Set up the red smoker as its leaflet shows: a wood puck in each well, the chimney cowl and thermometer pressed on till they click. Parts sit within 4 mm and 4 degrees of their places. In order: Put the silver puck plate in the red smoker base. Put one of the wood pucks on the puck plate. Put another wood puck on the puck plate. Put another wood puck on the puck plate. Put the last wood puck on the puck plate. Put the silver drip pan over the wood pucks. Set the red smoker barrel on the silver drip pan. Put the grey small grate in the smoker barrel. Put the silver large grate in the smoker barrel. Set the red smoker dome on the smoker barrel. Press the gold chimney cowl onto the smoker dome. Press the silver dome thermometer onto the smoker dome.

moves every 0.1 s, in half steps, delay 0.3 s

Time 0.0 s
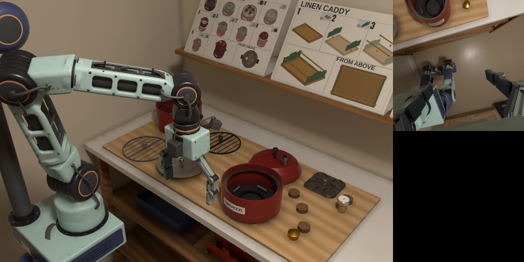C531 R491669465500600500573500432138e404586457

hold
B503497500
B511491501
B522483501
B531476501
B536472502
B536471502
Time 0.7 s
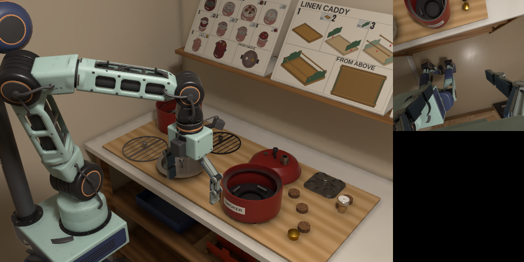C531 R494668466500600500573500432138e406586457

B532475501
B523481501
B512490501
hold
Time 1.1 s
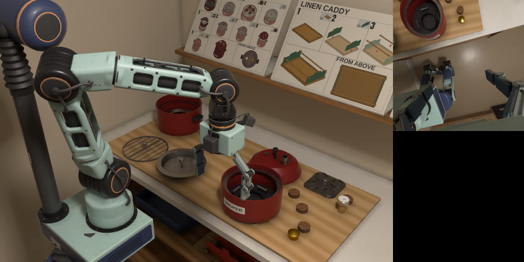C531 R514669469500600500573500432138e424586460

hold
hold
hold
hold
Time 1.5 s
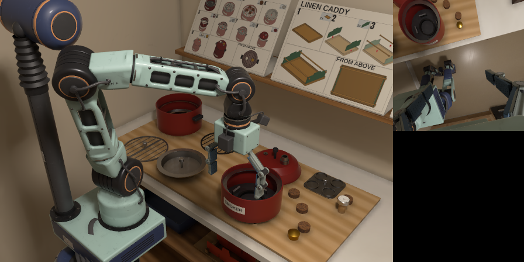C531 R520669470500600500573500432138e433586461

hold
R512504514
R527508528502502499500
R545520547502504499500
R557530560503506498500
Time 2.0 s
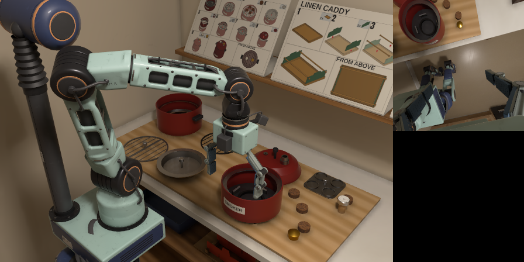C531 R520669470500600500573500432138e433586461

R567536571505506497500
R571538573505508494500
R573540573506510491500
R574542570506510491500
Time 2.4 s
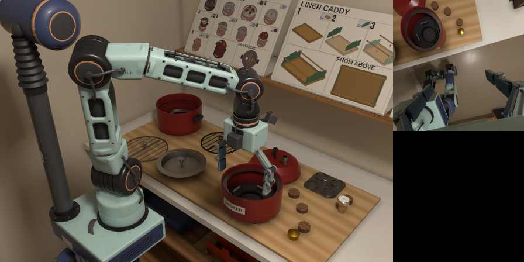C531 R528673479500600501572501430138e442583473

R574542570508510490500
R572542572508510490460
R569542571506510491460
R572542574507510493460
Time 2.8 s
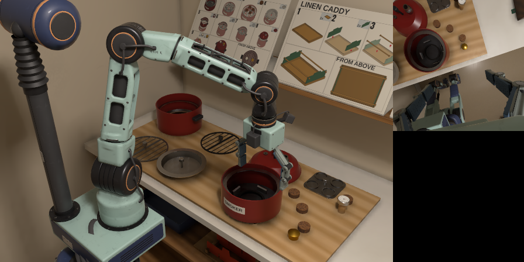C531 R544681495505600505567500426138e458585505

R572542574507510493460
R572542572506510491460
R571542573508510490460e543542543
R572544574508510490460
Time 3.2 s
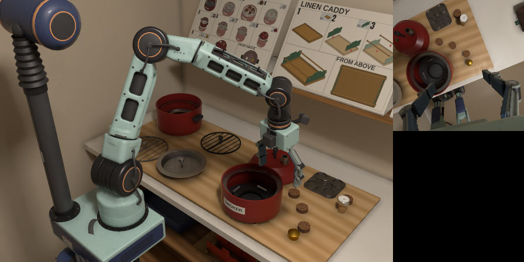C531 R559691511510599508561500421120e470592519

R571544573506510491469
R571542570506510491500
R571542570506510491500
R572544574506510491500
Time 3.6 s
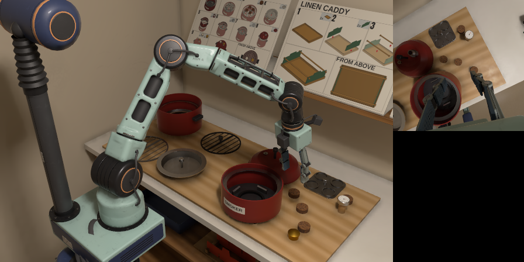C531 R575700527516598511556500417063e481602529

R571544573505510489500e540562533
R571546573505510489500e539566531
R572546572506510491500e542570525
R573546569506508491500e543576519
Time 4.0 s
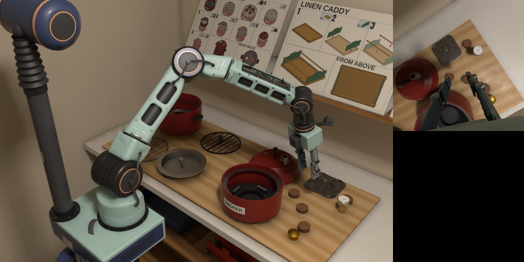C531 R590710542522597513549500413046e491614536

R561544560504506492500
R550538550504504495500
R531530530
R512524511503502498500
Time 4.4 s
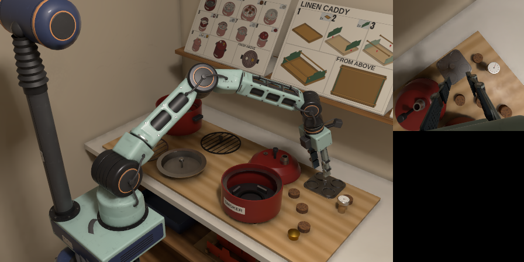C531 R605720557528595513544500410046e500631542

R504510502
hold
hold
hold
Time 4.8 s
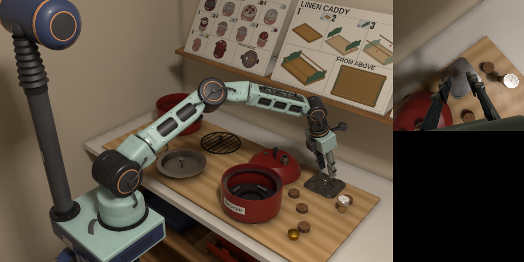C531 R611728565530594514542500409046e506641542

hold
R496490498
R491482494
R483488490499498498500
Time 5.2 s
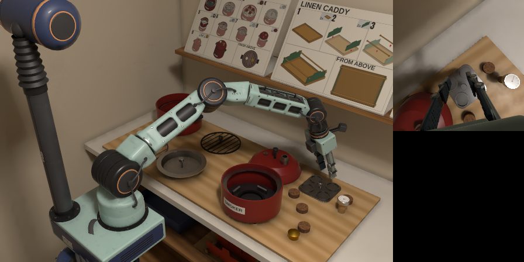C531 R612728565531594514542500409046e506641542

R481500487
R484510491
R492512496
hold
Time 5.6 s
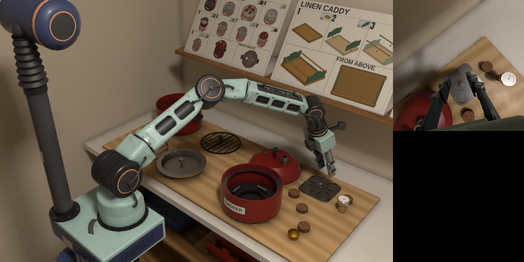C531 R610725563531594514542500409046e504637543

hold
hold
R497492495498500504500
R493488493495500511500
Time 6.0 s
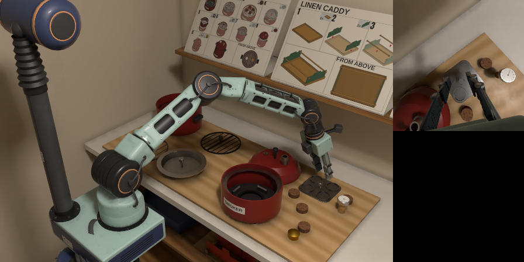C531 R608727562532594514542500409046e502635543

R493498493496502512500
R495514493497502510500
R498514497496500505500
hold
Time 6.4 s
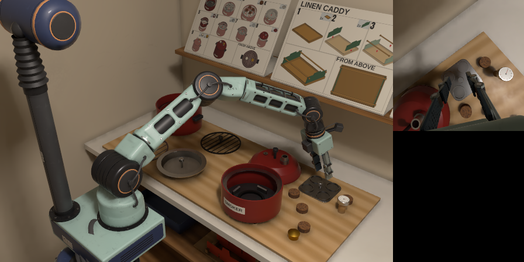C531 R607726561528595513542500409046e503636543

hold
hold
R500512500
R500524500
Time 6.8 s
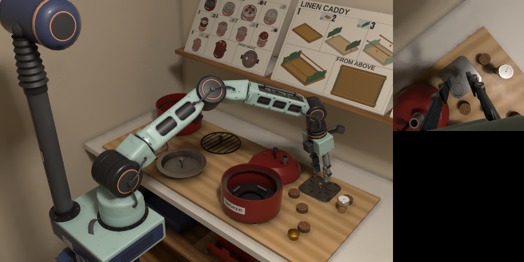C531 R606728561524597510542499409046e505639542

R499536498501500502500
R498540501
R500534500
R500522500
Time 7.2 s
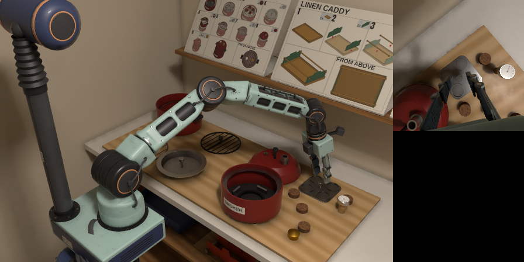C531 R606731561524597510542499409046e505640542

R500510500
R498504501
hold
R500500500500500500460
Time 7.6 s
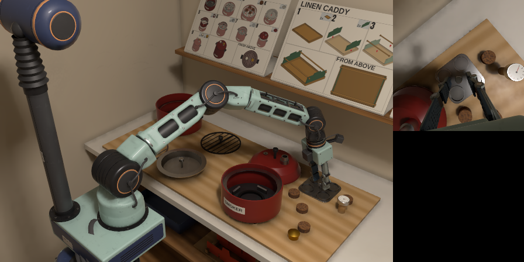C531 R606737560523597511542500409046e507643542

R500500500500500500460
R500500500500500500460
R500500500500500500462
hold
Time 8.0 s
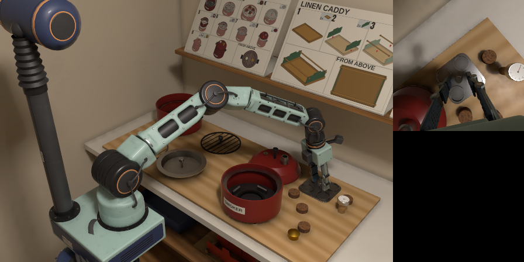C531 R606738561523597511542500409046e507643542

hold
hold
hold
R500484500
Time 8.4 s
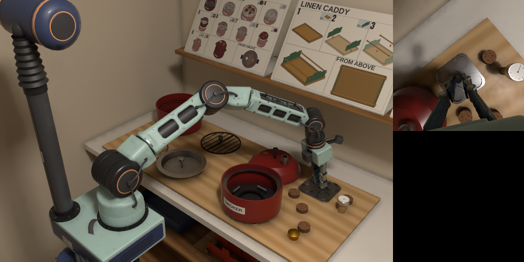C531 R606738560523597511542500409019e507643542

R499462498e490484502
R493434497
R482416495
R466408490
R449412482
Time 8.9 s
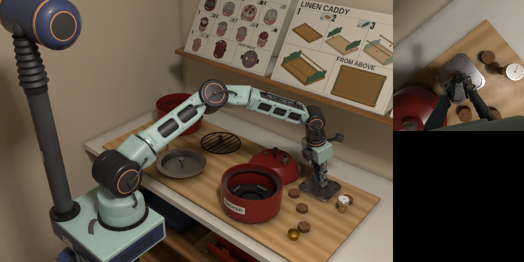C531 R606735560523597511542500409019e506641543

R432424479e435422502
R420436476e425424501
R411448474500498503500e423426495
R407460472
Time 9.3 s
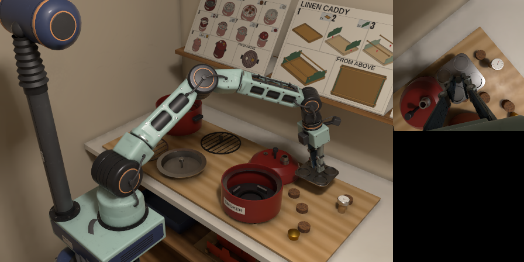C531 R601718559524597511542500409019e497627542

R402472468
R399478468500500503500
R399486468
R399494468e424450465
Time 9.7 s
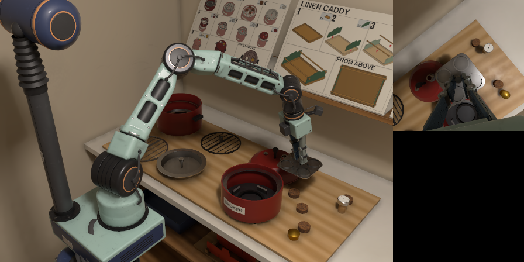C531 R581705553524596512542501409019e480610541

R398502469e428456463
R401510470500498503500e435460455
R418518474e455472461
R441528483e474484474
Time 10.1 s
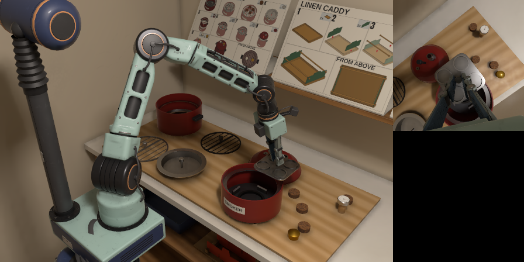C531 R560701546524596512542501409019e463597533

R470528492
R492522496
R500512497
hold
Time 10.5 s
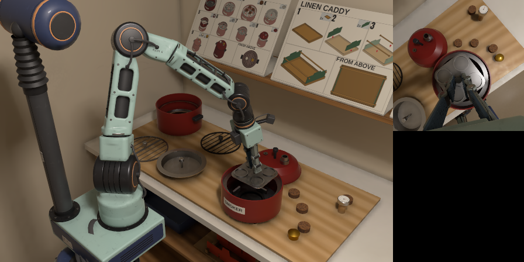C531 R542705540523597513543502410019e452590525

hold
hold
R500514500
R502530499498500501500
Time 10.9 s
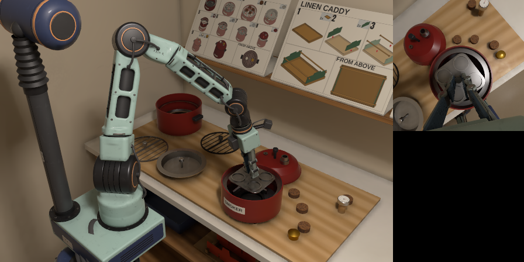C531 R541708540522597512543501410019e453591525

R502548499
R501558502
R500560500
R499554498
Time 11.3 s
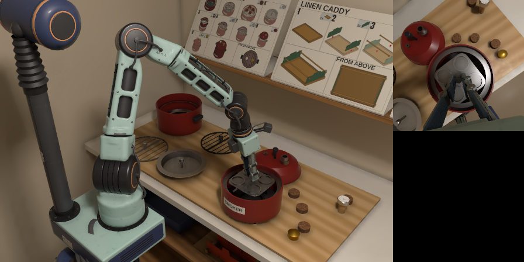C531 R541713540522597511543501410019e455592527

R497542500
R500526500
R500518500
R500516500
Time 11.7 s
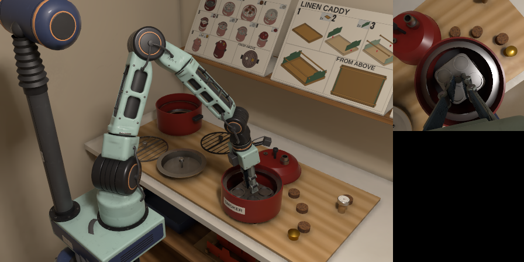C531 R541726539522597511543501410019e463596532

hold
R499502498
hold
hold
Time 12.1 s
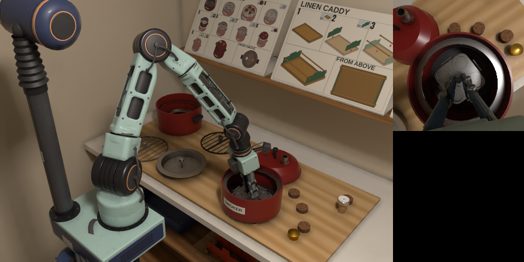C531 R541730540522597511543501410019e466598533

hold
hold
R500500500500500500519
hold
hold
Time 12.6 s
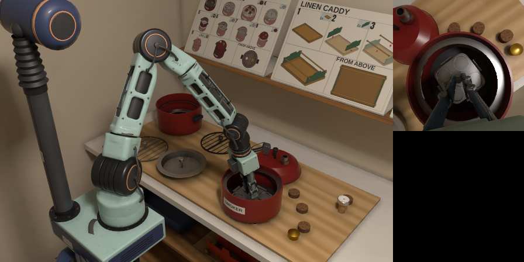C531 R541730540522597511543501410019e466598533

hold
hold
hold
hold
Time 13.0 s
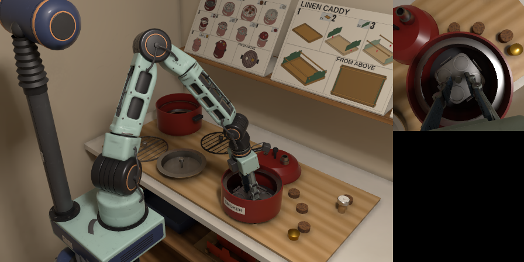C531 R541730540522597511543501410038e466598533

hold
R500484500
R503466500
R521444502502500499500e477490494
R541434503502500499500
R564432504502500496500
R581440504501498494500
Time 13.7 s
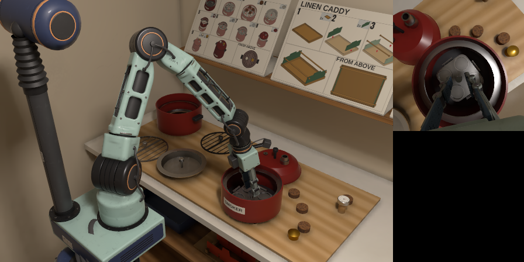C531 R542725540522597511543501410038e464596532

R591458505501496494500
R600472503503494493522
R604488503503492493500
R606500501503490493500e575542509
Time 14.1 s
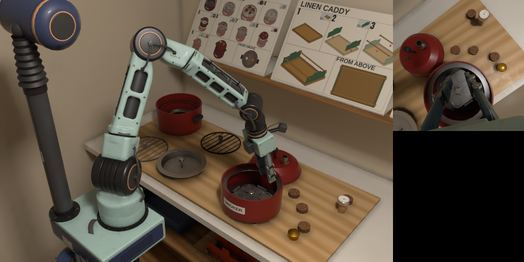C531 R556711541525596513544500410038e464596531

R604510503504488492500e578548504
R606516501504488492500e581550497
R603518501504490492500e579552491
R605518500504490492500e578558487
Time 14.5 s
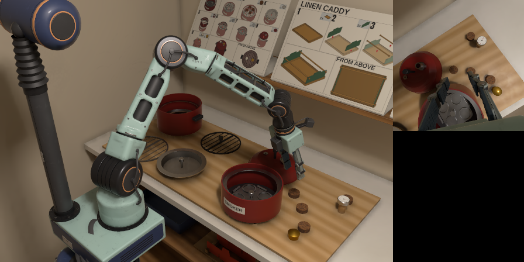C531 R579710541527595516550500413060e478604534

R603524501504490492500e577564480
R600530500506490491500e576570476
R598540500506490491500e575576472
R590548500506492491500
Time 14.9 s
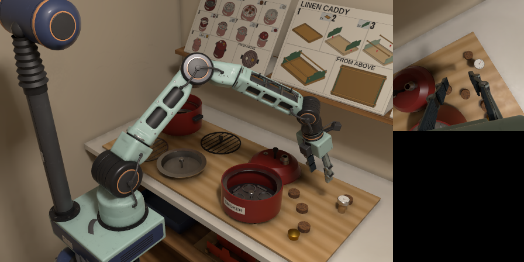C531 R601714541529594520557500418060e496616533

R572556501504494492500
R546554502504496495500
R524542503
R508528501
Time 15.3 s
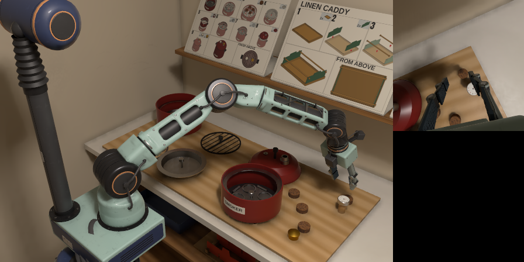C531 R621723541531592525563500422060e513633526

R500514500500500497500
hold
hold
hold
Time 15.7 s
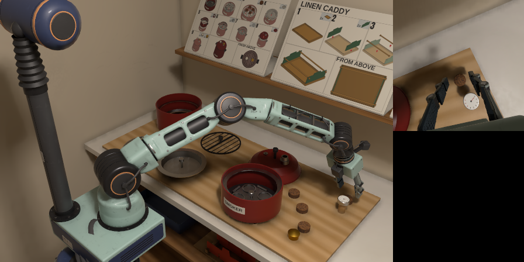C531 R625731542532591527564500423060e518642523

R500516500
R500532500
R500538500
R500530500
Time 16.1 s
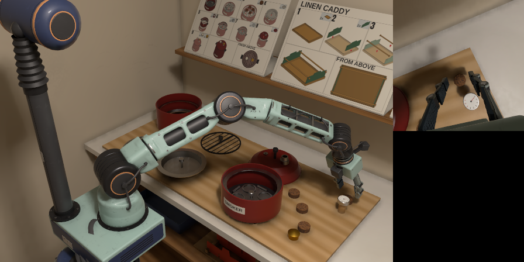C531 R625732542533591527564500423060e518642523

R499518498
hold
hold
R500498503500500500460
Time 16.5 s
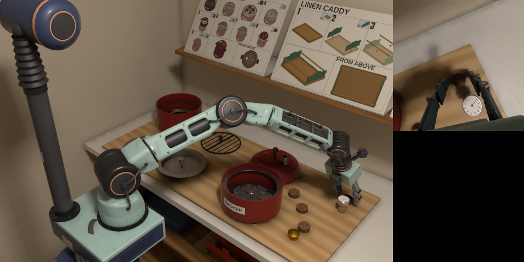C531 R625739541533591527564500423060e519645523

R501500502500500500460
R500500500500500500460
R499500498500500500460
R500500500500500500461
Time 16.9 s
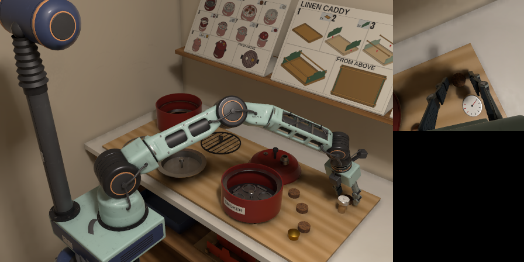C531 R625739542533591527564500423054e519645523

hold
hold
hold
hold
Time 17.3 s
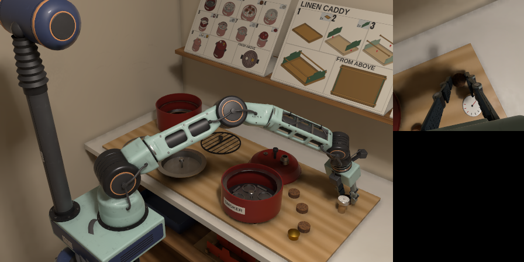C531 R625739542533591527564500423038e519645523

hold
R500484500
R497464502
R482444510500504500500
R463434516500510500500e456440535
R442432519498518501500e437424546
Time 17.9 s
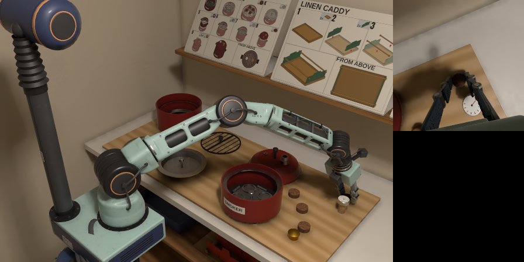C531 R625737542533591527564500423038e519645523

R425436516498522501500e423416544
R414446506500522503500e414416538
R406454498500524503500
R403460495500524503500
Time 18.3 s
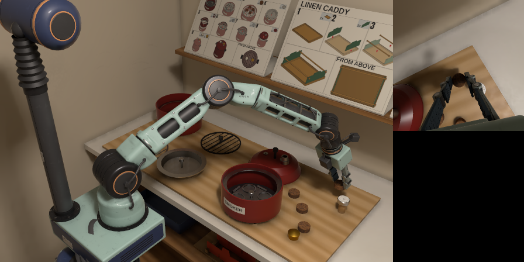C531 R616723545536590524556500417038e510632529

R403464495498524504500
R402466493498524504500
R403470490500522503500
R400474490498522501500e403456507
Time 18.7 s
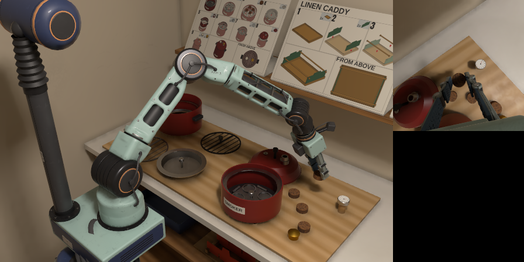C531 R596713544540590518541500409038e491614536

R400480490497522502500e405468511
R402498493498522504500e413476508
R408516491500522503500e425486508
R423544491498522501500e447500518
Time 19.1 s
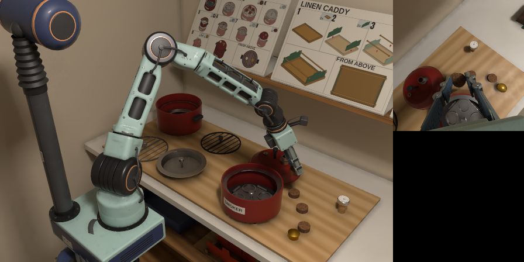C531 R575706543542590511525500403038e471602537

R438564495498520501500e474510526
R463572496498512501500e503516522
R483566497500506500500e522516514
R493548497501504502500e526510506
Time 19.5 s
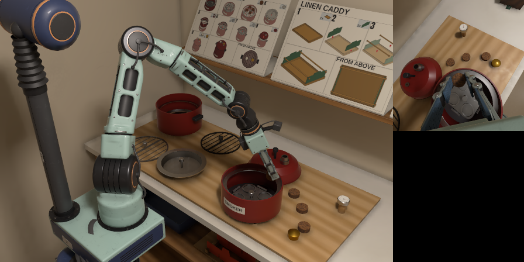C531 R556711541543590504509500400038e455598538

R497528500
R500510500
hold
R500500500
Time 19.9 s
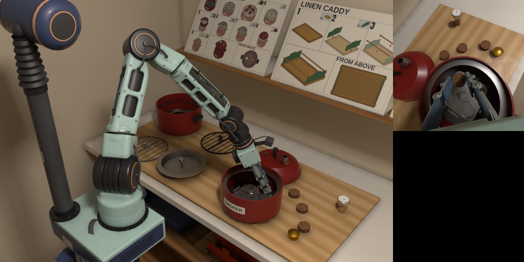C531 R553723540542591502504500400038e457601542

hold
R500502500
R500514500
R498524501
R498526501
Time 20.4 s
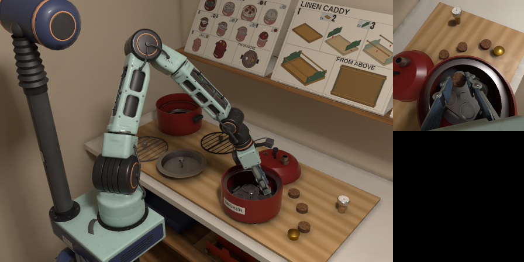C531 R552725540542591502504500400038e459601542

R497520500
R500510500
hold
hold
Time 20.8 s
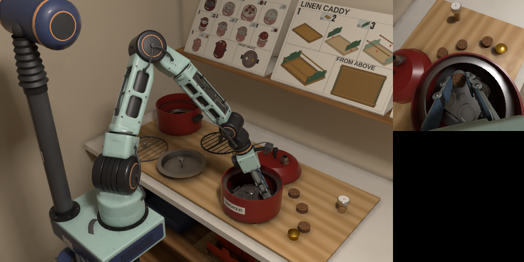C531 R552730540542591502504500400038e462602542

R500500500
R500500500500500500515
hold
hold
hold
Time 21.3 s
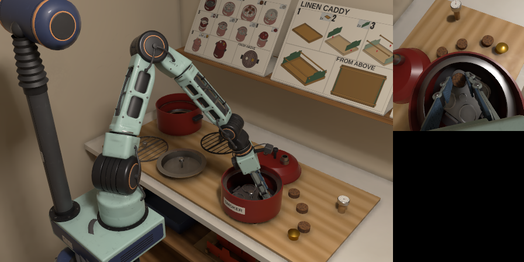C531 R552730540542591502504500400038e463602541

hold
hold
R500482500
R502460499500498503500
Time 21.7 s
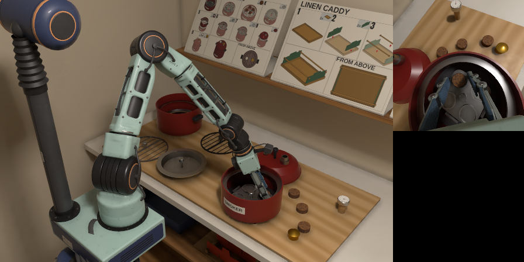C531 R552730540542591502504500400053e463602541

R505434497499496508500
R512416486499496513500
R525414470500496517500e500492490
R543428453498494521507e534502489
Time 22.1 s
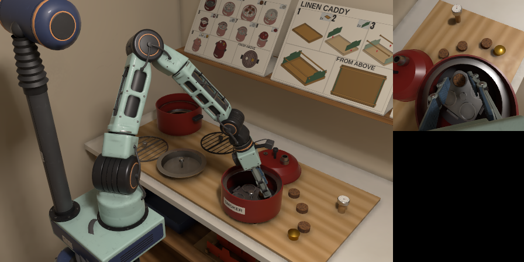C531 R552724540541591502505500400053e460601541

R560458439498494521500e571514487
R569486425498494521500
R571518423497494520500
R569542427497494520500
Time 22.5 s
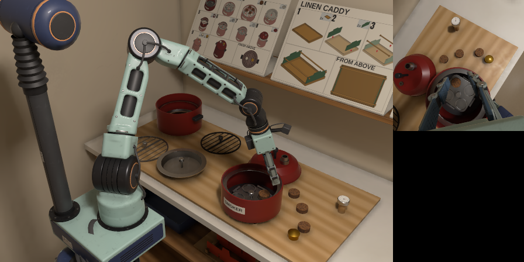C531 R559707533528596503509500400056e460600539

R563562434497494520500
R553574443498494518500
R537578459499494516500e586572486
R523574474498496511500
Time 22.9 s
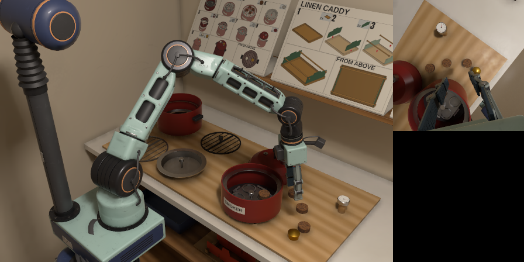C531 R574713517512599501513499401060e483609536

R512556489
R505534497
R500514500
R498504501500500500500
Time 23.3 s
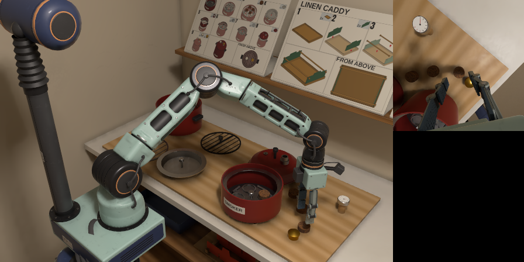C531 R581729509500600500517500401060e503624533

hold
hold
R500516500
R501532502
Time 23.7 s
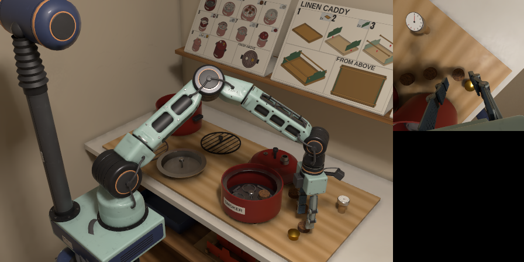C531 R581732509500600500517500401060e504626532

R500536500
R500530500
R500516500
hold
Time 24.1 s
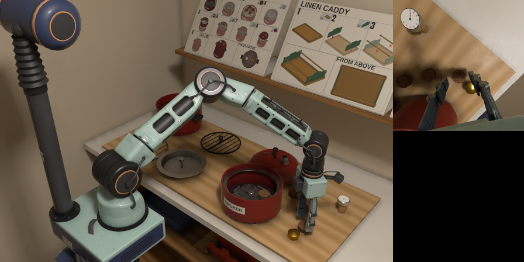C531 R582737509500600500517500401060e505628533

R499500498
R500500500500500500460
R500500500500500500460
R500500500500500500460
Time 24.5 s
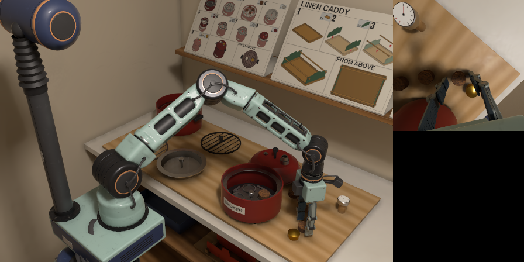C531 R581740509500600500517500401060e507629533

R500500500500500500460
R500500500500500500460
hold
hold
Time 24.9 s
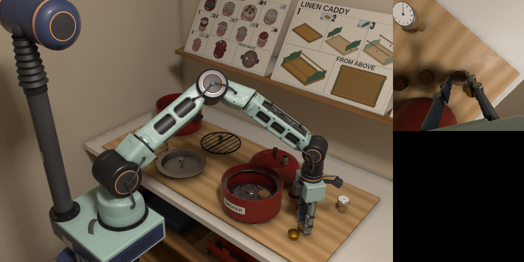C531 R581740509500600500517499401039e507629533

hold
R500484500
R500464500
R497440502e480474502
R493422505500502500500e472466505
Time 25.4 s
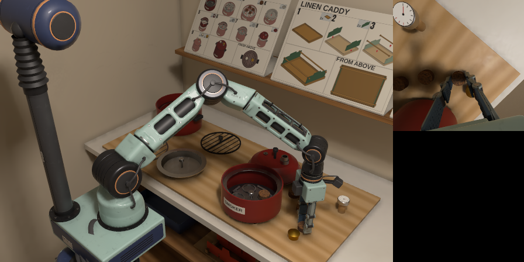C531 R581739509500600500517500401038e507629533

R484410511500504500500
R470410516500506500500
R453420528
R438434536500504503500
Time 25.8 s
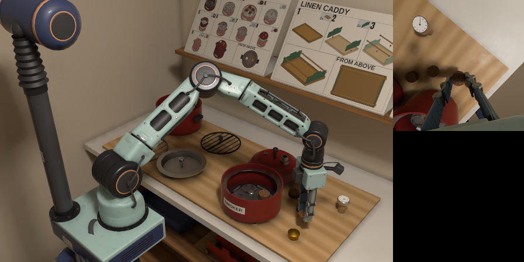C531 R580725510501600500516500401038e502624533

R426456544500506503500e426458520
R420480549500506503500e424466524
R414502551500504503500e424470521
R414516551500504503500e429474518
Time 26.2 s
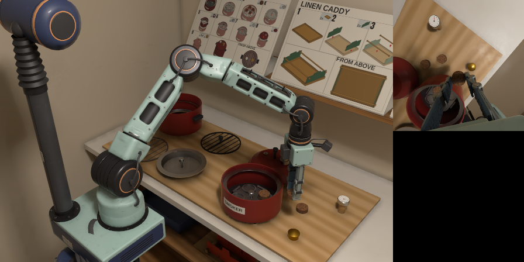C531 R569709516502600500512500401038e489611534

R415528550500504503500e435482516
R418536550500504503500e440486515
R420544549500506500500e445492516
R426548544500506500500e453496516
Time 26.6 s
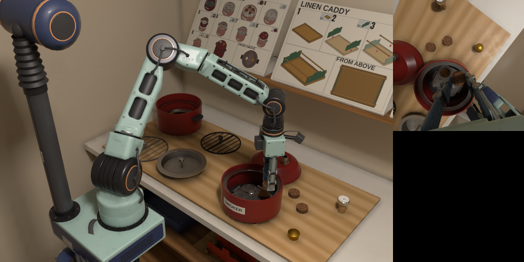C531 R551710527501600500508500400038e473604539

R439548535e467502516
R455542527
R476534514
R492524506
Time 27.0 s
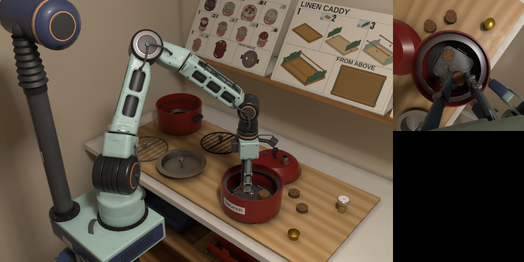C531 R534719537501600500505499400038e460602542

R500512500
hold
R500500500
hold
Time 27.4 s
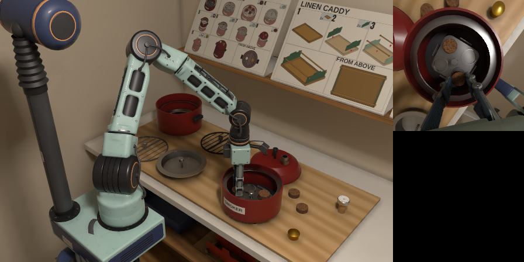C531 R530726540501600500505499400038e459604545

R500502500
R500512500
R500524500500502503500
R500526500
R502520499500500500500
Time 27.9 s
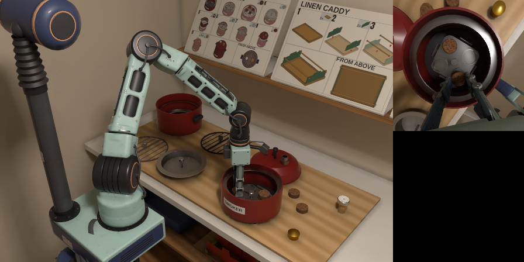C531 R530727540501600500505500400038e459604545

R500510500
hold
R500502500
hold
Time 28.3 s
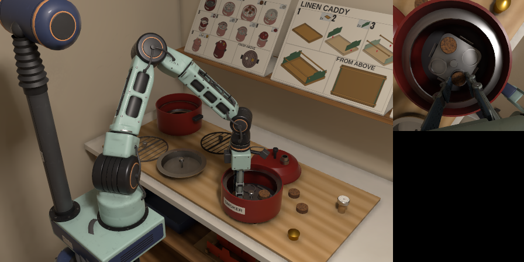C531 R530731540500600499504499400038e462606546

R500502500500500500515
hold
hold
hold
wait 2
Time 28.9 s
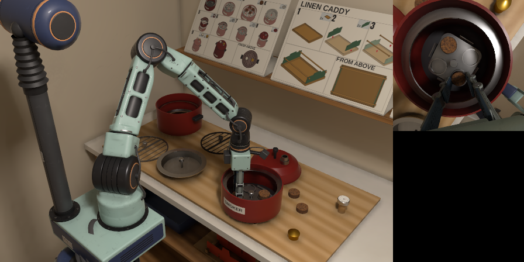C531 R530732540500600500504500400045e462606546

R500484500
R504464499
R524446496500496500500
R547438494500492500500e509494489
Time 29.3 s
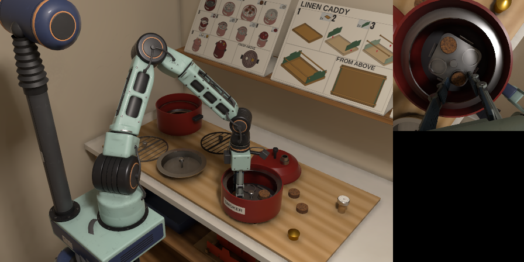C531 R530731540500600499504499400053e462606546

R571438489500492500500e528504495
R584446487500490500507e547512494
R593456486500488500500e561520494
R597464486500488500500e569526493
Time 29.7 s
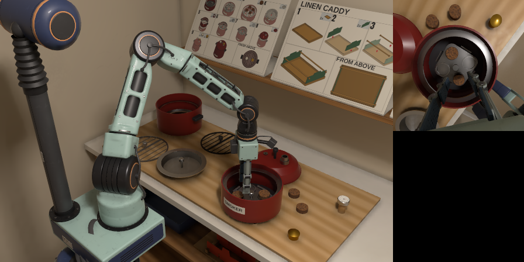C531 R537719539500600500508500400053e461604543

R599476484500490500500e576534493
R602488485502490499500e579542491
R600510486500488497500
R593530486500488497500
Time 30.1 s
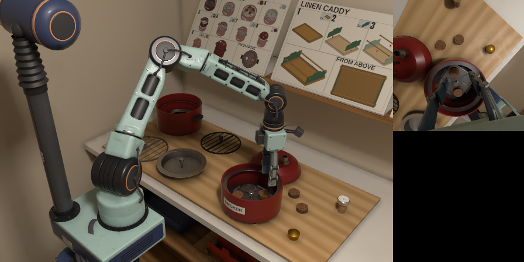C531 R557710536500600499516499401060e474608542

R578556489502490499500
R559576493500490497500
R535580498500492497500
R516570499502494496500
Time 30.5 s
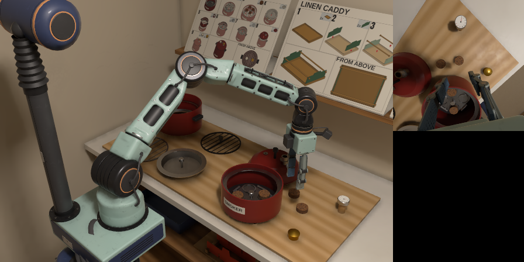C531 R578714533499600499525499403060e492619540

R504550499
R500532500
R500514503
hold
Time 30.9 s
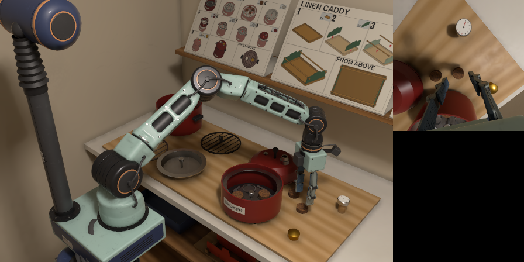C531 R585730532500600500530500405060e502629538

hold
hold
R500518500e503514508
R500534500
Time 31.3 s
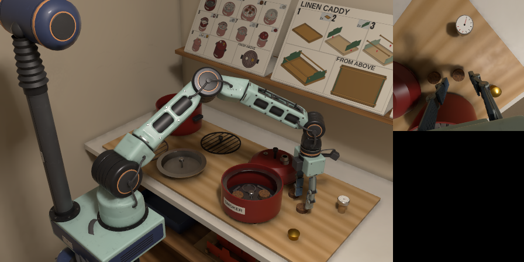C531 R585732532501600500530500405060e503630539

R500536500
R499528498
R499516498
R500506500
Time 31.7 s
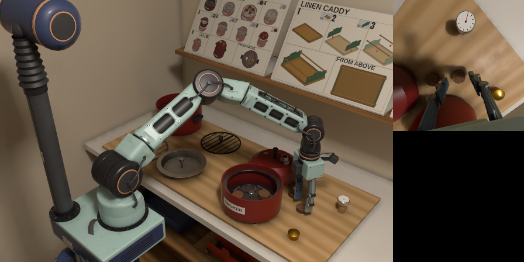C531 R585737532500600500530500405060e503633540

hold
R501500502500500500460
R500500500500500500460
R500500500500500500460
R500500500500500500460
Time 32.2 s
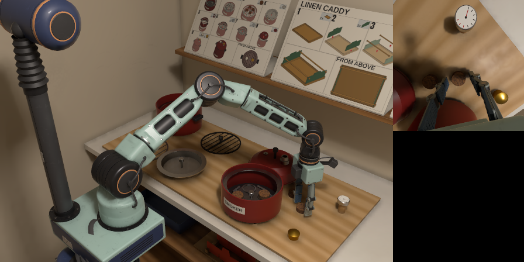C531 R585740532501600500530500405060e504634540

R500500500500500500460
hold
hold
hold
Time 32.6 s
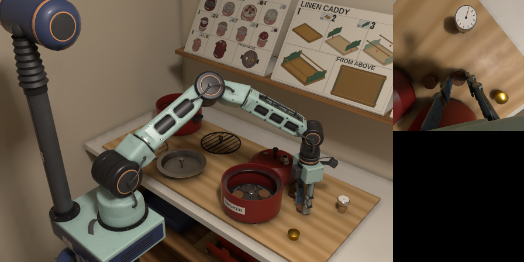C531 R585740532501600500530500405039e504634540

R500484500
R498464501500496500500
R497436502500482500500
R494420502498468501500
R485406506498456501500e470448489
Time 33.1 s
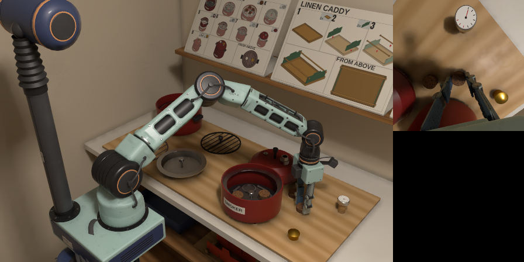C531 R585739532501600500530500405038e504634540

R472404512500446500500e460442492
R454412522500444500500
R437430529500444503500
R420460536500444503500
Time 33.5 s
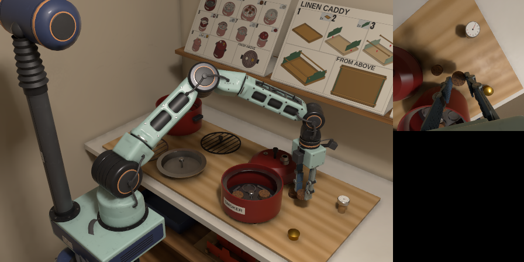C531 R583722533501600500550499413038e499624538

R409488542498444501500
R408514543498442501500
R411532543498442501500e445470502
R414550541500442503500e456478504
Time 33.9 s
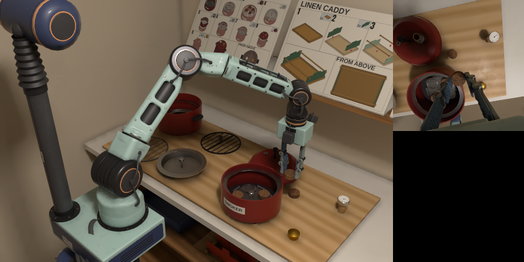C531 R570707539501600500581500442038e486610536

R420558536501444502500e470486502
R441558527500458500500e483496504
R461554518500474500500
R480540509
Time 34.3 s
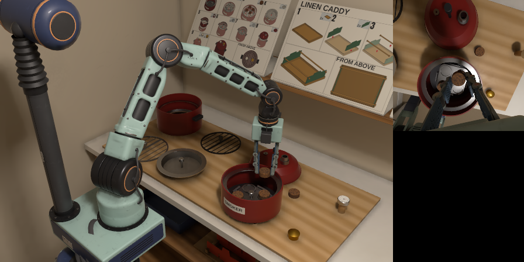C531 R550713548501600500598499482038e473602535

R492526503
R500512500
R500504500500500500500
hold
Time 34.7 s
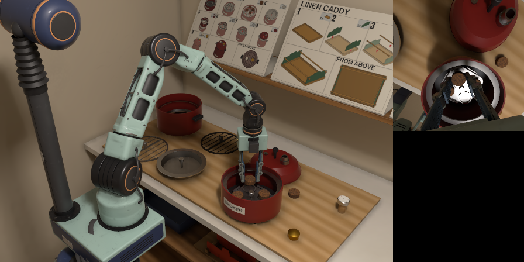C531 R541725552501600500600499504038e471602537

R500500500
R502502499
R500514500
R500526500
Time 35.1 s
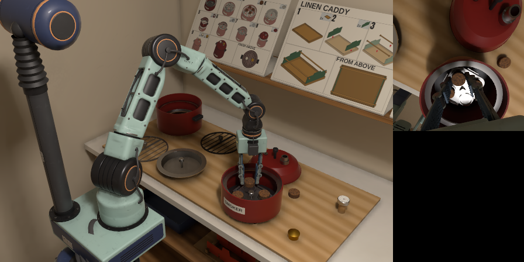C531 R541726552500600500600500504038e472603537

R500526500
R500520500
R500512500
hold
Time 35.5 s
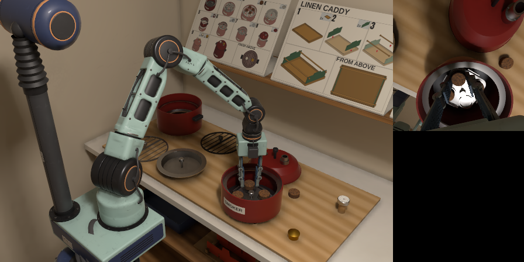C531 R541730552500600500600500504038e473604538

R500502500
hold
R500502500500500500514
hold
hold
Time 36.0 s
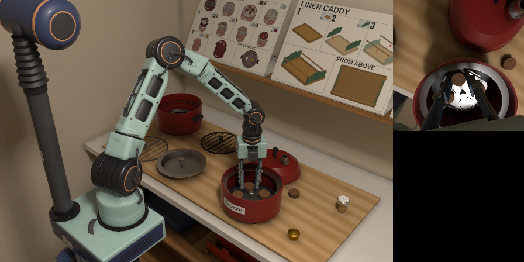C531 R541732552500600500600500504038e475605539

hold
hold
hold
R500482500
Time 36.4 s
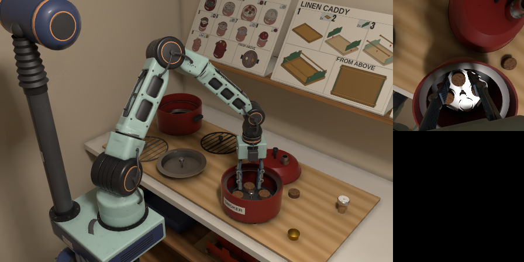C531 R541732552500600500600500504053e475605539

R503460500500502500500
R513432501500508500500
R527416500498514501500e482484488
R550416499500518500500e500498497
R573424500500520500507
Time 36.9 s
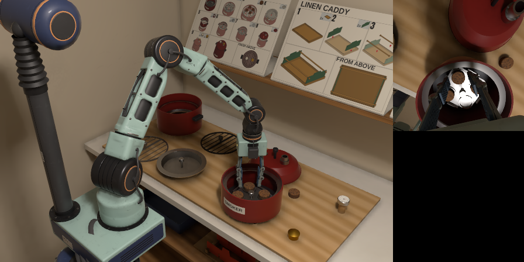C531 R541728552501600500600499503053e473603537

R595446499498522501500
R605472497498522501500
R606504499500522500500
R602532499502522499500
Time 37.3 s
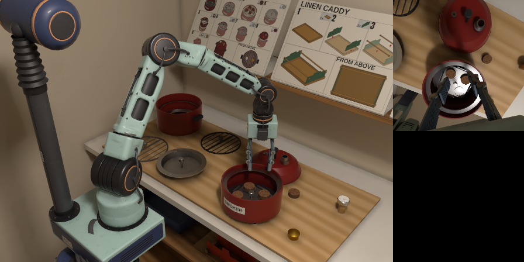C531 R551710552501600500600499491053e473602536

R582564499502520499500
R559588500502518499500
R530592501500514497500e535556515
R510584500e517540517
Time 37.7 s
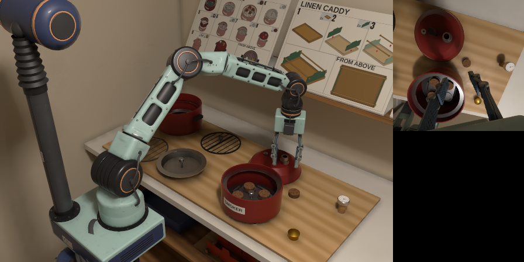C531 R574709552500600499597500475060e490616538

R501560502e508524511
R501536502e505512504
R500516500502500499500e501504502
hold
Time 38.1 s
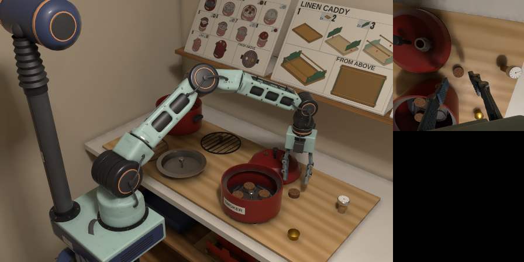C531 R581728552500600499594500466060e499628541

hold
hold
R500518500
R499534498
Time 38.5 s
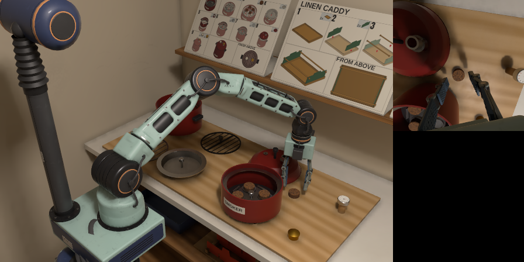C531 R582732552500600500594500466060e500630542

R500538497
R500530500
R501516502
hold
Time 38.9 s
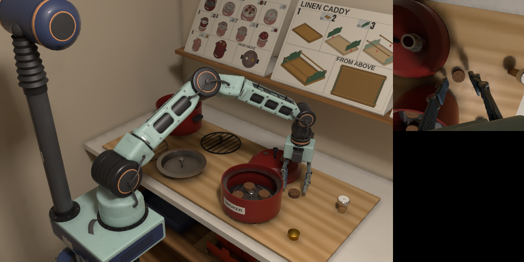C531 R581736552500600500594500466060e501631542

hold
R500500500500500500460
R500500500500500500460
R500500500500500500460
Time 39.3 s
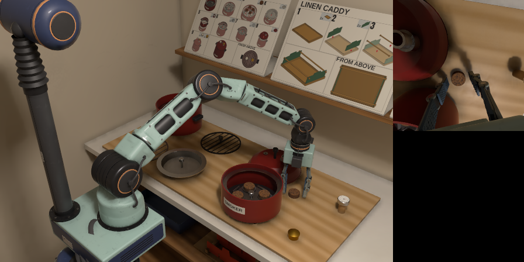C531 R582740552500600500594500466060e502633542

R500500500500500500460
R500500500500500500461
hold
hold
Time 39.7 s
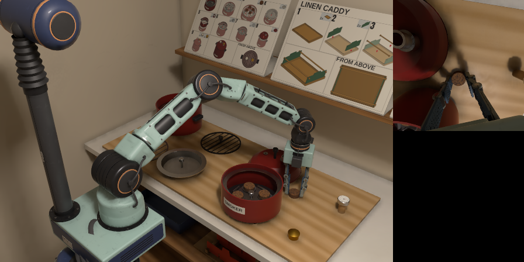C531 R582740552500600500594500466039e502633542

hold
R500484500
R499464498
R499438496500494500500
R500418490500490500500
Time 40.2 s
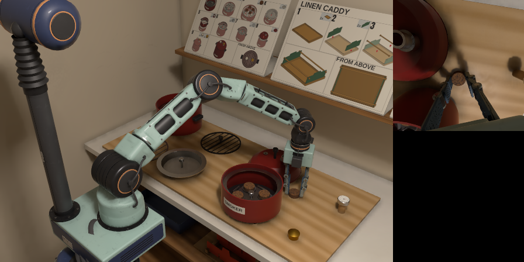C531 R582740552500600500594500466038e502633542

R496404481500486500500e479454483
R485404472498484501500
R466418465498484501500
R447436459498484501500
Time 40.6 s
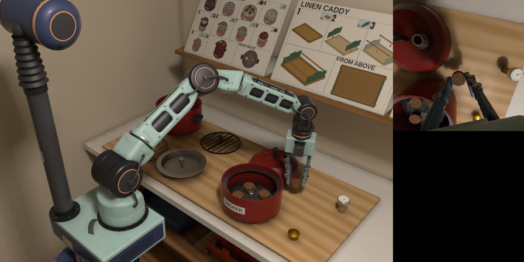C531 R582725550501600500596499470038e499627540

R427462456500484503500
R413484456498484501500
R407508458498484501500e435444477
R409526461498482501500e445456480
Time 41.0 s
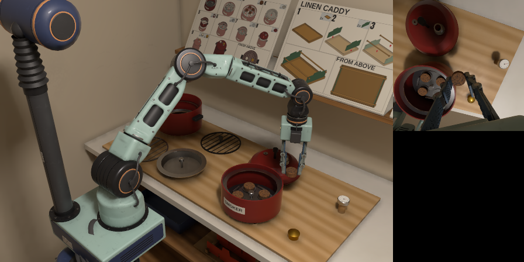C531 R573709542501600500598499482038e490613535

R413544463500482503500e459466480
R421554467500484503500
R442558477498486501500
R464556486498490501500
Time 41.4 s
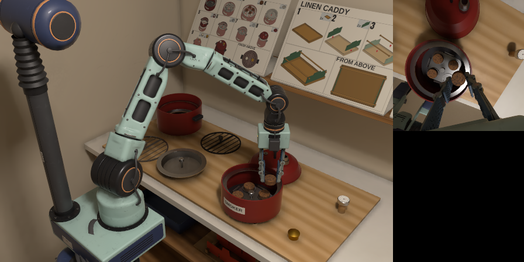C531 R553711533501600500600499495038e476600529

R483544493
R495528496
R500512500
hold
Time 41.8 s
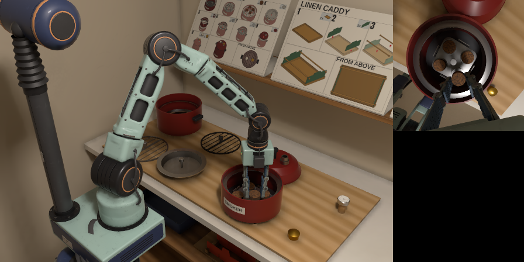C531 R542724528500600499600500504038e474597527

R500500500
hold
R500502500
R500514500
R500526500
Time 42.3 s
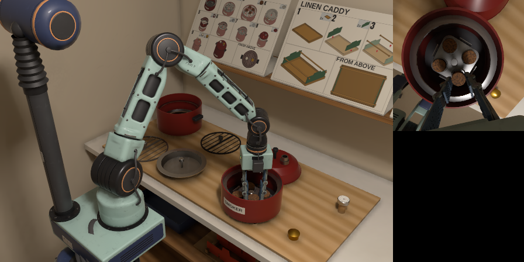C531 R542726528500600499600500504038e475598528

R500526500
R500520500
R500512500
hold
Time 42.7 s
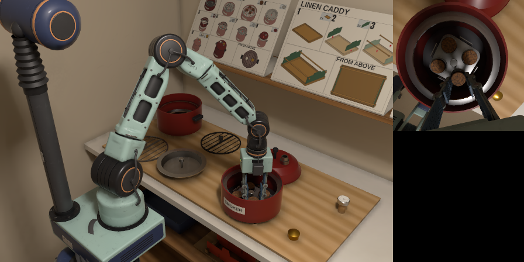C531 R542730528500600499600500504038e477600528

hold
R500502500500500500515
hold
hold
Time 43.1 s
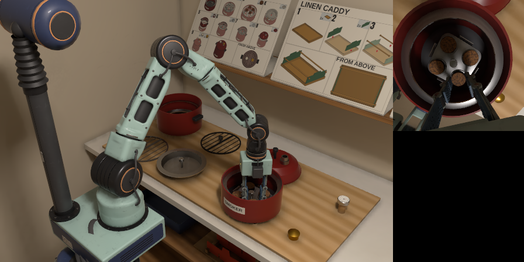C531 R542732528500600500600500504038e478601529

hold
hold
hold
R500480500
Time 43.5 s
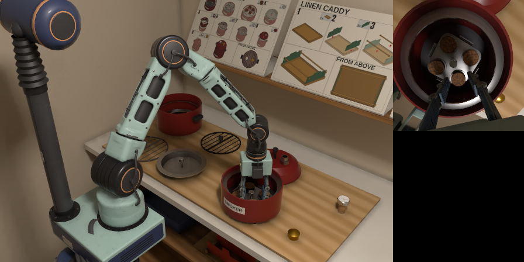C531 R542732528500600500600500504053e478601529

R497460502
R489436512500502500500e458474488
R478422525500506500500e442468484
R461422545500508500500e433466481
R444436559500508500500e433470481
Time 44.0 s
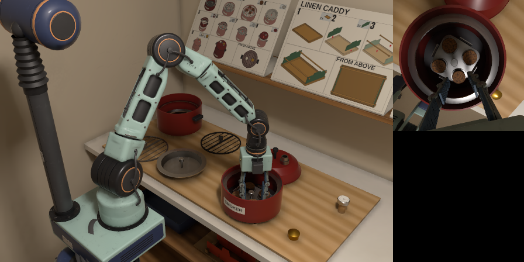C531 R542728528500600500600500504053e476599528

R433458571498508501500e439478489
R429476579498508501493e448486495
R426490583500508503500e456492499
R425498582501508502500e462498505
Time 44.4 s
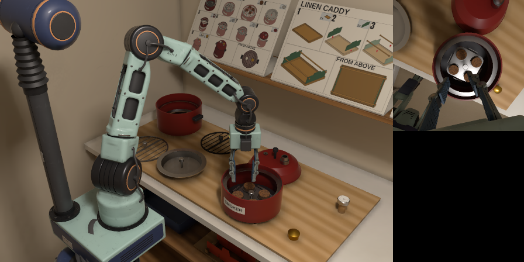C531 R534712537501600500600499499053e462592524

R424506583501508502500e465500512
R425510582501508502500e467504519
R427516581501510502500
R425520582501510502500
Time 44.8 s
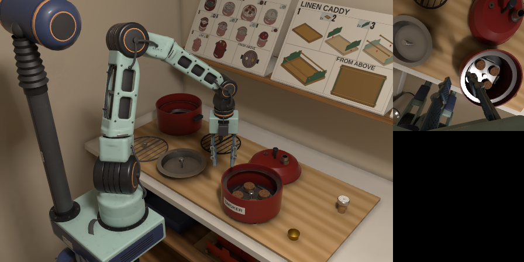C531 R516709557501600500600499492046e451590523

R427524581501508502500
R427526581500508500500
R429528579500508500500
R429532577503508500500e465528544
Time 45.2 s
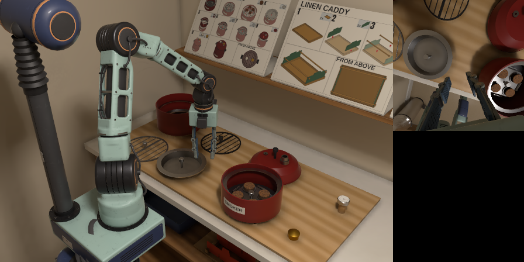C531 R500713575501600499599499485046e444591528

R438534568503506500500
R450532554501504502500
R470528533501502502500
R489524512
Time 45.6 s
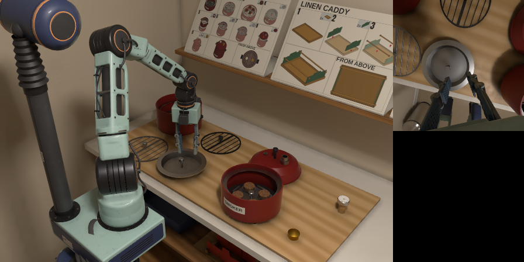C531 R484719591501600499598499479046e437596538

hold
R502504499
hold
hold
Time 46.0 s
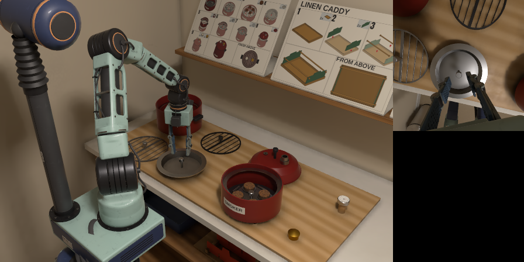C531 R479725598500600499597499478046e434601544

R500512500
R502526499
R502538499
R500542500
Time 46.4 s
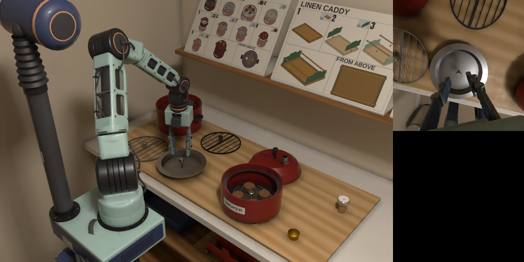C531 R479725598500600500597500478046e434601544

R500536500
R500524500
R500512500
hold
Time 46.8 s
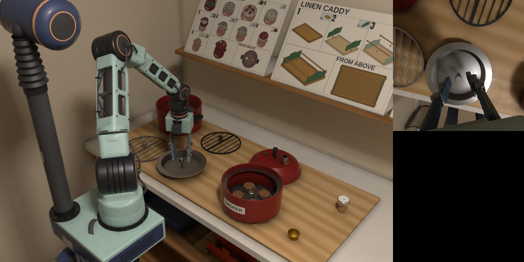C531 R479734598500600500597500478046e435604548

hold
R500500500500500500460
R500500500500500500460
R500500500500500500460
R500500500500500500460
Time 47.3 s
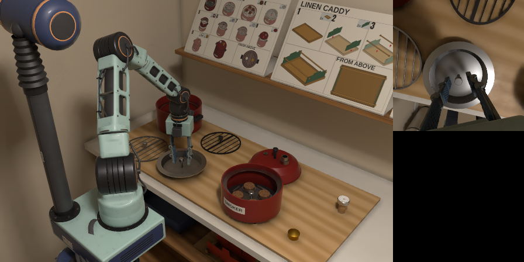C531 R479736597500600500597500478046e436606549

hold
hold
hold
hold
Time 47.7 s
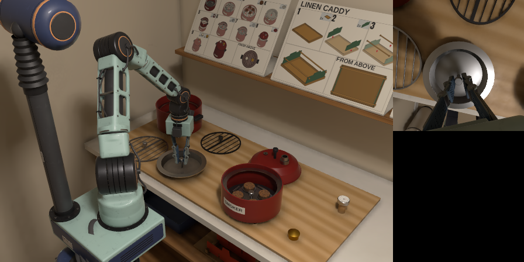C531 R479736597500600500597500478019e436606549

R500482500
R502462499
R509434491e490472465
R517418483e493464456
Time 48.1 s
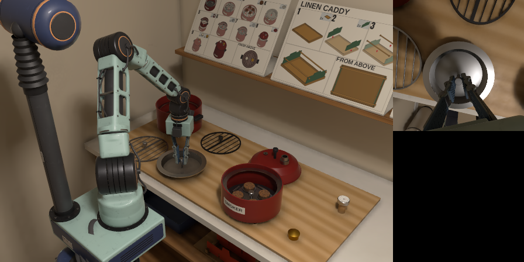C531 R479736597500600500597500478019e436606549

R533414470
R546420458
R560432446
R568444440
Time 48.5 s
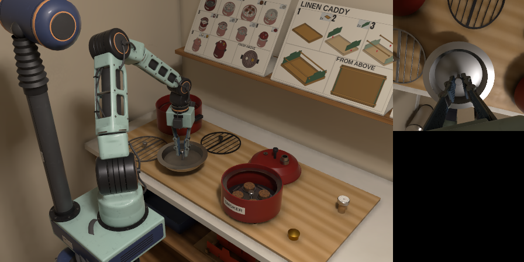C531 R481723596500600500598500478019e435600542

R572458435
R573466434e524488471
R574474431e522492480
R577480429
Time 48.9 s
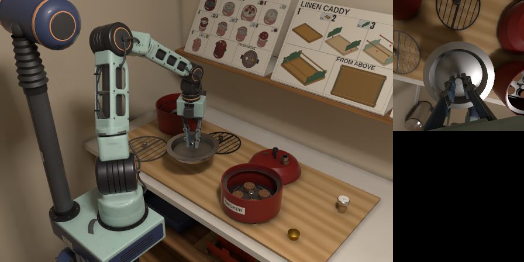C531 R493708585500600500597500478019e440592531

R577486429
R578490430
R578494430
R579498428
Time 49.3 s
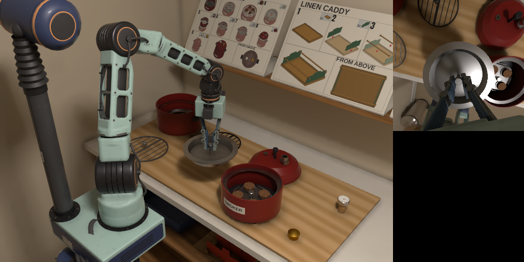C531 R509702570500600500597500478019e446590525

R577502429
R577506432e542516515
R566512441
R551516454
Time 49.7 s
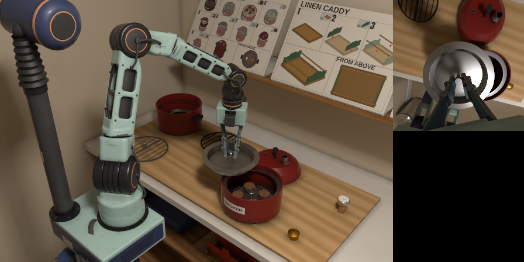C531 R526701554500600500598500478019e454590524

R529518475
R509520491
hold
R498502501
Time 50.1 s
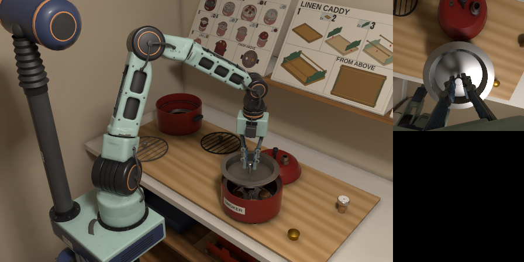C531 R541704541499600500598500478019e464594527

R500498500
hold
R500500500
R502510499
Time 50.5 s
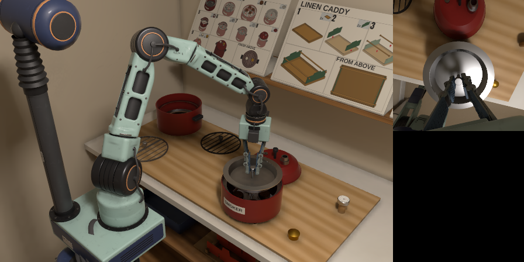C531 R542707540500600499598500478019e465595528

R502524499
R500538500
R498546501
R500540500
R500532500
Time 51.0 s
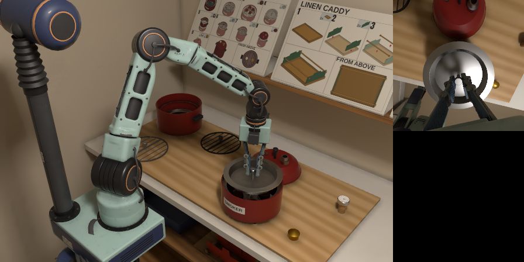C531 R542709540500600499598500478019e466596529

R500520500
R499516498
hold
hold
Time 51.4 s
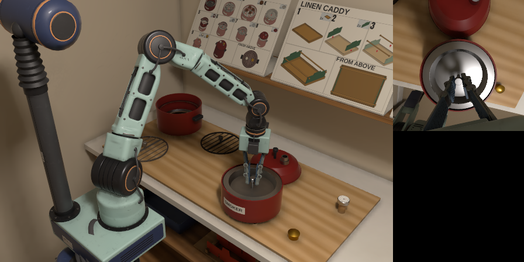C531 R542718540500600499597500478019e470599532

hold
R500502500501500502519
hold
hold
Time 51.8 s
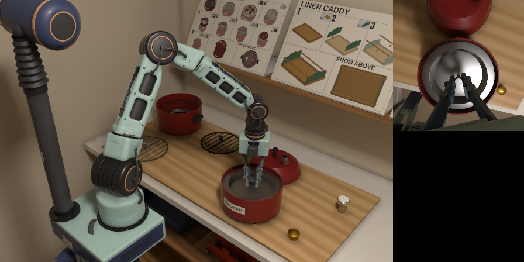C531 R542720540500600499598500478019e470599532

hold
hold
hold
R498482501
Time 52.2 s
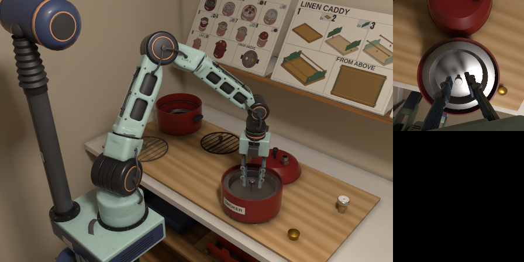C531 R542721540499600500598501478038e471599532

R496462505500502500500e479488495
R487446524502506499500
R478440545502510499500
R467446565503516498500
R457456581504522499500
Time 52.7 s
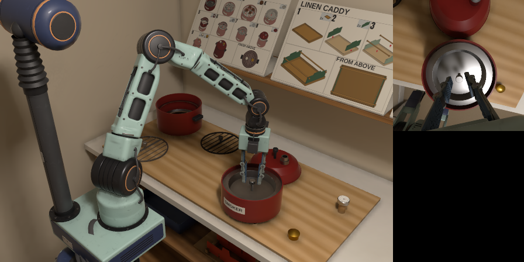C531 R541715541500600500597500477038e469598531

R451470590504526499500
R451478593506526498500e456498514
R451482593508524497500e457502518
R451486593506524498500
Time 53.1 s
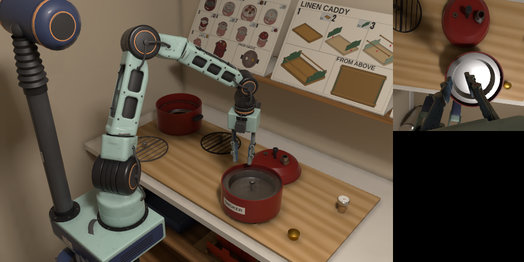C531 R533704556501600503593500463038e459594529

R450492596506526498500
R450494596505526497500
R448494597507526495500
R448496597507526495500e458522534
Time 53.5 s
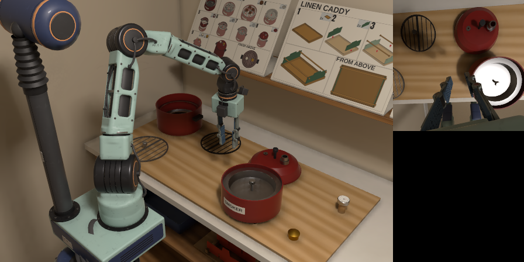C531 R522701577505600507584500446038e450594533

R450500596507526495500e457528540
R452502595505526497500e460532540
R450500596505526497500e461536542
R452502595504526495500
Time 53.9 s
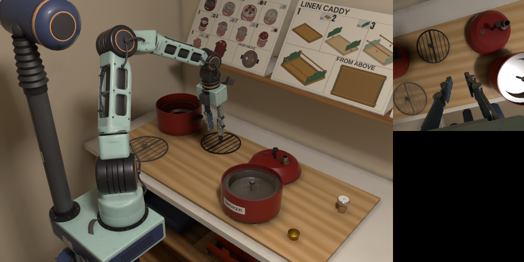C531 R511700598510599509572499431038e441598540

R451504598505526494500
R452506595505524494500
R452506595505524494500
R450508596504526495500
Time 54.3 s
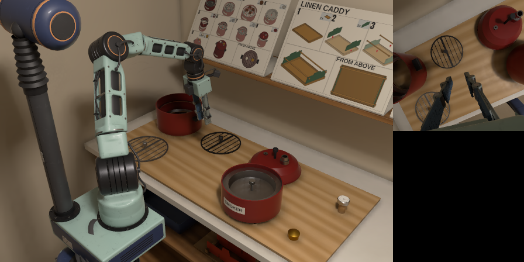C531 R500700619515598509557499418038e432606549

R452510595504526495500e484572550
R453510594504522495500
R456514584504516495500
R467516567503510498500
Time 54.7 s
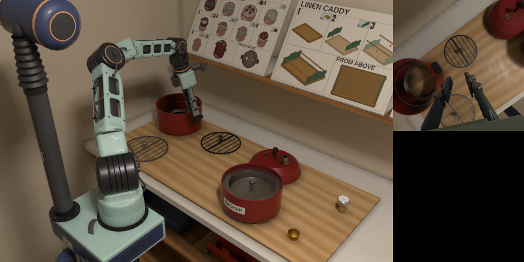C531 R489701640522597508540498408038e427618560

R482518540
R494518516
R500512503503500500500
hold
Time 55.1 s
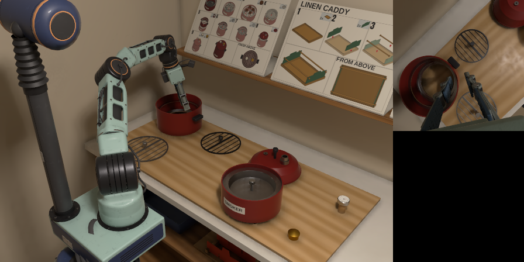C531 R480705656525596506530498405038e428634569

hold
hold
R500516500
R500532500
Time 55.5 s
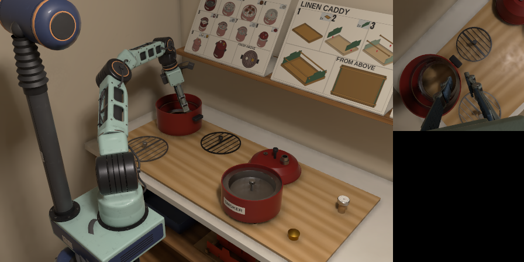C531 R480707657525596507530499405038e429636570

R500548500
R500554500
R499546498
R500530500
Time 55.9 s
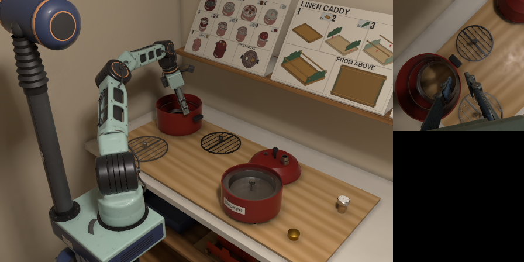C531 R480712657525596508530500405038e428637571

R500514500
hold
hold
R500500500500500500462
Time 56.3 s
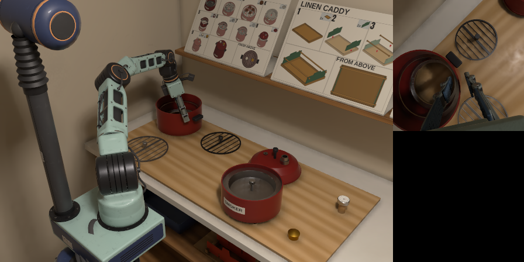C531 R480720657525596507530500405038e427640572

hold
hold
hold
hold
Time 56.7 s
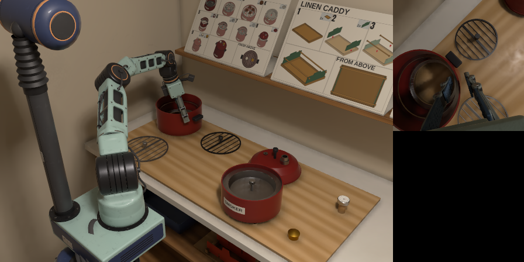C531 R480720657525596507530500405034e427640572

hold
hold
hold
R500482500507500503500
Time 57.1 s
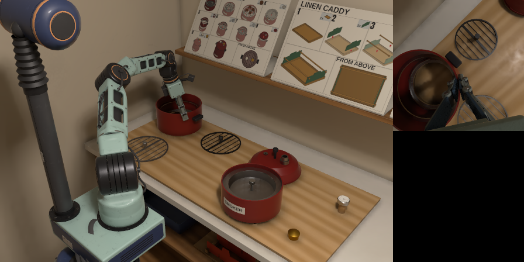C531 R480720657525596507530499405004e427640572

R502462499512500504500e484466484
R503436493e487456478
R507418483508500501500e494448477
R521416461e489434466
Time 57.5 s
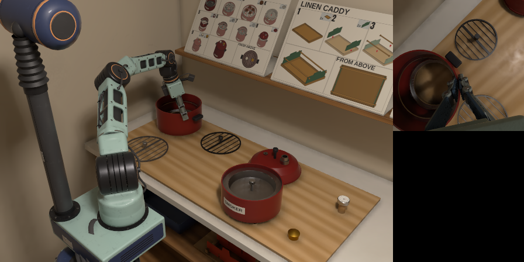C531 R480719656525597508530501405005e427639571

R532428434e486422456
R537442418
R542454410
R542464410
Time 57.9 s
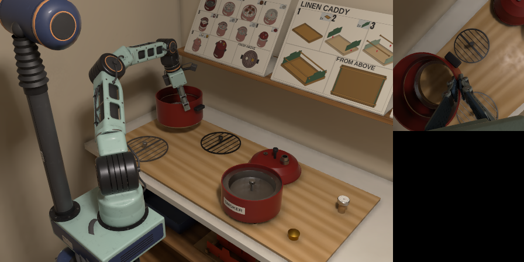C531 R483704650524596512530504405006e425630567

R542468407
R544472406
R544474406e508450448
R545476405502500503500
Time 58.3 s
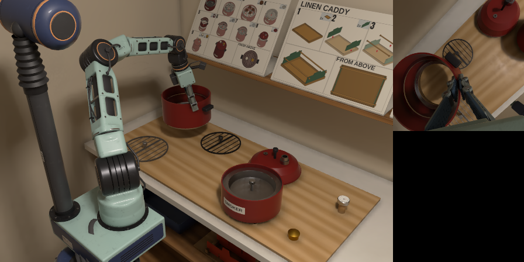C531 R493695631524596512530504405006e423614555

R545478405
R546480402
R544482406
R542484407e519464447
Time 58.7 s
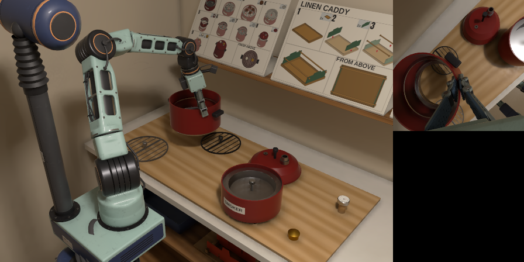C531 R503691610523597512530504405006e424603544

R545486405e521466446
R544486406
R545486405
R545488405
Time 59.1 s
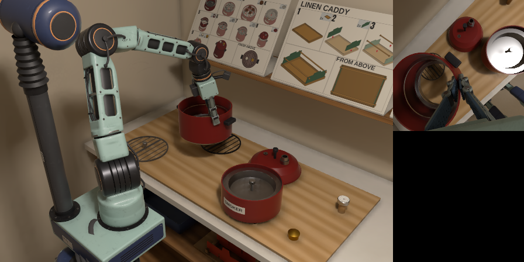C531 R513688589523597512530504405006e428594533

R544490406
R545490405
R546490402e530482442
R545490405506500501500
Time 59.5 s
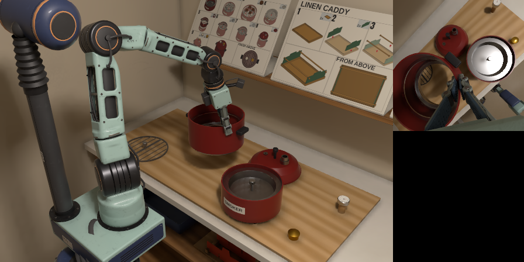C531 R523686569524597511530504405006e434588521

R547492403
R547494403
R547494403
R545494405
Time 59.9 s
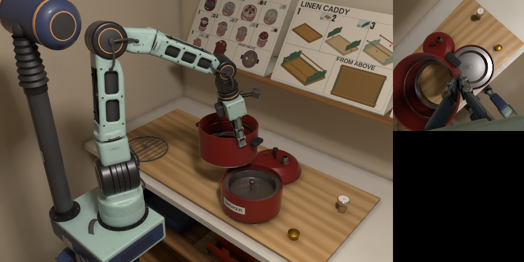C531 R533685548524596512531504405006e440584509

R544496410
R540500421
R531504439
R516512467
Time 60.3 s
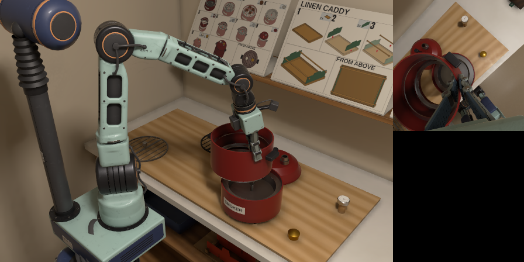C531 R542685529523597512531504405006e447583501

R505514489
R499508498503500500500
R497500500
hold
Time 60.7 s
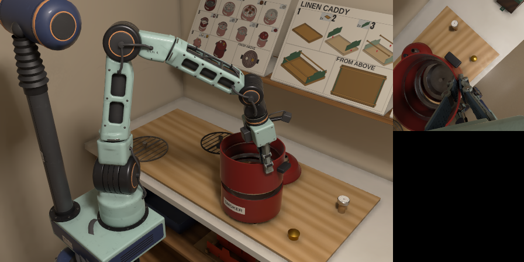C531 R549688515523597512530504405006e452584505

hold
R498494501507500503500
hold
R497502500510504503500
R496514501514510502500
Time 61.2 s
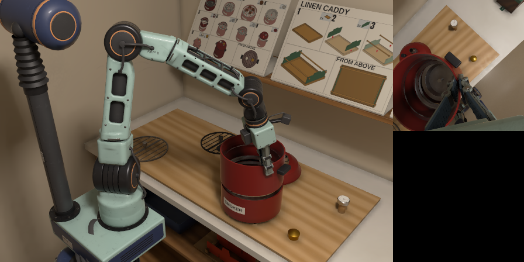C531 R549689515524596511530503405006e452584507

R496520501514510502500
R497518500
R497514500
R499512498503500500500
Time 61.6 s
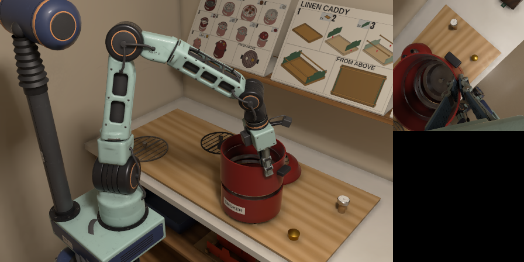C531 R549690515523596514527508404006e453585507

R498508497
hold
R498498501503500500500
hold
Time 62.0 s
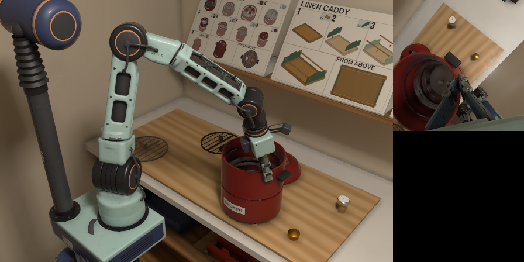C531 R549695515523596516525509404006e455585509

hold
R499502498500500500516
hold
hold
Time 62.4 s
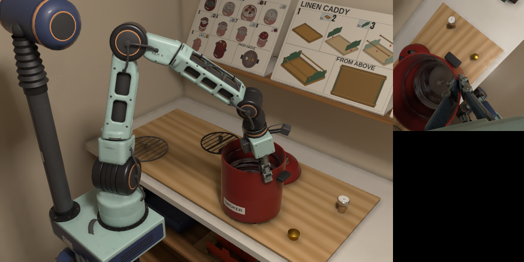C531 R549695515524596515525508404006e455585509

hold
R498500501
hold
hold
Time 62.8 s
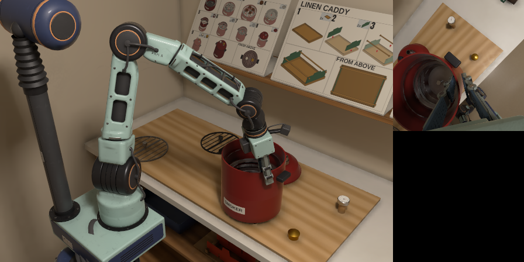C531 R549696515524596514525508403022e455585510

hold
R500482500
R500460503
R496434512500498500500
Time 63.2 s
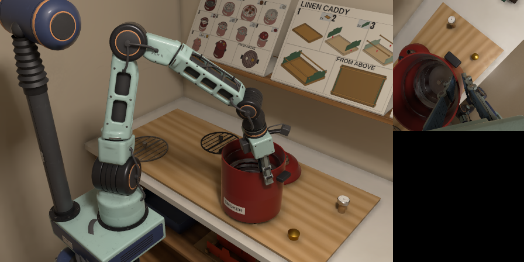C531 R549696515524596515525508404022e455585509

R493418529e467488453
R488422552498498501500e473490458
R481440577497496502500e483494473
R477462597497496500500e486500508
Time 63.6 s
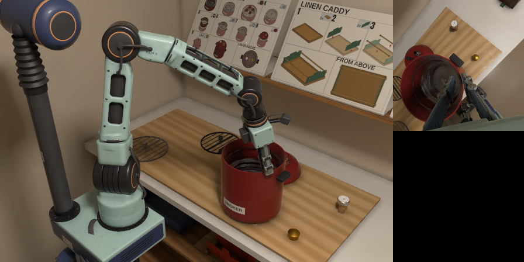C531 R548685517524596515526508404022e452584504

R476482605497496500500
R474500609497496500500
R475512608500496500500
R474522606500496500500
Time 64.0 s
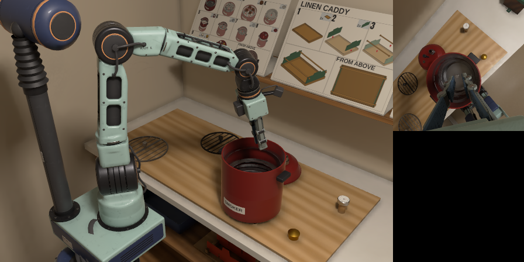C531 R544674534524596514528507404022e447582499

R476528605500496500524
R476532605500496500500
R477534604499496498500
R478538601499496498500e491534570
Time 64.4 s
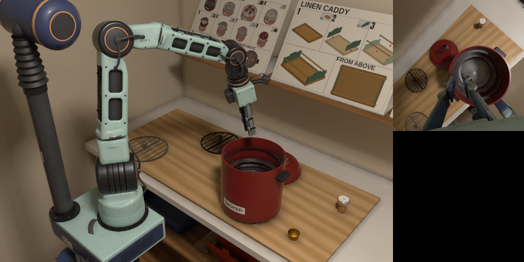C531 R538677558523596512531505405022e444586515

R475542600500494500500e492538569
R477546599
R478546598500496497500
R478548598500496497500
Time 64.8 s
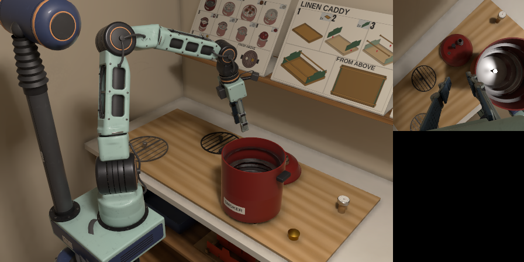C531 R534684578524597511533503406046e442592531

R476550598500496500500
R479554595500496500500
R479556595499494498500
R478558594
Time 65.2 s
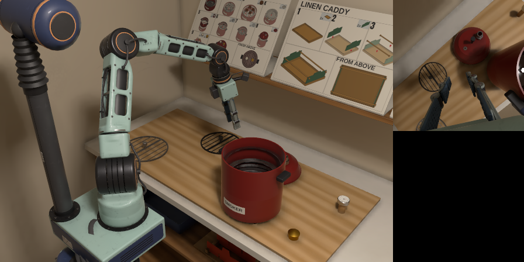C531 R528695602524597511536502407046e441602545

R480558590502496499500e502564552
R482562589502496499500
R482564586500496497500
R486562571
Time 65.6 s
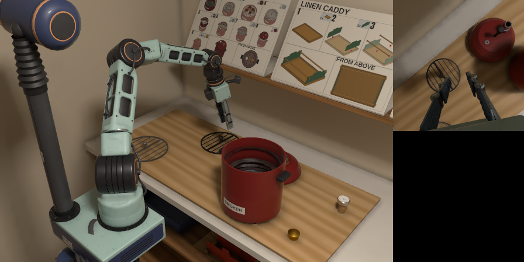C531 R523708622523597510539500408046e443615558

R487560555502498499500
R495544531
R498528511
R500512500
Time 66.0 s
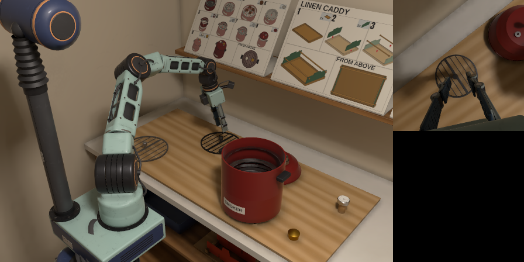C531 R519722639524597510541499409046e445631568

hold
hold
hold
R500512500
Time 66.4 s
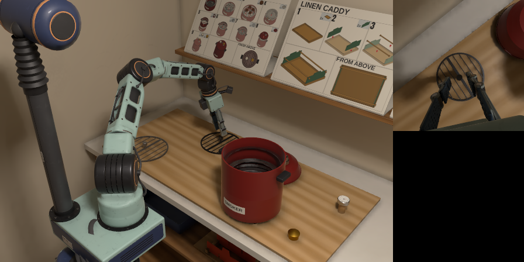C531 R518728642524597510542499409046e446636571

R500526500
R502538499
R501540502
R500534500
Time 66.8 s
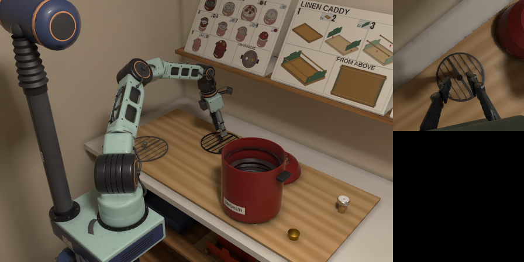C531 R518730642524596511542500409046e446636571

R500524500
hold
R500504500
hold
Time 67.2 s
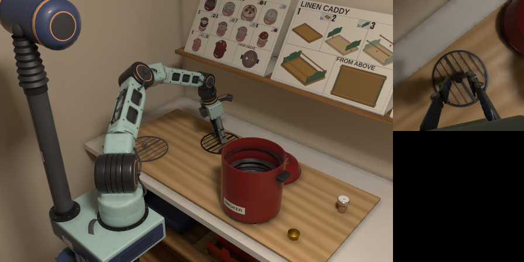C531 R519737642524596511542499409046e447640572

R500500500500498500460
R500500500500500500460
R500500500500500500460
R498500501500500500465
hold
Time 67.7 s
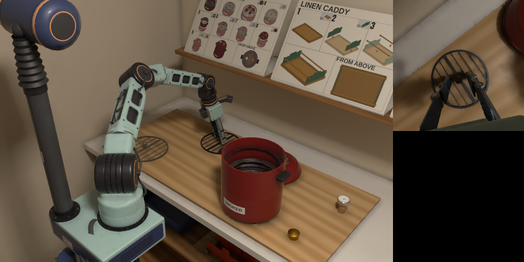C531 R519738642524596511542500409046e447640573

hold
R500500500
hold
hold
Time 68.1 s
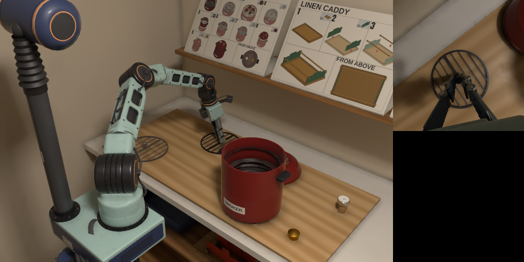C531 R519738642524596511542500409018e447640573

R499482498
R501464494e494484495
R503438483e491466487
R507422468e489448478
R512414450500498500500e488434469
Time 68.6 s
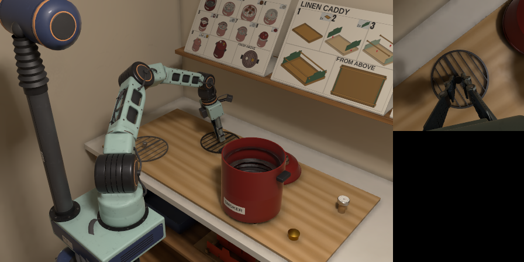C531 R518736641524596511542500409018e447639572

R514416436
R513422432
R516424428
R516424425498498501500
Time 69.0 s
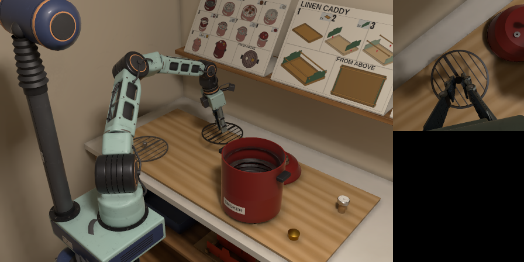C531 R520720633524596512543500410018e444629567

R516426425
R516428422497498500500
R516430422497498500500
R518430421498498501500e495452447
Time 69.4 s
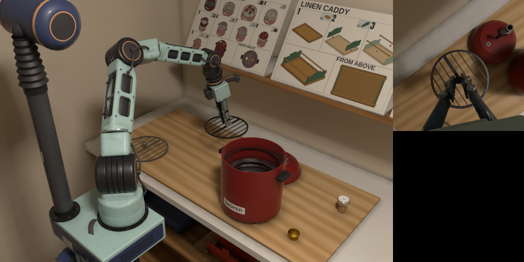C531 R524703618524596512544501410018e442613557

R519432419498498501500e495456445
R517438417
R518442414
R522446409
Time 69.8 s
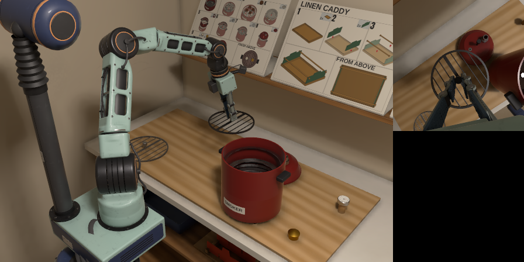C531 R528688601523596512545500411018e441601545

R522452406500498500500
R521460405
R520468403e504474436
R522480402
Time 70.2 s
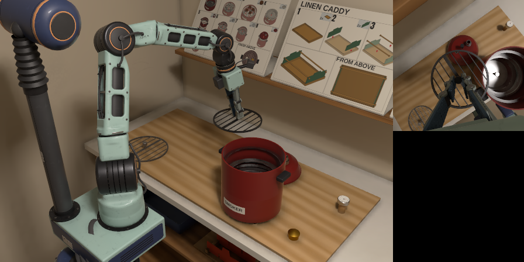C531 R532676582523596512546500411018e441592530

R522492399
R522508399
R521522407
R517536427
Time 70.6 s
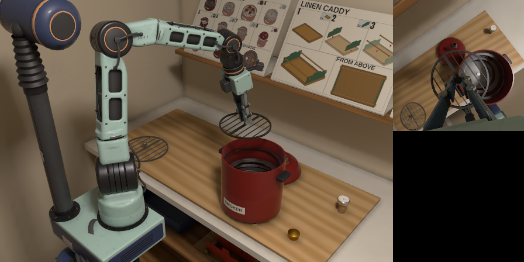C531 R536670560523596513546500411018e443586514

R510544449
R504538475
R503526493
R501512502
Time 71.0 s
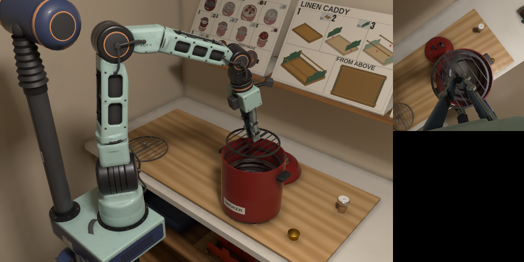C531 R541676542523596513546501411018e446583502

hold
hold
hold
R500500500
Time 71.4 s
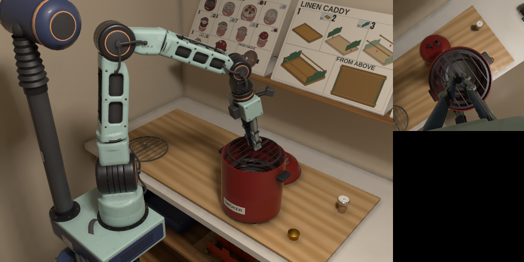C531 R541681540523597512546500411018e447583505

R500502500
R499514498
R500528497
R502546499
R500558500
R500562500
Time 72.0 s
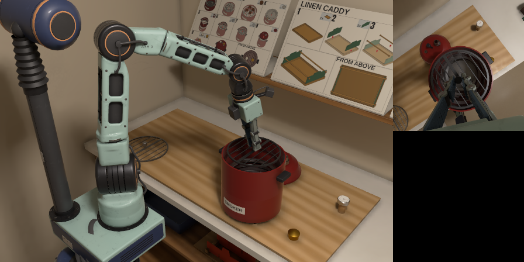C531 R541682540523597512546500411018e447584506

R499560498
R499554498
R500544500
R498530501
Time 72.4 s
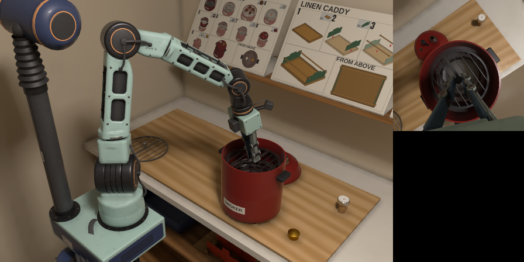C531 R541694540523597512546500411018e449586513

R500520500
R499508498
R499502498
hold
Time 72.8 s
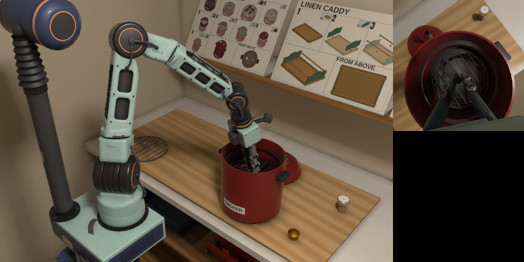C531 R541704540523597512546500411018e453588518

hold
R500502500501500502519
hold
hold
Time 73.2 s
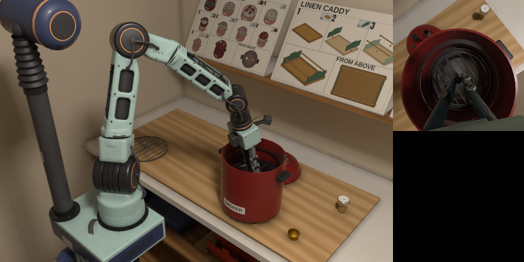C531 R541705539523596512546500411018e453588519

hold
hold
hold
hold
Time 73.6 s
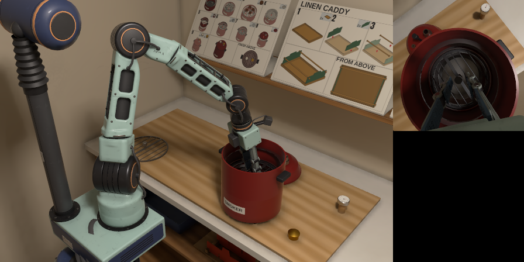C531 R541706539523597512546501411037e454588519

hold
R498482501e489496495
R497462502e480492485
R490438510500498500500e470486467
R483422517498498501500
R464422532498498504500
R447432550496498505500
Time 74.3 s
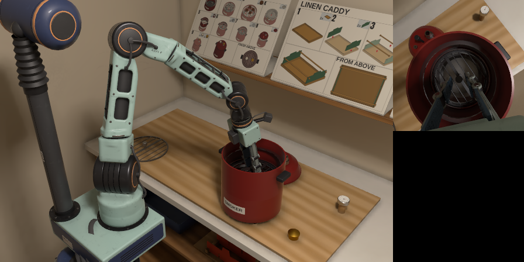C531 R541702540523597512546501411038e452587517

R433452561496498505500e478490454
R425472567496500505500
R420488573497500507500
R417498573497498507500
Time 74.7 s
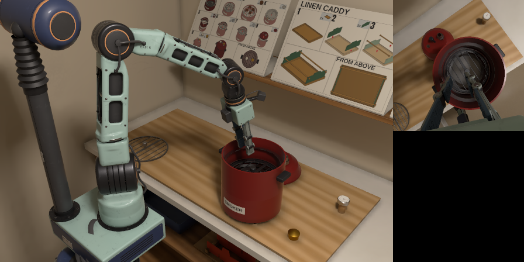C531 R533685547521597512548500412038e445583505

R418508572497498507500
R418514572496498505508e462510546
R420520573497498507500e459514553
R421522572499496506500e462516551
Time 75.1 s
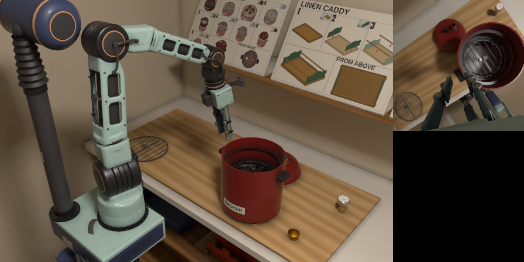C531 R517682562517598510548500412038e441583502

R423526568499498506500
R420530571499498506500
R425532570499498506500
R428534568497498507500
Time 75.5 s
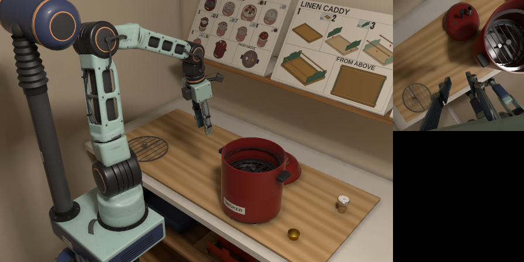C531 R500686577514599507549500413046e433586513

R428536568
R426540569498498504500
R425540567499498506500e466536553
R428542568499498506500e469540553
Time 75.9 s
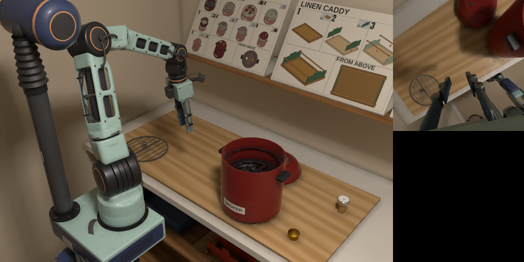C531 R483693593510599505550500414046e425591525

R427544566499498506500e474542550
R430546564499498506500e477544548
R431548565499498506500
R429552567499498506500
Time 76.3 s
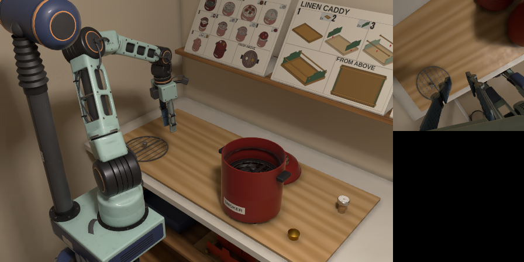C531 R466702608507600503551499414046e418599537

R434554563499498506500
R438556558
R445558551500498503500
R460554538
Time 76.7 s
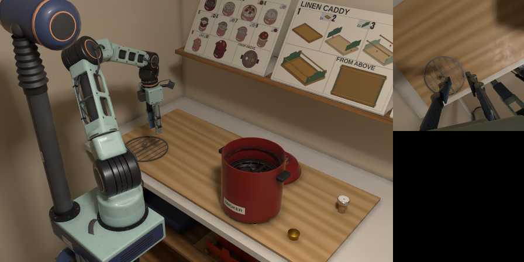C531 R451713622503600501553499415045e413610548

R481540521502500503500e491530519
R493526507e493514507
R500512500e498502501
hold
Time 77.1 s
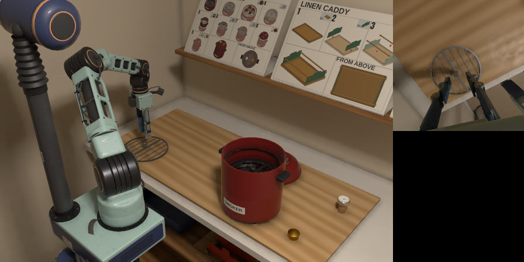C531 R439725632501600499554498416046e410621557

hold
hold
R501512502
R500526500
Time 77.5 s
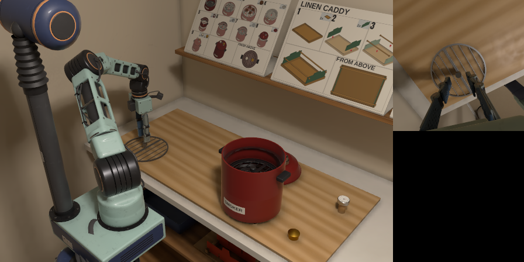C531 R438729633500600500553500415046e410623558

R500536500
R500540500
R500536500
R500526500
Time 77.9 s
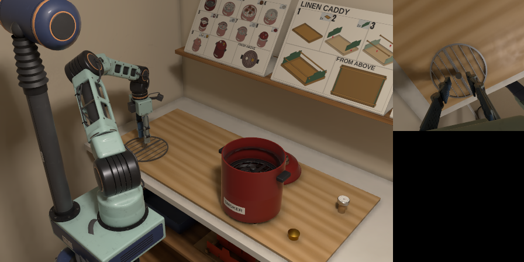C531 R438732633500600500554500416046e410624559

hold
hold
R500500500
R500500500500500500460
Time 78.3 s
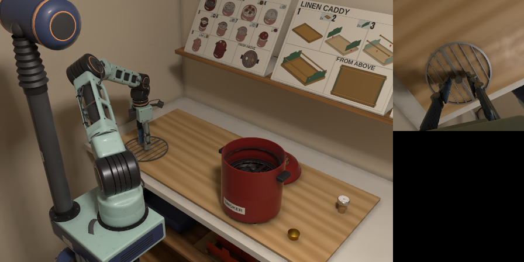C531 R438739633500600500554500416046e410627561

R500500500500500500460
R500500500500500500460
R500500500500500500462
hold
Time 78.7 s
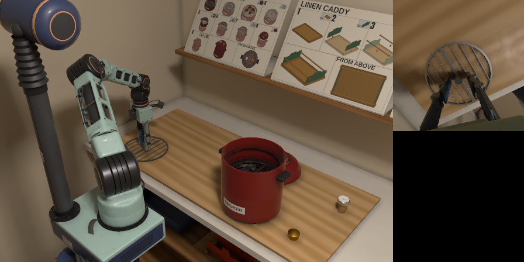C531 R438739633500600500554500416042e410628561

hold
hold
hold
hold
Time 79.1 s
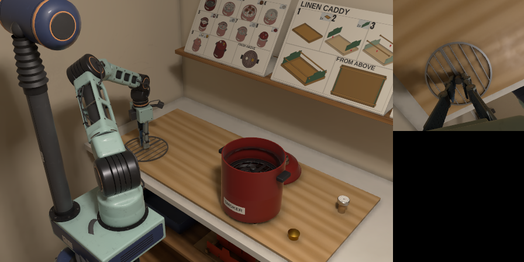C531 R438739633500600500554500416018e410628561

hold
R502482499
R503460498
R510434490
R522416480
R537412466e509448464
R549416456
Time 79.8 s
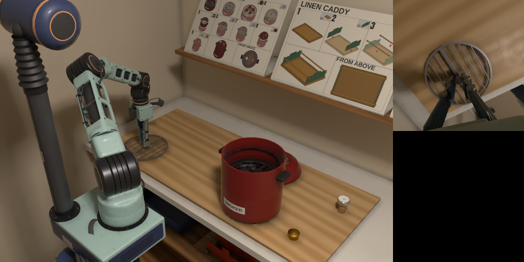C531 R438735633500600500554500416018e410625559

R556424448
R563430444
R565438440
R568440437
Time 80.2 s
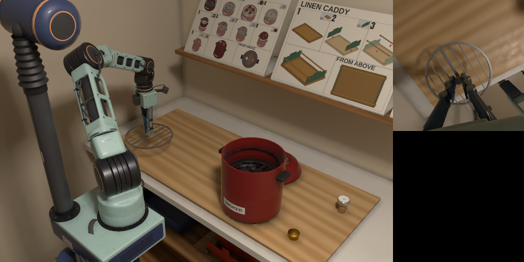C531 R444719628500600501553501416018e412614552

R568446437e526462460
R570450436
R572454435
R577454432499502498500
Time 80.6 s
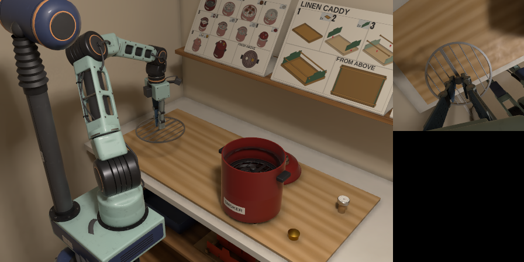C531 R460703613500600501553501416018e419602541

R575458433
R575462433e529478465
R577462432e529480468
R575464430e531482468
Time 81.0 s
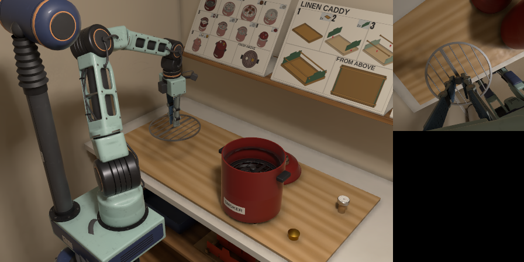C531 R476693599500600501553500415018e426594532

R577466432e531484471
R577470432e530488477
R578472430e531492481
R579474428e528494485
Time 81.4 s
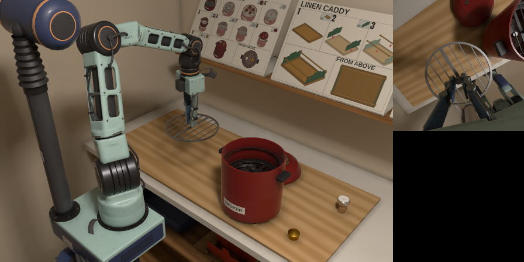C531 R492684584500600500553500415018e433589524

R577476429500502500500e529496492
R578480430e529500499
R580484429e532504507
R580488429
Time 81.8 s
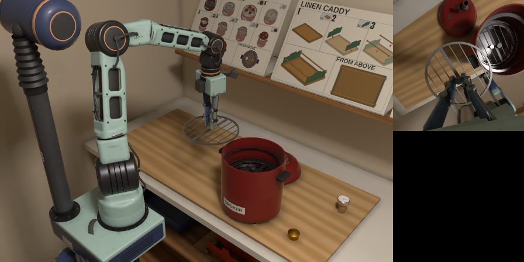C531 R509678569500600500553500415018e440587519

R580494429
R578502430
R565518442
R545530459
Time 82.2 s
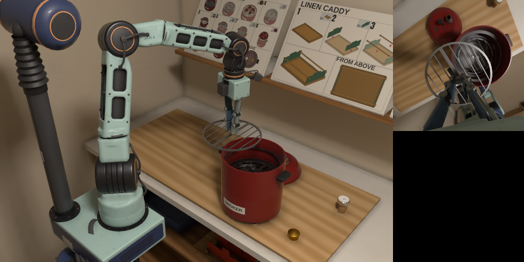C531 R527675553499600500552501415018e447588520

R522532480
R507524495
R500512500
hold
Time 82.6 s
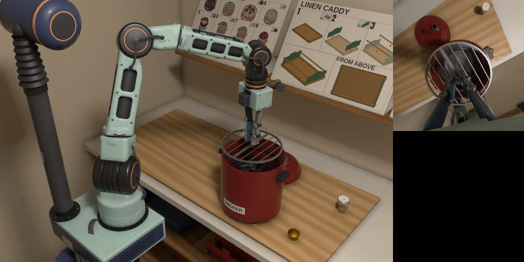C531 R541678541499600500552500415018e456591524

hold
hold
R500516500
R500534500e507510517
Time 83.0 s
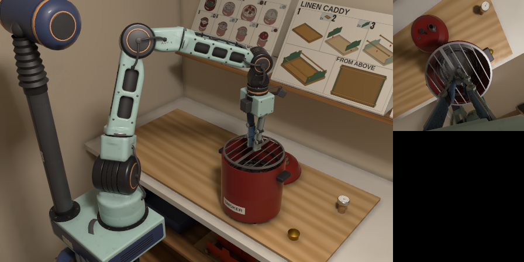C531 R541682540500600500552500415018e457591525

R500544500
R498544501
R499534498500502500500
R500522500
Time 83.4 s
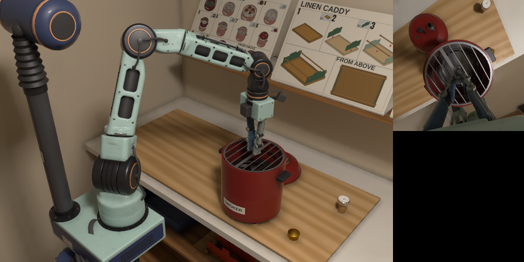C531 R542687540500600500552500415018e458592527

R500510500
R500502500
hold
hold
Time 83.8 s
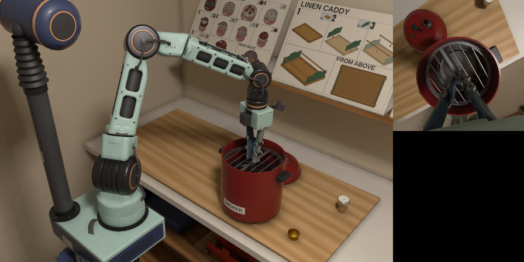C531 R541694540500600500551500414018e460594529

R500502500500500500520
hold
R500502500
hold
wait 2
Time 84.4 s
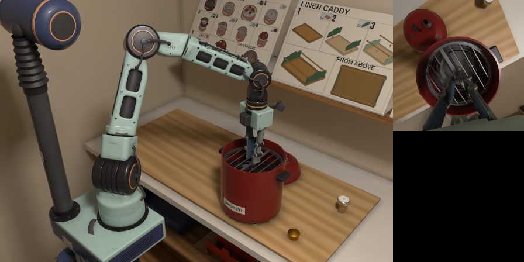C531 R541694540500600500551500414028e460594530

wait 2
R500484500
R503466505
R512448521504508495500
R524442542505516489500
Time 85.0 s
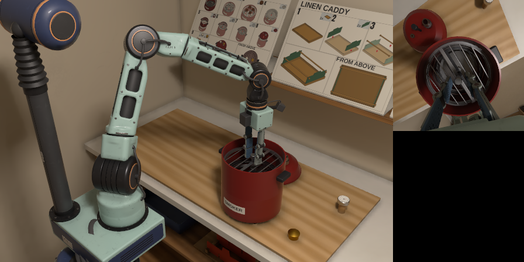C531 R541694540500600500551500414038e460594529

R535452564507522485500e491508521
R546470580507524483508e498520538
R549490588507524483500e503530549
R549504590507526483500
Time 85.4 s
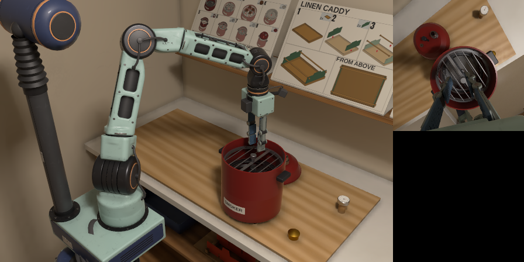C531 R545682546505600502544500410038e458593528

R546522590506528481500
R545536588505526479500
R540550582503526480500
R538562576503526480500
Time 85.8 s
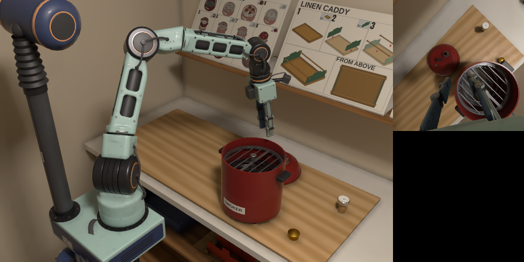C531 R555681565519598505526500404046e458599538

R533572565502526479500
R529576555501528480500e488574567
R521576541500524483500e490572559
R514568527499516488500e493556539
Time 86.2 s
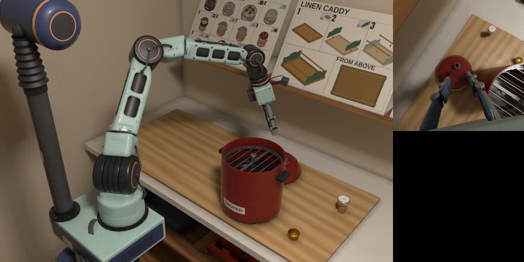C531 R564692583533595502507499400046e459610552

R507546510501508494500e498532521
R501528504
R500514500
hold
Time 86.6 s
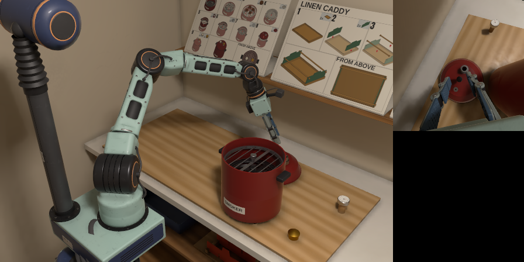C531 R568708591542591495491499400046e458625564

hold
hold
R499512498
R499526498
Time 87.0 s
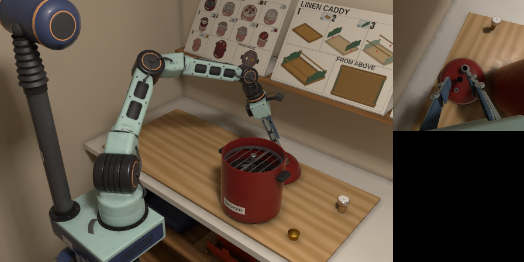C531 R568710591542591496491499400046e458627565

R500538500
R500542500
R500536500
R500524500
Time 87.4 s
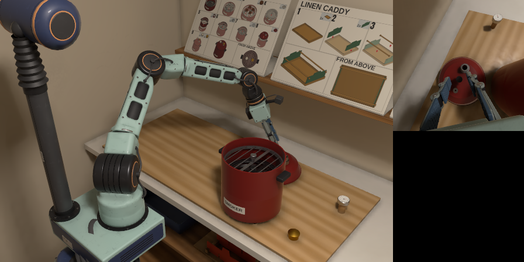C531 R568714591542591496491500400046e458628565

R500510500
hold
hold
R500500500500500500460
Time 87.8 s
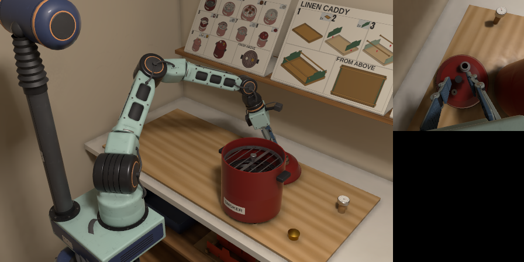C531 R568720591542591496491499400046e459630566

R500500500500500500460
R500500500500500500460
R500500500500500500460
hold
hold
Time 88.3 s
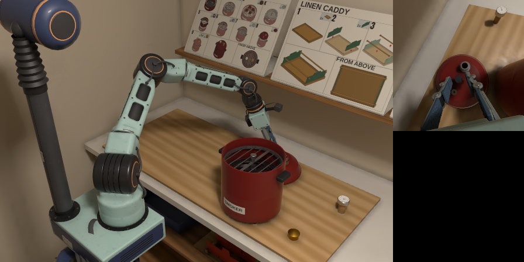C531 R568720591542591496491499400041e459631567

hold
R500500500
hold
hold
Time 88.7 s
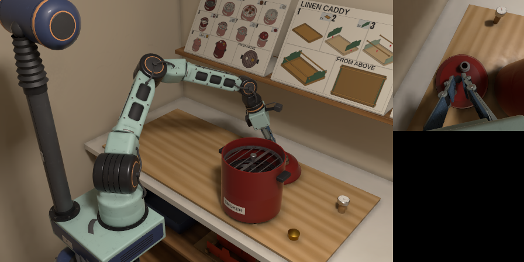C531 R568720591542591496491499400019e459631567

R500482500
R500460500
R500426497
R498404497e486466483
R496392498
R498390497
R500388497500500497500
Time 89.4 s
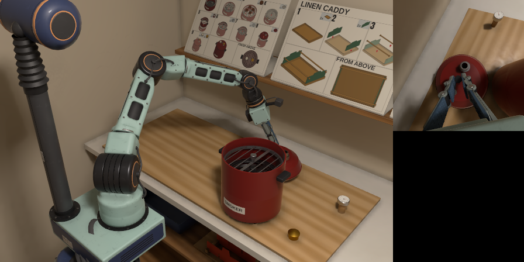C531 R568713591542591495491499400019e458627565

R502386499
R500388500e504474478
R498390494e505476479
R489398481e493468473
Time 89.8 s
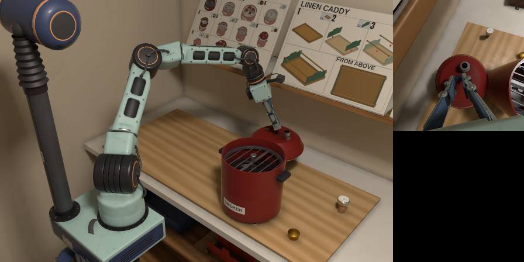C531 R567689590542591496491499400019e457619560

R478404462e479458466
R466426438e457450459
R456446423e442444453
R451460412500500500500e437446444
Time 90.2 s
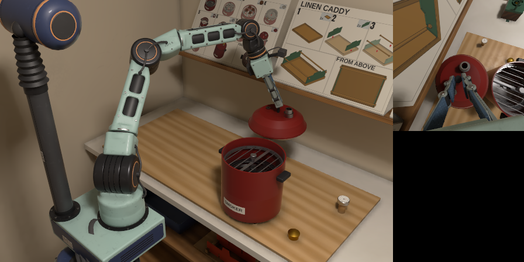C531 R566666588542591496491499400019e457613555

R447468407e436450440
R446478406e438454436
R445488404498500501500e439460433
R446506406e439470438
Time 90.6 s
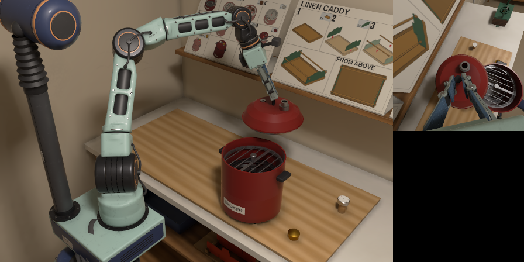C531 R558653573543590497492500400019e446601544

R449524414e443480450
R459540431e455490471
R471548452e469498487
R484542474498500501500e486502498
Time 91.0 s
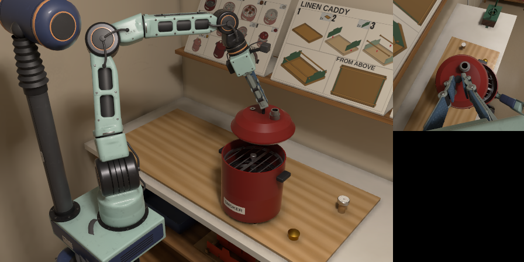C531 R546651552544590497492501400019e432592529

R494524492
R497510500
hold
hold
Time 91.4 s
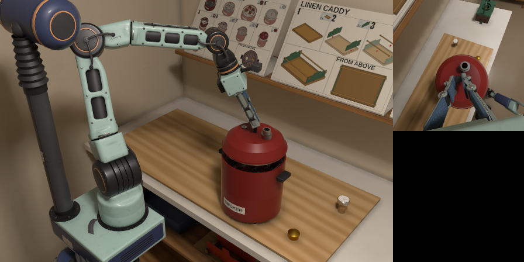C531 R540661541543590497492501400019e424591525

hold
R500506500
R500516500498498501500
R500518500
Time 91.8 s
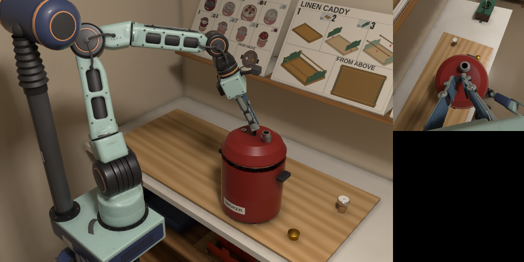C531 R540662541543590497492500400019e424591525

R500514500500500500500
R498512501
R500510500
R499504498
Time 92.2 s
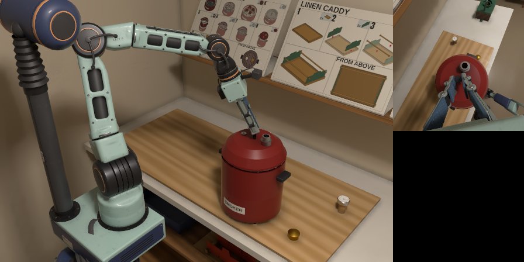C531 R540666541542590496493499400019e425591525

hold
hold
hold
R500502500500500500519
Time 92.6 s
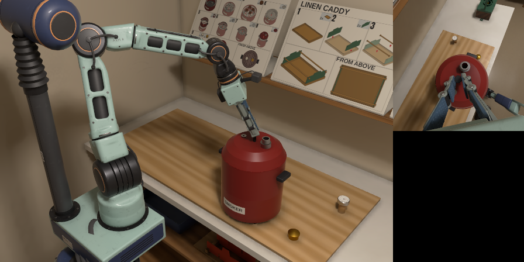C531 R540668540543590497493500400019e425591526

hold
hold
hold
hold
hold
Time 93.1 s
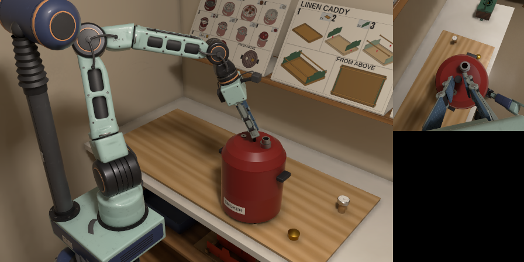C531 R540668540543590497493500400033e425591526

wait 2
R500480500
R504462495501500502500
R513454481501498504500
R531456464500498507500
R549474441501498512500
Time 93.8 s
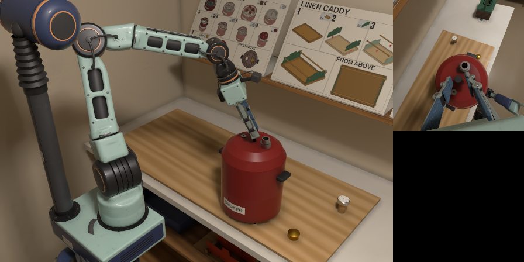C531 R540668540543590497493500400038e425591525

R560500426501496516500
R555520429500496514500e585480440
R546526441500496510500e568496475
R541534447501496509520e559512525
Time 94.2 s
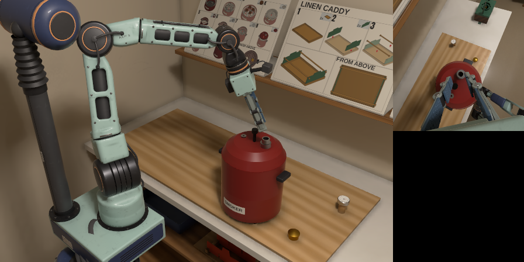C531 R546658533538593497494500400038e434587520

R544552445501498512500e570524548
R547568442500498514500e584530544
R543580443500496514500e592536531
R539588448500496514500
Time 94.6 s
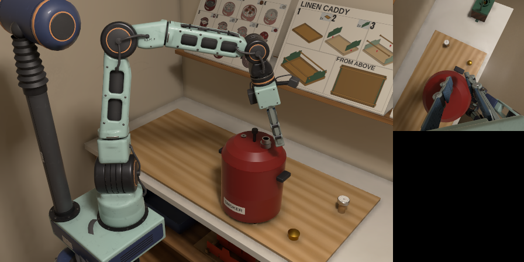C531 R557664519528596499497500400038e450586515

R532598455500496514500
R526602464500496514500
R519604475499496513500
R513606481499498513500
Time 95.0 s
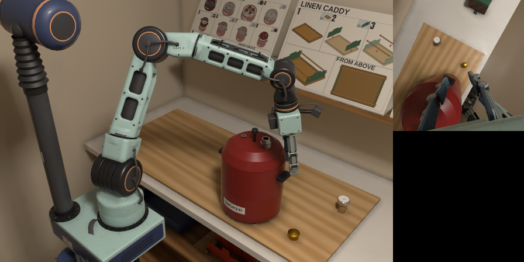C531 R566681507516599500500500400058e470594523

R508610487498498511500e565556516
R504608492499498508500e551552518
R502598499e539542514
R500580500e527530508
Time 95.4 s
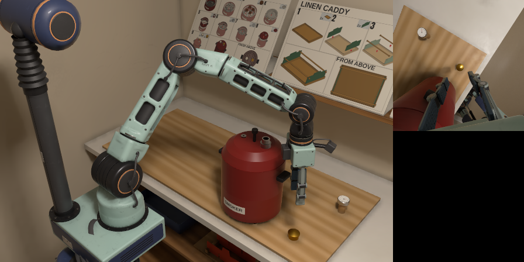C531 R571704501504600500503500400058e489605525

R497556500e516520506
R500532500
R500516500
hold
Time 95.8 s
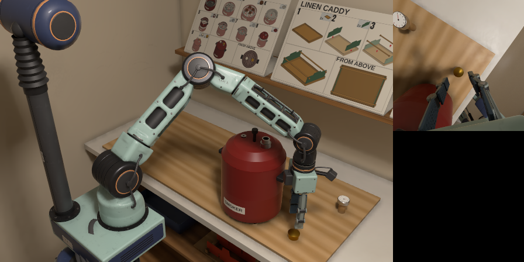C531 R571726500499600499504499400058e499615528

hold
hold
hold
R500510500
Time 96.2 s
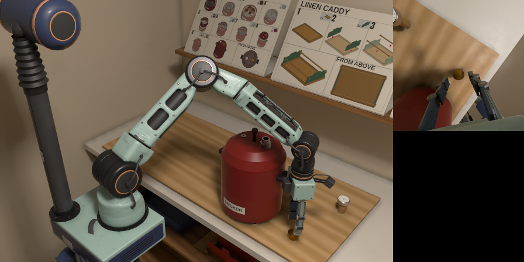C531 R571730500500600499504499400058e500617528

R500524500
R500536500
R499540498
R500534500
R500522500
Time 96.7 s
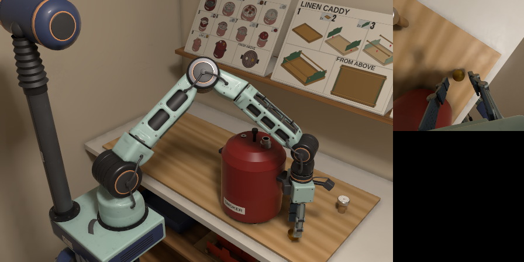C531 R571734500500600499504499400058e501618528

R500510500
R500504500
hold
R500500500500500500460
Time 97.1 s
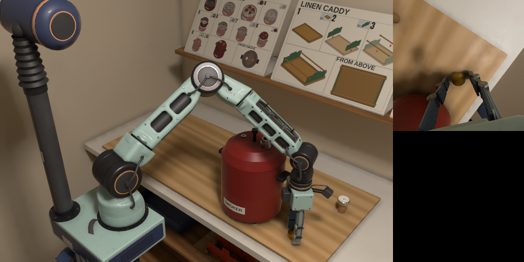C531 R571740500500600499504499400058e503621528

R500498500500500500460
R500498500500500500460
R500500500500500500460
R500500500500500500463
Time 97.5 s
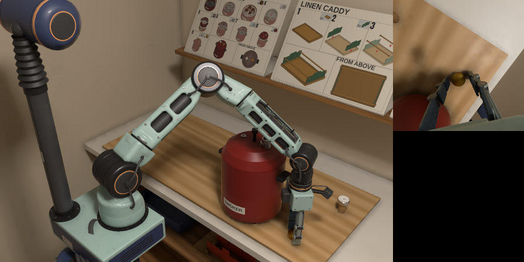C531 R571740500500600499504499400052e504621528

hold
hold
hold
R505484497
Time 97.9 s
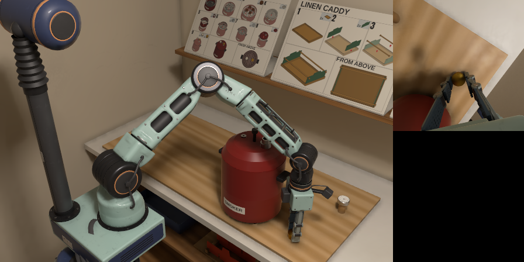C531 R571740500500600499504499400036e504621528

R509466491
R510440490
R509422491e479474495
R505404497e471466496
R498398504e463460496
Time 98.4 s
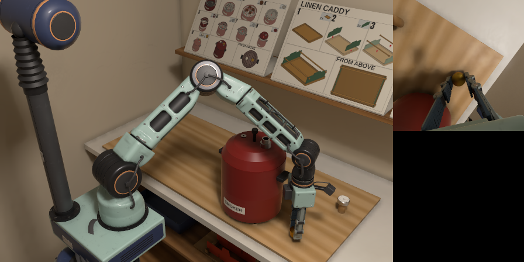C531 R572735499500600499504499400036e503620528

R492396510e461460496
R489396515e458462495
R483400521
R481400528
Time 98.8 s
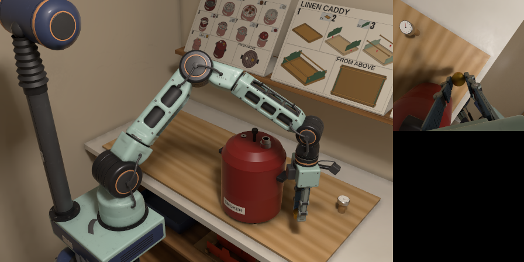C531 R573714499501600499504499400036e497612526

R477404533
R475408537
R471414545e454474501
R467416550e453476503
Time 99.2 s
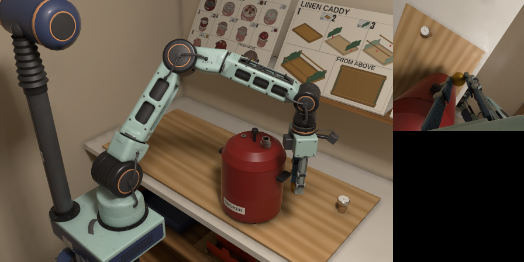C531 R569692504501600499504499400036e487604525

R460422558e451478500
R456428563
R454438567
R455450568
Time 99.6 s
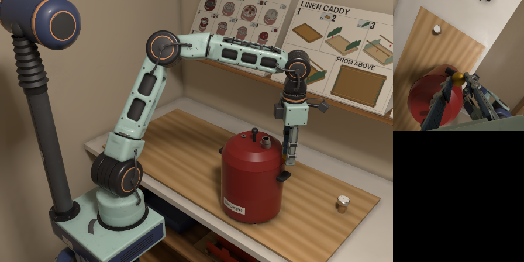C531 R562673514501600499504499400036e476597524

R461474559
R471498545
R484516523
R493520507
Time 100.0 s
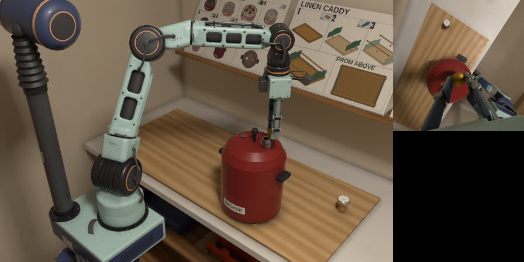C531 R552660529501600499504499400036e465593523

R498514501
hold
hold
hold
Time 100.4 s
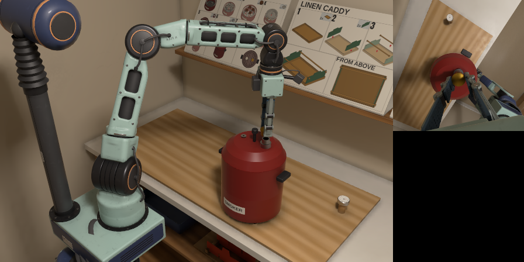C531 R549663533500600499504499400036e462592524

R502510499e500504510
R502518499
R500520500
R500514500
hold
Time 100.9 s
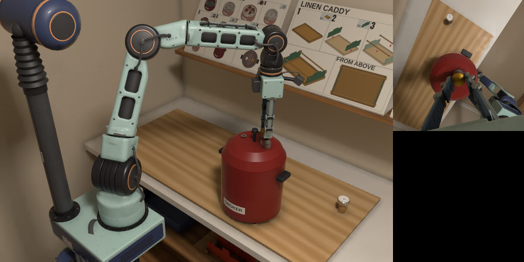C531 R549665533500600499504499400036e462592524

hold
hold
R500506500
R500514500
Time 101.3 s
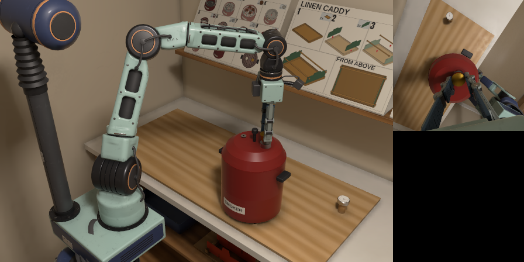C531 R549667533500600499504499400036e462592525

R500516500
R500516500
R500516500
R500520500
hold
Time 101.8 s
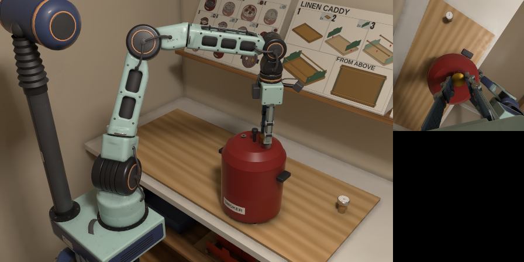C531 R549670533500600500504500400036e462593526

hold
hold
R500508500
R500498500
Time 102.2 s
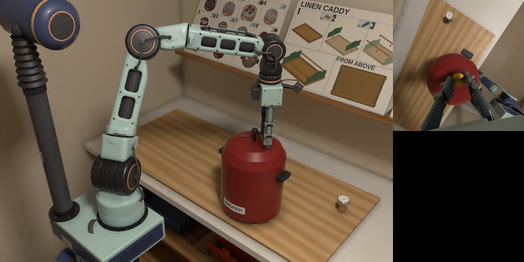C531 R549670533501600500504500400036e462593526

R500496500
hold
hold
R500498500
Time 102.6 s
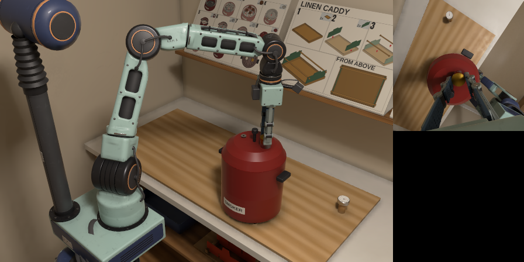C531 R549670533500600500504500400036e462593525

R500500500500500500518
hold
hold
hold
hold
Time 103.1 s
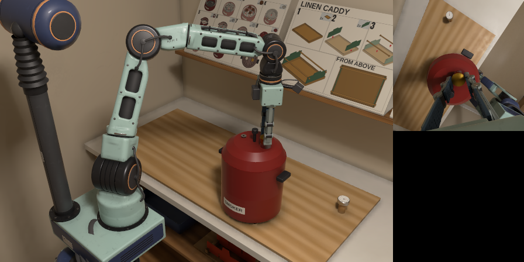C531 R549670533501600500504500400038e462592525

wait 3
R500484500
R504468499
R520464498
R542474497499502498500
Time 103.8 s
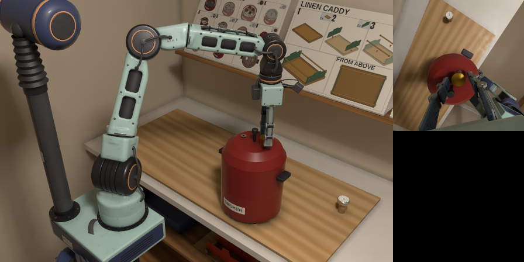C531 R549670533500600499504499400054e462592525

R569498498499506496500
R588520497501508492500
R597538496500508490500
R599548494500510490508
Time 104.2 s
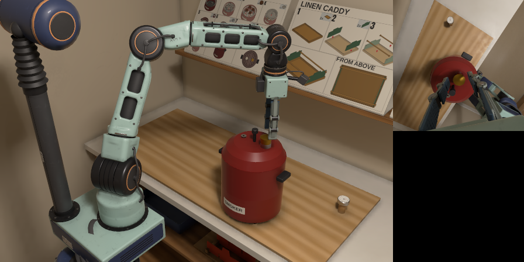C531 R554663533501600499503499400054e466594526

R594556495499510488500e567552519
R589560494499510488500e560552516
R587564495501508487500e559552510
R585566496501508487500
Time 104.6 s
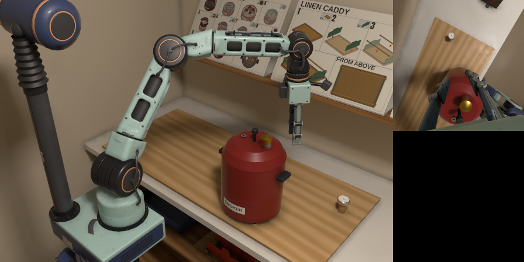C531 R574670532506600499497499400054e482604531

R581570497499510488500
R578574496499510488500
R575578496499510488500
R570580495499508488500
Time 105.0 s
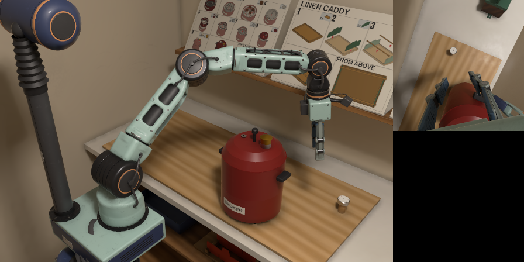C531 R592684531513599498491499400062e495616533

R564588497499508488500
R554588497499508488500
R537582501500508490500
R523570501
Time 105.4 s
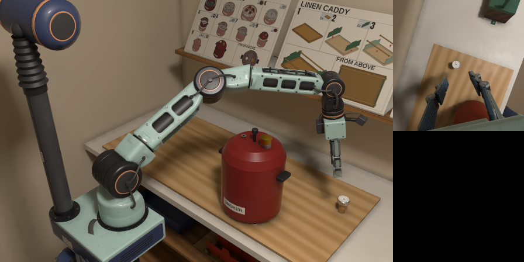C531 R608701530519598496484499401062e507629532

R510550500499502496500
R503532500e499514513
R498514501e498508511
hold
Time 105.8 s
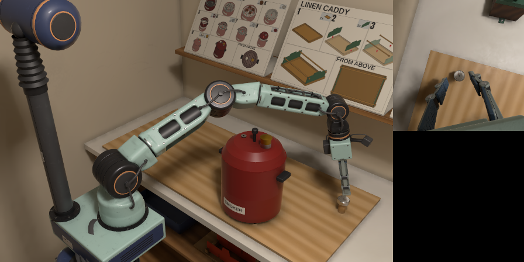C531 R617718530524597494479499402062e513640532

hold
hold
R501510502
R500522500
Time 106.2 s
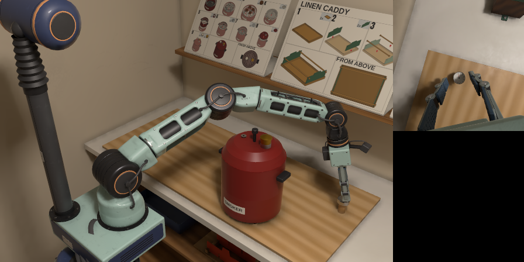C531 R617723530525597494478499402062e512642534

R500532500
R500534500
R500530500
R499520498
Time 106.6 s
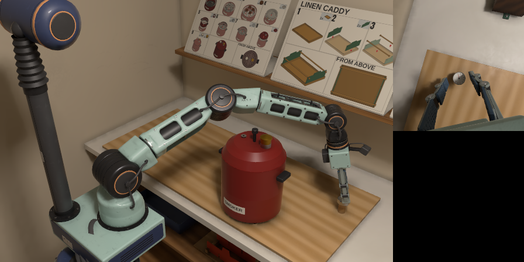C531 R617726530525597494478499402062e513643534

R500510500
hold
hold
R500498500500500500460
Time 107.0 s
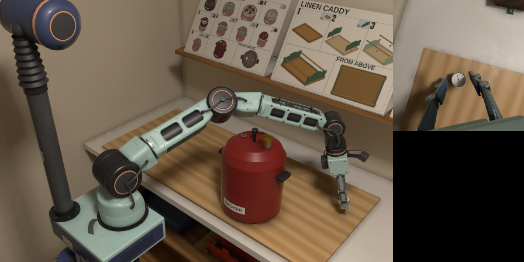C531 R617731530525597494478499402062e513645534

R500498500500500500460
R500500500500500500460
R500500500500500500460
R500500500500500500460
R500500500500500500490
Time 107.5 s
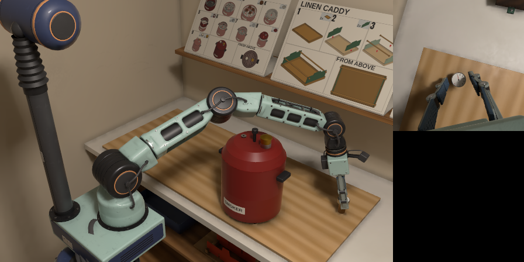C531 R617731530525597494478499402055e513645534

R500500500500500500490
R500500500500500500490
hold
hold
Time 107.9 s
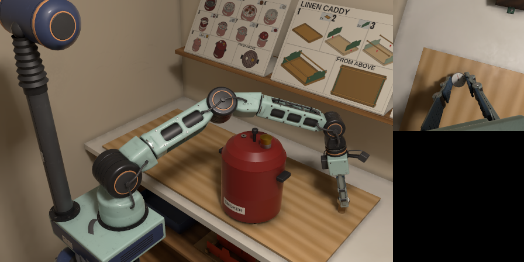C531 R617731530525597494478499402038e513645534

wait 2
R500486500
R500470500
R500460500
R499458498
R497452500500494500500
R496446501500486500500
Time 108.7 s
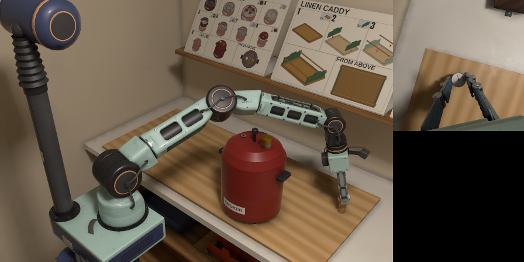C531 R617727530525597494478499402038e513644534

R490436502500468500500
R482426505501448502500e480444482
R476422507501438502500
R471426508500436500500
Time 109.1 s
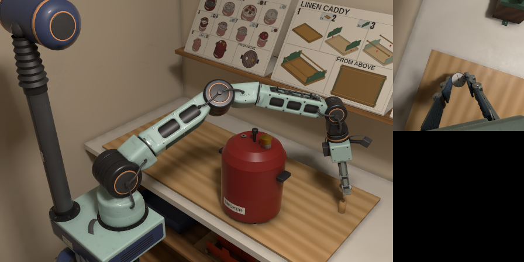C531 R616717530526597496486499401038e511638533

R462426509500434500500
R455424509498436501500
R449422511498436501500
R446424513501434502500
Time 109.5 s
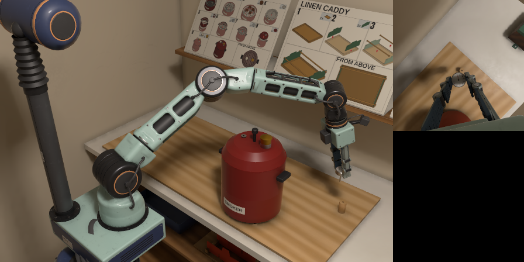C531 R611700532525596508532500405038e506625528

R443426513501436502500e474460474
R443428513500436503500e475468478
R442430514498434501500e480472478
R443434513500436500500
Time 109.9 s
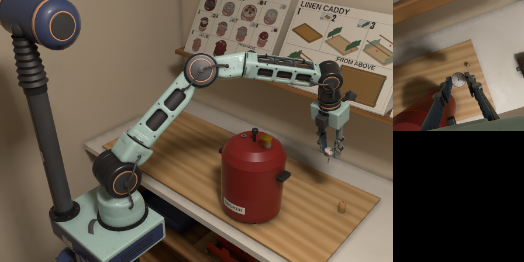C531 R600683534518596519573500431038e499612521

R440438512501434502500
R438438512500434503500
R434444514500436503500
R430446515500436500500
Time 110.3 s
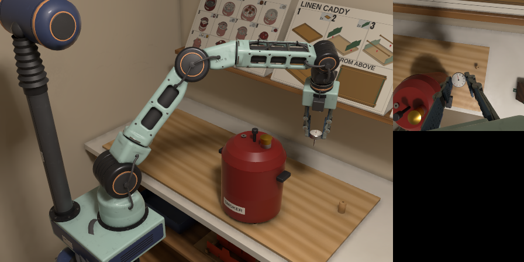C531 R587668537508597525596499473038e494605517

R425448516500436500500
R419452517500434503500
R415462518500436503500
R411472519500436503500
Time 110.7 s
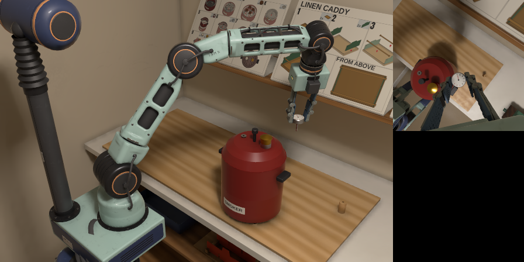C531 R572656540495597525598499522038e489600513

R411484519500434500500e454476501
R418500516500434500500e455478502
R427518514498436501500
R436532513498436501500
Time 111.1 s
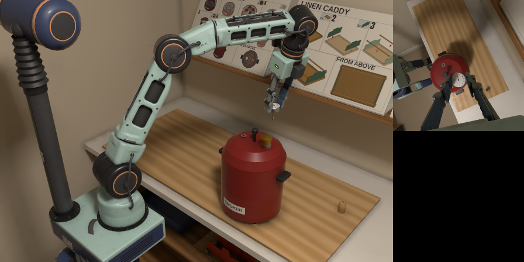C531 R554648544484597520576500565038e481595511

R446548511500442503500
R460556509501452502500
R478548503500472500500
R491528501
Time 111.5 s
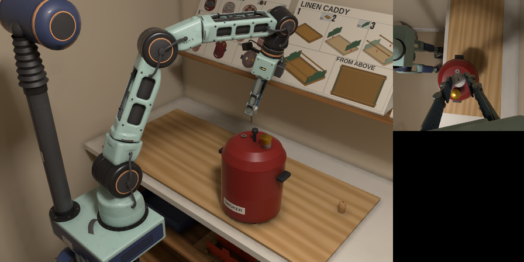C531 R538653547476597510537500593038e472590511

R500514500500498500500
hold
hold
hold
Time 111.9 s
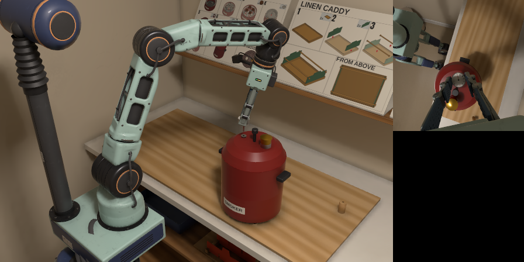C531 R534662547475597505521500598038e470590511

R500510500
R500524500
R500530500501500502500
R500530500
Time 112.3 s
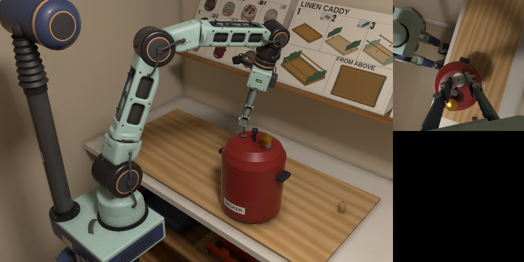C531 R534662547474597505520500598038e470590511

R500530500
R500530500
R500532500
R500530500
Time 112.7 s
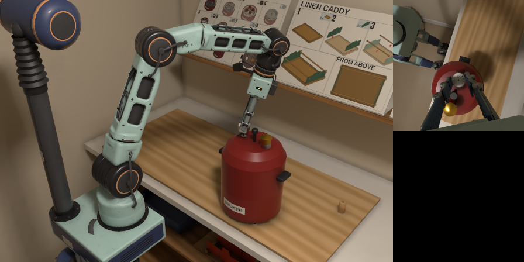C531 R534669547474596506520499598038e471590511

R500532500
R500526500
R500518500
hold
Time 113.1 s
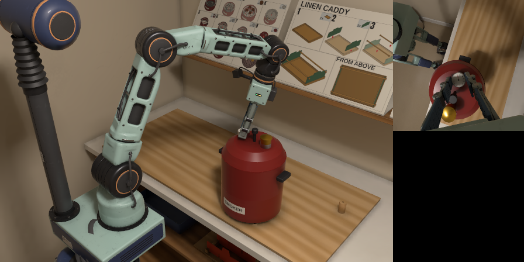C531 R534674547474596506520499598038e471590512

hold
R500506500
R500498500
R500496500
R500494500
hold
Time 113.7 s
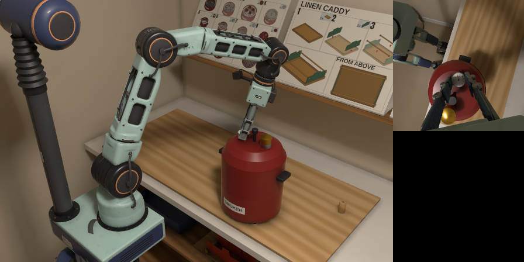C531 R534675547474596506520499598038e472591512

hold
hold
R500500500
R500502500502500499518
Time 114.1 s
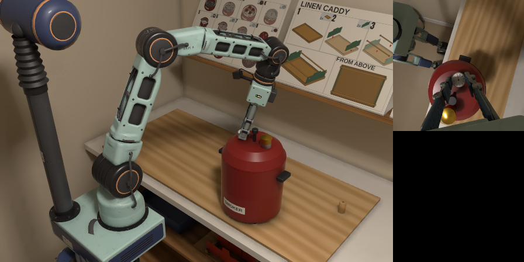C531 R534674547474596506520499598038e472590512

hold
hold
hold
hold
hold
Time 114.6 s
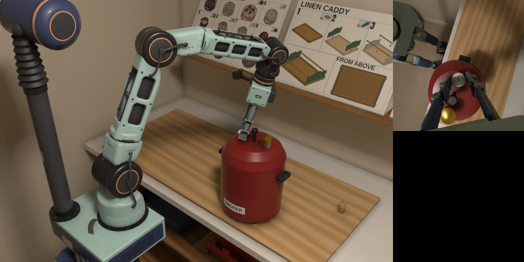C531 R534674547474596507520499598048e471590511

R500486500
R500468500
R497450495
R489438488500500500540
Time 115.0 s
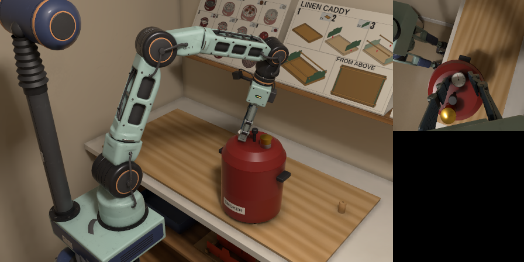C531 R534674547474596507520499598056e471590511

R473436472500500500540
R459440455498500501540
R445450443498500501540
R443464440500500500540
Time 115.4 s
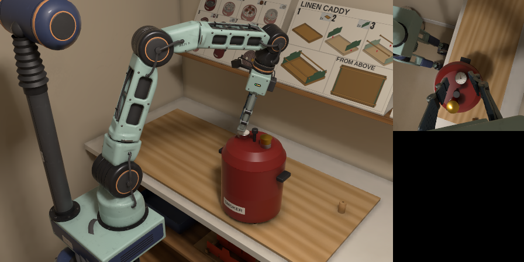C531 R533663546475596507520498598063e469589509

R447478445501500502540
R458488454500500503528
R473494468
R483498483
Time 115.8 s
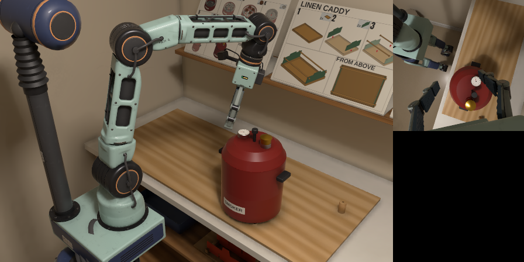C531 R521653534475597507520498598117e457584499

R491500491
hold
hold
hold
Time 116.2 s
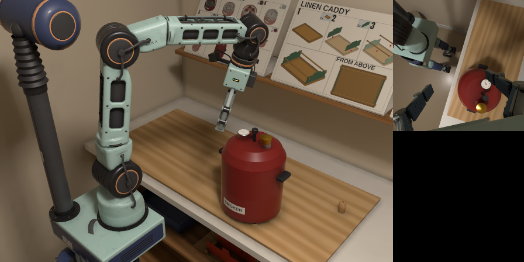C531 R516652527474596507521498598138e451582493

hold
hold
hold
hold
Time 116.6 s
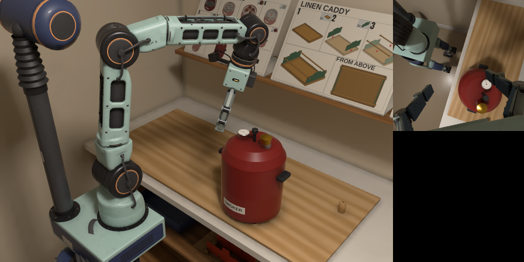C531 R516652527474596507520499598138e450582493

hold
hold
hold
hold
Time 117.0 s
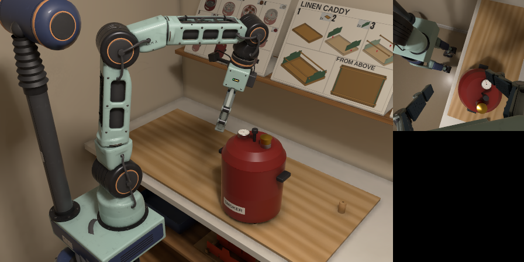C531 R516652527474596507520499598138e451582493

hold
hold
hold
hold
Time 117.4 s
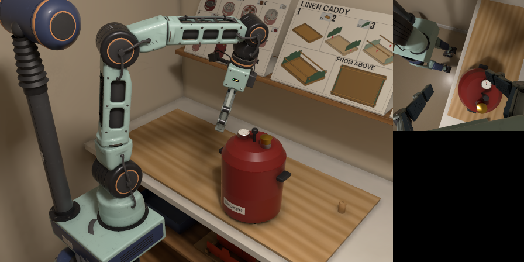C531 R516652527474596507520499598138e451582493

done
